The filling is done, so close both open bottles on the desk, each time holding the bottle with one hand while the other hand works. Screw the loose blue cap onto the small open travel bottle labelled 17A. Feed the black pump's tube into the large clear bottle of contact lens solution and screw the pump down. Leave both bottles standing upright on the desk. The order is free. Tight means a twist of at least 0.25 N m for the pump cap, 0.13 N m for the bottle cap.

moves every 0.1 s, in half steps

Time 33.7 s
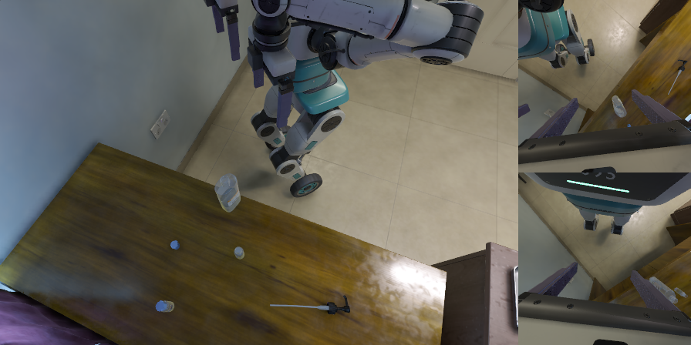C562 R473638435500600500539500408128e442585502 L504630368500600500539500408128e577576358

hold
R495510489498504499500 L502508493
R487528472493512498500 L508522482
R478548448486522495500 L513542464
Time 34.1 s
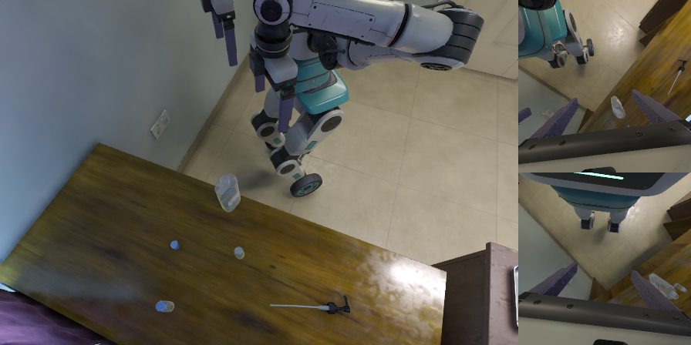C562 R471643430501600496533496406128e441587501 L505634365500600500539500408128e578578356

R469566425478534495500 L520560448
R464578414471546493500 L523570436
R460580409465554490483 L526576432e526582465
R460578407461560485500 L525580430e526586471
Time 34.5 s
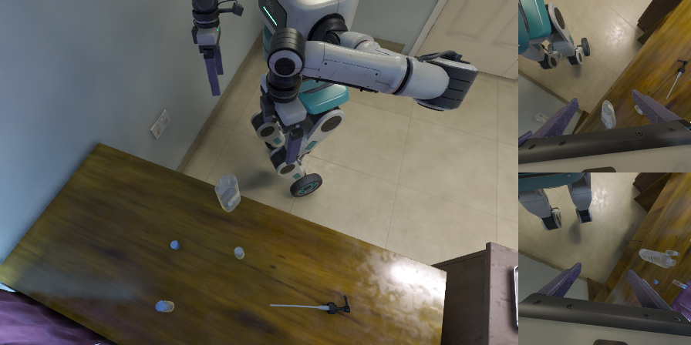C562 R463660411502596473496473404111e437596500 L510650351500600501539501408128e583595348

R462576408461560475481 L525580430e527572483
R463574410459560469500 L525580430e532532504
R462572415457560470481 L527580429e529502515
R464570416458558465500 L524568438498484499500
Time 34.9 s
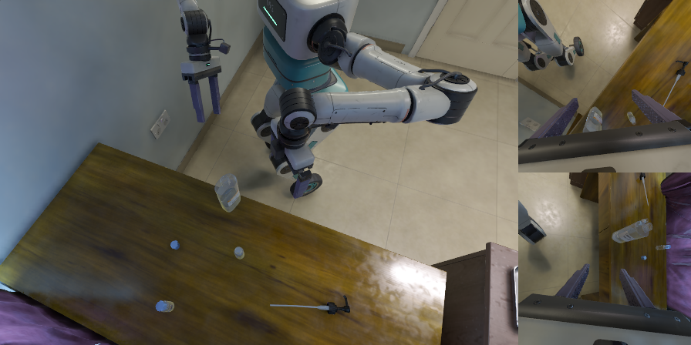C562 R456674394504585447453455424073e432610501 L515666337500600501539501408128e589604347

R466568414460552456485 L515548453498462499500
R462568415459548453500 L505536464498444500500
R459568413459548451500 L500530469498432500500
R461572413460542448500 L497526470498428500500
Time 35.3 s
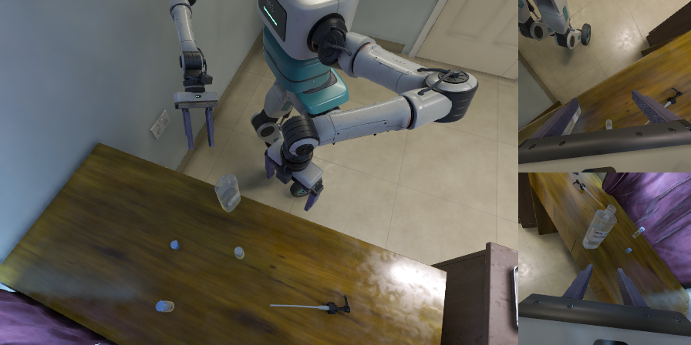C562 R447692372506561421412466467058e431634499 L517676328500600500576500435128e590603348

R461574413464534447500e535616466 L493524471500428500500
R464566423470526456500e541588459 L490520478500434500500
R468550438478520469500e546580462 L490514484500446500500
R470540448482516478500e561596466 L492510485500452500500
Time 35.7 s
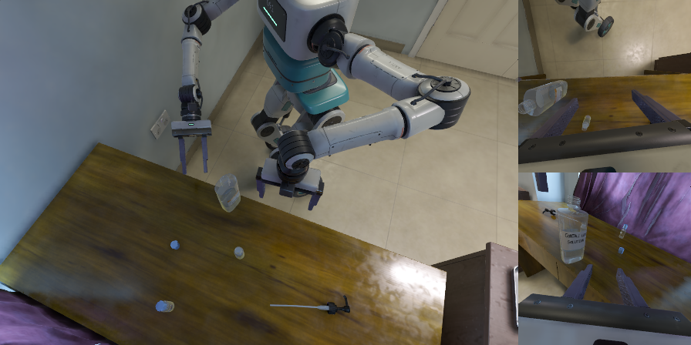C562 R441705357507542409401490488058e440655491 L515680323500600501597500477128e587605345

R472538454485512481500 L490510484498448500493
R476538461488510485500 L485514483498438500500
R485532473493508489500 L484514479500430500481
R495516487497504495500 L482512480500428500500
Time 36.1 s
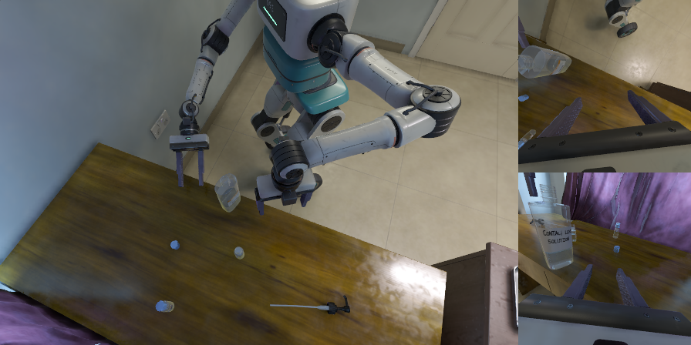C562 R437712349505535406400500494058e455671483 L512683319500600500597500526109e583608343

R497504497 L481512482500428500489
L479512483500428500500
L479510481500428500490
L481510480498426500500
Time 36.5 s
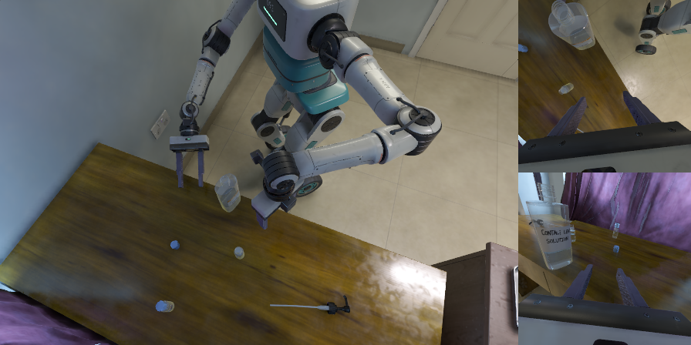C562 R437712349505534406400500495058e456671482 L508685315500600501573499568088e579619339

L481510480498426500489e472598488
L477510483500426500500
L473508484500428500489
L477510483500428500500e466532496
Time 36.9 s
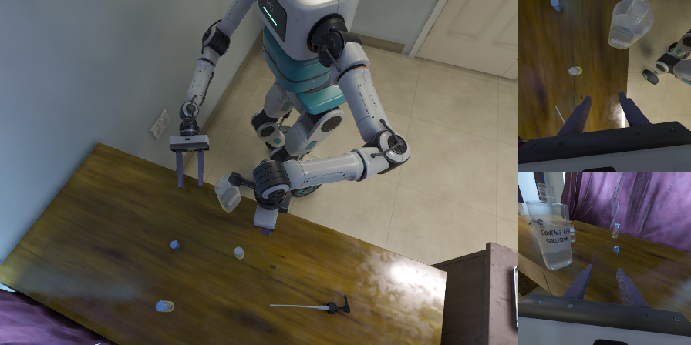C562 R437712349505534406400500495058e456671482 L502687311500600501518499598066e571638337

L477510481498426500489e468518496
L475510482498426499500e470508495
R500500500 L475510482500428498488e468514498
L475508482500428500500e468510498
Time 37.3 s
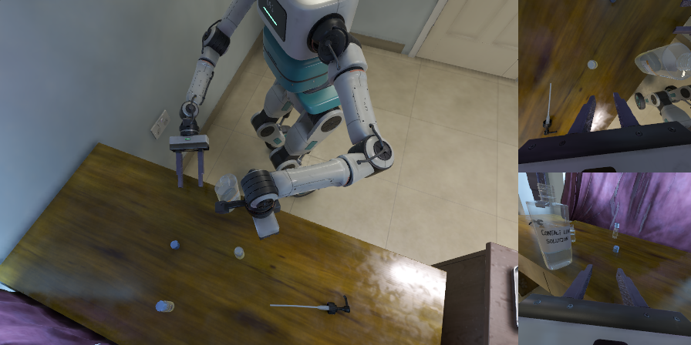C562 R437712349505534406400500495058e456671482 L498689307501600500468500595043e563642336

L473508482498426500500e468508498
L472508480498426500500
L472510480500428500500
L472512478500428500500e467504500
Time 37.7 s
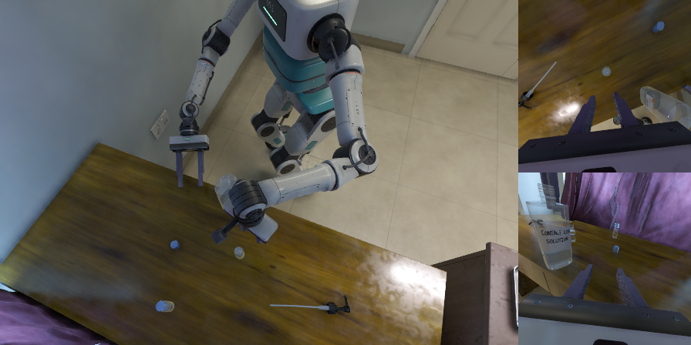C562 R437712349505534406400500495058e456671482 L491692302501600501418500557043e555645336

L470512479498428500500
L469512477498426500500
L469514475498428500500
L471516474498434500500
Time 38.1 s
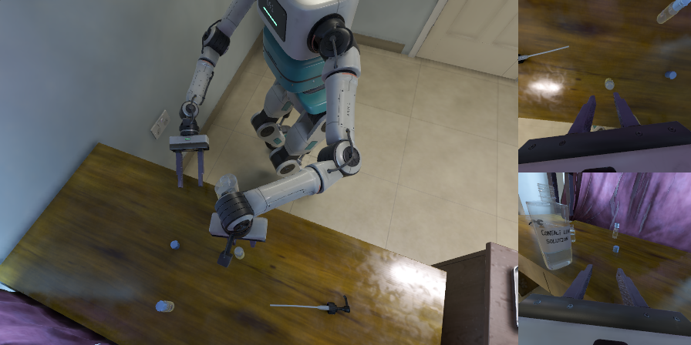C562 R437712349505534406400500495058e456671482 L485694297500600500401500512043e546646336

L473514476500444500500
L481512480500458500500
L486510487498474500500
L494504493
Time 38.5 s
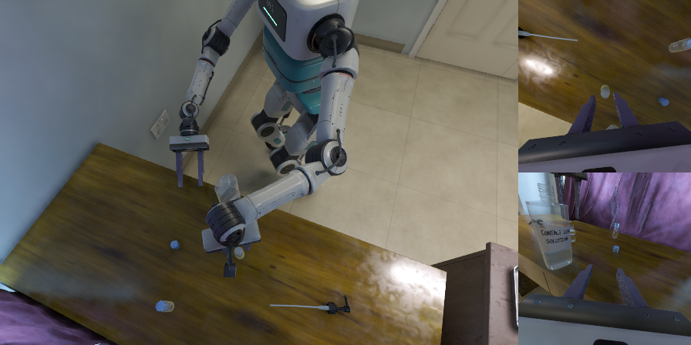C562 R437712349505534406400500495058e456671482 L480697293500600500403500477043e539646337

hold
hold
L500500500500500500500
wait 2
L499518504
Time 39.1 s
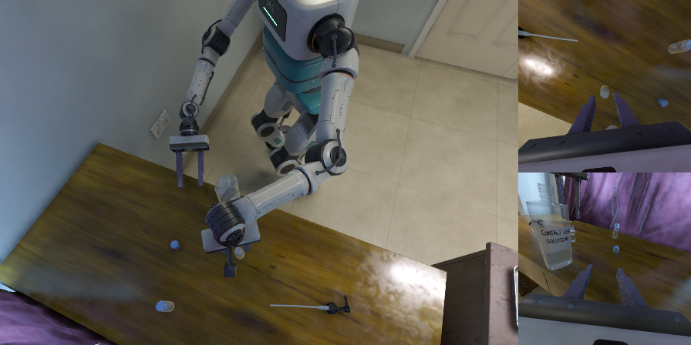C562 R437712349505534406400500495058e456671482 L480697293500600500403500477043e538646337

L498536507
L497540505
L499532502
L500522502
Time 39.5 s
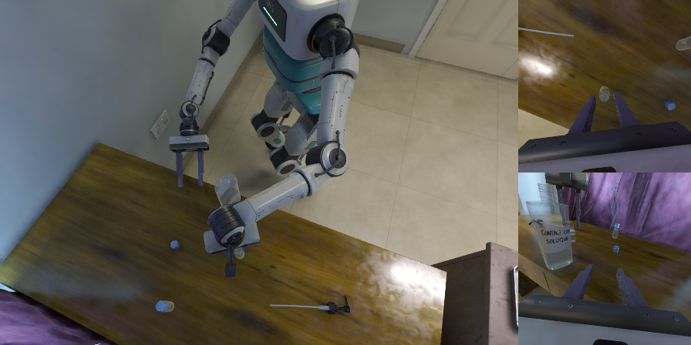C562 R437712349505534406400500495058e456671482 L480705294500600500403500478043e539649338

L500512500500500500467
hold
L500502500
L500502500
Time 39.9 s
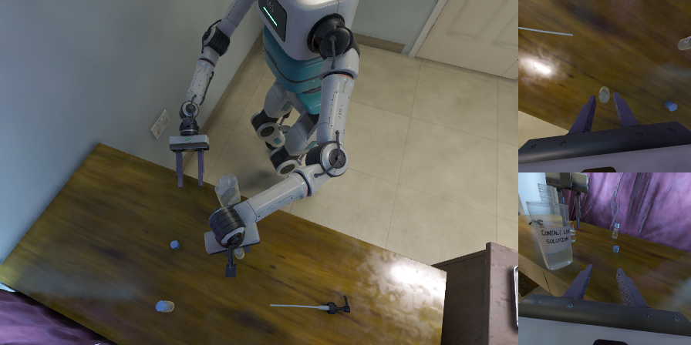C562 R437712349505534406400500495058e456671482 L480706294500600500403500478031e539650338

hold
hold
hold
hold
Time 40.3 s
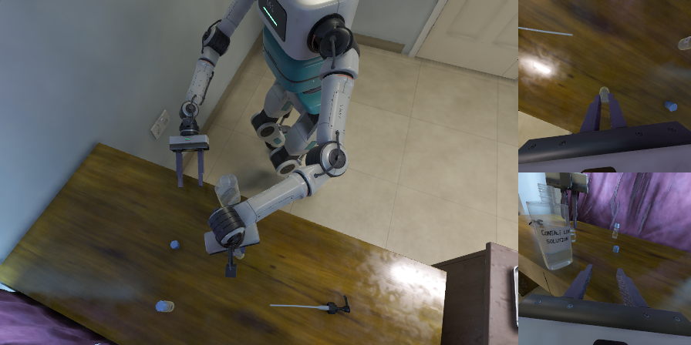C562 R437712349505534406400500495058e456671482 L480706294500600500403500478018e539650338

hold
L500490500
L497480503
L484468517
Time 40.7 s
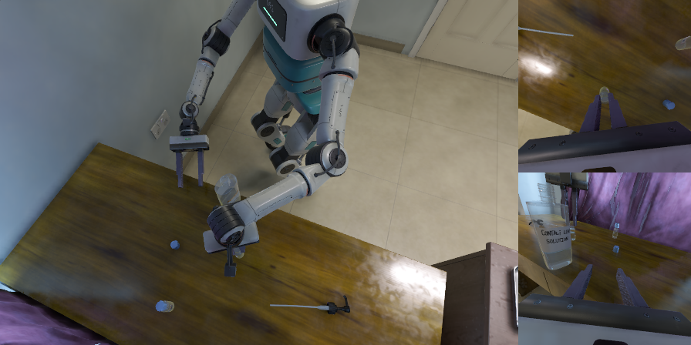C562 R437712349505534406400500495058e456671482 L479703295500600500403500477018e539649338

L467464531
L451472550
L439482561
L435492568
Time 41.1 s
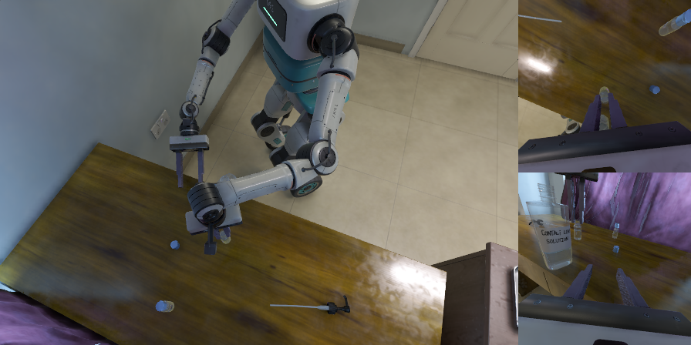C562 R437712349505534406400500495058e456671482 L468698306500600500403500478018e533649339

L433498569
L433502571
L434504572
L436504572e455500520
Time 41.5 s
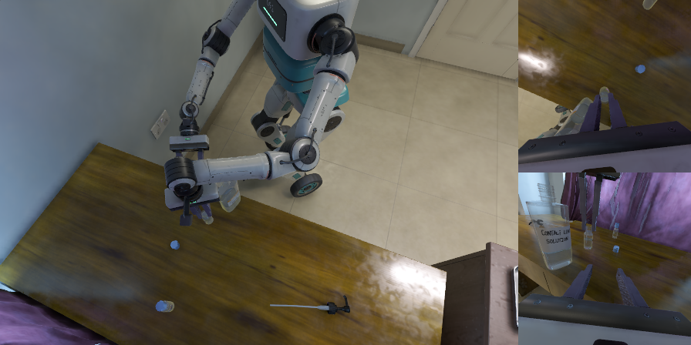C562 R437712349505534406400500495058e456671482 L452698322500600500403500478018e522651344

L438506572
L441508575
L445508576
L456506571500500502500
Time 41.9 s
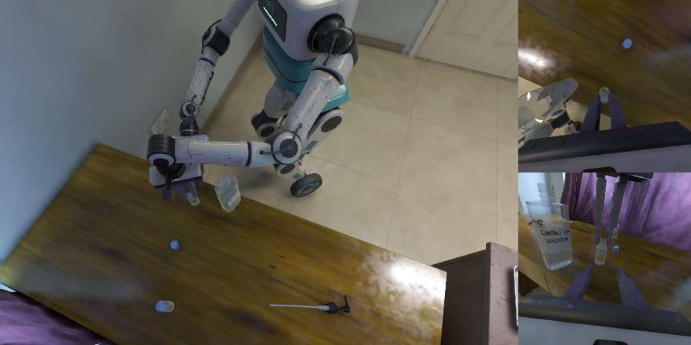C562 R437712349505534406400500495058e456671482 L441700336501600500403501478018e512651349

L471504563e481500513
L486502557e491496504
L494500551e496496501
L497500546e498496499
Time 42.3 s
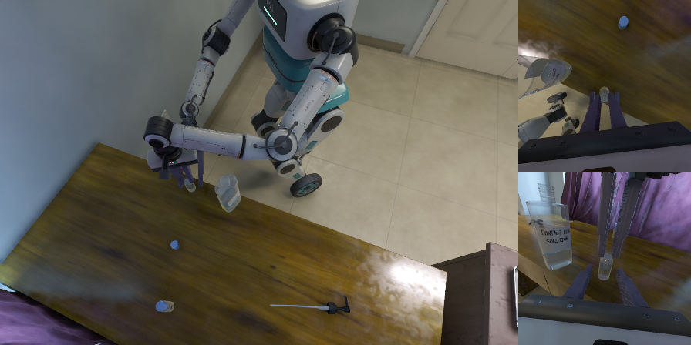C562 R437712349505534406400500495058e456671482 L436701351500600500403500478018e509651351

L498500542e497492497
L499500529e499490496
L500498515e499488496
L500500506
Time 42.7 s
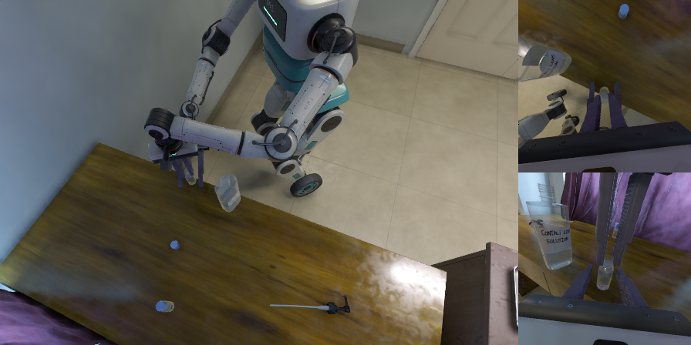C562 R437712349505534406400500495058e456671482 L436700356500600500403500478018e509649351

R500500500500500500460 L501502506
R500500500 L501500506
hold
hold
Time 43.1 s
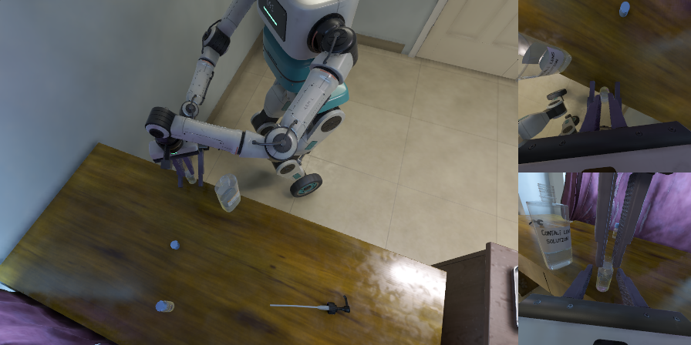C562 R437712349505534406400500495058e456671482 L436701357500600500403500477018e509650351

hold
hold
hold
hold
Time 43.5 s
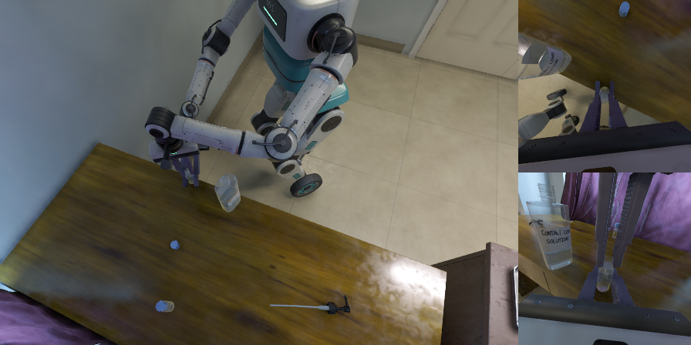C562 R437712349505534406400500495027e456671482 L436700357500600500403500478018e509650351

hold
L500500500500500500524
hold
hold
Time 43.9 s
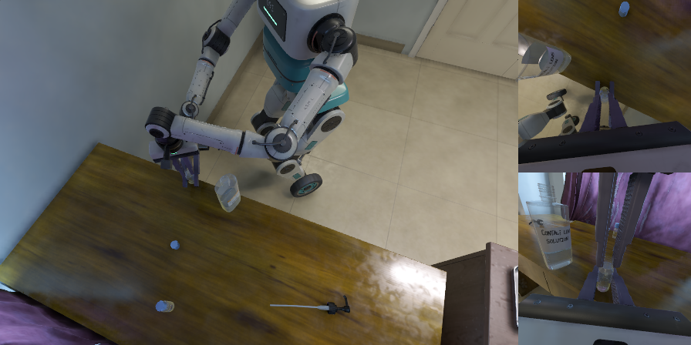C562 R437712349505534406400500495027e456671482 L436700357500600500403500478018e509650351

hold
hold
hold
L500496500
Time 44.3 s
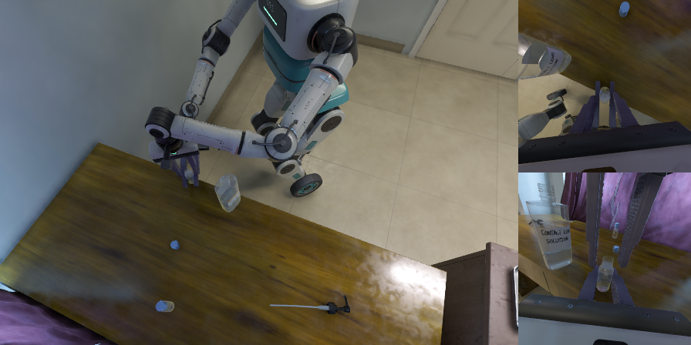C562 R436712349505534406400500495027e456671482 L436700357500600500403500478042e509650351

L500488500
L500476502e496476493
L500464500e494466491
L498462490501486504500e503466487
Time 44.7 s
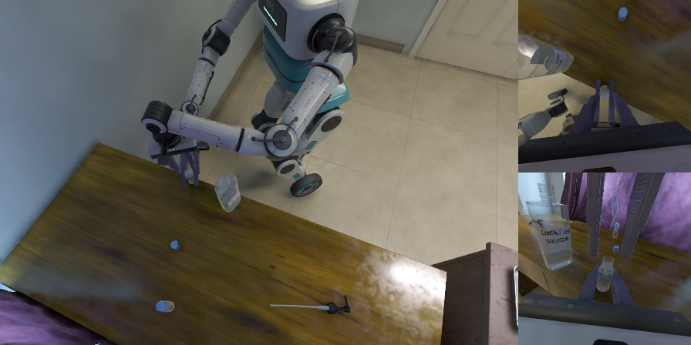C562 R437712349505534406400500495027e456671482 L436694357499600500403499476042e509645349

L496468474501458510500e520476481
L494484450501434518500e535496477
L492506428503420522500e547510476
L493526409508414525503
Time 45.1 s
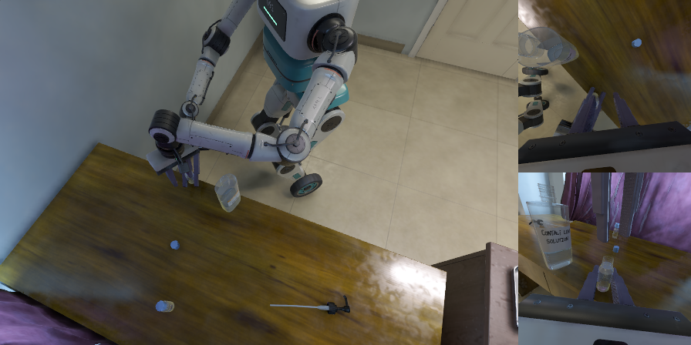C562 R437712349505534406400500495027e456671482 L435693344486599498429488431042e516643345

L492538397511414526500
L491544393515416525500
L490548389517420525500
L493548390516428523500
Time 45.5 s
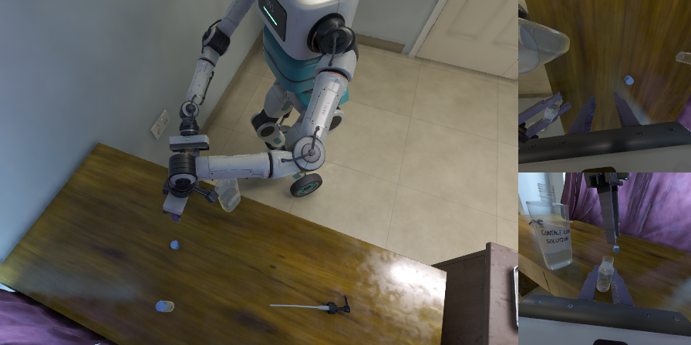C562 R437712349505534406400500495027e456671482 L433703320469595495486490401045e526648342

L494544396516438521500
L495534415513454517500
L497524439509470512500
L497514464504482507500
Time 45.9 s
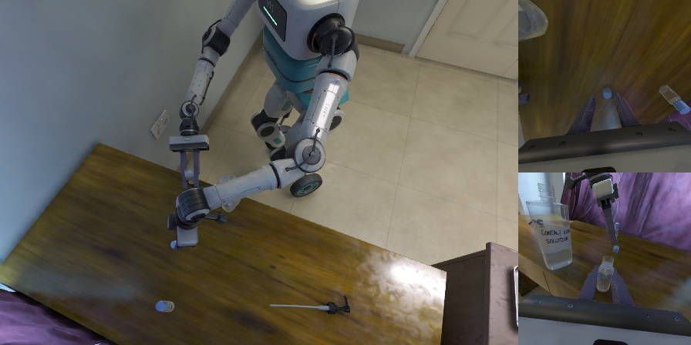C562 R437712349505534406400500495027e456671482 L433710303461592493519500402045e526651342

hold
hold
L500500500
L500500500500500500500
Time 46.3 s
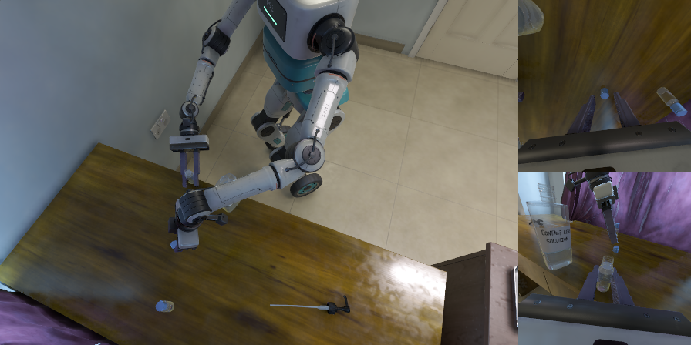C562 R437712349505534406400500495027e456671482 L433710302460591492520500402045e526651342

L494512500
L485530498
L481542497
L481542497
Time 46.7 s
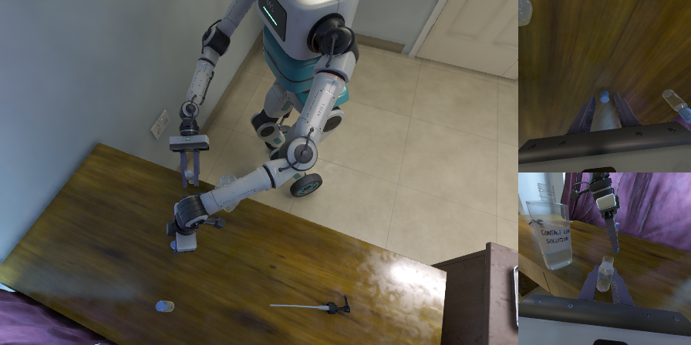C562 R437712349505534406400500495027e456671482 L430716302460591492520500402045e522653345

L485532498
L491516498
L498506499500500500469
L498504500
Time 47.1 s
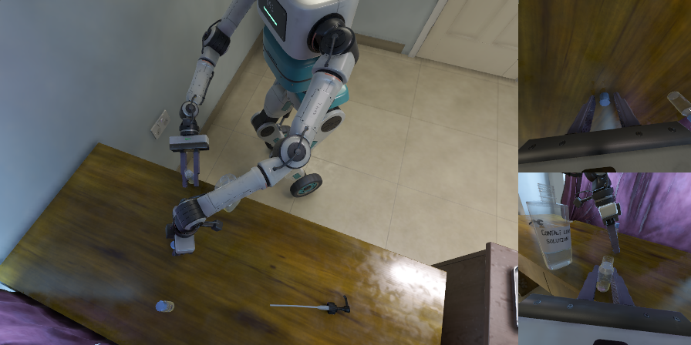C562 R437712349505534406400500495027e456671482 L428720301460591492520500402045e518653347

hold
hold
hold
hold
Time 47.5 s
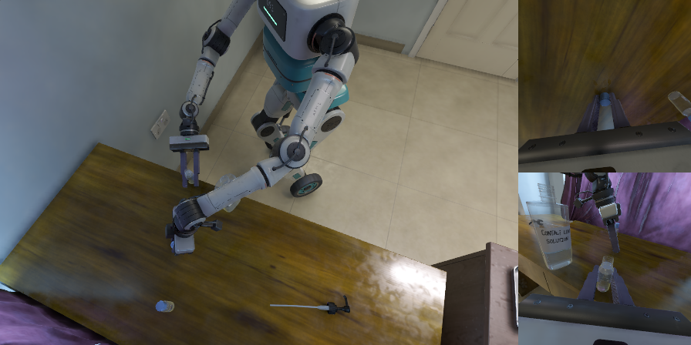C562 R437712349505534406400500495027e456671482 L428721301460591492520500402024e517653347

hold
hold
L502490500
L500478502
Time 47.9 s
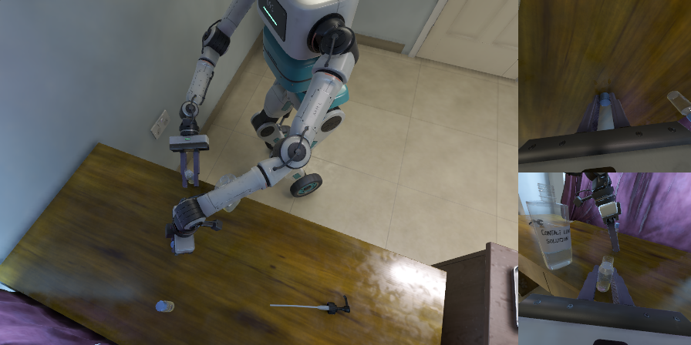C562 R437712349505534406400500495027e456671482 L428720301460591492520500402024e518653347

L503456520500504500500
L506440540500508500500
L509444551500508500500
L508456556502508500500
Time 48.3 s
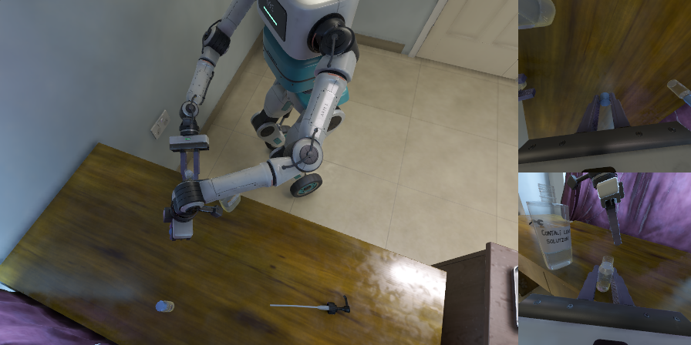C562 R437712349505534406400500495027e456671482 L429708310460591493515499401024e525652343

L508462558502508500500e523508494
L507462562502510500500e506542515
L509462568500510500500e492568533
L511464569500508500500e486568541
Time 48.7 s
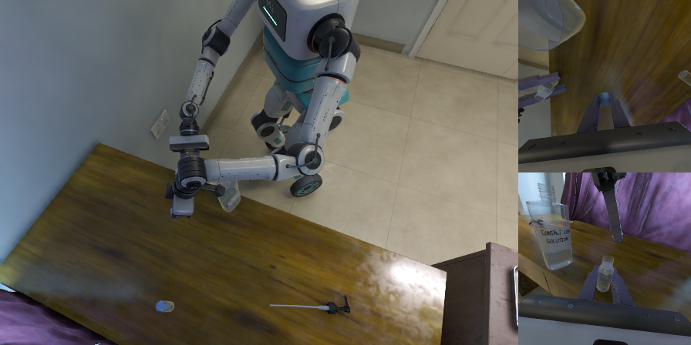C562 R437712349505534406400500495027e456671482 L430700323459591496509500400024e527660346

L514462581500508500500e477562547
L516460597501510498500e467560556
L516464605501512498500e462556561
L516472605501512498500e462548563
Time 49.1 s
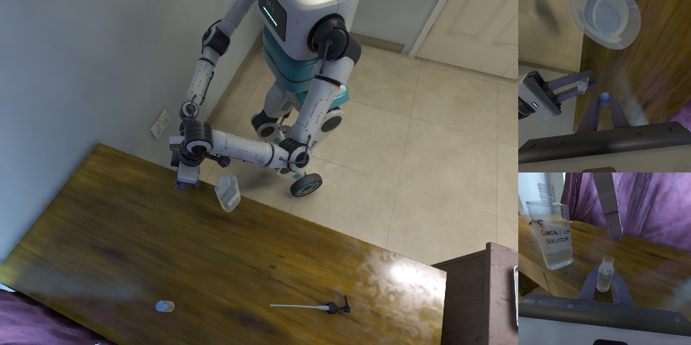C562 R437712349505534406400500495027e456671482 L434690346459591499500499400024e522673357

L514490587501512498500e478536551
L508512564502512500500e496526532
L503522536502508500500
L499522513
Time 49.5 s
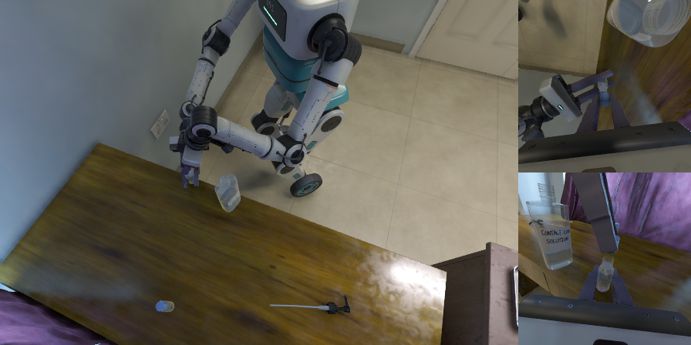C562 R437712349505534406400500495027e456671482 L436692357459591502494500400024e520680365

L499514502
hold
hold
L500502502
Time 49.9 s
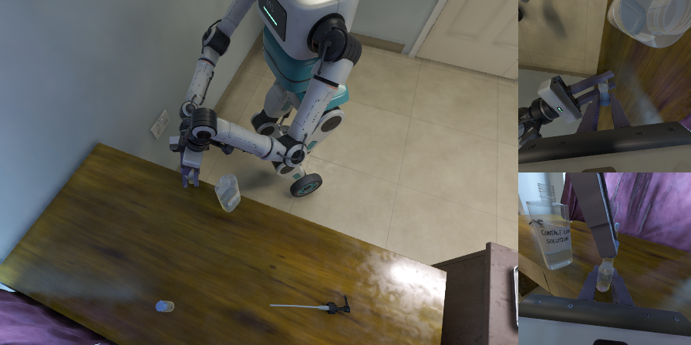C562 R437712349505534406400500495027e456671482 L436694357459591503494500400024e520680365

L500504502
L500506502
L500508500
L500510500
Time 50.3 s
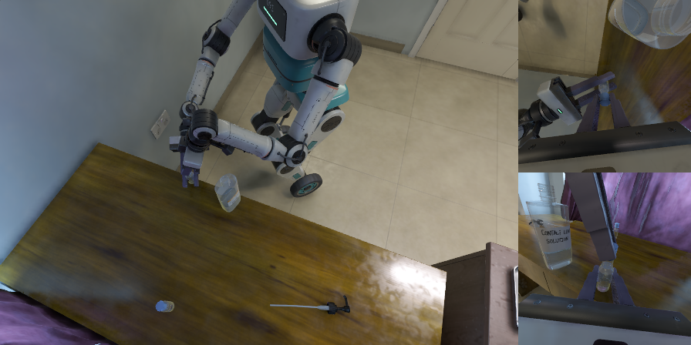C562 R437712349505534406400500495027e456671482 L436695358459591503494500400024e521681366

L500510500
L500506500
hold
hold
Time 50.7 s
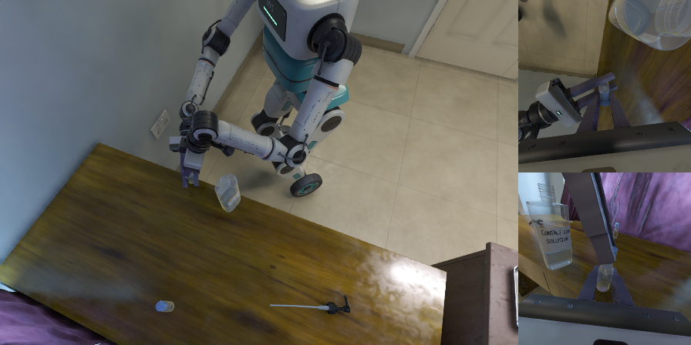C562 R437712349505534406400500495027e456671482 L436696358459591503494500400024e522681366

L500506500
L500512500500504500500
L500510500500522500500
L500504500500542500500
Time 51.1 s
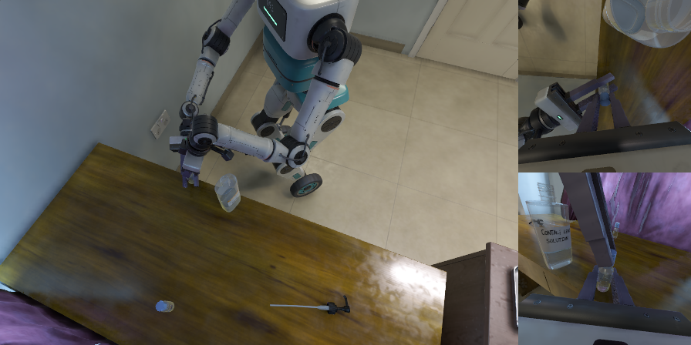C562 R436712349505535406400500495027e456671482 L436698358460591507482500402024e523681365

L500500500500552500500
L500500500500552500500
L500500502500552500500e497468470
L500500502500548500514e501460463
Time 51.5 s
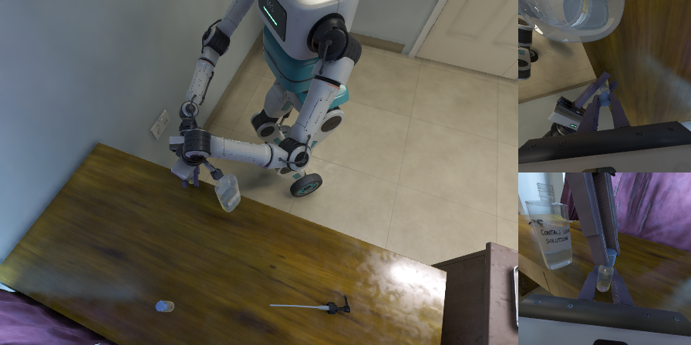C562 R436712349505534406400500495027e456671482 L436698358466591523445500417024e522675359

L500500500500530500500
hold
hold
L500500500
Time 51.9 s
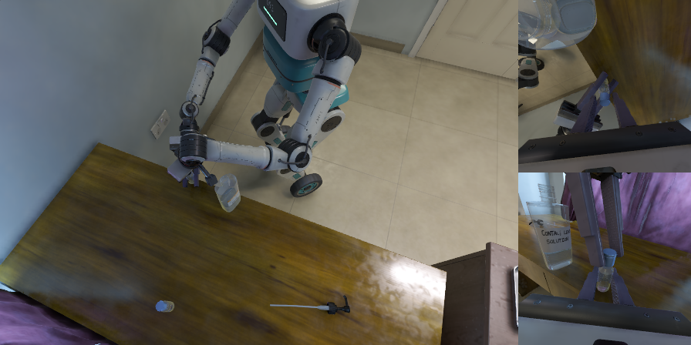C562 R437712349505534406400500495027e456671482 L436698358468591525438500422038e522672356

hold
L500500500498500499500
L500502502488500485500e482472488
L499502502478500470500e462446481
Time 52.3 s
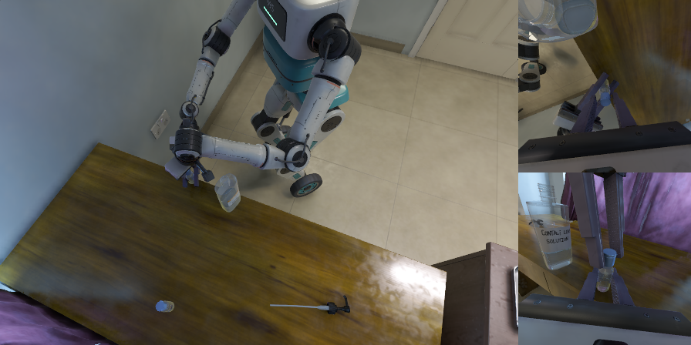C562 R437712349505534406400500495027e456671482 L436699358473594522438500422038e520670355

L500500498473500466500e449436486
L501500498473502468500e448438497
L500500500478516477500e460444498
L500500500483530484475e474454496
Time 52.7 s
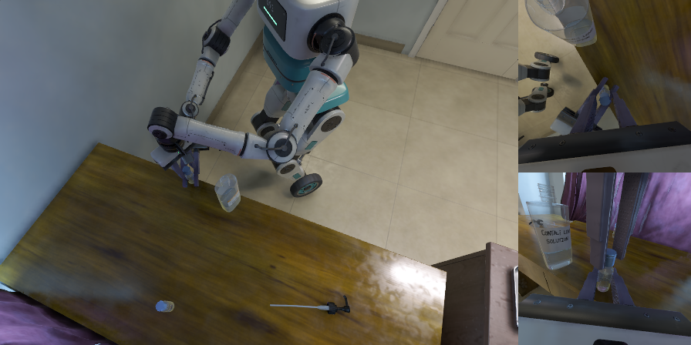C562 R437712349505534406400500495027e456671482 L436699358498600502431500427038e510656353

L500500500492522492500
L500500500498508499500
hold
hold
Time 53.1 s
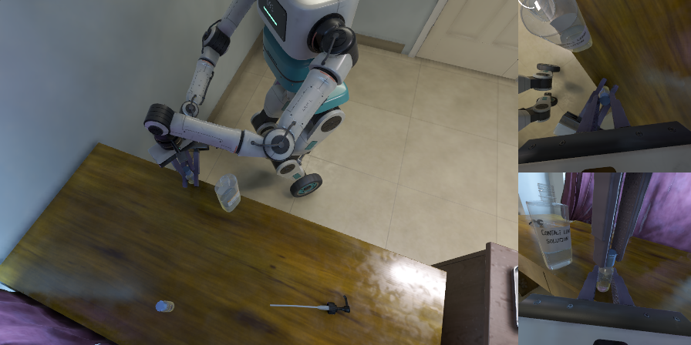C562 R437712349505534406400500495027e456671482 L436699358500600499426500432024e508653353

hold
hold
hold
L500502500e501492496
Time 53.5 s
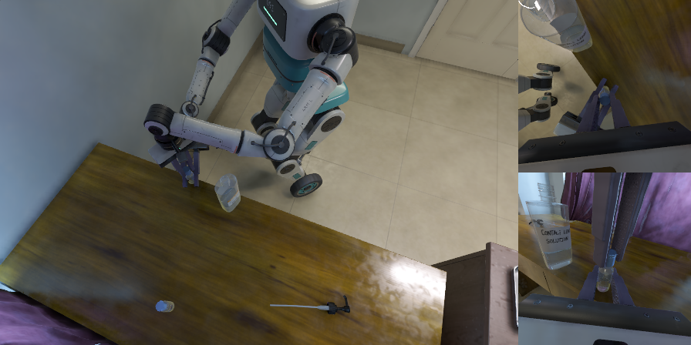C562 R437712349505534406400500495027e456671482 L436699358500600500426500432024e508653353

L500502500500508500500e504486491
L500502500500546500500e506468482
L500502500500586500500
L500502500500604500500
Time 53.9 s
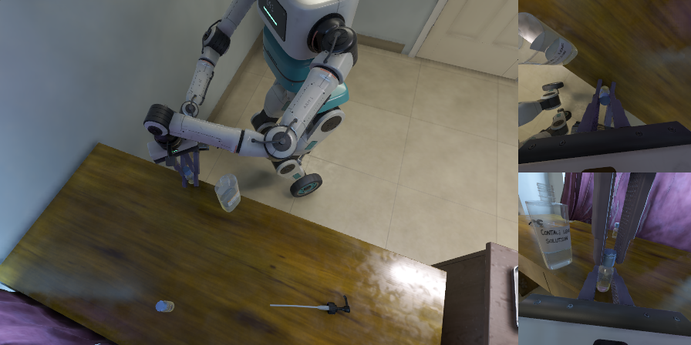C562 R436712349505534406400500495027e456671482 L436699358500600500408500461024e509648350

L500502500500608500500
L500502500500608500500
L500502500500608500500
L498502500500608500500
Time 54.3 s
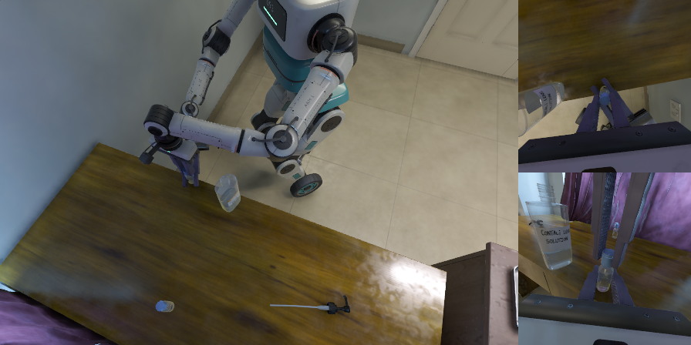C562 R436712349505534406400501495027e456671482 L436699357500600500414500551024e510645349

L498502500500608500500
L498502500500608500500
L498502500500608500500
L498502500500608500500
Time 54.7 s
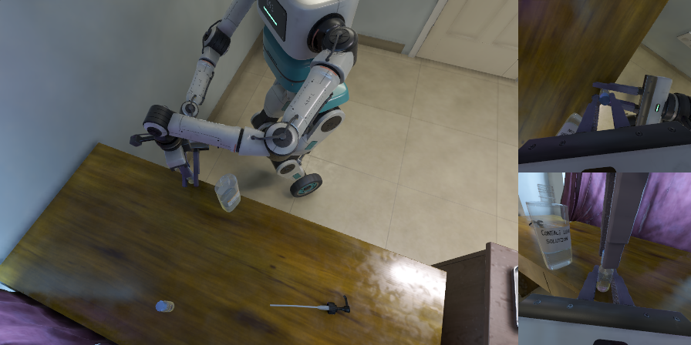C562 R436712350505534406400501495027e456672482 L436699357501600500479500598024e510643348

L498502500500608502500
L498502500500608502500
L499502502498608500500
L499502502498608500500
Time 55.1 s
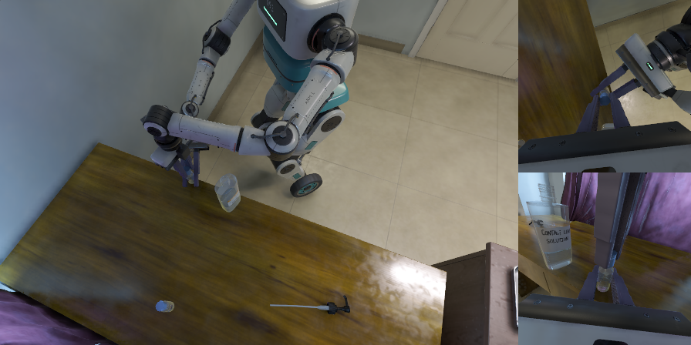C562 R437712350505534406400500495027e456672482 L436699357501600500558500581024e510641348

L499502502500608502500
L499502502500608502500
L499502502500608500500
L499502502500608500500
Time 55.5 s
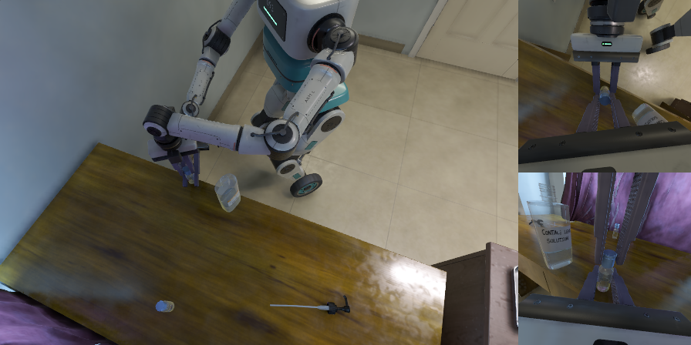C562 R437712349505534406400499495027e456672482 L436699357501600500597499522024e510639347

L499502502500608502500
L499502502500608502500
L499502502500608500500
L499502502500608500500
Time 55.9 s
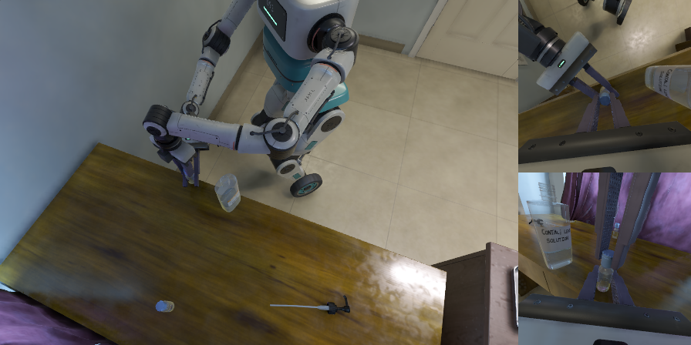C562 R437712349505534406400499495027e456671482 L436699357501600500582499443024e510638347

L500502502500600502511
L500502502500562502500
L500502500502522500500
hold
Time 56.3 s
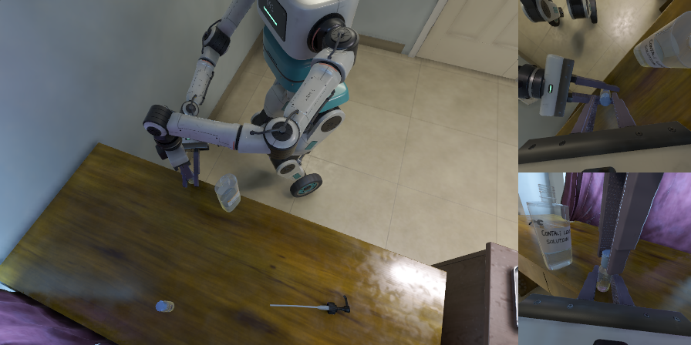C562 R437712349505534406400500495027e456671482 L436700358501600500546500411035e510637347

hold
hold
L500500500500490502500
L500500500500450502500
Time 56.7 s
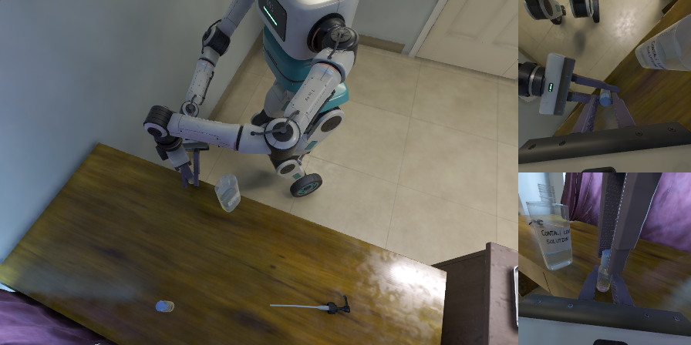C562 R437712349505534406400500495027e456671482 L436700357500600500553500415035e510637347

L500500500500410500500
L500500500500392498500
L498500500500386500500
L500498500500386500500
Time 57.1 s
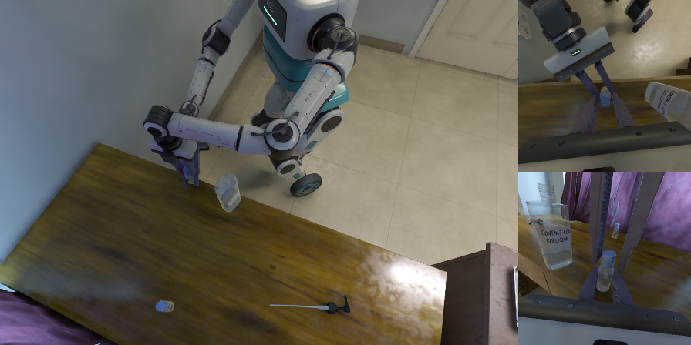C562 R437712349505534406400500495027e456671482 L436700358500600500598500482035e510638347

L502500500500386500500
L500500500500386500500
L500500500500386500500
L500500500500386500500
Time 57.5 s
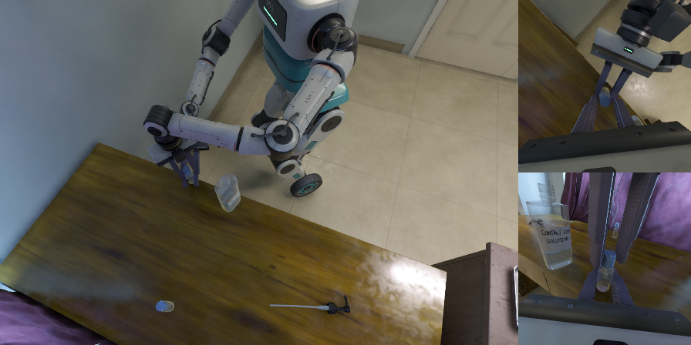C562 R437712349505534406400500495027e456671482 L436700357500600500583500555035e510640347

L500500500500388500500
L500500500500388500500
L500500500500394500478
L500500500500434500500
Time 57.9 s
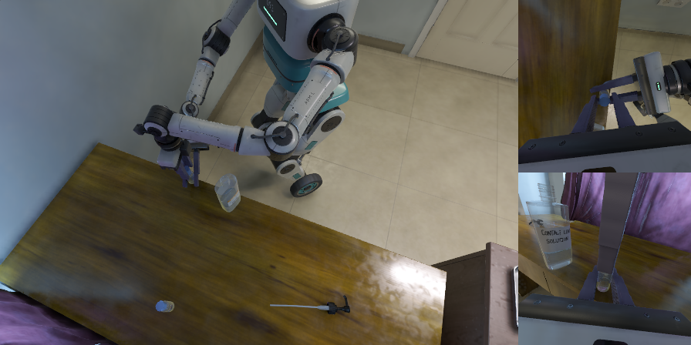C562 R437712349505534406400500495027e456671482 L436700357500600500508500600035e510641348

L500500500500478500500
hold
hold
hold
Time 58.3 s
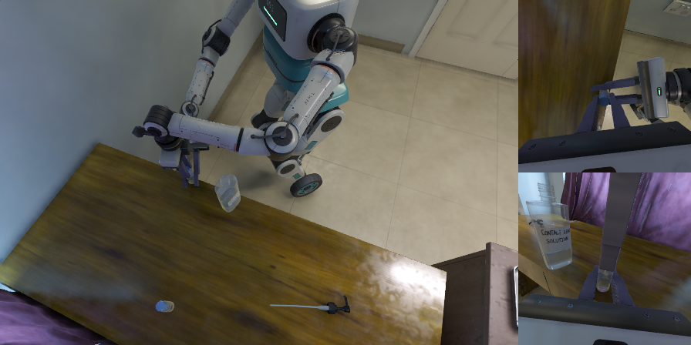C562 R437712349505534406400500495027e456671482 L436700357500600500504500600024e510641348

L500500500500508500500
L500500500500550500500
L500500500500592500500
L500500500500610500500
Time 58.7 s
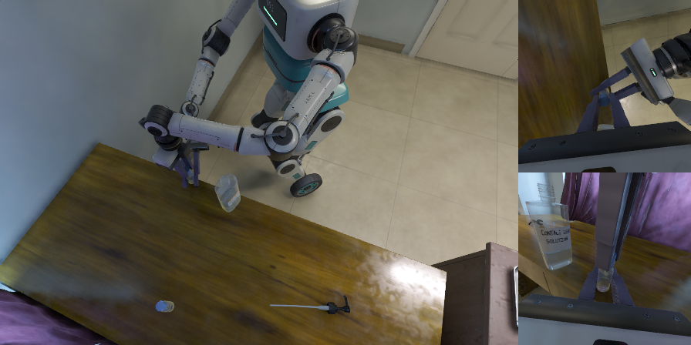C562 R436712349505534406400500495027e456671482 L436700357500600500549500587024e510641347

L500500500500614500500
L500500500500614500500
L498500500500614500500
L498500500500616500500
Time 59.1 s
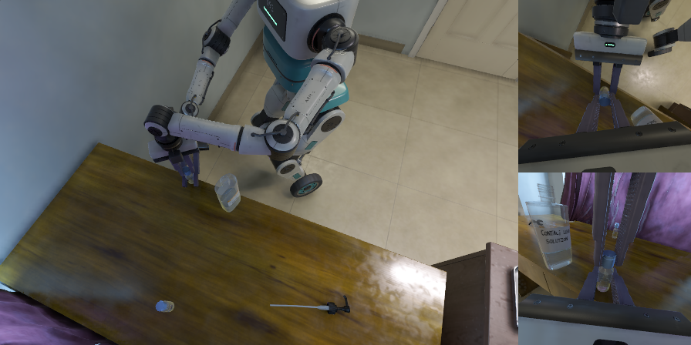C562 R436712349505534406400500495027e456671482 L436700357500600500596500528024e510639347

L498500500500616500500
L500500500500614500500
L500500500500610500500
L498500500500590500500
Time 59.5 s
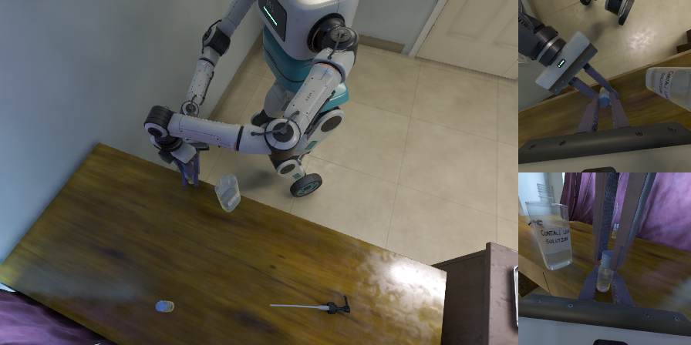C562 R436712349505534406400500495027e456671482 L436700357500600500579500439024e510637347

L499500502500566500500
L499500502500558500500
L500500502500554500500
L501500504500532500500
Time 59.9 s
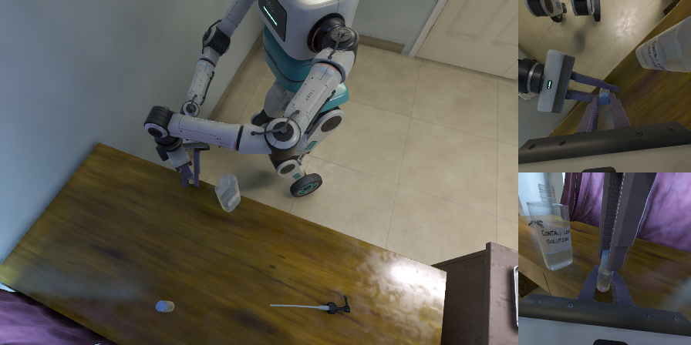C562 R437712349505534406400500495027e456672483 L436700357499600500548500413025e510637346

L501500504500512498500
hold
hold
L502500501500518500500
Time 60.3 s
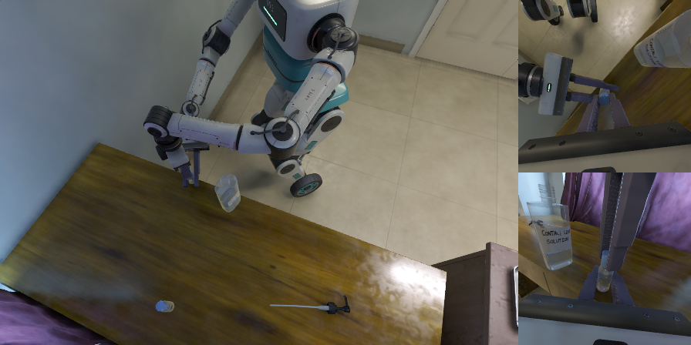C562 R437712349505534406400500495027e456672483 L436700357500600500545500410024e510637347

L502500501500534500500
L501500504500540498500
L501500504500542498500
L503500503500542498500
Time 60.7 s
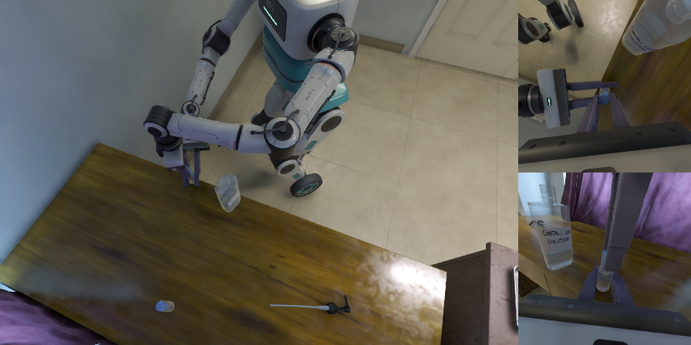C562 R437712349505534406400500495027e456672483 L436700357499600500515500401024e510636346

L504500501500538498500
L502500501500524500500
L500500502502508500500
hold
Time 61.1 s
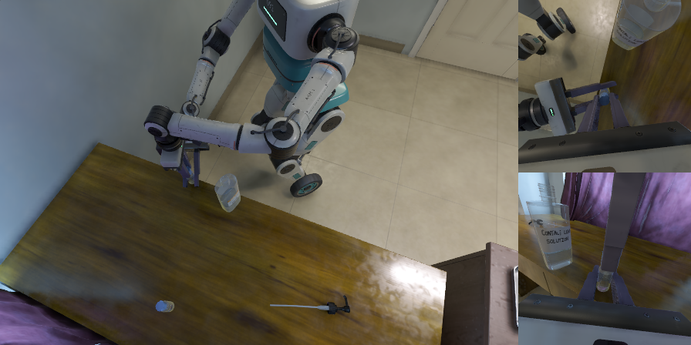C562 R437712349505534406400500495027e456671482 L436700357499600500501500400023e510636346

hold
L502500501500500500512
hold
hold
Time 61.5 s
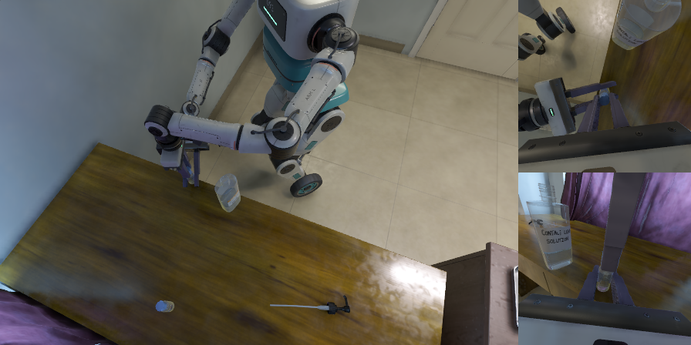C562 R437712349505534406400499495027e456671482 L436700357499600499501499400023e510636346

hold
hold
hold
L500500500502492500500
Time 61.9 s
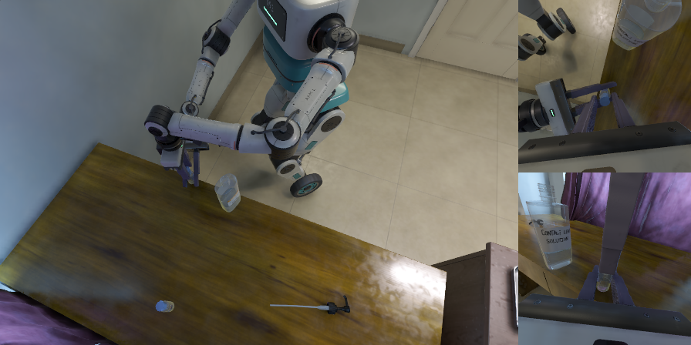C562 R437712349505534406400500495027e456671482 L436700358500600500502500400035e510636346

L500500500502452500500
L500500500500408500500
L500500500500390498500
L500500500500388498500
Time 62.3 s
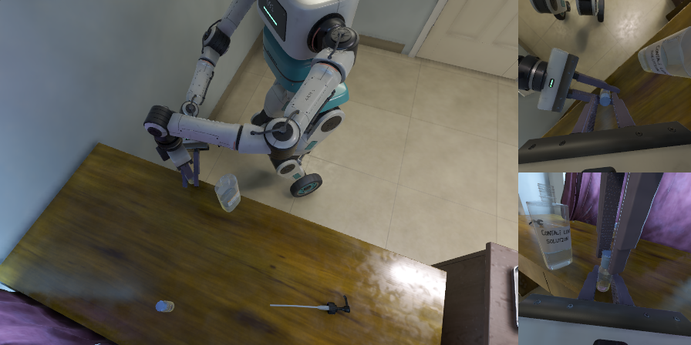C562 R437712349505534406400500495027e456671482 L436700358500600500564500423035e510637347

L500500500500386500500
L500500500500386502500
L500500498500386500500
L500500498500386500500e499512502
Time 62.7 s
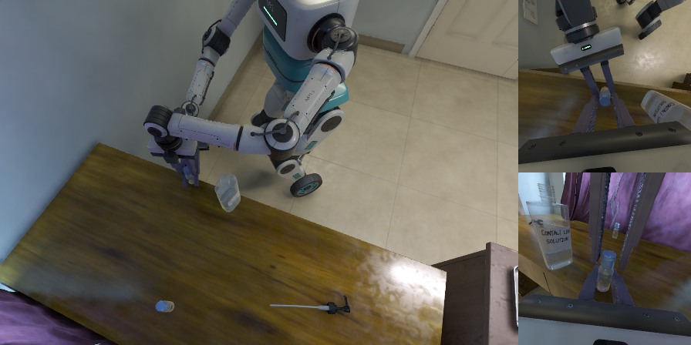C562 R437712349505534406400500495027e456671482 L436700357500600500600500500035e510638347

L500500500500386500500
L502500500500388500500
L500500500500388500500
L500500500500394500479
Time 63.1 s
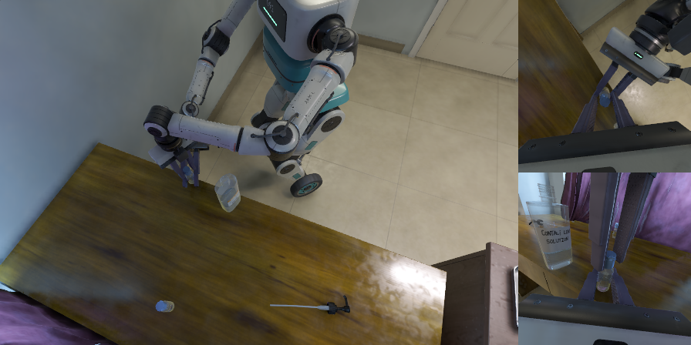C562 R437712349505534406400500495027e456671482 L436700357500600500565500576035e510640347

L500500500500434500500
L500500500500478500500
hold
hold
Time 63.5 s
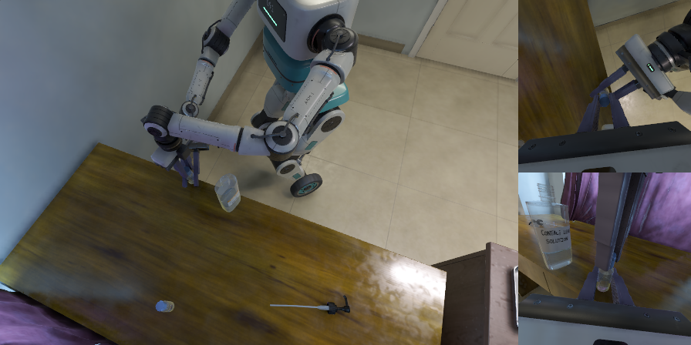C562 R436712349505534406400500495027e456671482 L436700357500600500549500587023e510641348

L500500500
L500500500500504500500
L500500500500524500500
L500500500500544500500
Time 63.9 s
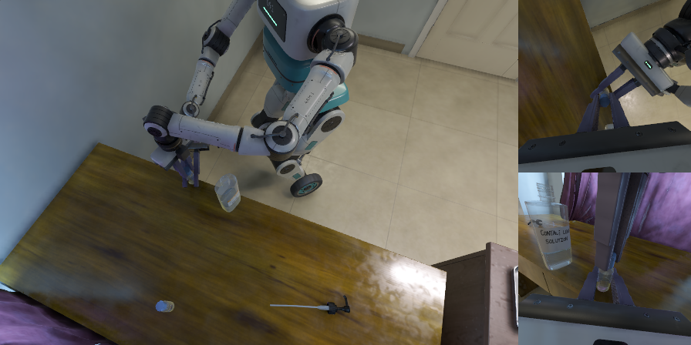C562 R437712349504534406400500495027e456671482 L436700357500600500559500581023e510641348

L500500500500554500500
L500500500500552500500
L500500500500532500500
L500500500500512500500
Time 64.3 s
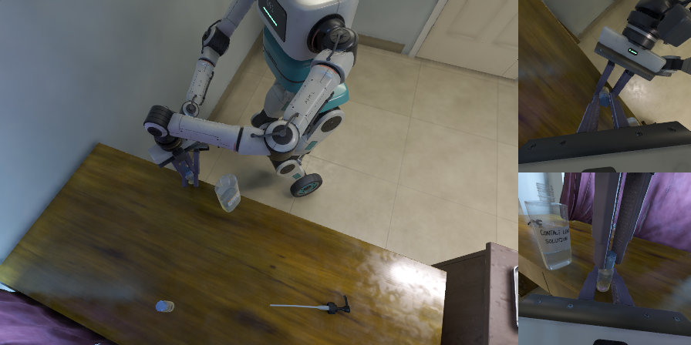C562 R436712349504534406400500496027e456671482 L436700357500600499580500561023e510640347

hold
hold
R502498500500498500531
hold
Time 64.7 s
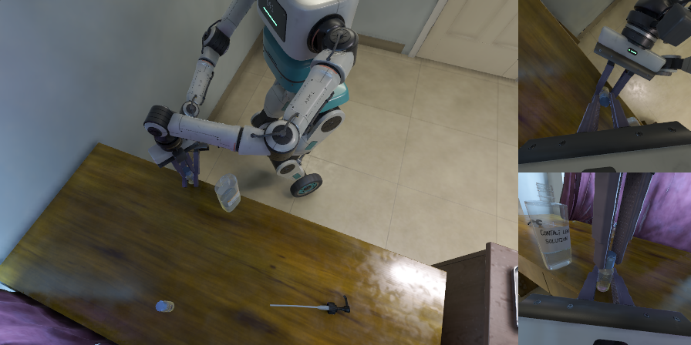C562 R436712349504534406400500495027e456671482 L436700357500600499580500560023e510640347

hold
hold
R502500501
hold
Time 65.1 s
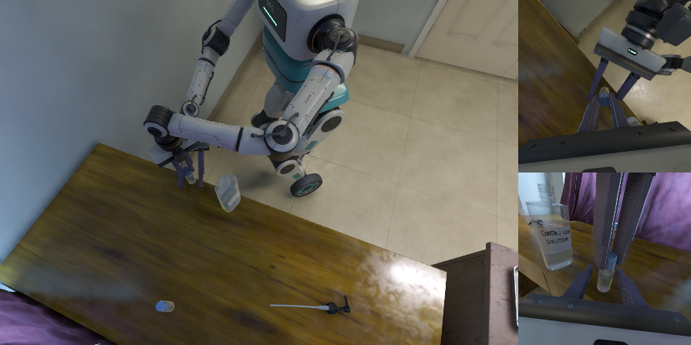C562 R437712349505534406400500495058e456671482 L436700357500600499580500560023e510640347

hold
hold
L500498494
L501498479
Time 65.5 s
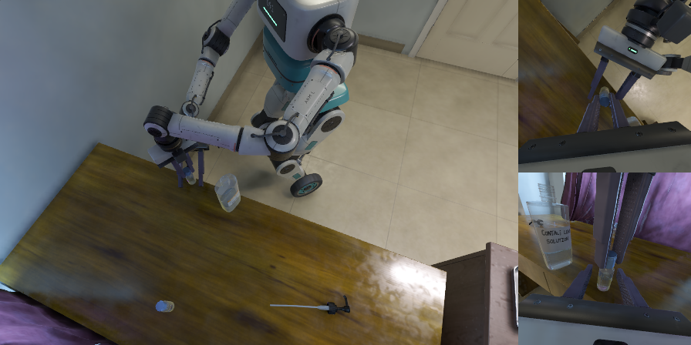C562 R437712349505534406400500495058e456671482 L436700356500600499580500560023e510640347

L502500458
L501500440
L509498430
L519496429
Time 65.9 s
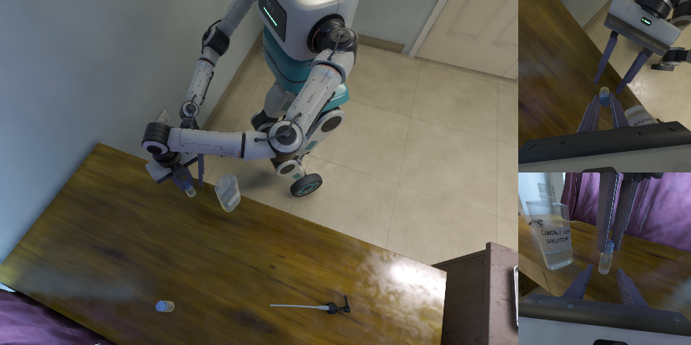C562 R437712349505534406400500495058e456671482 L438700343500600500580500560023e512639346

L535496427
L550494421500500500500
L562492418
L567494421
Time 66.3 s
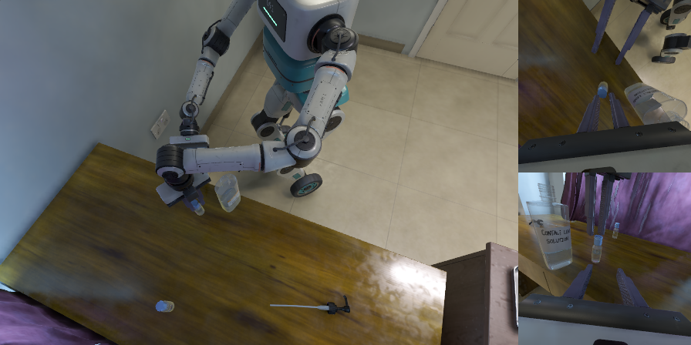C562 R437712349505534406400500495058e456671482 L450698325500600500580500560023e521637341

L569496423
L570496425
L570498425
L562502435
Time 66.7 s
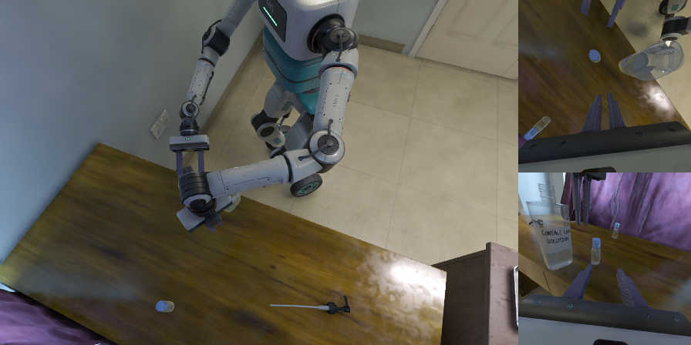C562 R437712349505534406400500495058e456671482 L465698309500600500580500560014e534636336

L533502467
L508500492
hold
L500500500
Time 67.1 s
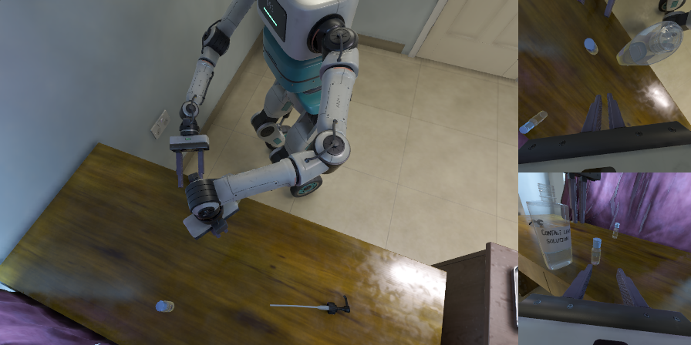C562 R437712349505534406400500495058e456671482 L468698306500600500580500560014e537635336

hold
hold
hold
L485500514500500500530
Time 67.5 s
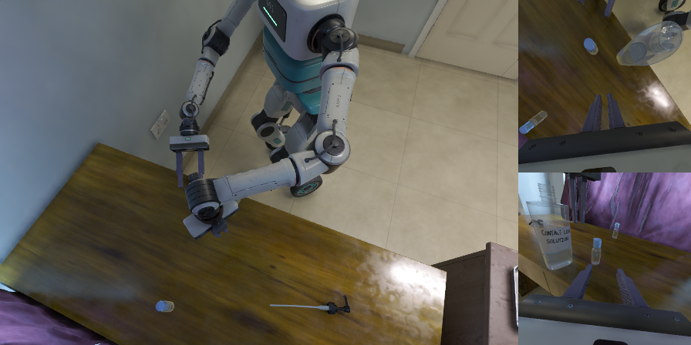C562 R437712349505534406400500495058e456671482 L467698306500600500580500560014e537635336

L469500533
L450498554500498500500
L435498568
L430498573500498500500
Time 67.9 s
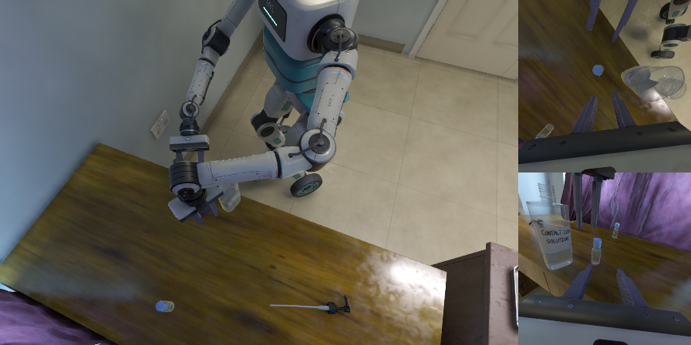C562 R437712349505534406400500495058e456671482 L455698319500600500580500561044e529636338

L437498568
L451500552500498500500
L468500535
L484500517
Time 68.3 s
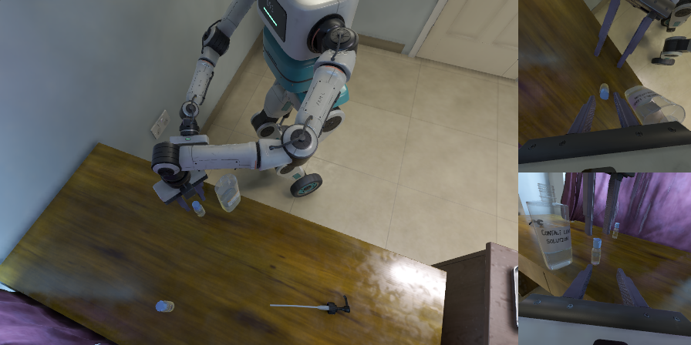C562 R437712349505534406400500495058e456671482 L446697329501600500579500561044e519637342

hold
hold
L502518500
L502534500
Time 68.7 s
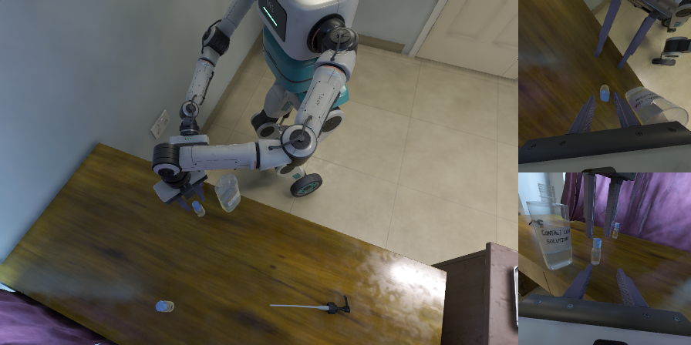C562 R437712349505534406400500495058e456671482 L446700329500600500579500562044e519637342

L502536500
L500528500
L500520500
L500512500500500500470
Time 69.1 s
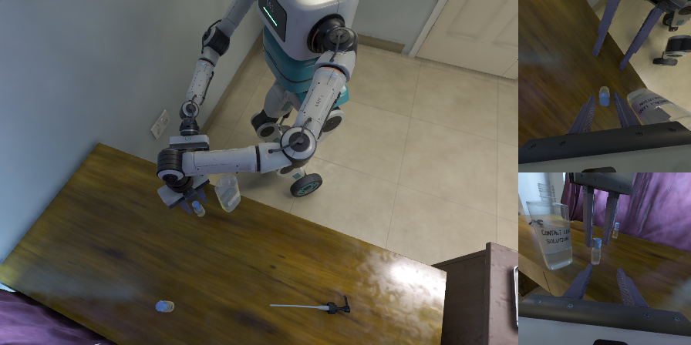C562 R437712349505534406400500495058e456671482 L446706329500600500579500562044e519640342

hold
L500502500
hold
hold
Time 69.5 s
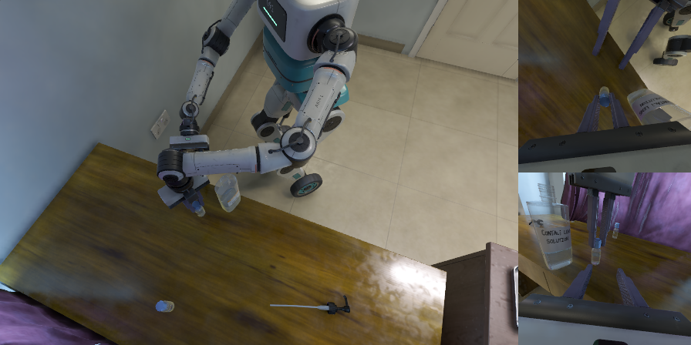C562 R437712349505534406400500495058e456671482 L446706329500600500579500561023e519640342

hold
hold
L500492498
L501480498
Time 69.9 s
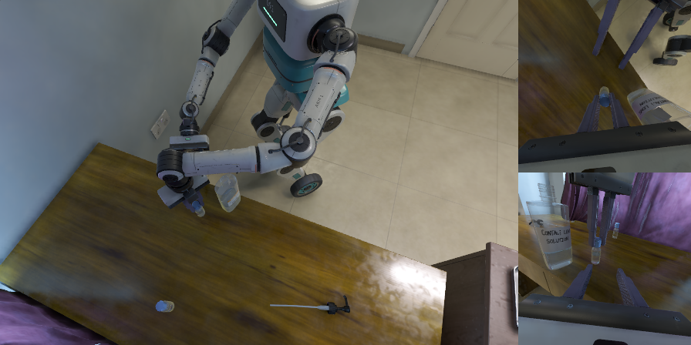C562 R437712349505534406400500495058e456671482 L446705329500600500579500562023e519640342

L510466489
L523460478
L538466462
L549474448
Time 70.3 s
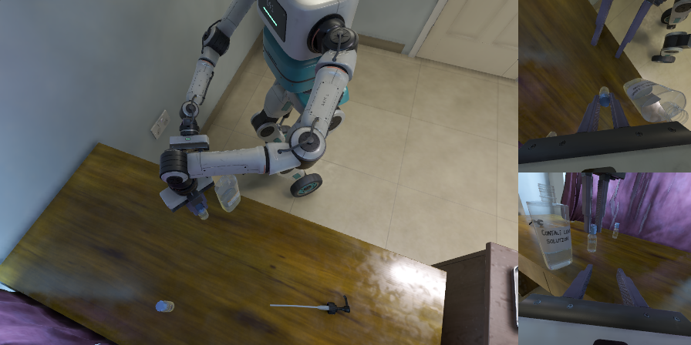C562 R437712349505534406400500495058e456671482 L452697323500600500579500562023e524637340

L556484443
L556490443
L556496443
L557502440
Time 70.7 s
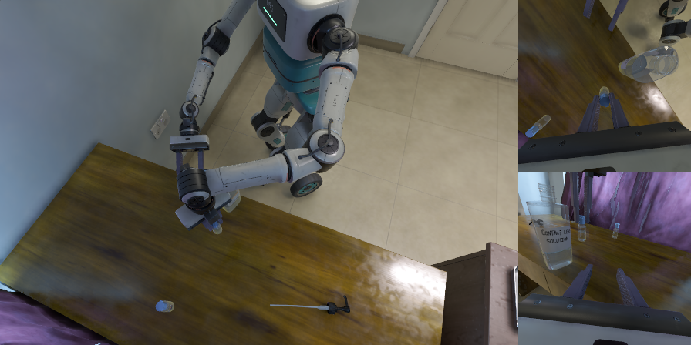C562 R437712349505534406400500495058e456671482 L465695310500600500579500561023e533635336

L557508440
L554512443
L551520448
L546528453
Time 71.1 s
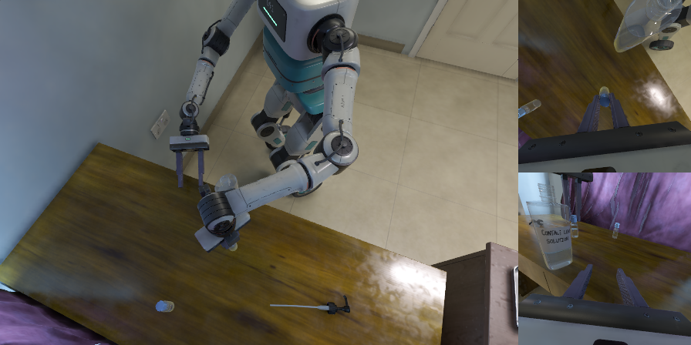C562 R437712349505534406400500495058e456671482 L475698299500600500579500562023e541635335

L531530467
L516530482
L506524492
L502516500
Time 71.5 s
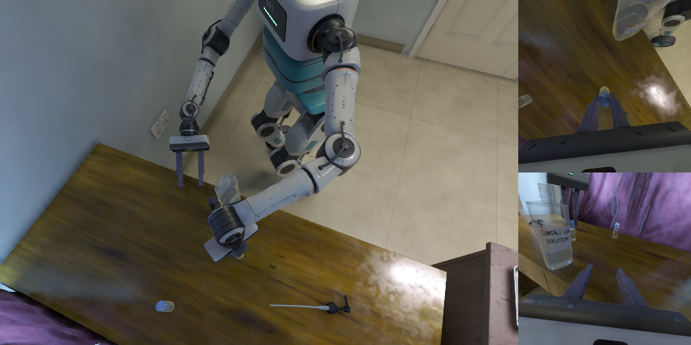C562 R437712349505534406400500495058e456671482 L480705294500600500579500562023e543637335

L500510500
L500506500500500500521
L498504500
hold
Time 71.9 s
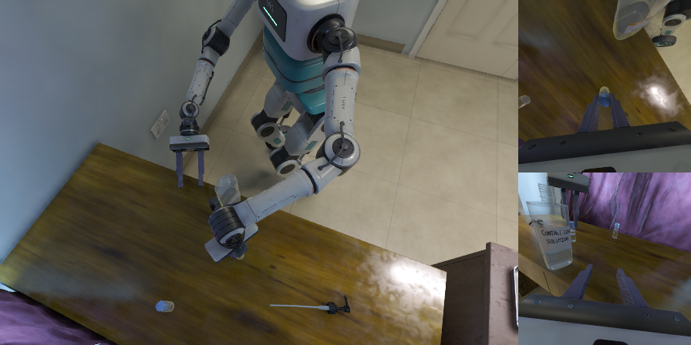C562 R437712349505534406400500495058e456671482 L480706294500600500579500562023e543637335

hold
hold
hold
hold
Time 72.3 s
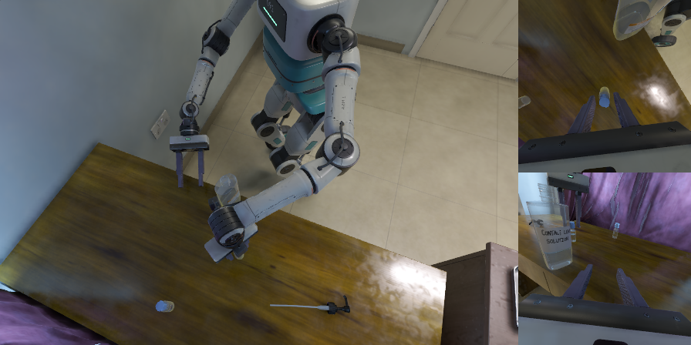C562 R437712349505534406400500495058e456671482 L480706294500600500579500561044e542637335

hold
R501482510503502497500 L502490500
R501462520507502496500 L502482500
R503452526511504493500e422410528 L500474502
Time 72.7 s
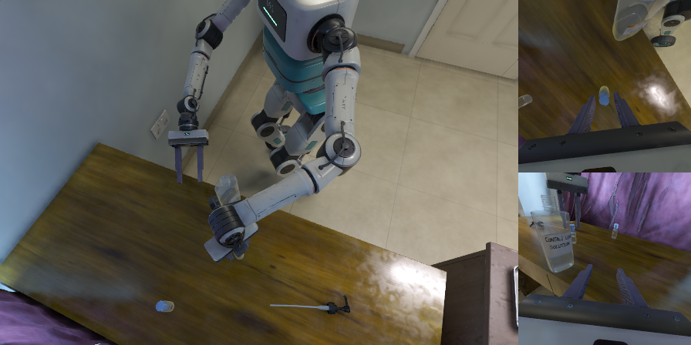C562 R437708351504537407400501496058e449667486 L480704294500600500579500562044e543637335

R503452530514504490500e424374517 L498474500
R503454534516504490500e443372510 L500472498
R503446545521508484500e458396523 L501474498498480500500
R503428553528512481500e467412533 L505476497496454501500
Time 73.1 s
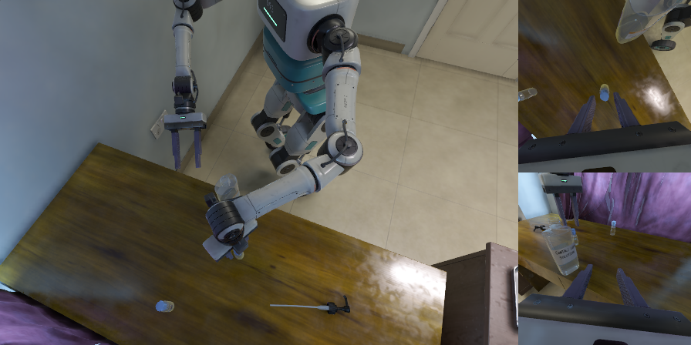C562 R437695361503550413401511502058e436641490 L480698294500600499571501570044e543635335

R502418557534514479500 L508482492497434503500
R506416558538516478500 L513488486497420503500
R507416560539518476500 L518496483495414503500
R507414562542520477500 L520498481495414503497
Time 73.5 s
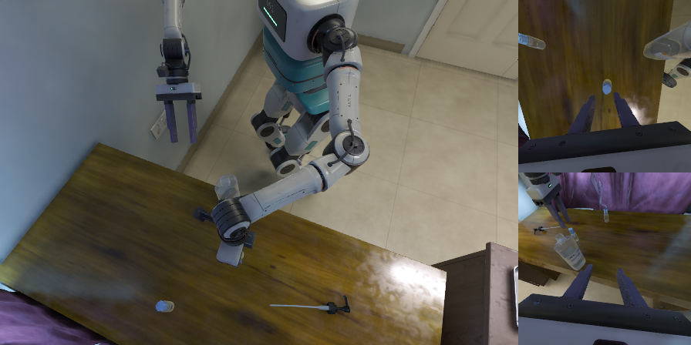C562 R437676374502571430405523521058e432621496 L484695291499600495518505598044e546634334

R507414562542524479500 L521502478495414505500
R509414562543526481497 L521506478496414507492
R507414562543526481500 L523508478496414507500
R508412564543526483500 L525508477496414507495
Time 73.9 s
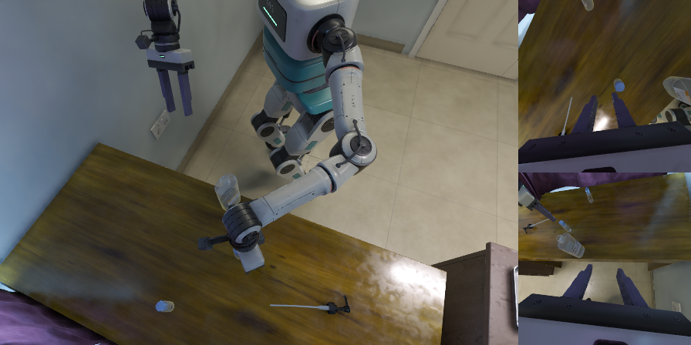C562 R437657388500589455415524547058e437603494 L489697286499600491453507588030e550634334

R510410564542526487500 L525510477496414507500
R511408561539526490500 L527512475494414510495
R510410564535526491500 L527512475495414512500
R510410564533524494500 L527514475497414511495
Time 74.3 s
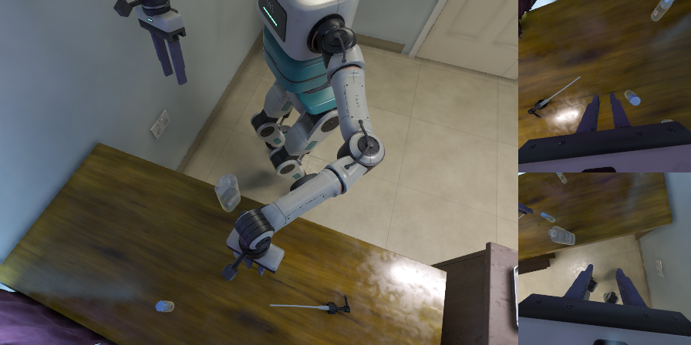C562 R438636402499598482428512568055e446589488 L495699280499599487409504540020e555635334

R508412558530520495500 L526514473497414513500
R509418551524518496500 L528516472495416514494
R509434543518512498500 L532516471495416514500
R506454532512508497500 L530516472496414516500
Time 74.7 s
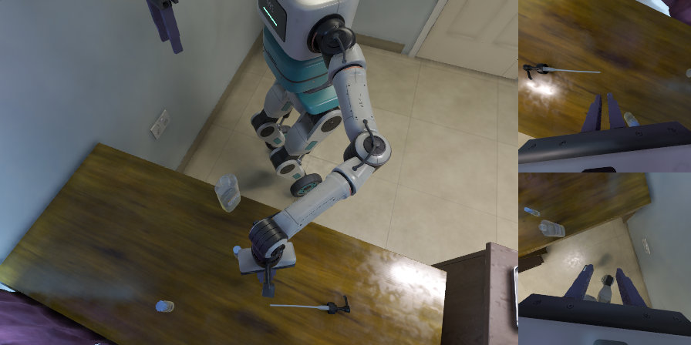C562 R439620413500600498437502578055e456582482 L501703274498598482403494476015e559635334

R502476516508504498500 L531516469496414516500
R501492506 L533518469496416516500
L533518469496416517500
R500500500 L535518466497416519500e515492502
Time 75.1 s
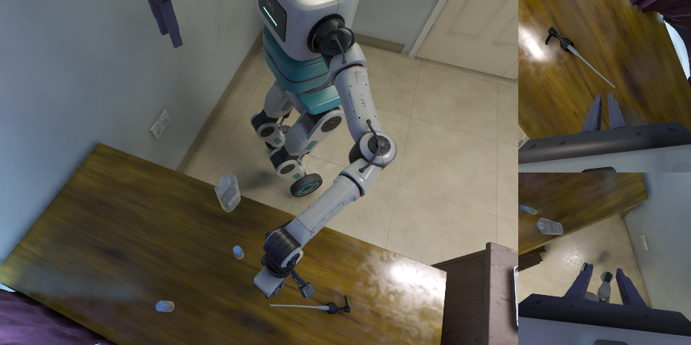C562 R439618414500600500438500579055e458581481 L509707267498598478439482423015e562636335

L535516466497420519500
L535516466496426517500
L530514474497440513500
L524508480497458511500
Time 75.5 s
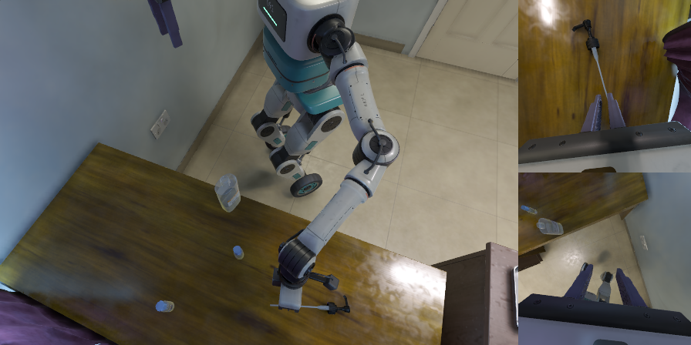C562 R439618414500600500438500578055e458581480 L516710260498597475487475404015e564635335

L514504488498478507500
L507502494500492502500
hold
L498500500
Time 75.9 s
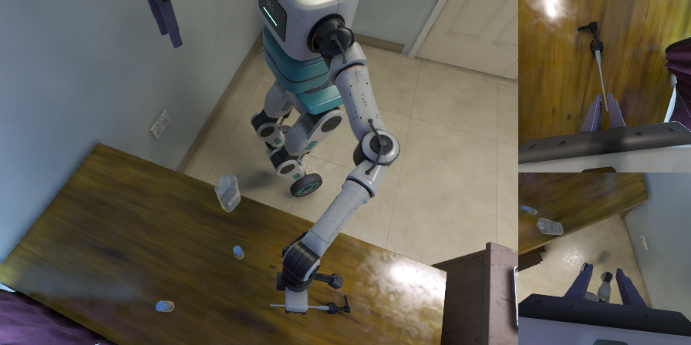C562 R439618414500600500438500578055e458581480 L517710259498597475494475403015e564635335

hold
hold
L495520495
L492540492500498500500
L494546491
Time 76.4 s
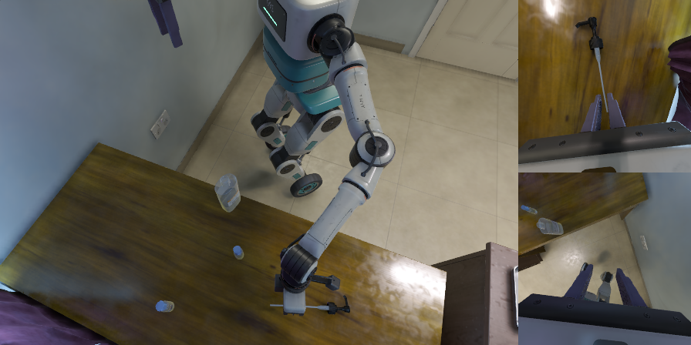C562 R439618414500600500438500578055e458581480 L516715258498597475495475403015e561637335

L498540490
L500526494
L499512496498500500486
L500504498
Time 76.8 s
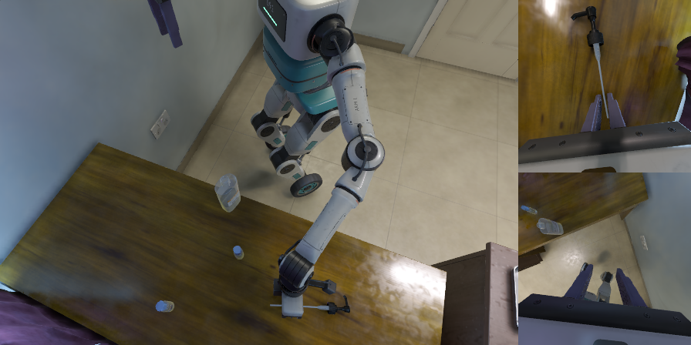C562 R439618414500600500438500578055e458581480 L516721257498597475495475403015e558640335

L500502500
L500502500
hold
hold
hold
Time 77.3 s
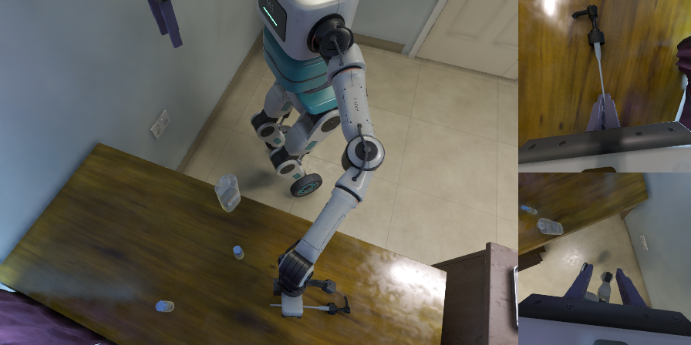C562 R439618414500600500438500578055e458581480 L516721257498597474495474404003e558640335

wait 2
Le496510501
Le499518502
hold
Le499520502
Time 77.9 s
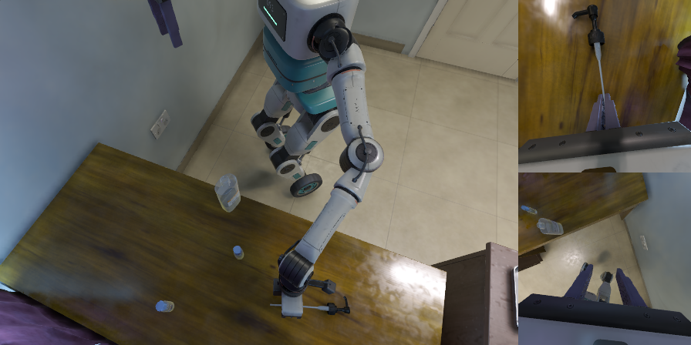C562 R439618414500600500438500579055e458581481 L516721257498597474495474404003e558642336

hold
Le499520502
L500500498500500500500
L500500500e495518503
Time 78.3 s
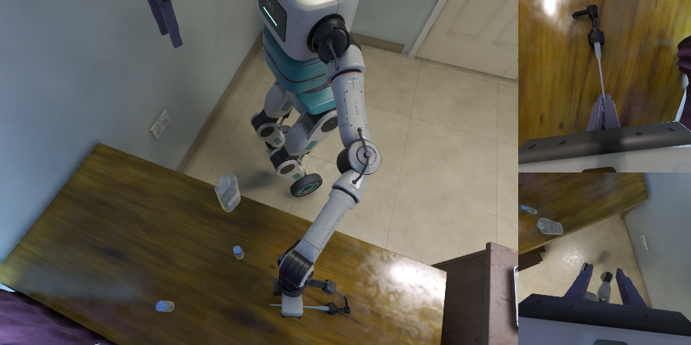C562 R439618414500600500438500578055e458581480 L516721257498597474495474403003e558646336

L500486500e500508502
L498472500500502498500
L479450499496518491500
L456436499494536483500
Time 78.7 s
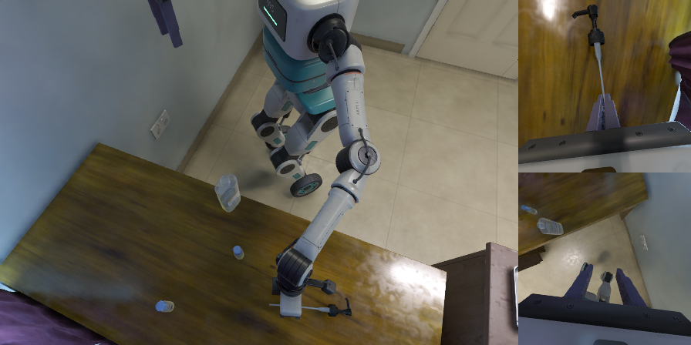C562 R439618414500600500438500579055e458581480 L514715257500596473489473404003e557646336

L432430507492550475500
L416432517489556472500
L408436529489560472500
L408442538489560472500
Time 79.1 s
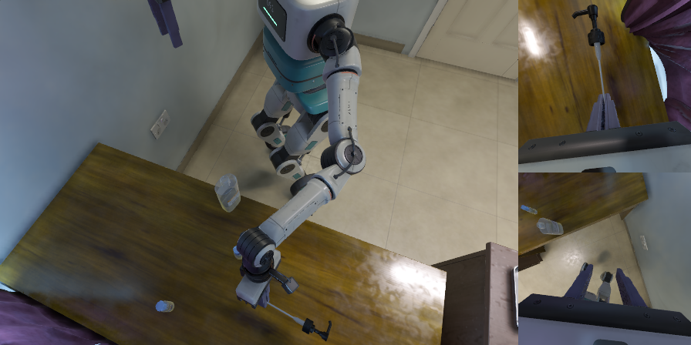C562 R439618414500600500438500578055e458581480 L496700260506593465446474420003e546643336

L410450543481560476500
L412456551477560481500
L416460558476560486500
L419462564476560486500
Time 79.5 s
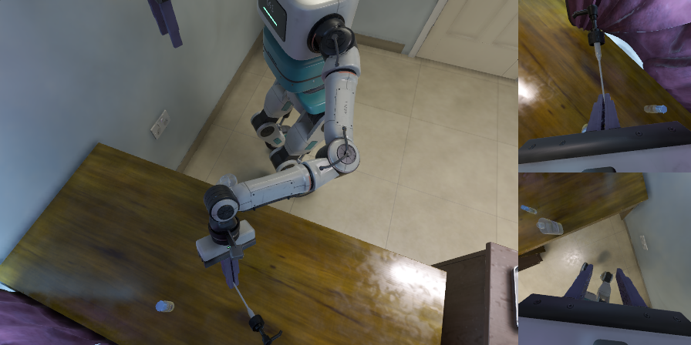C562 R439618414500600500438500578055e458581480 L476689271500585448412475459003e544643336

L423466571474560486500
L427470576475562490500
L430472584474562496500
L434472591471560501500
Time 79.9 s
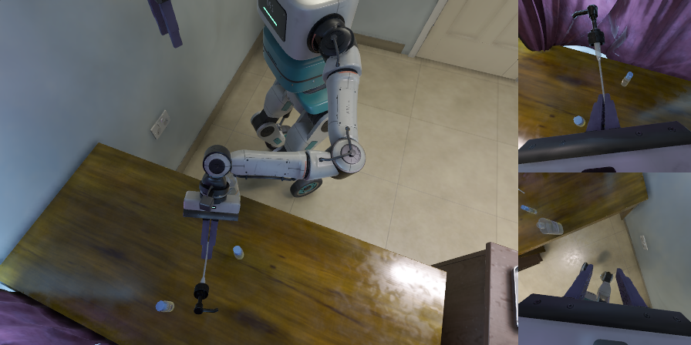C562 R439618414500600500438500578055e458581480 L460682288479573436403479509003e548643336

L440476598470560503500
L442478605472560503500
L446480613473560507500
L453482615476560512500
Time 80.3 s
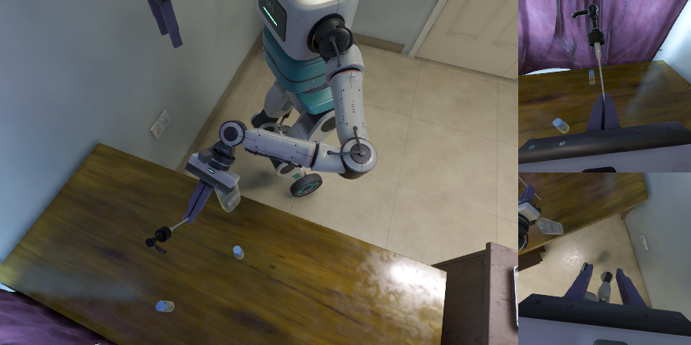C562 R439618414500600500438500578055e458581480 L448677308451559436415484550003e555643336

L470488584484542510500
L486494543493522506500
L491498523497512503500
L493498520497510503500
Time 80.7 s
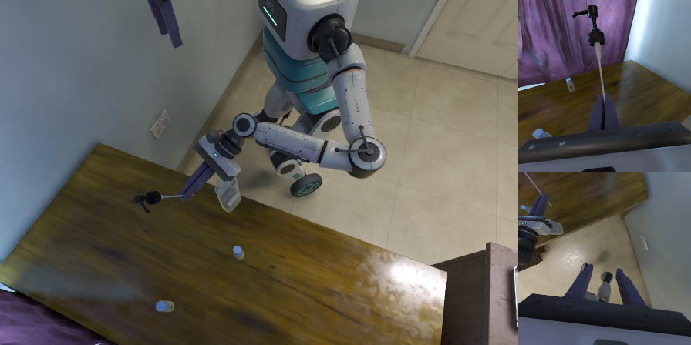C562 R439618414500600500438500578055e458581480 L442675325431549447434486574003e560642336

L493496520497510505500
L495496522497510505500
L494498524497510503500
L487498528497512503500e501540510
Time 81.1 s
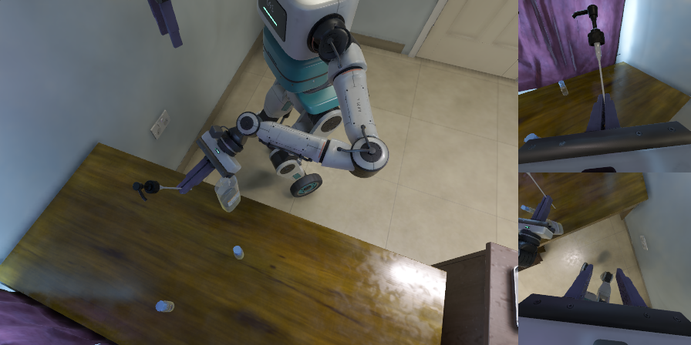C562 R439618414500600500438500578055e458581480 L441674330425546452440486579003e561642336

L488496526497510503500e505572519
L486494533495512505500e499608537
L488492528495512505500e494644566
L502498516495508503500e492662599
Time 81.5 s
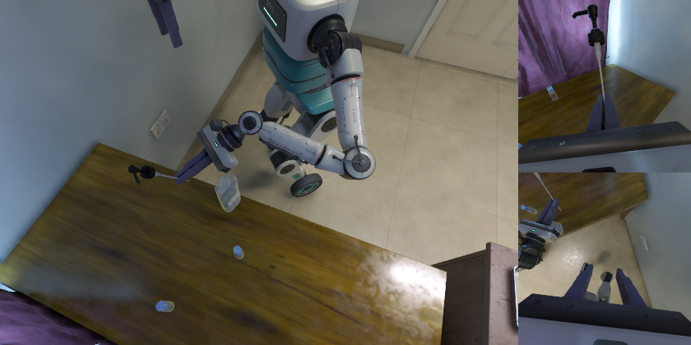C562 R439618414500600500438500578055e458581480 L437673337419542459449487585003e561666345

L507502519493510506500e495630602
L500500533491514506500e504570565
L492494543491518506500e510528531
L489494548494520508500
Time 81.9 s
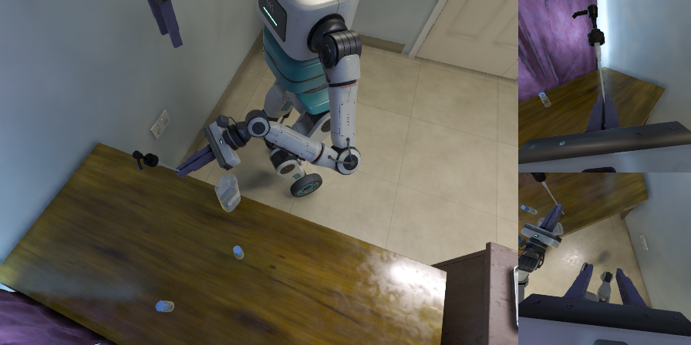C562 R439618414500600500438500578055e458581480 L437673344414537465459490591003e561684360

L489494554494522508500
L489492585491532515500
L487490621493544520500e536504512
L491492634493548522500e528520530
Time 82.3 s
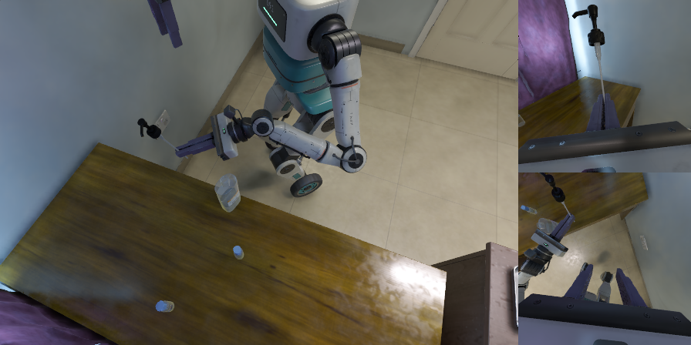C562 R439618414500600500438500579055e458581480 L435672359406528482479492597003e567685362

L495490635495548522500e518526539
L501488634497544521500
L505490633497542519500
L510492628496538517500
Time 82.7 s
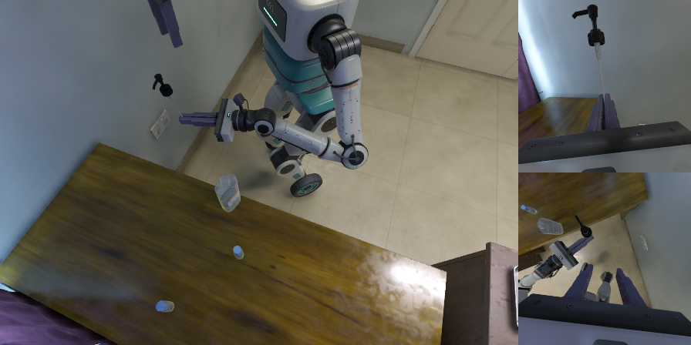C562 R439618414500600500438500578055e458581480 L434669393402510518518496598003e570688367

L511494617498532515500e492496492
L511494592499526513500e489500499
L508496566498518509500e490498494
L504498534
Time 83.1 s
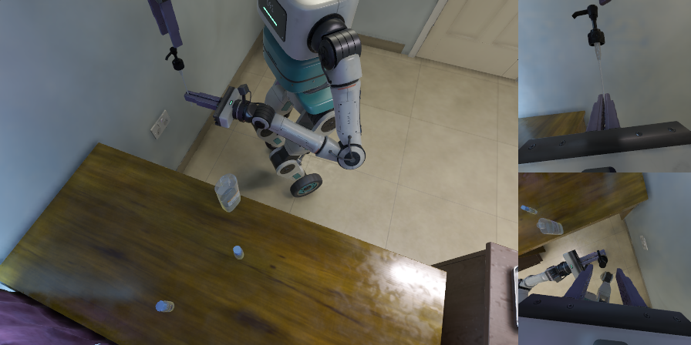C562 R439618414500600500438500579055e458581480 L437668414407501536536500593003e568688366

L502500510
hold
hold
R500524502496498501500
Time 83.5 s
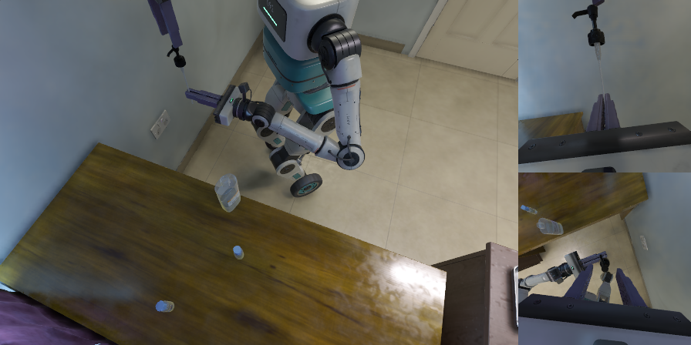C562 R439618414500600500438500578055e458581480 L437668415407501537537500593003e568688366

R501548506495498503496
R501560506
R502564500498500500495e475512523
R501560498
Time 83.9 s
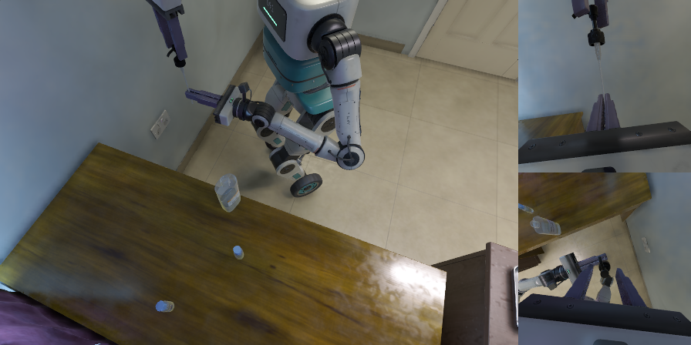C562 R440630415498600497437501578050e450583489 L437668415407501537537500593003e568688366

R500546500
R498528499
R498514499500500500470
R500506500 L500500500
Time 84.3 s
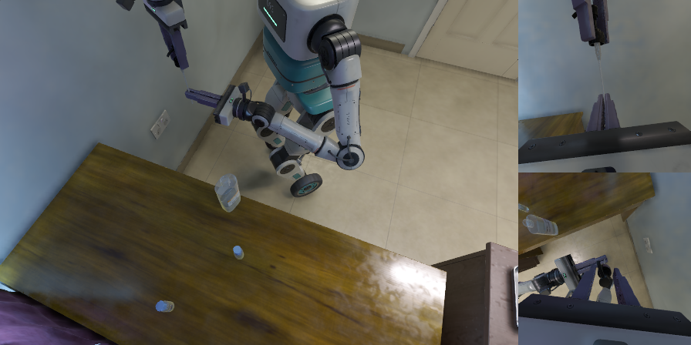C562 R439638415498600497437501578031e448585490 L437668415407501537537500593003e568688366

hold
hold
hold
L500498500500502500533
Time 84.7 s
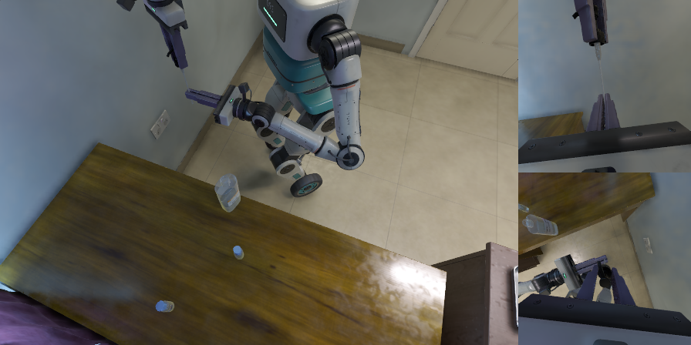C562 R439638415498600497437501578030e448585490 L437668415407501537537501593003e568688366

hold
hold
hold
hold
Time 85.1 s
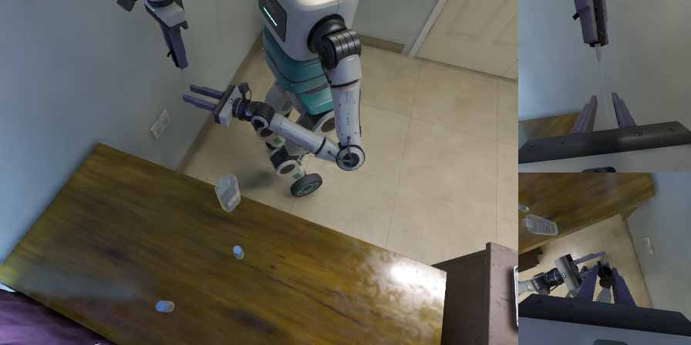C562 R440638415498600497437501578030e448585490 L437668415407501538538501593036e568687365

hold
L511502495
L530502486
L538490472500500498500
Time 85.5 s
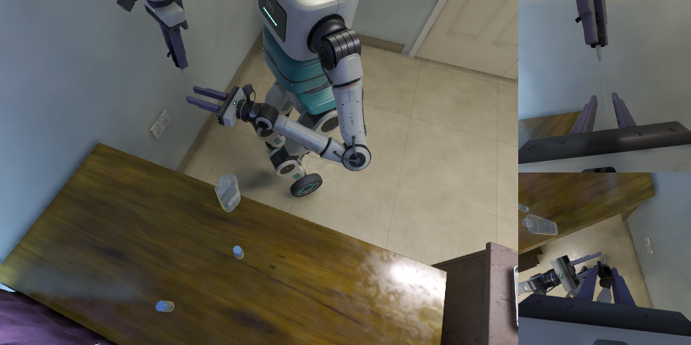C562 R440638415498600497437501578030e448585490 L441668413407501538538500593036e571685364

L537472451499502494500
R500500500502496500500 L527464444497506495500
R500500500502488500500 L511470448497506495500
R500498500500482500500 L500474452497504497500
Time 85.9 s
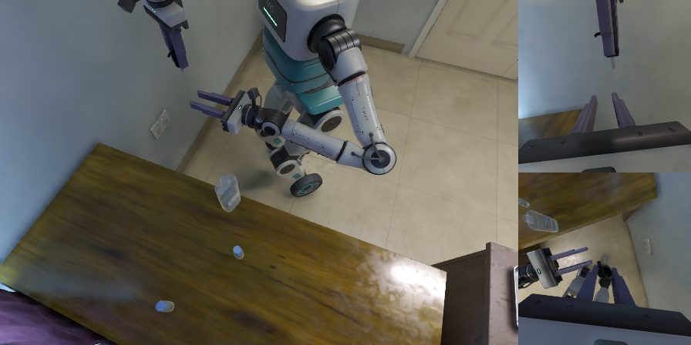C562 R440638415499600498433501574030e448585490 L446661401409506541541501591036e577663348

R500496500500480500500 L499474457497504497500
R500498500500480500500 L500478459497504497519
R500500500500484500500 L500488467
R500498500500490500500 L498494478500500498500
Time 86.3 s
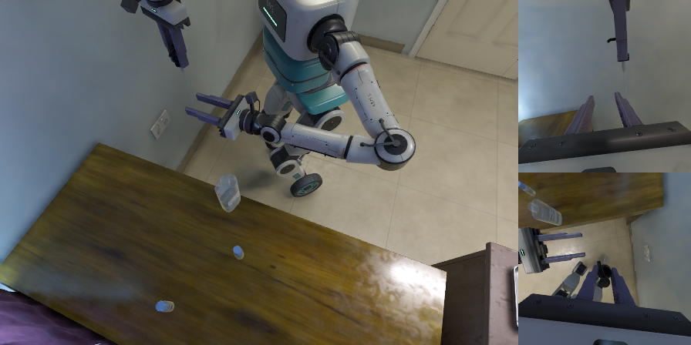C562 R439637415499600498423501564030e448586490 L446657393410509543543501590055e576638338

R500498500500490500500 L501498487
R500498500500490500500 L500498485
R500498500500490500500 L500498485500502498500
R500498500500490500500 L501498487
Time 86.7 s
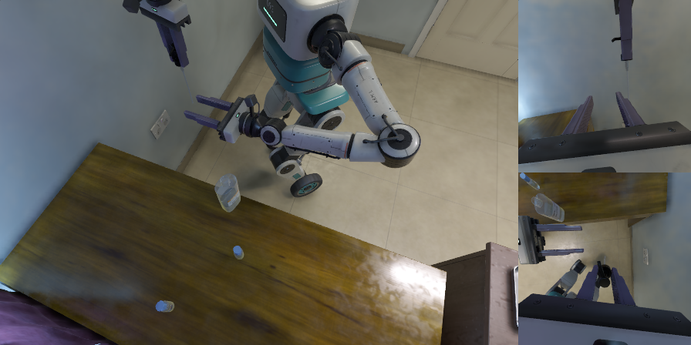C562 R440637415499600497419501558030e447586489 L446656390411510544544501590055e576633338

R500500500502490500500 L501498489498502499500
R500498500502490500500 L501498489
R500498500500490500500 L499498486
R500498500500490500500 L499498488500500498500
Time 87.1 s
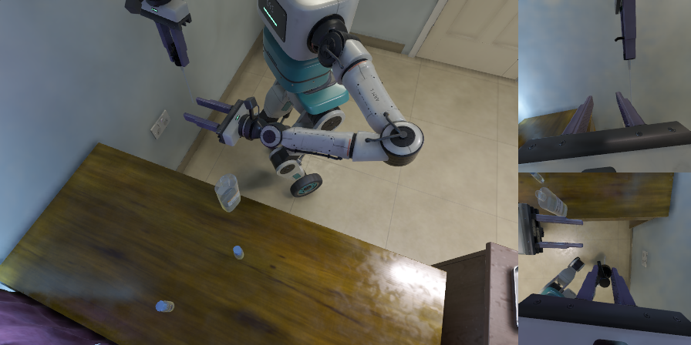C562 R440637415500600498415501552030e448586489 L446656388411511544544501590055e577631338

R500500500500490500500 L501498487500502498500
R500500500500492500500 L501498487500502498500
R500498500500492500500 L501498487
R500498500500490500500 L501496487500500498500
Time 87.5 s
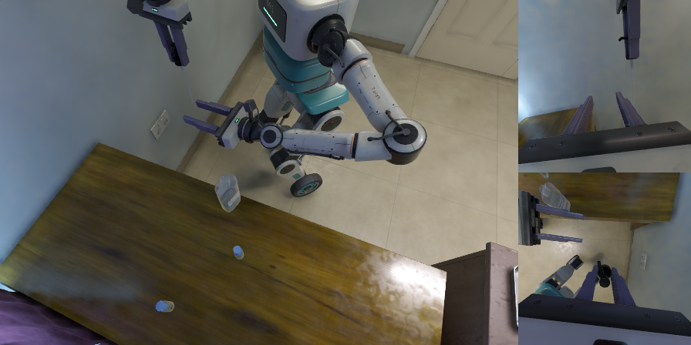C562 R440636415500600498411501546030e447587489 L447656385412512545545501589055e577629338

R500498500500490500500 L501498487
R500498500500490500500 L502498485
R500498500500490500500 L502498485500500498500
R500498500500488500500 L500498485498502499523e502490501
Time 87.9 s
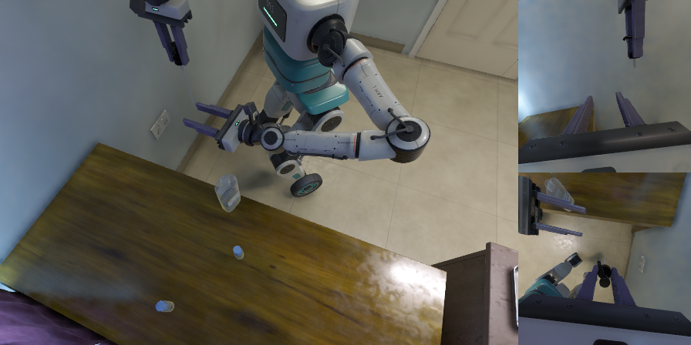C562 R440636415500600498407501538030e447587488 L447655382412513545546501589055e578627338

R500496500500462500500e500500500 L509506454497506495500e494442500
R500492502502428501500 L521520412495510489540e480396503
R500488502502412501500 L534532388493514487533e462378505
R500488500502408500500 L542544388493514487519e446392507
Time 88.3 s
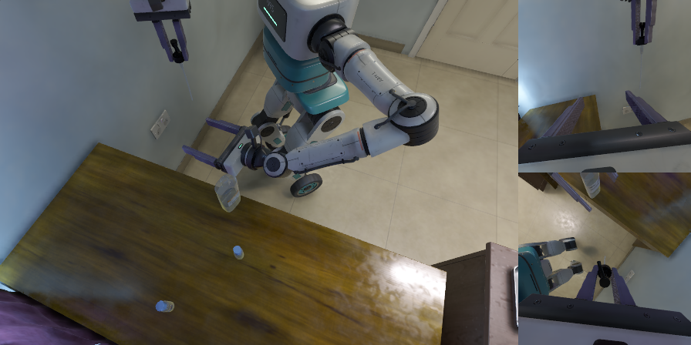C562 R440634415500600499400500493030e448587487 L452659366416521550551501586100e575610339

R500490500502408500500 L548554403493510489500e444430506
R500488500502408500500 L556562412494508491500e443456502
R500486500500408502500e509490496 L562568418496506491500e451488494
R500488500500406500500e508490498 L565574424496506491500e458512490
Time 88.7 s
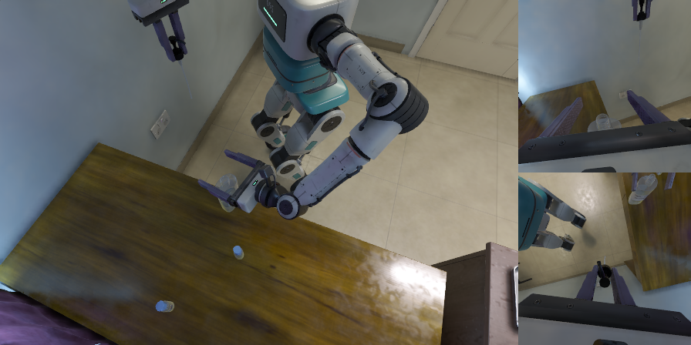C562 R439632415500600500429500430030e449588486 L463672346421529554557501582107e562600339

R502488500500406500500e505494497 L567574431496504493500e472528487
R500490498500408500500e507492496 L563570441497504495500e476534487
R500488500500408500500e507494496 L553556456497502497500e483532490
R500488500500408500500e507496496 L540540469497500497500
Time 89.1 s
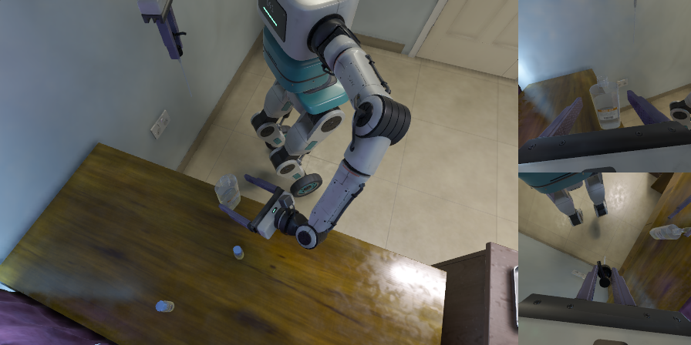C562 R440629415500600500502500400030e450586485 L478687333424533556560500580107e557607336

R500486502500408500500e509490496 L523522484
R500486502500406500500e507494496
R500488500500406502500e503500495
R498490500500410502500e500504494
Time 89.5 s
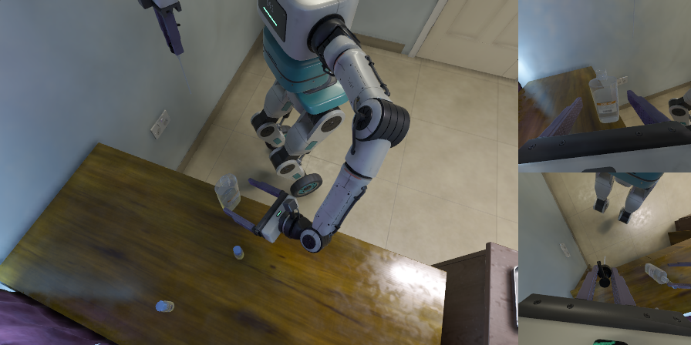C562 R440626415500600500560500420030e451585484 L480689332425534556560500580107e557609336

R500492500500426500500e502502493
R500494500500446500500e501502496
R500494500500468500500
R500498500
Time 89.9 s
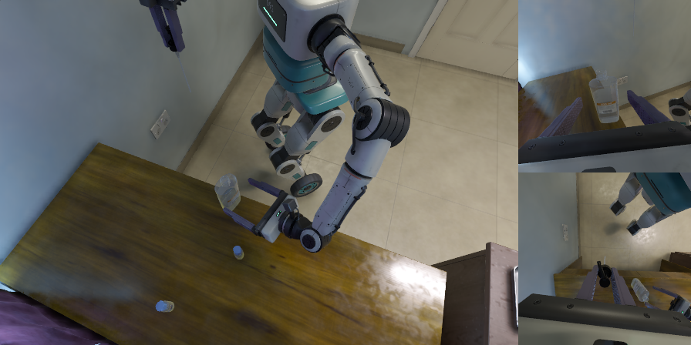C562 R440624415500600500588500453030e451586483 L480689332425535556560500580107e557609336

hold
hold
L483508515500502500497
L462518528500504500492
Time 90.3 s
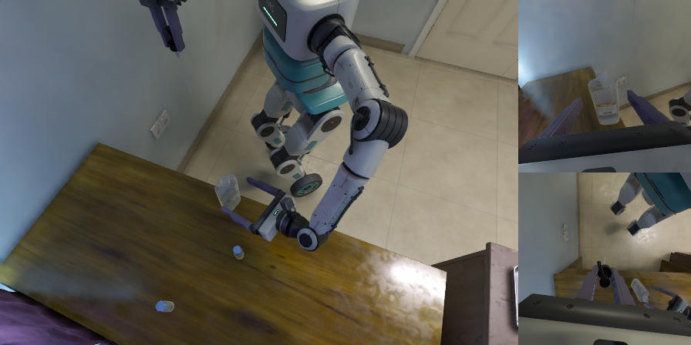C562 R440624415500600500588500453030e451586483 L477690334425534557561500580107e556609336

L453522535
L454522537500500500490
L457520534
L464516528
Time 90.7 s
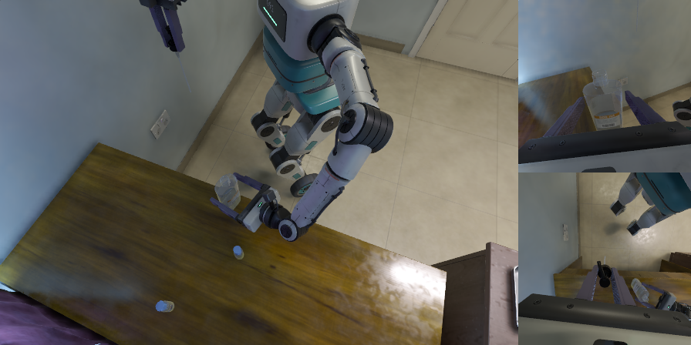C562 R440624415500600500588500453030e451586483 L467695341426534557561500579097e550612335

L480510518
L491504506500500500467
L497500503
L497500503
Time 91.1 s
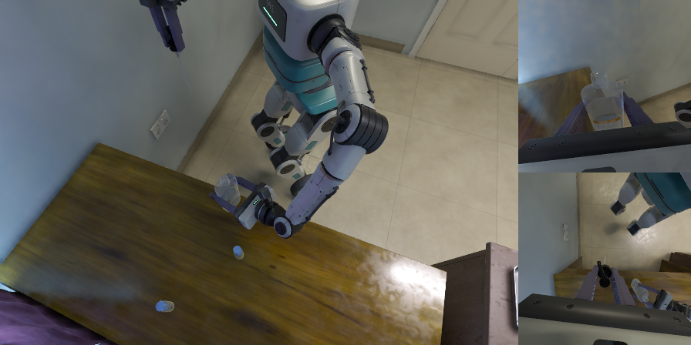C562 R440624415500600500588500453030e451586483 L465696343426534557561500579072e548612335

hold
hold
hold
L500492500
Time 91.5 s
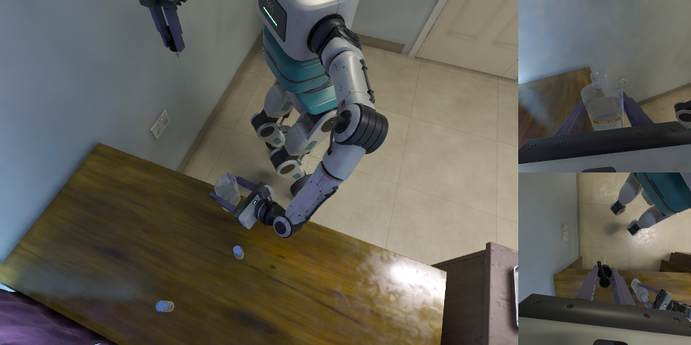C562 R440624415500600500588500453030e451586483 L465695343426534557561500579072e548612335

L499480502500496500500
L488468511500482500500
L480464528500468500500
L471470549500458502500
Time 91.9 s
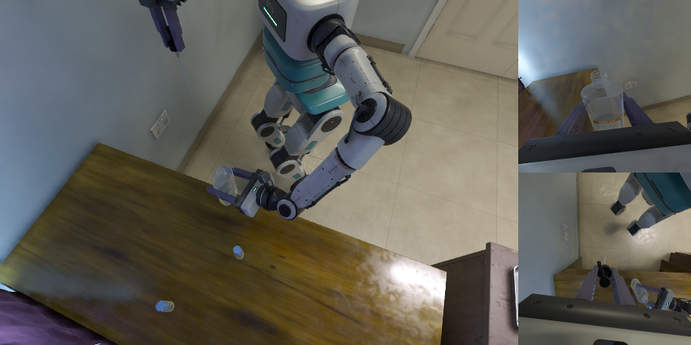C562 R440624415500600500588500453030e451586483 L461689347416535542546501589072e557606337

L466482562500458502500
L473492556502472500500
L485496537502486500500
L488498526500490500500
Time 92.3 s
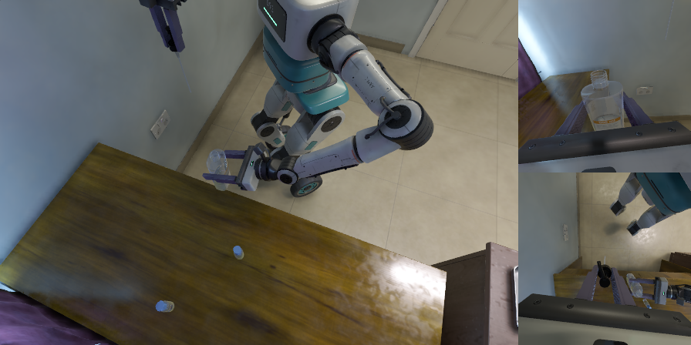C562 R440624415500600500588500453030e451586483 L456688357410534526528501596072e572613338

R500500500 L489500523500490500500
L489498523500490500500
L487498524500490500500
L487500528500492500500
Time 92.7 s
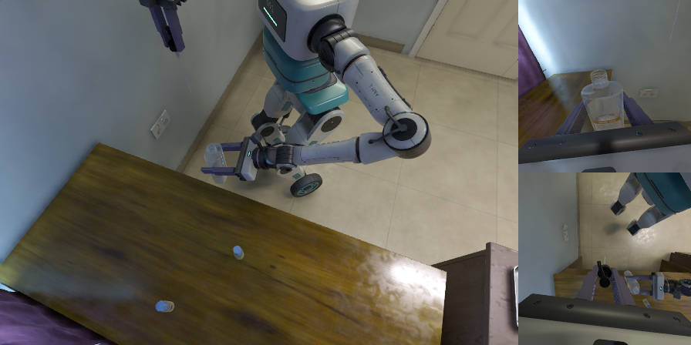C562 R440624415500600500588500453030e451586483 L453688363408534518519500598072e577623338

L489500530500494500500
L488500528500494500500
L488500526500494500500
L488500526
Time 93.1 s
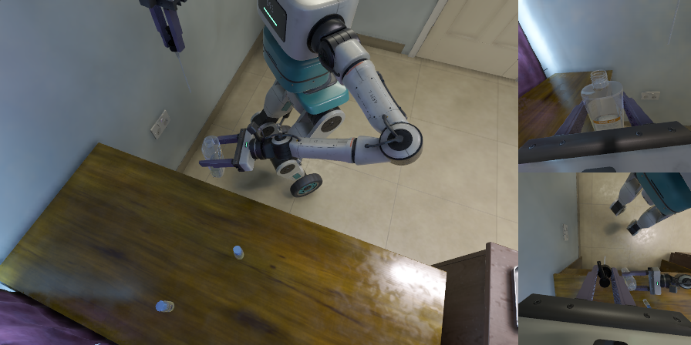C562 R440624415500600500588500453030e451586483 L451688369407534514515500599072e578632339

L488502528500496500500
L485502537500494500500
L474504562
L467508583
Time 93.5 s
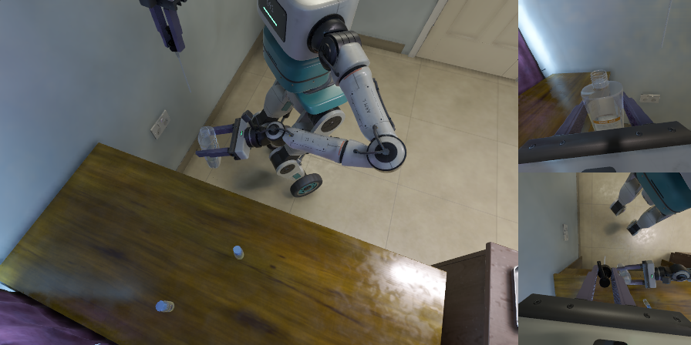C562 R440624415500600500588500453030e451586483 L446689381407534511512500599072e575645339

L465508589
L465506591
L465504589
L466504587
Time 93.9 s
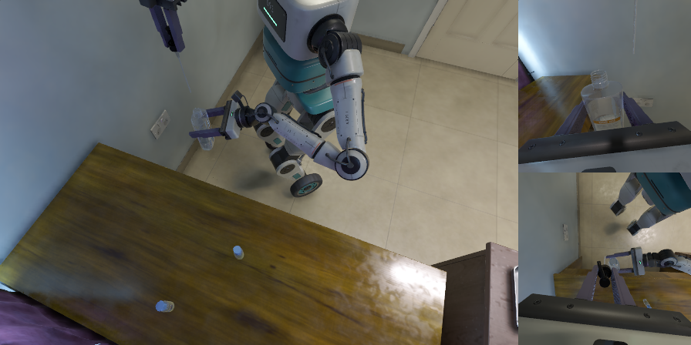C562 R440624415500600500588500453030e451586483 L438690401407535511512500599072e561666345

L469502582
L473500571
L478500553
L486498533
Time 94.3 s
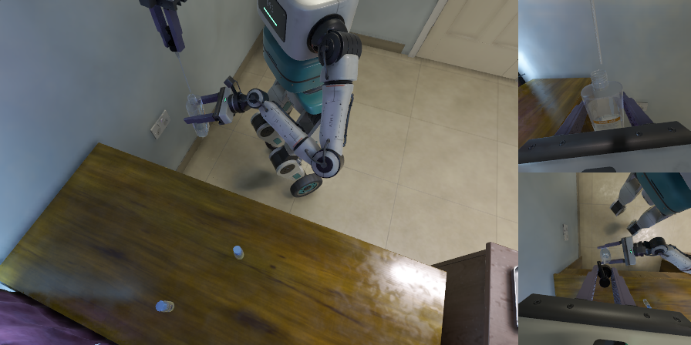C562 R440624415500600500588500453030e451586483 L432691414407535511512500599072e548679354

L495498514
hold
hold
R500502500 L500500500
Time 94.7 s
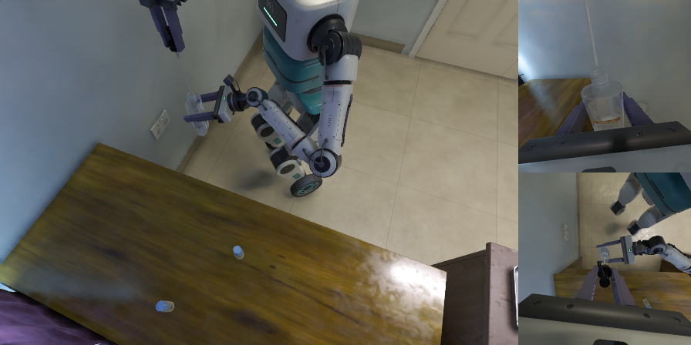C562 R440625415500600500588500453030e451586483 L432691416407535512513500599072e546680355

R500504498
R501510498502500500500
R501516498
R500530498
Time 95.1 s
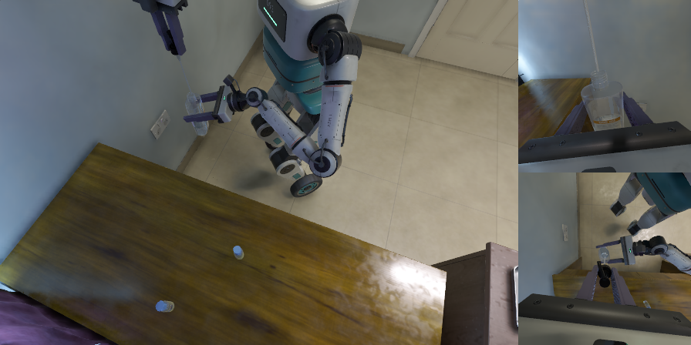C562 R440627414500600501588501453030e451587483 L432691416407535512512500599072e546680355

R500546500
R500566500
R500578500500500500500
R500586500
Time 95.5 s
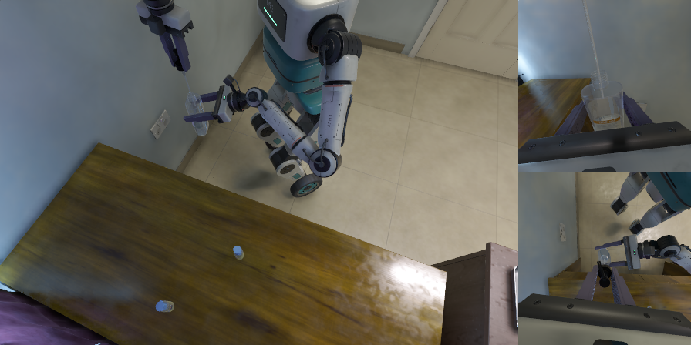C562 R440643414500600501588501453030e445593486 L432691416407535512512500599072e546680355

R500588500
R500582500
R500574500e485526506
R500560500
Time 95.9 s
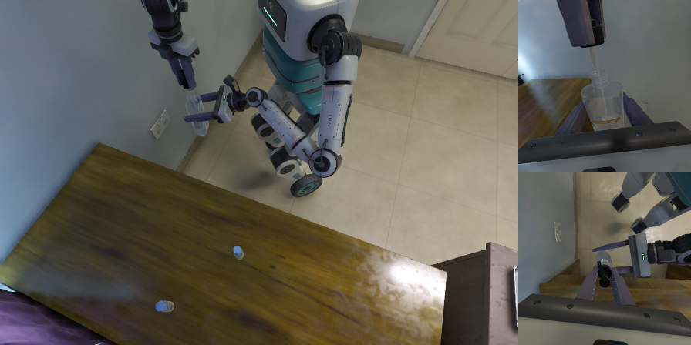C562 R440659414500600501588501453030e440601488 L432691416407535512512500599072e546680355

R500544502
R500530500
R502522500
hold
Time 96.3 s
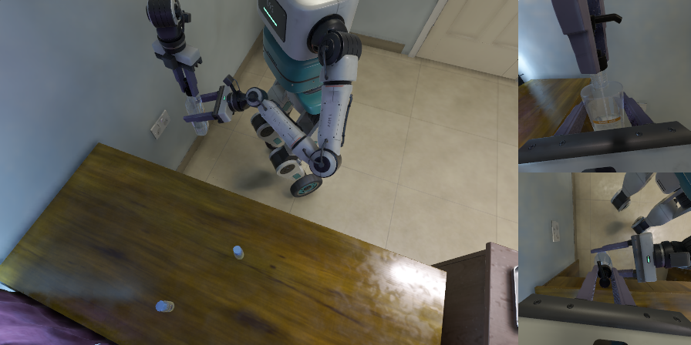C562 R440667415500600501588501453030e438604489 L432691416407535512512500599073e546680355

R500502500
hold
hold
R500502500
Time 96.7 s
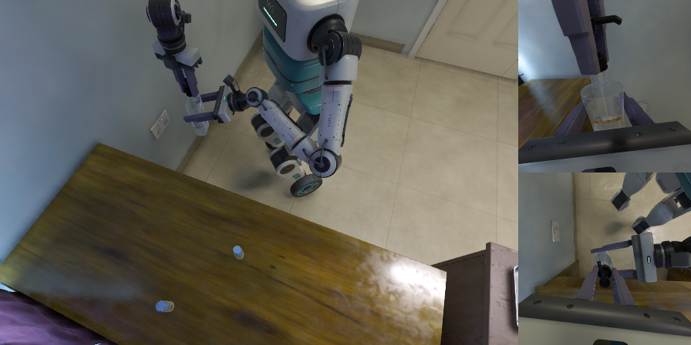C562 R440667414500600501588501453030e438604489 L432691416407535512512500599073e546680355

R500506500
R500508500
R500510500
R500510500
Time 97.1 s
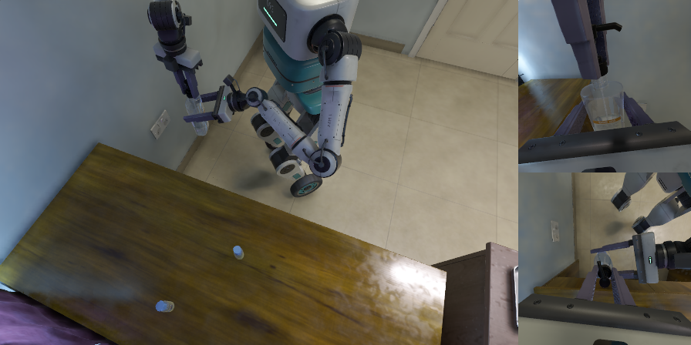C562 R440669414500600501588501453030e438605489 L432691416407535512512500599073e546680355

R500510500
hold
hold
hold
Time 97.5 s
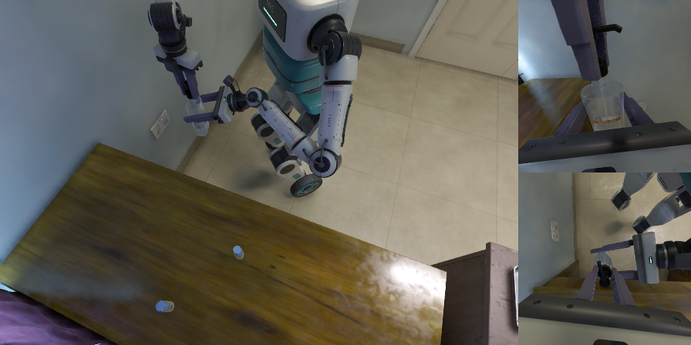C562 R440670414500600501588501453030e438606489 L432691416407535512512500599073e546680355

R502500501
R502498501
hold
R502502500
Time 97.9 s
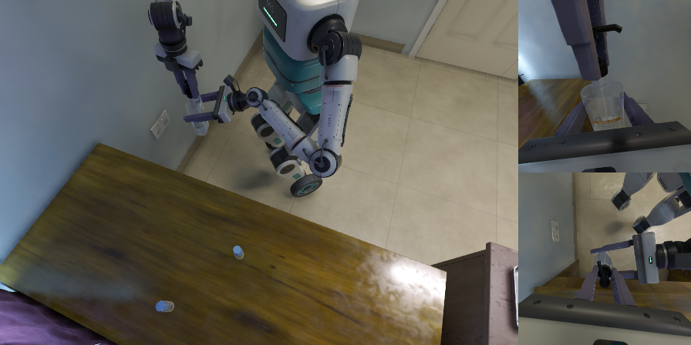C562 R440669414500600501588501453030e438605489 L432691416407534512513500599073e546680355

R502506500
R502508500
hold
hold
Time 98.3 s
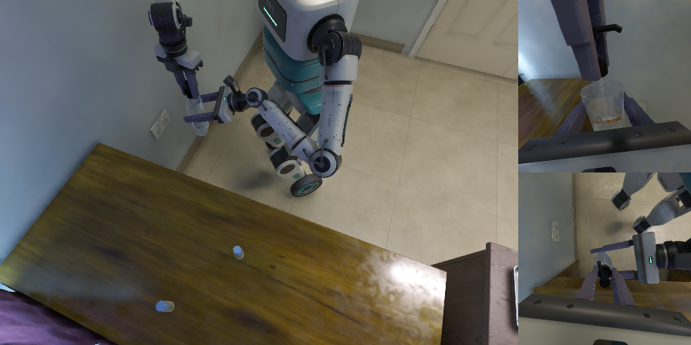C562 R440670414500600501588501453030e438606489 L432691416407535512512500599073e547680355

R500500500
R498496500
R496498501
R496502501
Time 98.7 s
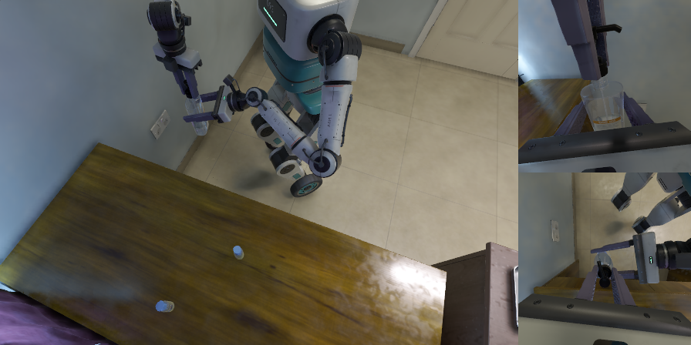C562 R439669414500600501588501453030e438605489 L432691416407535512512500599073e546680355

R498506500
R498510500
R500508500
hold
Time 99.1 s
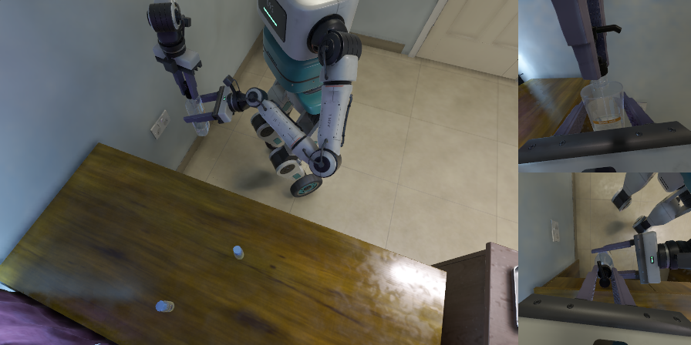C562 R439670414500600501588501453030e438606489 L432691416407535512512500599073e546680355

hold
R500502500
R498498500
hold
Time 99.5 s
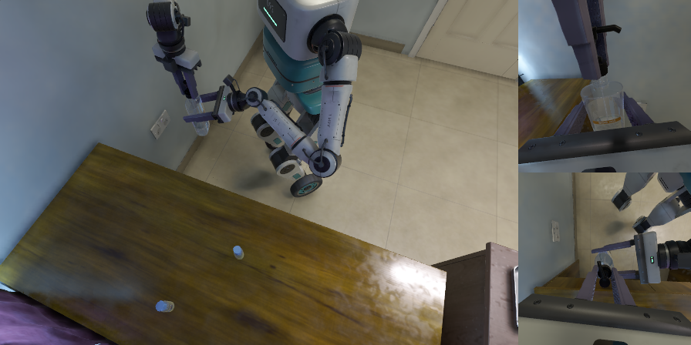C562 R439670415500600501588501453030e438606489 L432691416407535512512500599073e546680355

R498502499
R500504498
R501502498
R503502497
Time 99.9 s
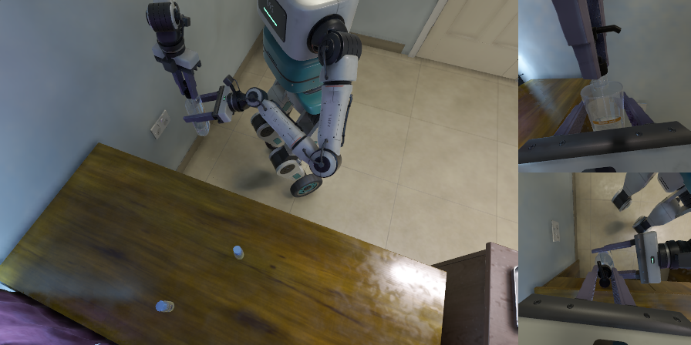C562 R439670414500600501588501453030e438606489 L432691416407534512512500599073e546680355

R503502497
R504502499
R504502501
hold
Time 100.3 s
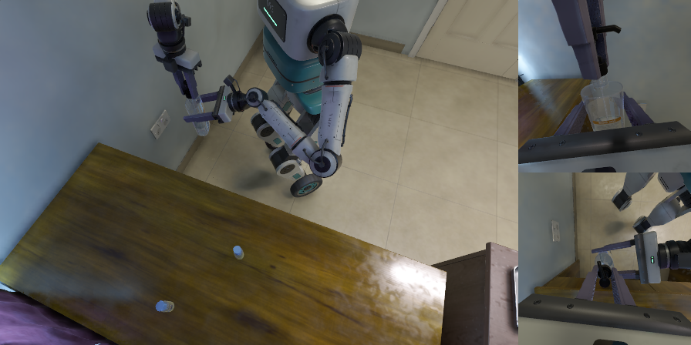C562 R439670414499600501588501453030e438606489 L432691416407534512513500599073e547680355

R502504501
hold
R500504502
hold
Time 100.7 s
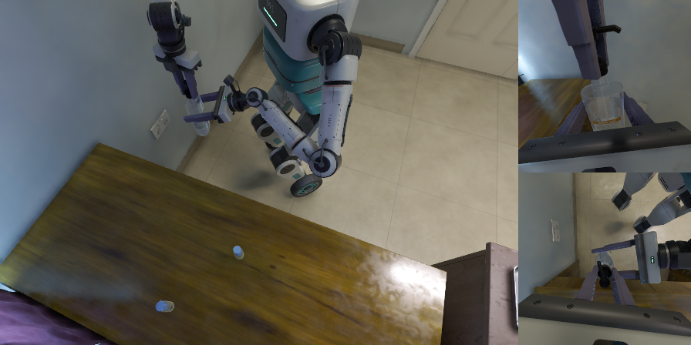C562 R439670415500600501588501453030e438606489 L432691416407535512513501599073e546680355

R498504500 L500496500500500500500
R500504500
R502504500
R504506499
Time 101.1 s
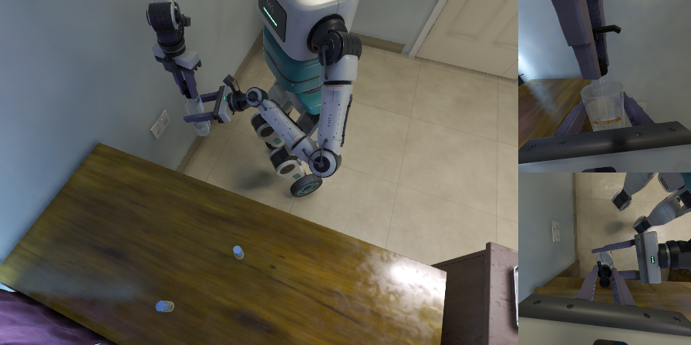C562 R439670415500600501588501453030e438606489 L432691416407535512513501599073e546680355

hold
R502508500
L500496500
hold
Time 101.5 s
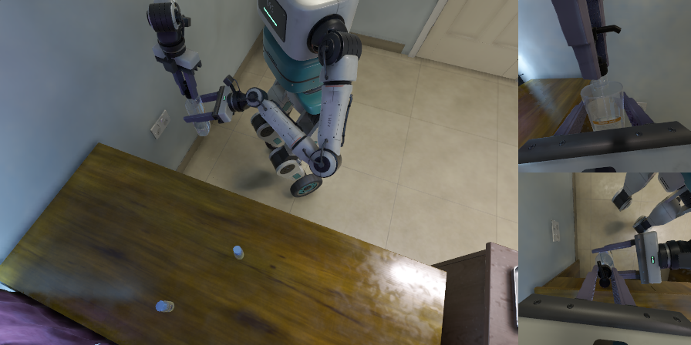C562 R439670415499600501588501453030e438606489 L432691416407535512513501599073e546680355

hold
R504504499500534500500
R504502499500568500500
R504504499500580498500
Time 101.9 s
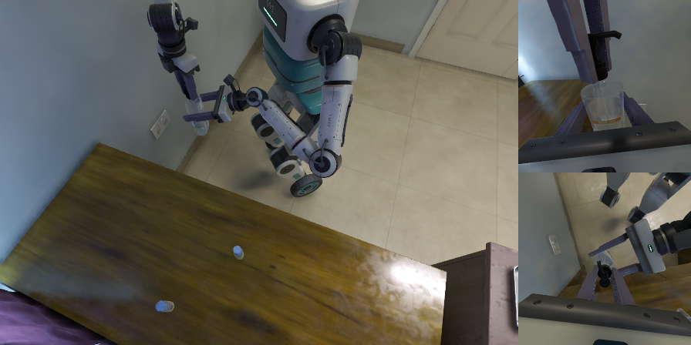C562 R439670414500600502568501427030e438605489 L432690416407534512513500599073e546680355

R500500500500582498500
R500500500500582498500
R500500500500570500500e504486499
R498500500500512500500
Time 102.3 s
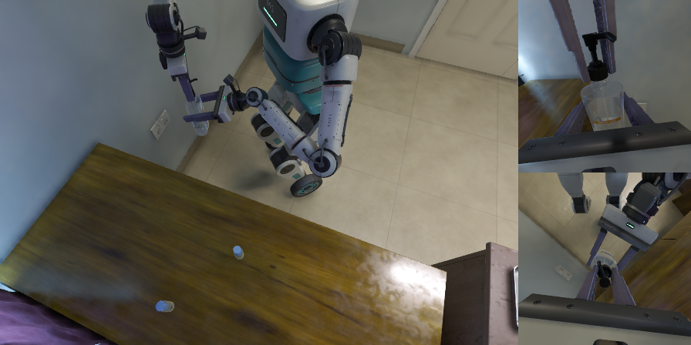C562 R439671414501600501522501403030e439604489 L432690416407534512513500599073e546680355

R498500500500450500500
R498502500500422500500
R498500499500418500500
R498500500500420500500
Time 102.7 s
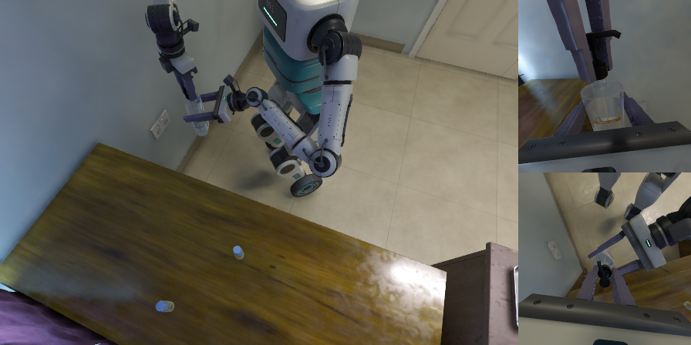C562 R439671414501600502566501425030e438606489 L432691416407535512513500599073e546680355

R498500500500426502500
R498500500500454502500
R500500500500484500500
hold
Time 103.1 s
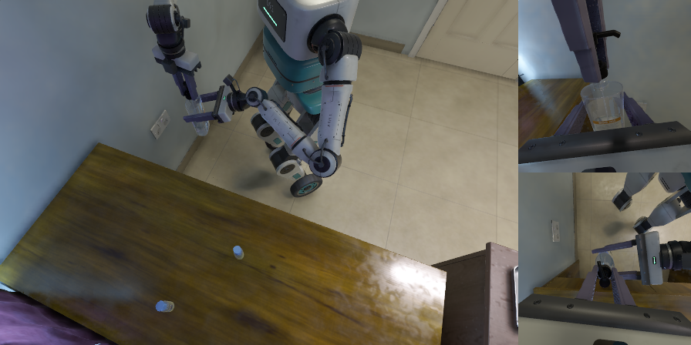C562 R438671415500600502588501453030e438607488 L432691416407535512513500599073e546680355

hold
R500506500
R500512500500508500500
R500510500500548500500
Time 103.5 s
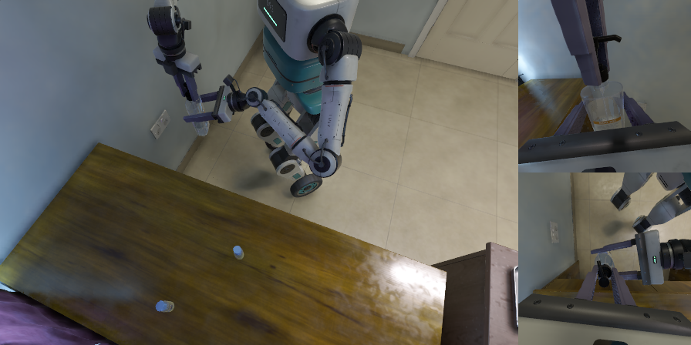C562 R439672414501600501585500447031e438607488 L432691416407535512513500599073e546680355

R498504500500592502500e504486501
R498502500500612502500
R500500500500614502500
R498502499498614500500
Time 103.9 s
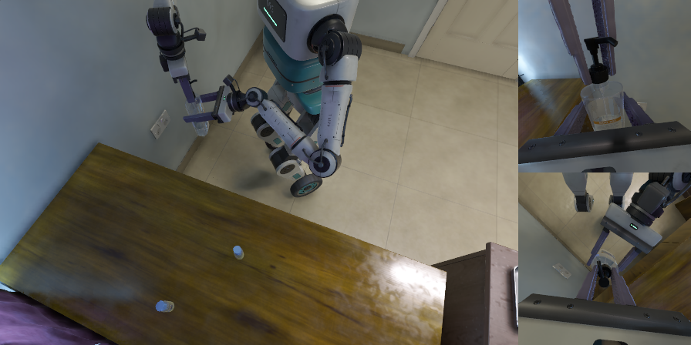C562 R439672415501600502517502401030e438605488 L432691415407535511513501599073e546680355

R500502498498614500500
R500502498499614502500e505478505
R500502498499614502500
R500502498499614502500
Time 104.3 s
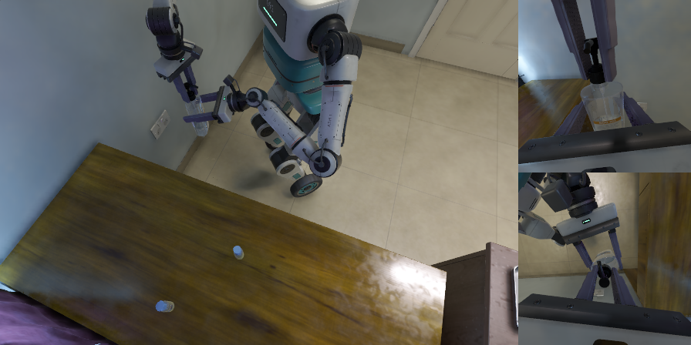C562 R439672415502600501435502424030e440601489 L432691415407534511513501599073e546680355

R497502497497614503500
R497502497497614503500
R497502497497616503500
R498502499499616502500e511472503
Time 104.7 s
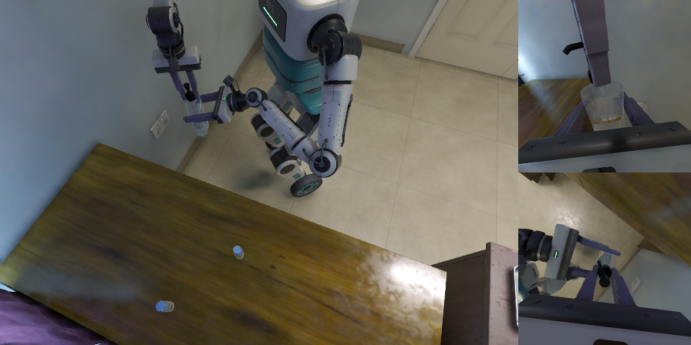C562 R439673414502600500400502502030e441598489 L431691415407535512513501599073e546680355

R498502499499614502500
R498502499499614504500
R498502499499614504500
R496502499499614502500
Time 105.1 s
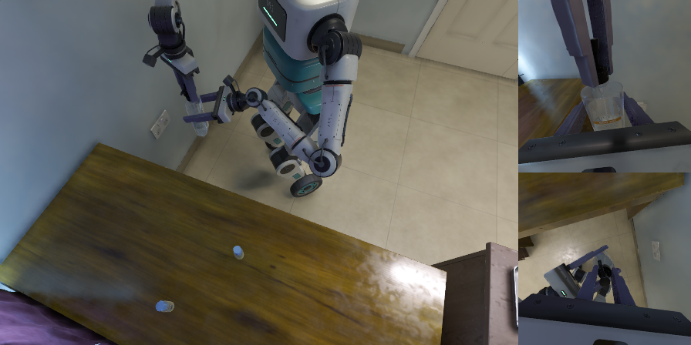C562 R439673414500600499429501571030e444592489 L431691415407535512513500599073e546680355

R496502499499614502500e523472492
R496502499500614502500
R498500499500614502500
R498500499499614502500
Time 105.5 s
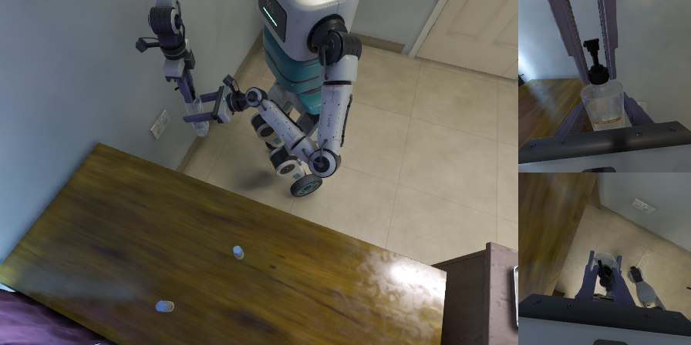C562 R439673415500600500520500598030e448587487 L431691415407535511513501599073e546680355

R498502499499614504500
R496502499499614504500e518482491
R496502499499616502500
R496502499499616502500
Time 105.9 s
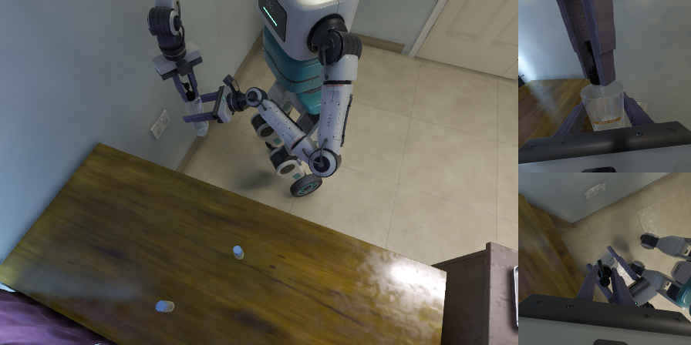C562 R439673415501600502588499547030e453584484 L431691416407535511513501599073e546680355

R498502499499606504540
R498502499499564504540
R496502499499522504540
R496502499499504504540
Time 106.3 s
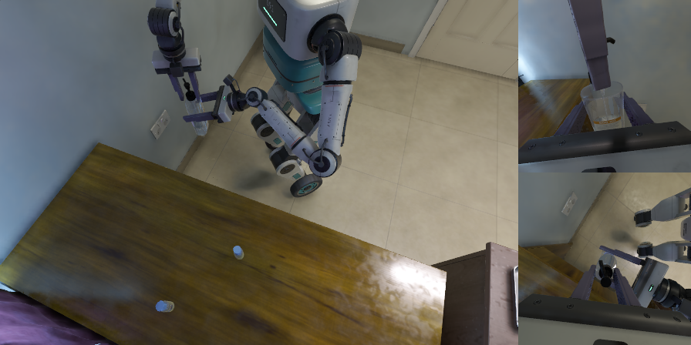C562 R438673414500600502600500508053e456581482 L432690416407534512513500599073e546680355

R500500500499500502540
R500500500498498500531
R500500500
hold
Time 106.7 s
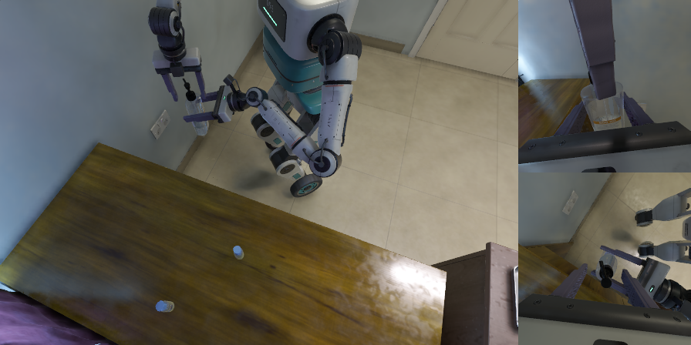C562 R438673414499600501600501509082e456581483 L432691416407535512513500599073e546680355

hold
hold
R500500500500494500500
R500500500500456500500
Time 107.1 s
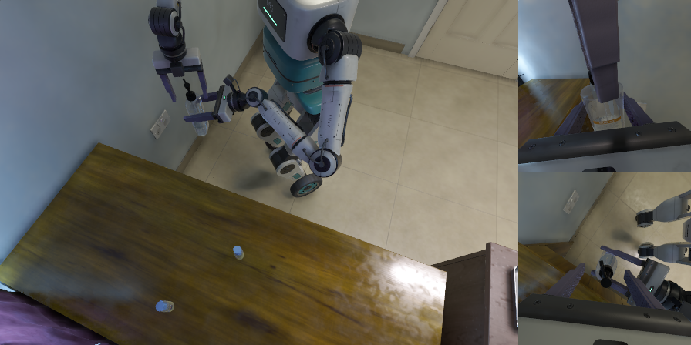C562 R438673414499600501599501516094e456581483 L432691416407535512513500599073e546680355

R500500500500416500500
R500500500500400500500
R500500500500396500500
R500500500500396500500
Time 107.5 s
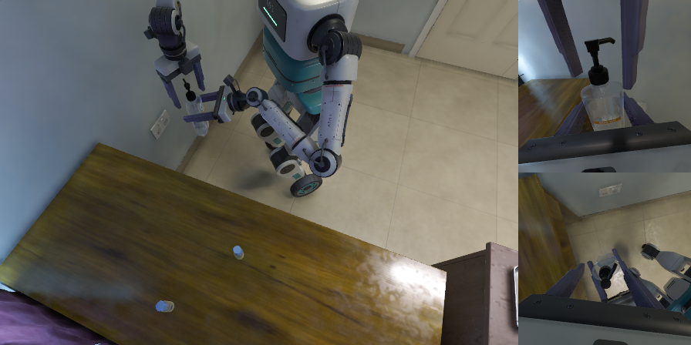C562 R438673414499600500560501580094e451585485 L432691416407535512513500599073e546680355

R500500500500396500500
R500500500500396500500
R500500500500396500500
R500500500500396500500
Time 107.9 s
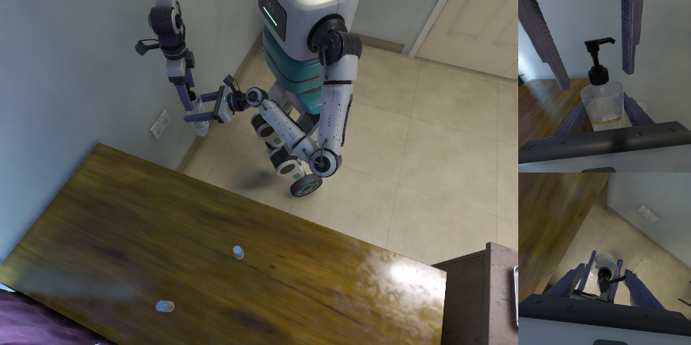C562 R438673414499600499494500600094e446590488 L432691416407535512513500599073e546680355

R502500500498396500500
R502500500498396500500
R500500500500396500500
R500500500500398500500
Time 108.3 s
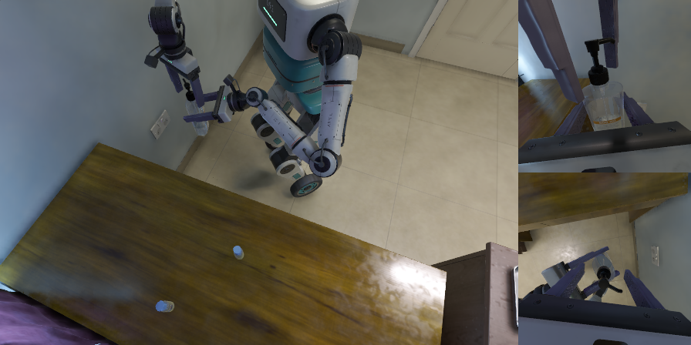C562 R438673414500600498418501557094e442595490 L432691416407535512513500599073e546680355

R500500500500398500500e492516502
R502502500500396500500
R502500500500396500500
R500500500500396500500
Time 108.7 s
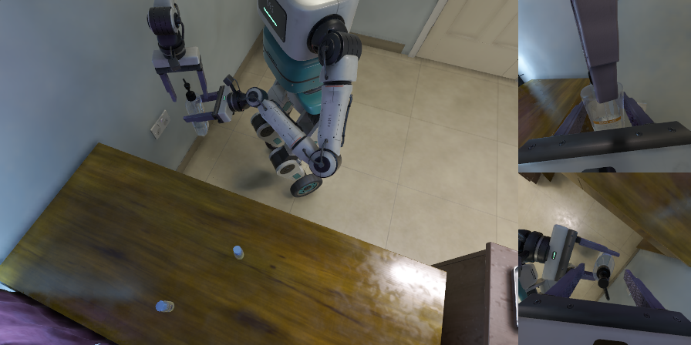C562 R438673414501600499402501481094e440599490 L432691416407535512513500599073e546680355

R500500502500396500500
R500500500500396500500
R500500500500404500460
R500500500500440500460
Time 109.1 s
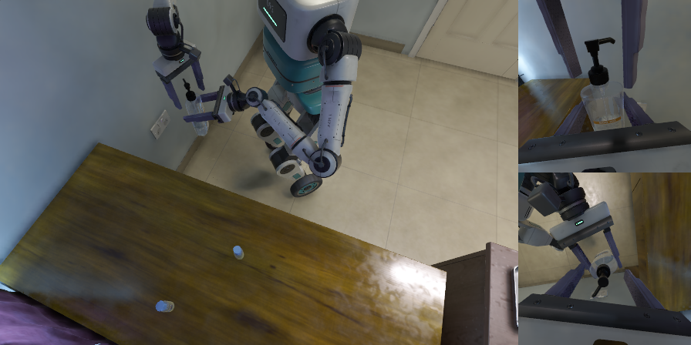C562 R438673414502600500440501420094e438603490 L432691416407535512513500599073e546680355

R500500500500480500460
hold
R500500500500500500460
R500500500500500500465
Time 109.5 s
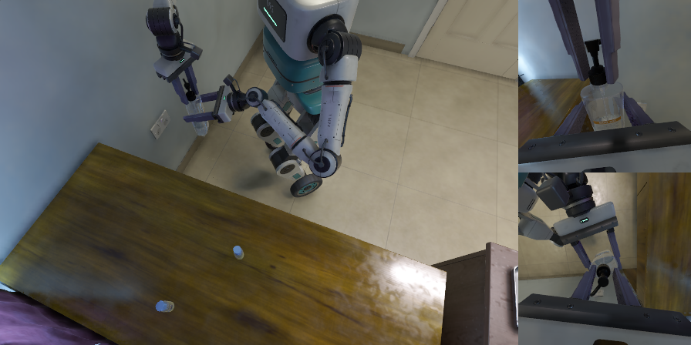C562 R439673414502600500443501418032e438604489 L432691415407535511512500599073e546680355

hold
hold
R500500498500508502500e504490499
R500500498500544502500e505486503
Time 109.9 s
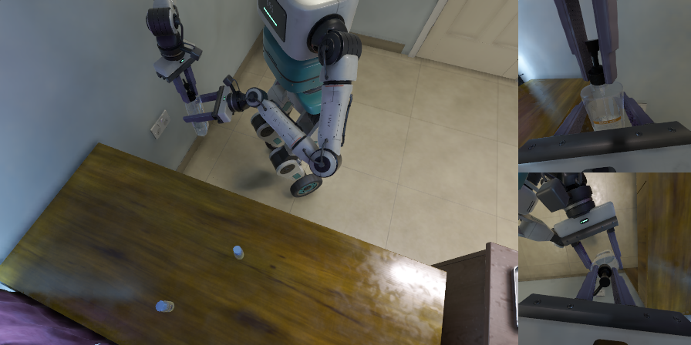C562 R439673415502600501438502422030e439603489 L432691415407534512512500599073e546680355

R500500498498584500500
R500500498498602500500
R500500498499606502500
R499500496499606502500
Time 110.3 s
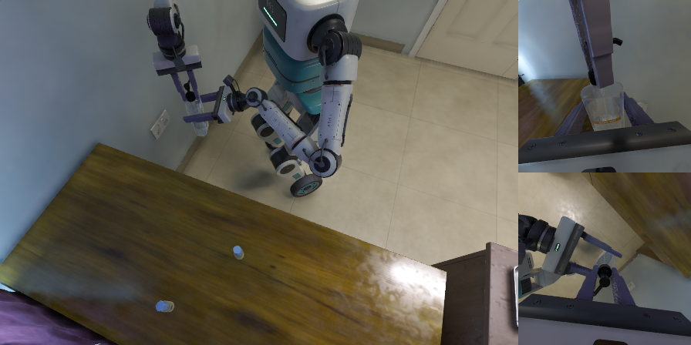C562 R439673415501600500401501486030e439600490 L432691415407534511512501599073e546680355

R497500497499606502500e511474501
R497500497499606502500
R497500497499606502500
R495500497499606502500
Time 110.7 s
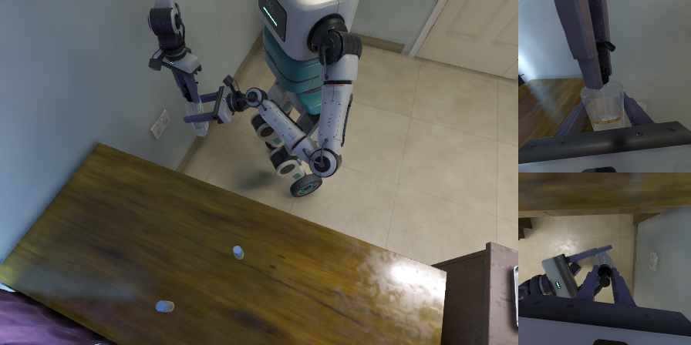C562 R439674414501600500421501561030e442596489 L431691415407535511512501599073e546679355

R495500497499606502500
R495500497499606504500
R496498499499606504500e519470495
R494500500499606502500
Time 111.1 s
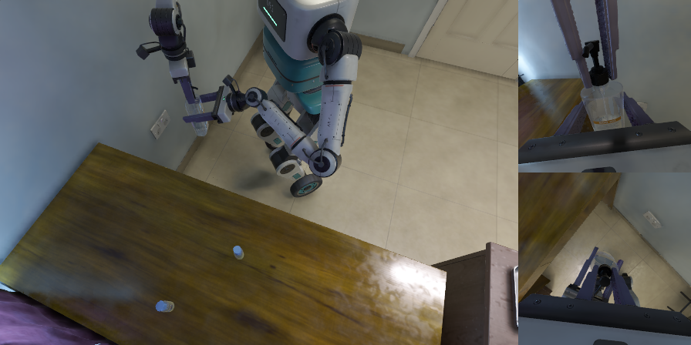C562 R439674414500600500489500599030e445591488 L431691415407535511513501599073e546679355

R494500500499606502500
R494500500499606504500
R494500500499606504500
R494500500499606504500
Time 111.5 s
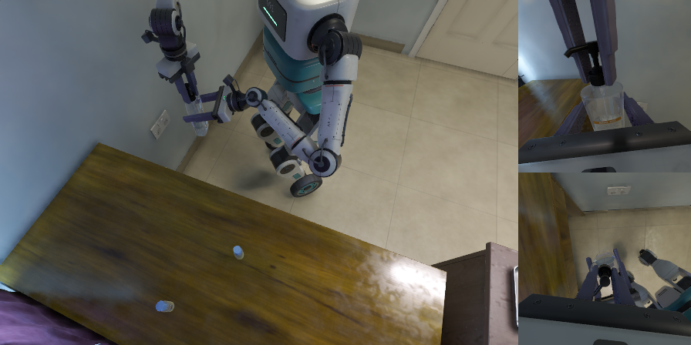C562 R439674414500600501563499577030e449587486 L431691415407535511513502599073e546680355

R494500500499606504500e530474486
R494500500499608504500
R496498499499604504500
R496498499500568502500
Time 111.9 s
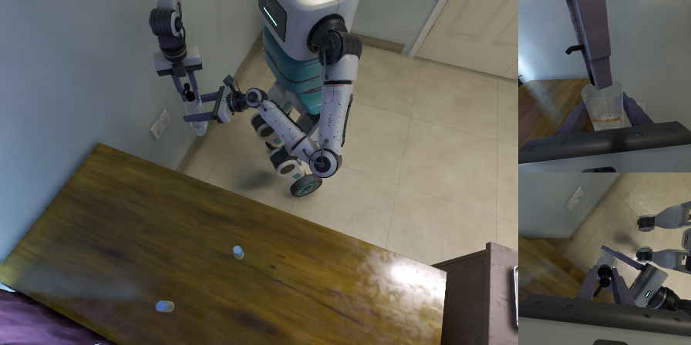C562 R438674415499600501599500515031e454582483 L432691416407534513514501599072e546679354

R498500499500526502500
hold
R498500500498504500500
hold
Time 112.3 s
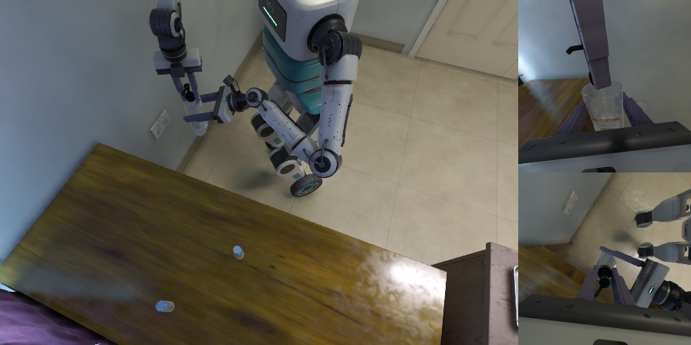C562 R438674415499600502600500510031e455582483 L432691416407535512513500599071e546679354

hold
hold
hold
hold
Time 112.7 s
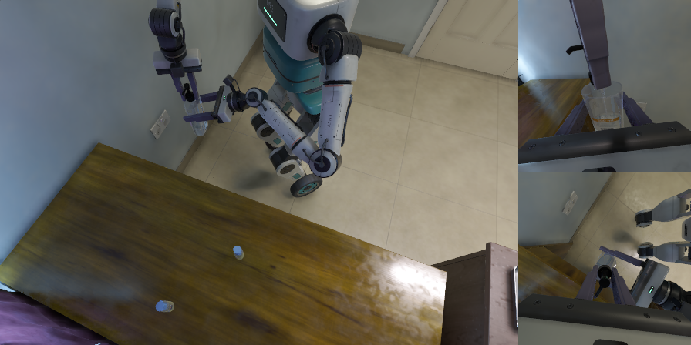C562 R438674415500600502600500510031e455582483 L432691416407535512513501599071e546679354

R500500498
hold
hold
hold
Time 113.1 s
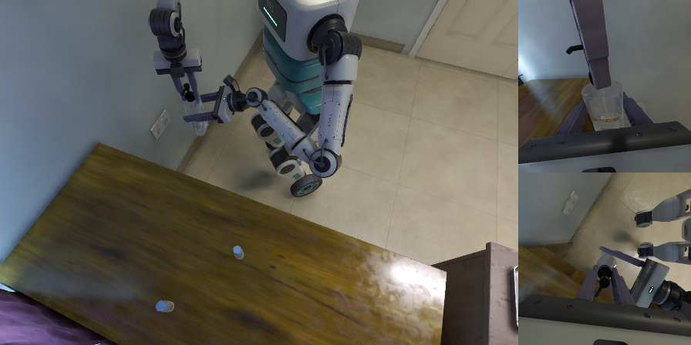C562 R438674415500600502600500510031e455582483 L432691416407535512513500599071e546679354

hold
hold
hold
hold
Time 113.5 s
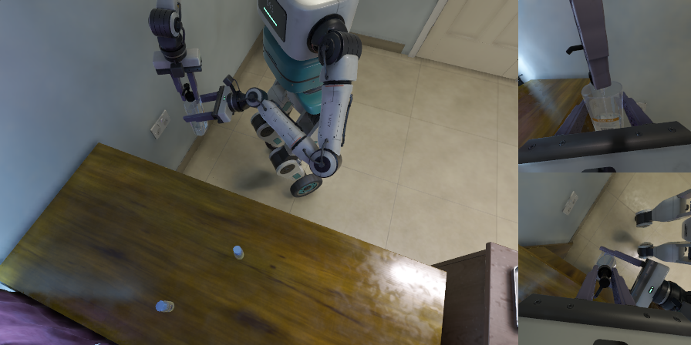C562 R438674415500600502600500510031e455582483 L432691416407535512513500599071e546679354

hold
hold
hold
hold
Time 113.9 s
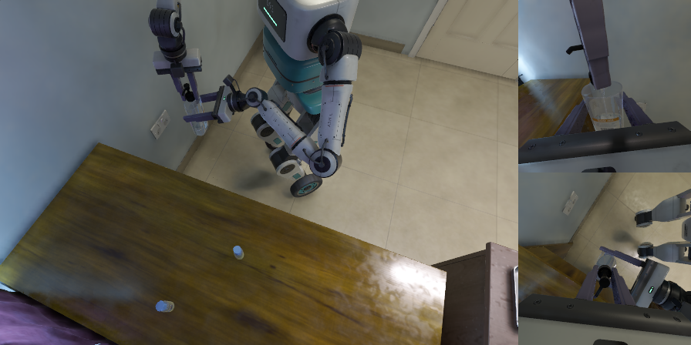C562 R438674415500600502600500510031e455582483 L432691416407535512513500599071e546679354

hold
hold
hold
hold
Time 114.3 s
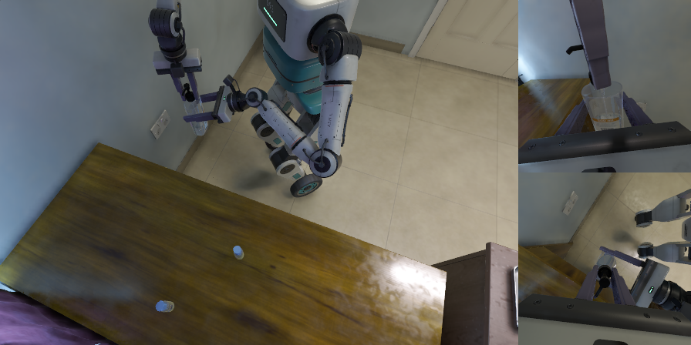C562 R438674415500600502600500510031e455582483 L432691416407535512513500599071e546679354

hold
hold
hold
hold
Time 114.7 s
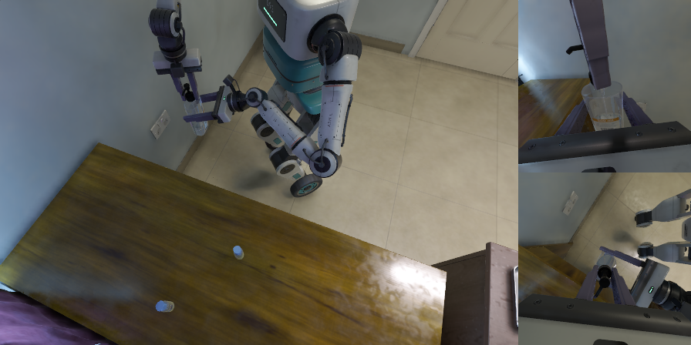C562 R438674415500600502600500510031e455582483 L432691416407535512513500599071e546679354

hold
hold
hold
hold
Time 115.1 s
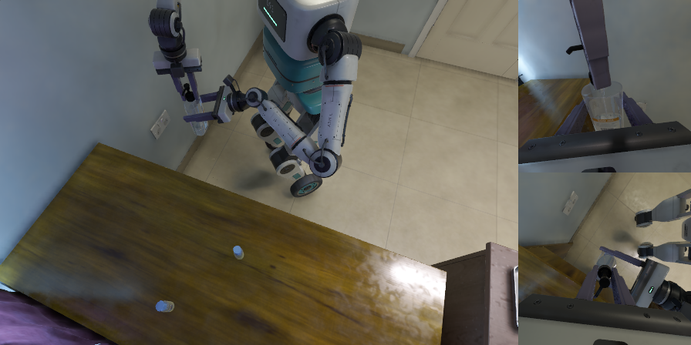C562 R438674415500600502600500510031e455582483 L432691416407535512513500599071e546679354

hold
hold
hold
hold
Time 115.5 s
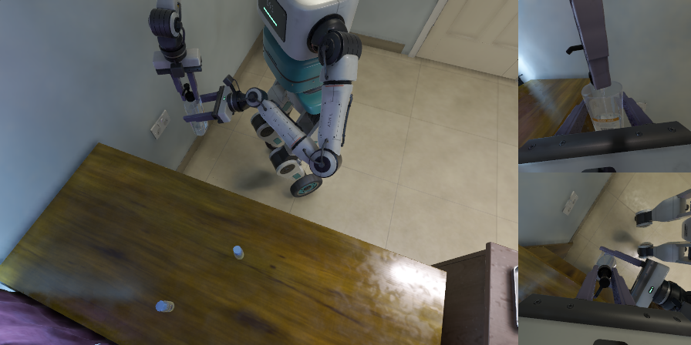C562 R438674415500600502600500510031e455582483 L432691416407535512513500599071e546679354

hold
hold
hold
hold
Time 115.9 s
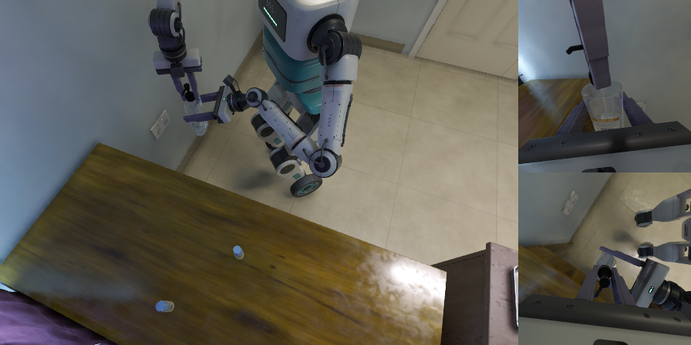C562 R438674415500600502600500510031e455582483 L432691416407535512513500599071e546679354

hold
hold
hold
hold
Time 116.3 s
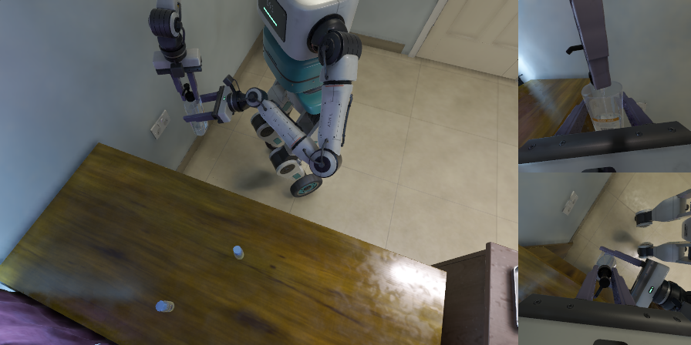C562 R438674415500600502600500510031e455582483 L432691416407535512513500599071e546679354

hold
hold
hold
hold
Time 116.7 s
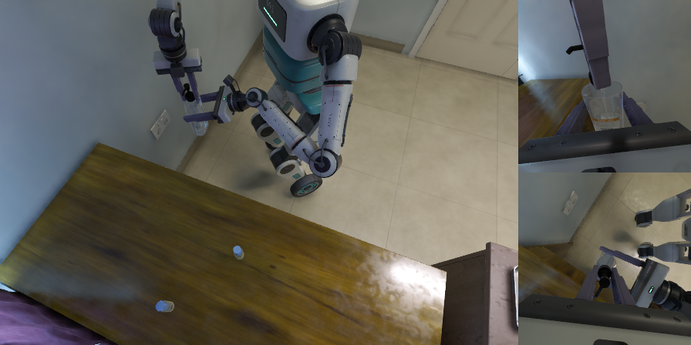C562 R438674415500600502600500510031e455582483 L432691416407535512513500599071e546679354

hold
hold
hold
hold
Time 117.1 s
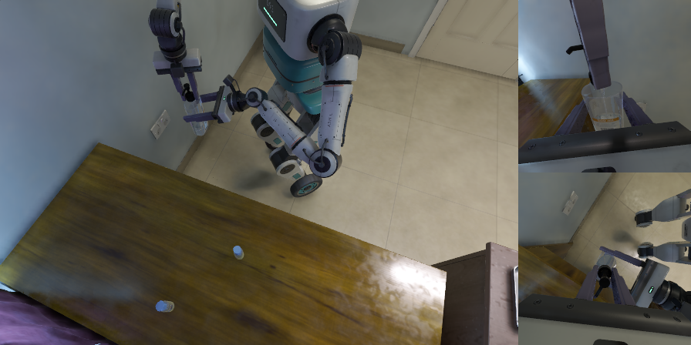C562 R438674415500600502600500509031e455582483 L432691416407535512513500599071e546679354

hold
hold
hold
hold
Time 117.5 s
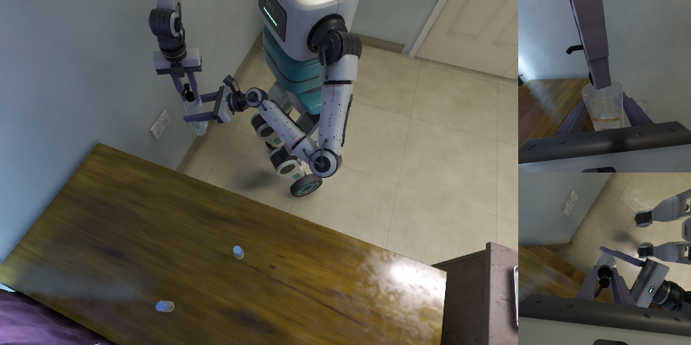C562 R438674415500600502600500509031e455582483 L432691416407535512513500599071e546679354

hold
hold
hold
hold
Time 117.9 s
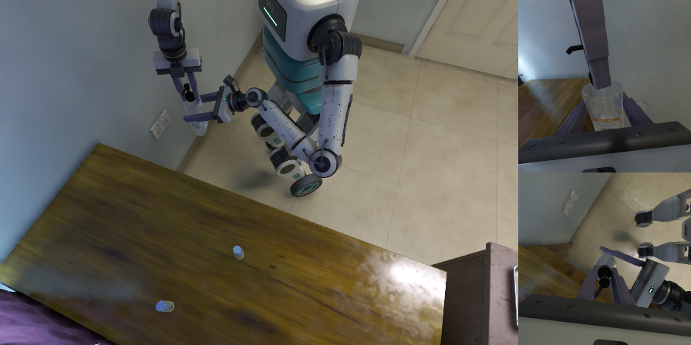C562 R438674415500600502600500509031e455582483 L432691416407535512513500599071e546679354

hold
hold
hold
hold
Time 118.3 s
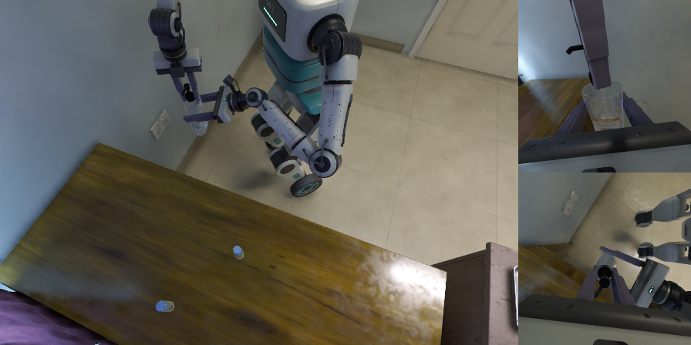C562 R438674415500600502600500509031e455582483 L432691416407535512513500599071e546679354

hold
hold
hold
hold
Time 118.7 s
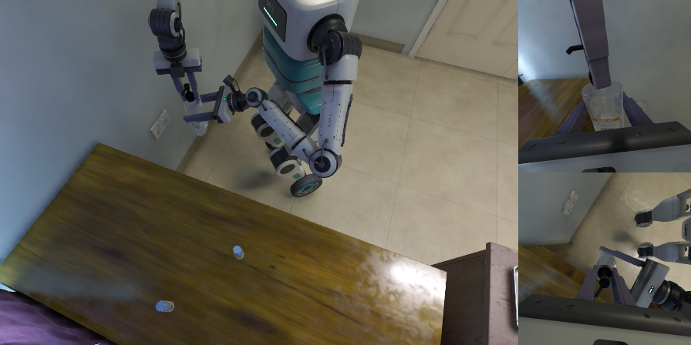C562 R438674415500600502600500509031e455582483 L432691416407535512513500599071e546679354

hold
hold
hold
hold
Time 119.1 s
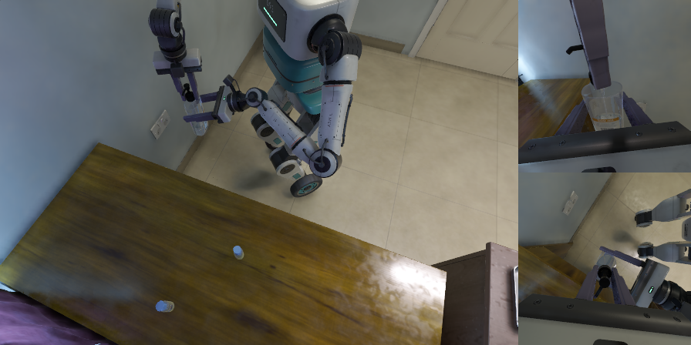C562 R438674415500600502600500509031e455582483 L432691416407535512513500599071e546679354

hold
hold
hold
hold
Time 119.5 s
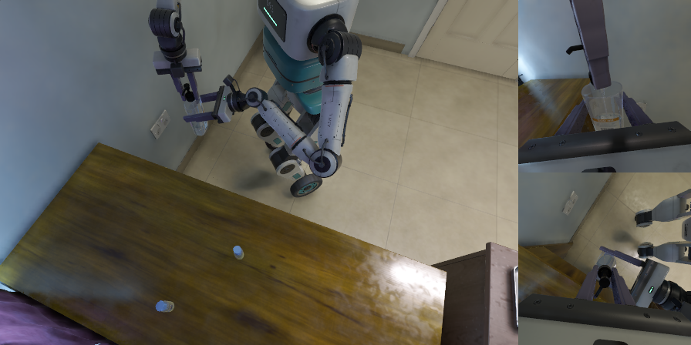C562 R438674415500600502600500509031e455582483 L432691416407535512513500599071e546679354

R500500498498504500500 L500500500500498500490
R500500498498508500500
R500498498498510500500
R501498498500510500500
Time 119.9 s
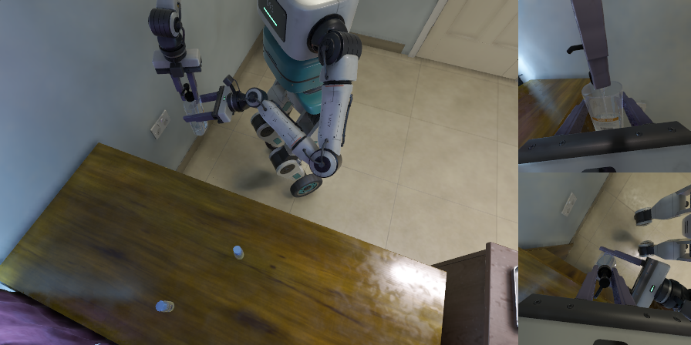C562 R438674415499600502600501506031e455582483 L432691416407535512513500599071e546679354

R501498498500510500500
R501500498498510500500 L500500500498498500500
hold
hold
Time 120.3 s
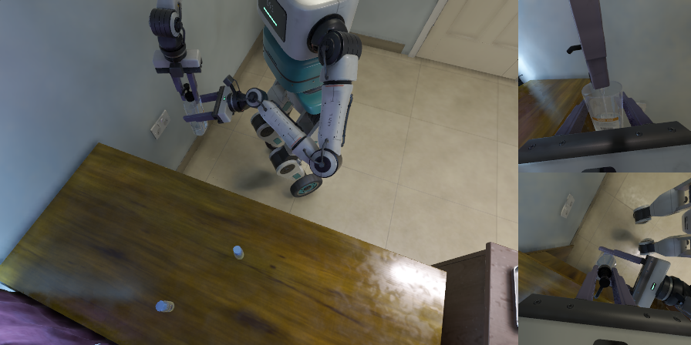C562 R438674415499600501600501501031e456582483 L432691416407534512513500599071e547679354

hold
hold
hold
hold
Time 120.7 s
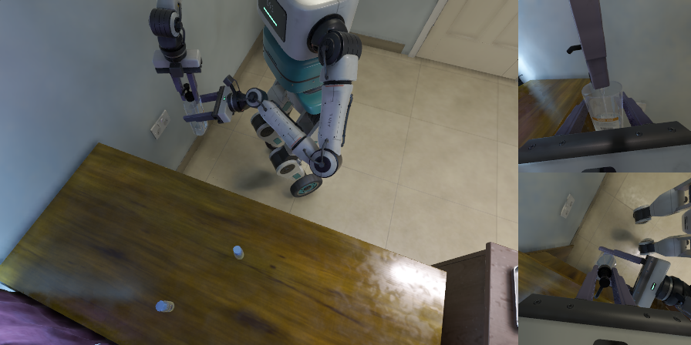C562 R438674415499600501600501501031e456582483 L432691416407534512513500599071e547679354

hold
hold
hold
hold
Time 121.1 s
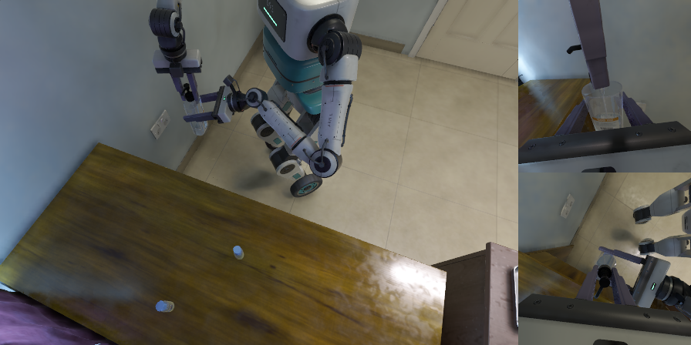C562 R438674415499600501600501501031e456582483 L432691416407534512513500599071e547679354

hold
hold
hold
hold
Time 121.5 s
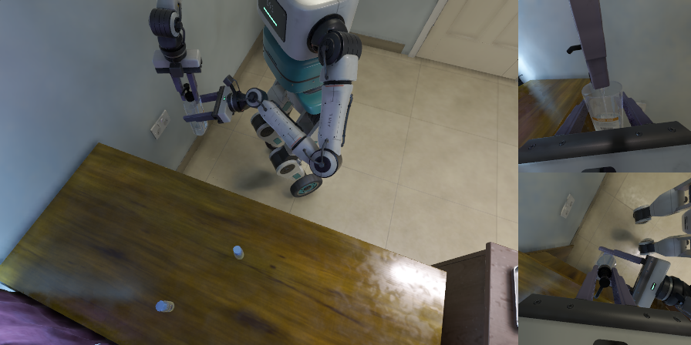C562 R438674415499600501600501501031e456582483 L432691416407534512513500599071e547679354

hold
hold
hold
hold
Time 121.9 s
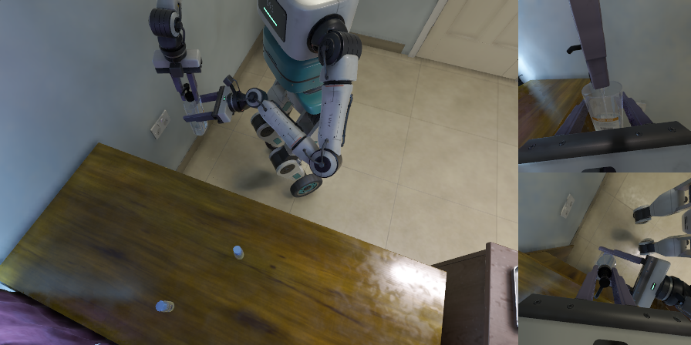C562 R438674415499600501600501501031e456582483 L432691416407534512513500599071e547679354

hold
hold
hold
hold
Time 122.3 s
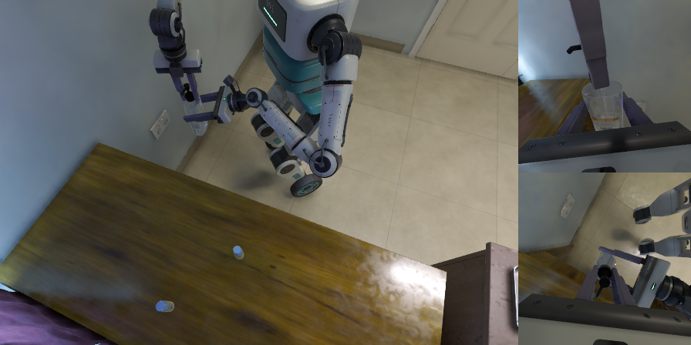C562 R438674415499600501600501501031e456582483 L432691416407534512513500599071e547679354

hold
hold
hold
hold
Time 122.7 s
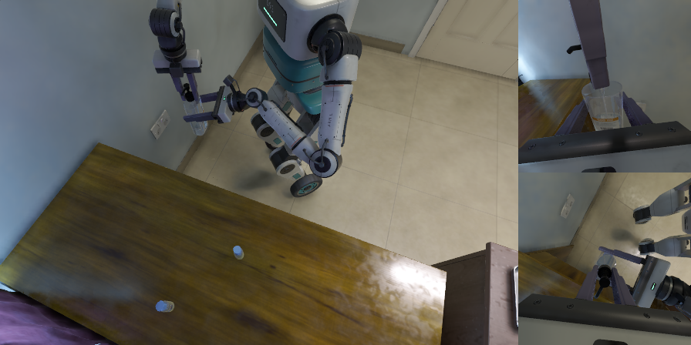C562 R438674415499600501600501501031e456582483 L432691416407534512513500599071e547679354

hold
hold
hold
hold
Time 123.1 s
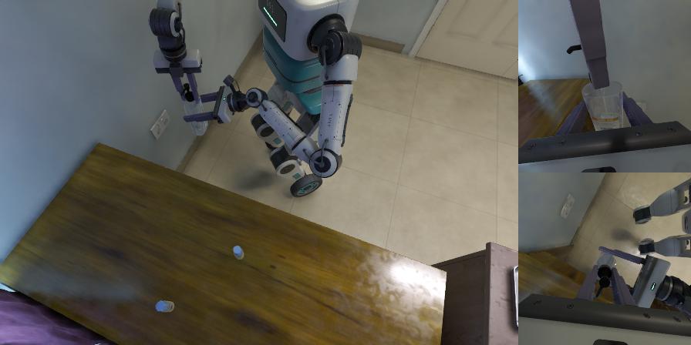C562 R438674415499600501600501501031e456582483 L432691416407534512513500599071e547679354

hold
hold
hold
hold
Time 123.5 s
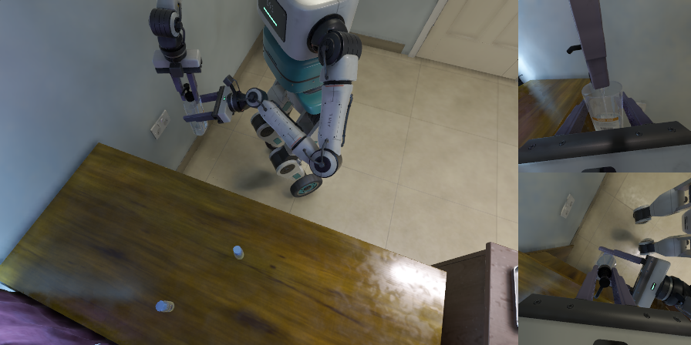C562 R438674415499600501600501501031e456582483 L432691416407534512513500599071e547679354

hold
hold
hold
hold
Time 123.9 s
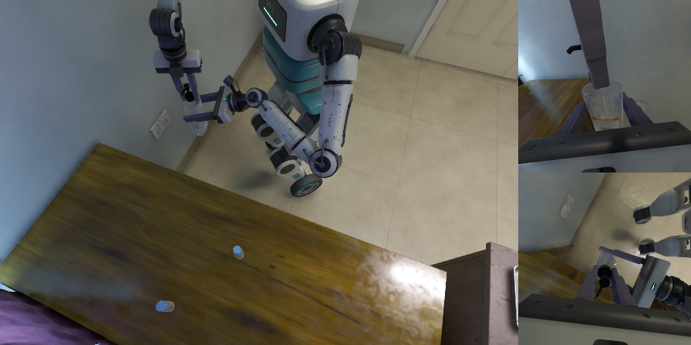C562 R438674415499600501600501501031e456582483 L432691416407534512513500599071e547679354

hold
hold
hold
hold
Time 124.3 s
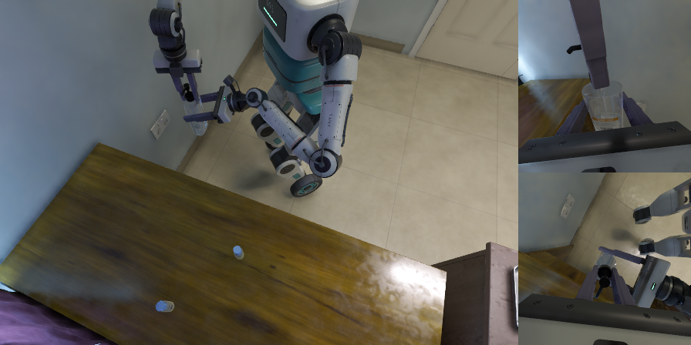C562 R438674415499600501600501501031e456582483 L432691416407534512513500599071e547679354

hold
hold
hold
hold
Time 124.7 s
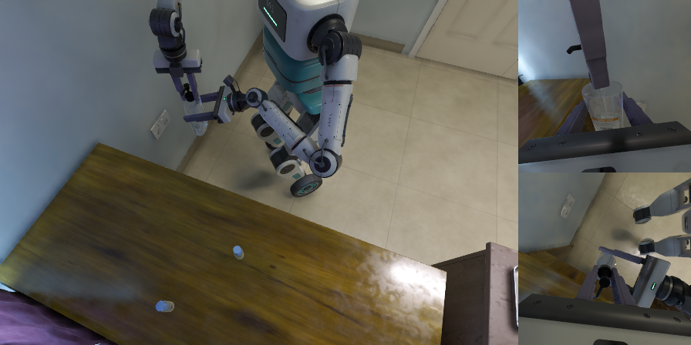C562 R438674415499600501600501501031e456582483 L432691416407534512513500599071e547679354

hold
hold
hold
hold
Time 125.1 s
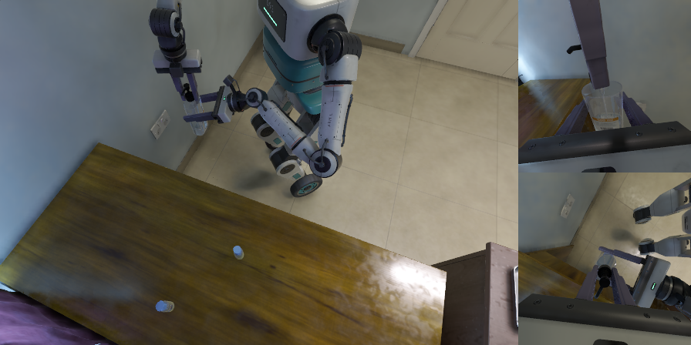C562 R438674415499600501600501501031e456582483 L432691416407534512513500599071e547679354

hold
hold
hold
hold
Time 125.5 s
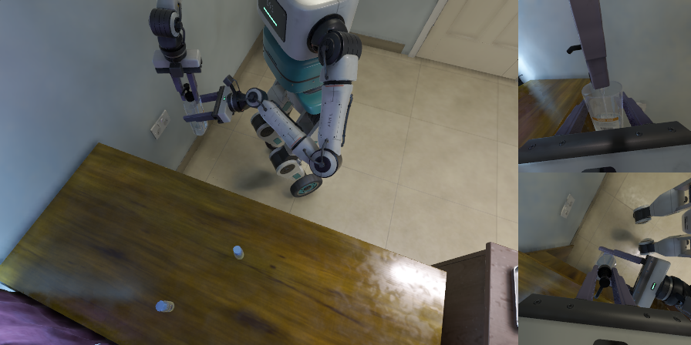C562 R438674415499600501600501501031e456582483 L432691416407534512513500599071e547679354

hold
hold
hold
hold
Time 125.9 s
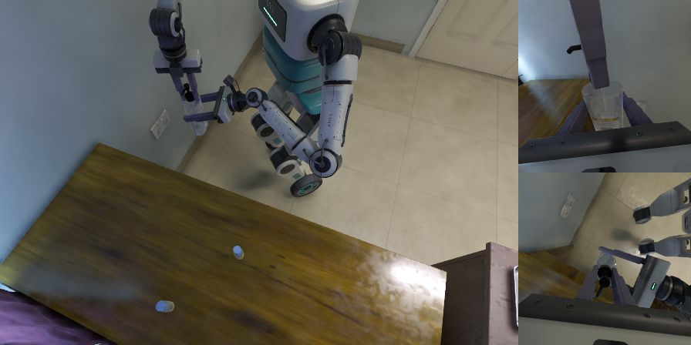C562 R438674415499600501600501501031e456582483 L432691416407534512513500599071e547679354

hold
hold
hold
hold
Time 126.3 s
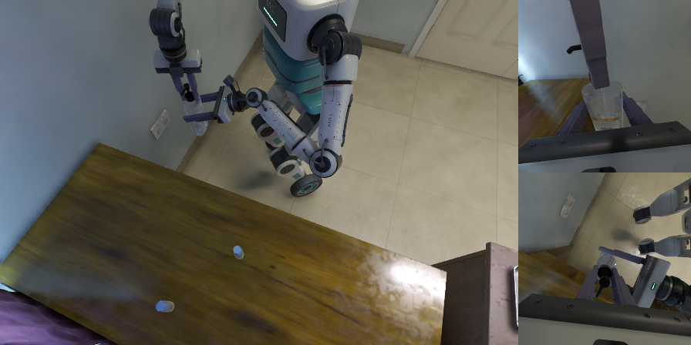C562 R438674415499600501600501501031e456582483 L432691416407534512513500599071e547679354

hold
hold
hold
hold
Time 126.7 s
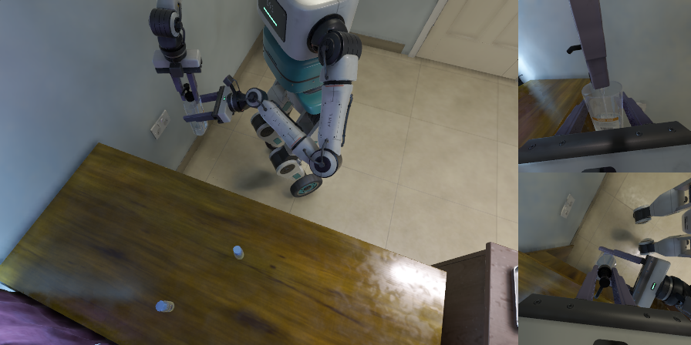C562 R438674415499600501600501501031e456582483 L432691416407534512513500599071e547679354

hold
hold
hold
hold
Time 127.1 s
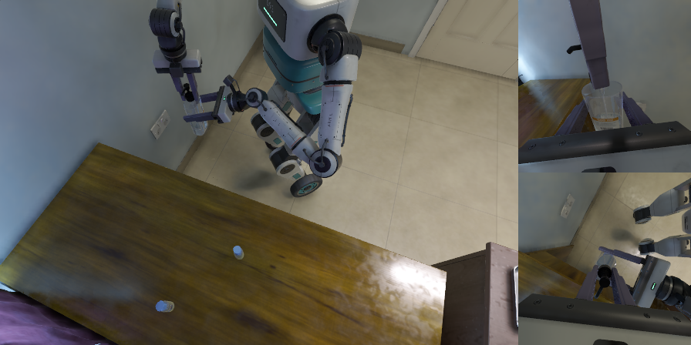C562 R438674415499600501600501501031e456582483 L432691416407534512513500599071e547679354

hold
hold
hold
hold
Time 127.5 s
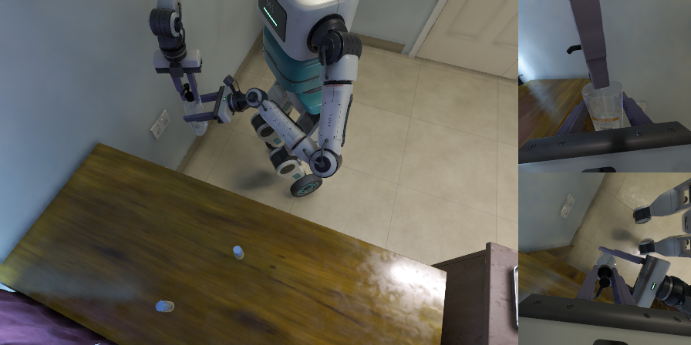C562 R438674415499600501600501501031e456582483 L432691416407534512513500599071e547679354

hold
hold
hold
R502498500500502500520
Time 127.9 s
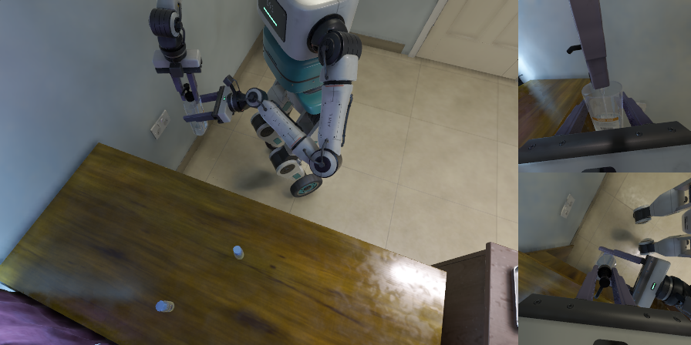C562 R438674415499600501600501501031e456582483 L432691416407534512513500599071e547679354

hold
hold
R500500500
R500496500
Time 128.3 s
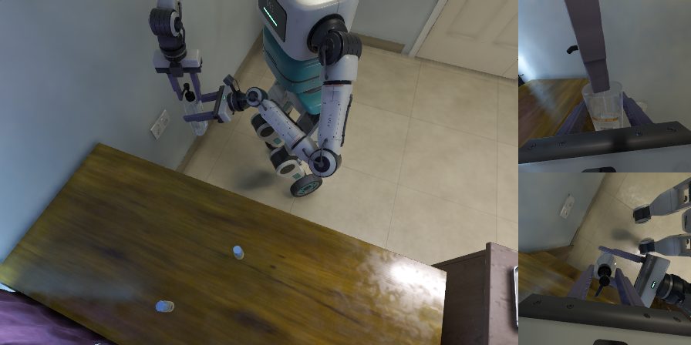C562 R438673414499600501600501501051e456581483 L432691416407535511513501599071e546680355

R500482500
R500462500
R500440502
R499422504500500500510
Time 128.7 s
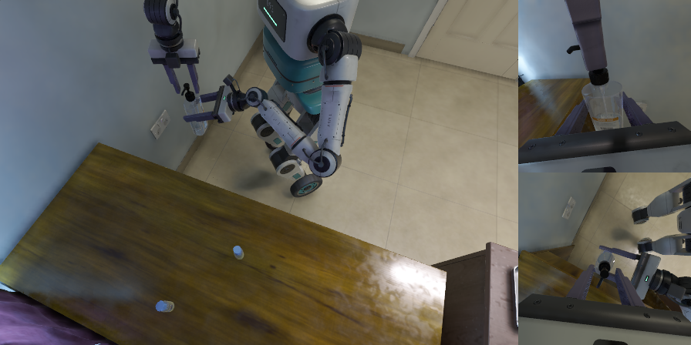C562 R438663415499600501600501500051e457579484 L432691416407535512513501599071e546680355

R499416513
R498426525500500500513 L504498493
R498444542 L511498477500502500500
R498462548 L518500456500504500500
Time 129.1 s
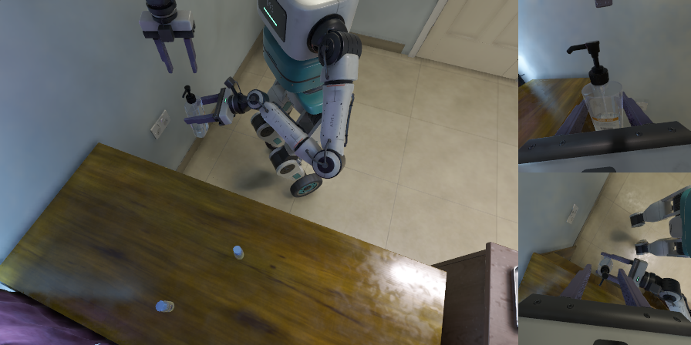C562 R438649420499600501600501500064e459572491 L433691413407535512513501599071e548678353

R498478540 L528498433500506500500
R499490527 L535496417500506500500
L537494410500508500500
L537494410500510500500
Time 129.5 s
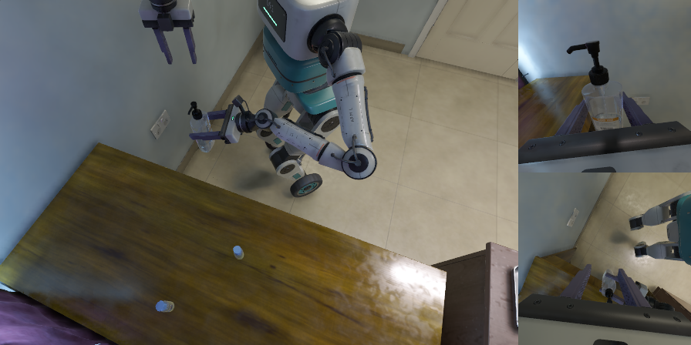C562 R437646426499600501600501501064e459569497 L440690396408535517519500598071e564659342

L537494410498510500500
R500500500 L533492419498508500500
L523494445500506500500
L515496463500504500500
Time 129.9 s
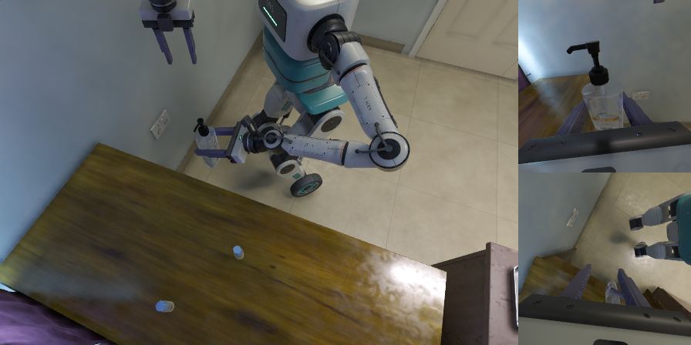C562 R437646426499600501600501500064e459569497 L448689378409535524526500597071e575641339

L513496468
L513498470500502500500
L513498470500504500500
L513498468500504500500
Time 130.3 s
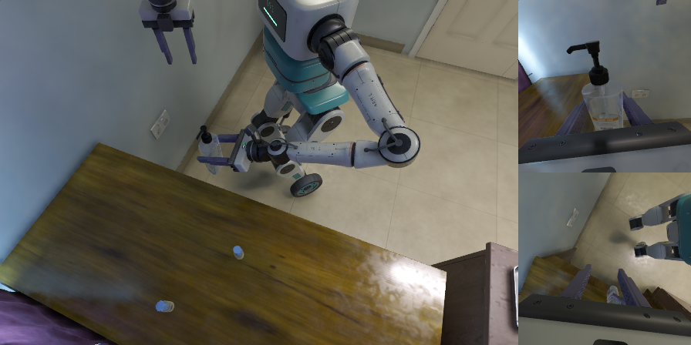C562 R437646426499600501600501500064e459569497 L451688372410535526528500596071e579637339

L513496464498504500500
L513496464499504502500
L513496464500504502500e521512511
L515496461500504500500e521512511
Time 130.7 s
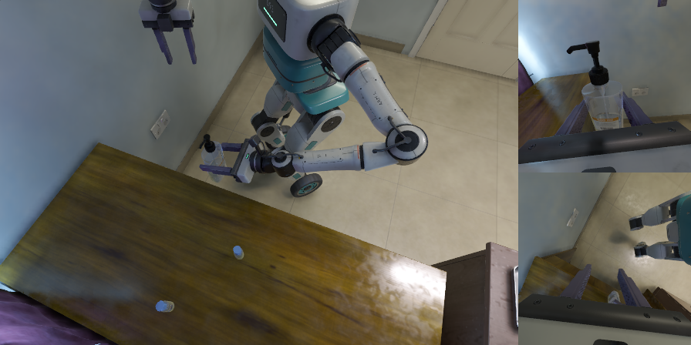C562 R437646426499600501600501500064e459569497 L454688364411535530532500595071e584637341

L522498447500506500500e519512512
L531498426500510500500e520518514
L537502416498512500500e511520510
L535510417498514500500e496508499
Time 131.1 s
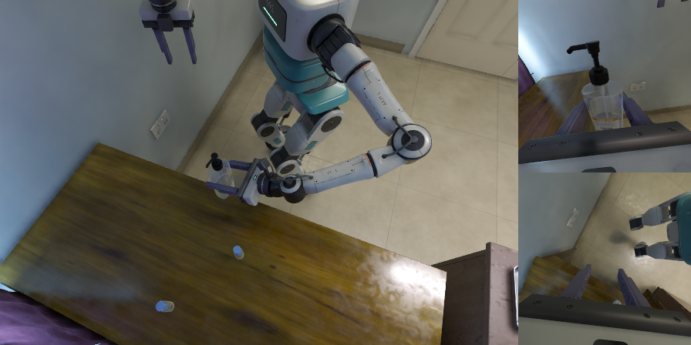C562 R437646426499600501600501500064e459569497 L460688350414535536539500592071e587640344

L527518435500512500500e479500489
L516524459500510502500e474500488
L507524480498506500500e479502491
L500518492498502500500e486506495
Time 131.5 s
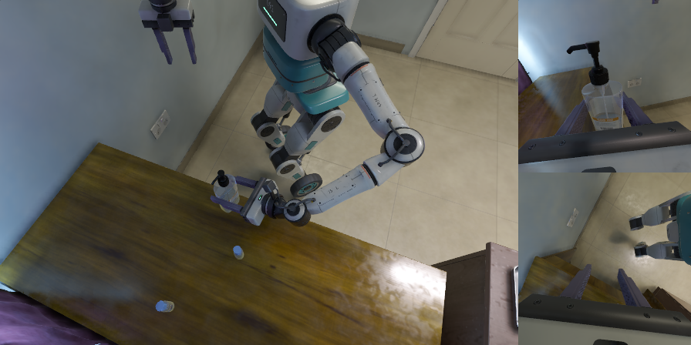C562 R437646426499600501600501500064e459569497 L465693340417535543546501589071e583641342

L500514498
L500508500500500500536
L500506500
hold
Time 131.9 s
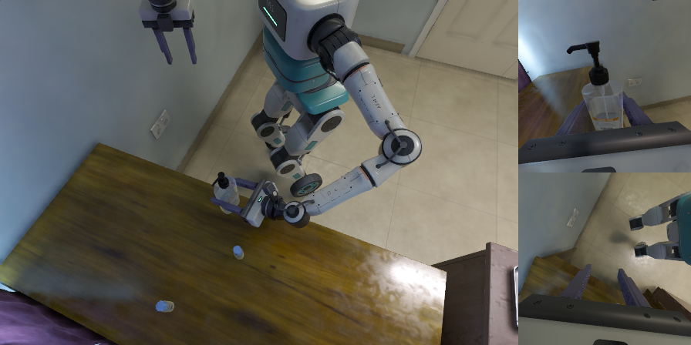C562 R437646426499600501600501500064e459569497 L465695339417535543546501589071e582642342

hold
hold
hold
hold
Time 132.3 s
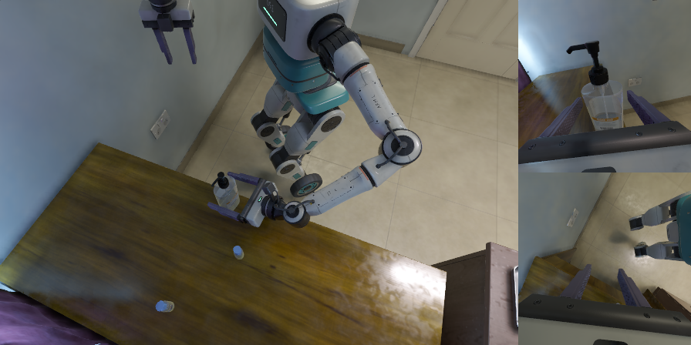C562 R437646426499600501600501500064e459569497 L465695339417535543546501589107e582642342

hold
hold
hold
hold
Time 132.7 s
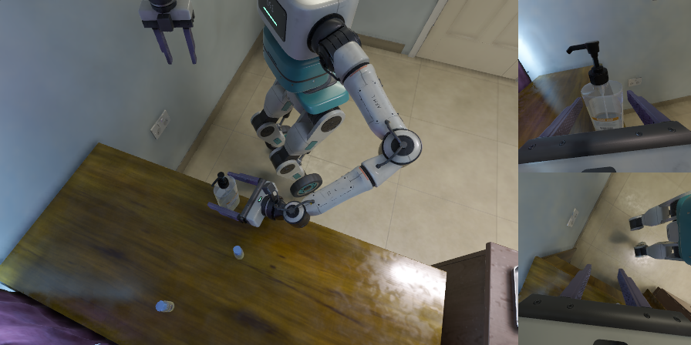C562 R437646426499600501600501500064e459569497 L465696339417535543546501589107e582642342

hold
hold
hold
hold
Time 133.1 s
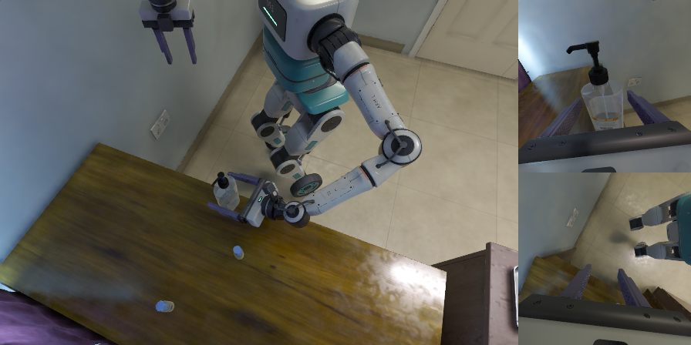C562 R437646426499600501600501500064e459569497 L465696340417535543546501589107e582642342

hold
hold
hold
hold
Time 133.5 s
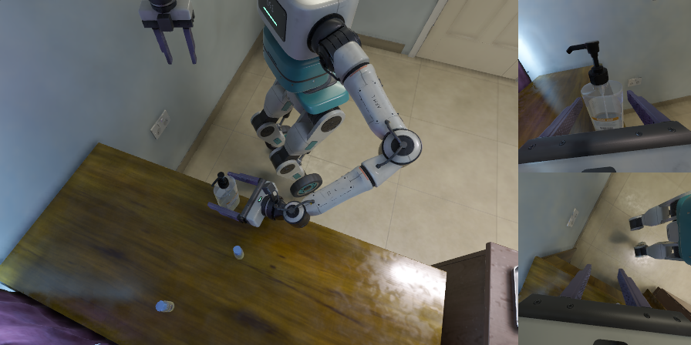C562 R437646426499600501600501500064e459569497 L465696339417535543546501589107e582642342

hold
hold
hold
hold
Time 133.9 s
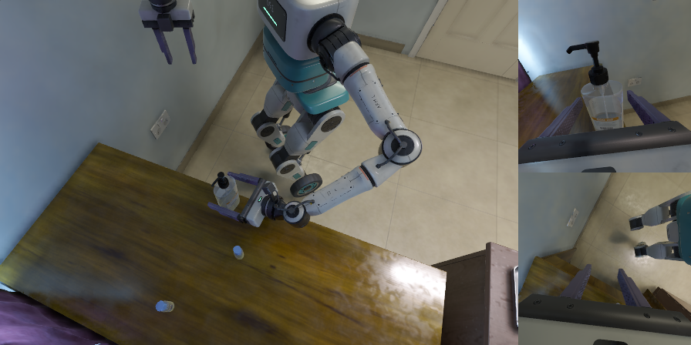C562 R437646426499600501600501500064e459569497 L465696339417535543546501589107e582642342

hold
hold
hold
hold
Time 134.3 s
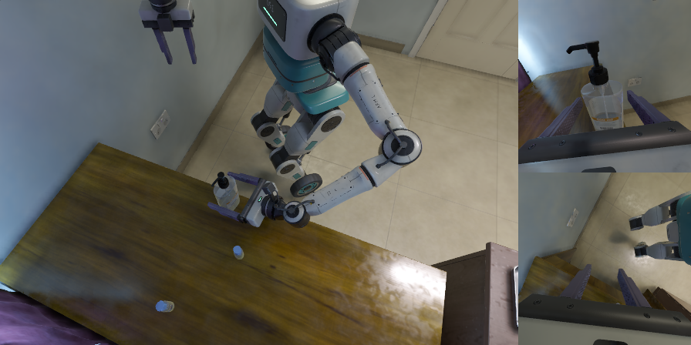C562 R437646426499600501600501500064e459569497 L465696339417535543546501589107e582642342

hold
hold
hold
hold
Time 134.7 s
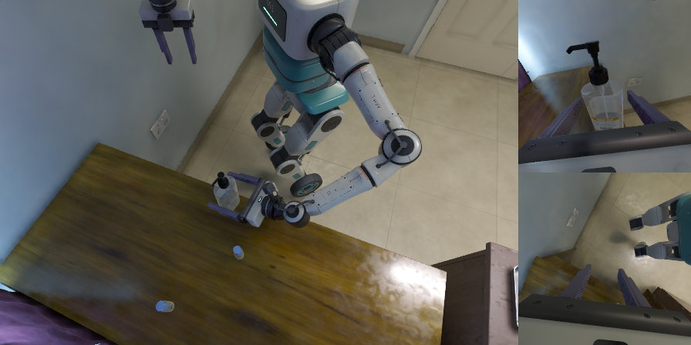C562 R437646426499600501600501500064e459569497 L465696339417535543546501589107e582642342

hold
hold
hold
hold
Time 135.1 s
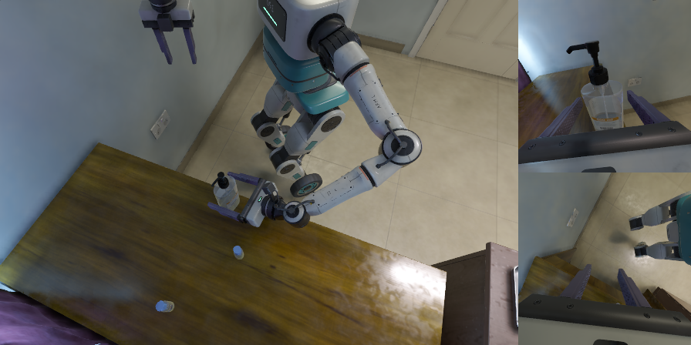C562 R437646426499600501600501500064e459569497 L465696339417535543546501589107e582642342

hold
hold
hold
L509496496
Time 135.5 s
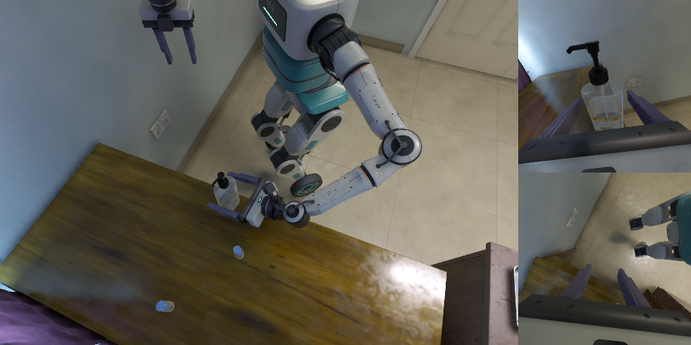C562 R437646426499600501600501500064e459569497 L465696339417535543546501589107e582642342

L522490490
L537484482e528502513
L549478475e539518523
L560472468
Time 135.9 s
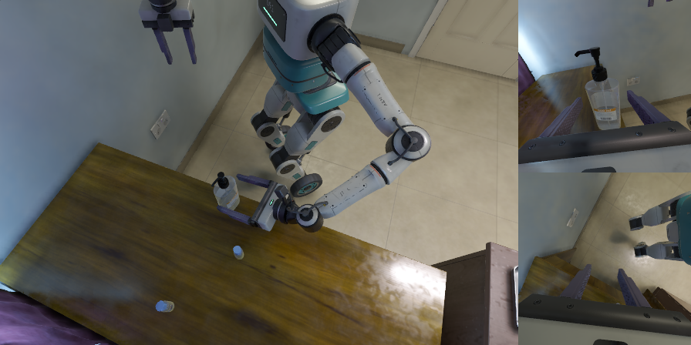C562 R437646426499600501600501500064e459569497 L474691335417535543546501589107e588643345

L563464465
L556458469e534520527
L542458477e524520523
L526466487e514514515
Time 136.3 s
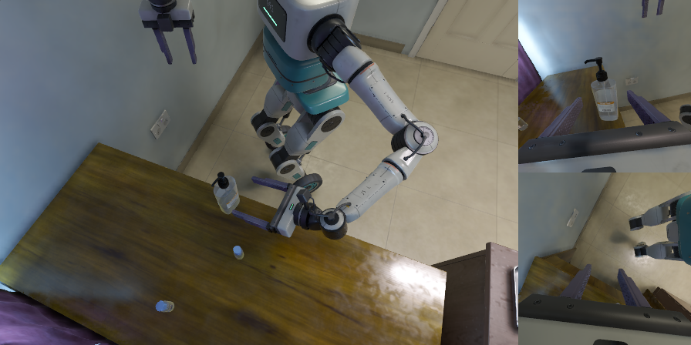C562 R437646426499600501600501500064e459569497 L485683329417535543546501589107e596647350

L515474492e506508507
L505486497e503504503
hold
hold
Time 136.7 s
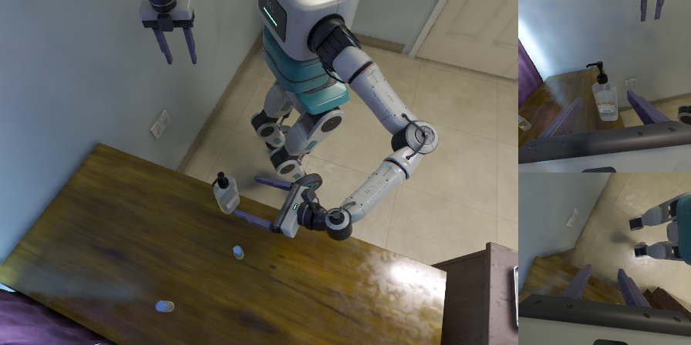C562 R437646426499600501600501500064e459569497 L487680328417535543546501589107e596648351

hold
hold
hold
hold
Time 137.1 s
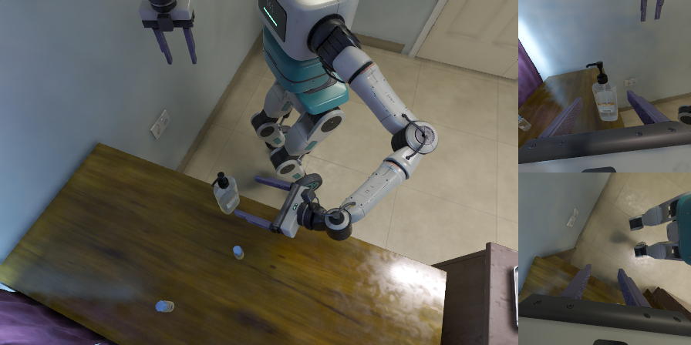C562 R437646426499600501600501500064e459569497 L487680328417535543546501589107e596648351

hold
hold
hold
hold
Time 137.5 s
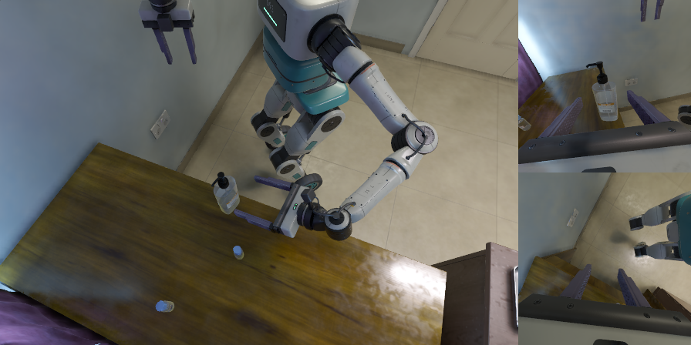C562 R437646426499600501600501500064e459569497 L487680328417535543546501589107e596648351

hold
hold
hold
hold
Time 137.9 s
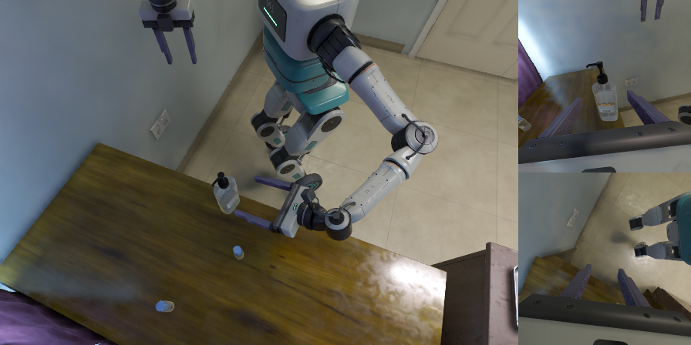C562 R437646426499600501600501500064e459569497 L487680328417535543546501589107e596648351

hold
hold
hold
hold
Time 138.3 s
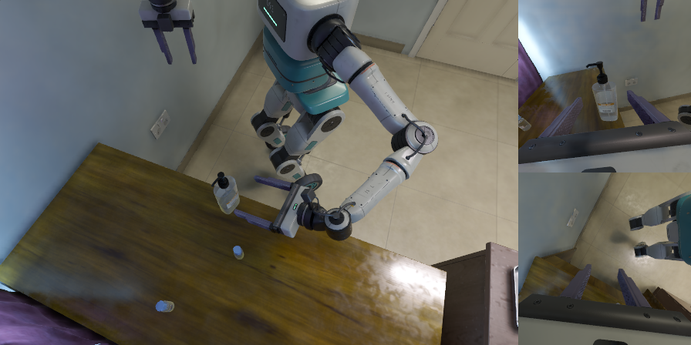C562 R437646426499600501600501500064e459569497 L487680328417535543546501589107e596648351

done
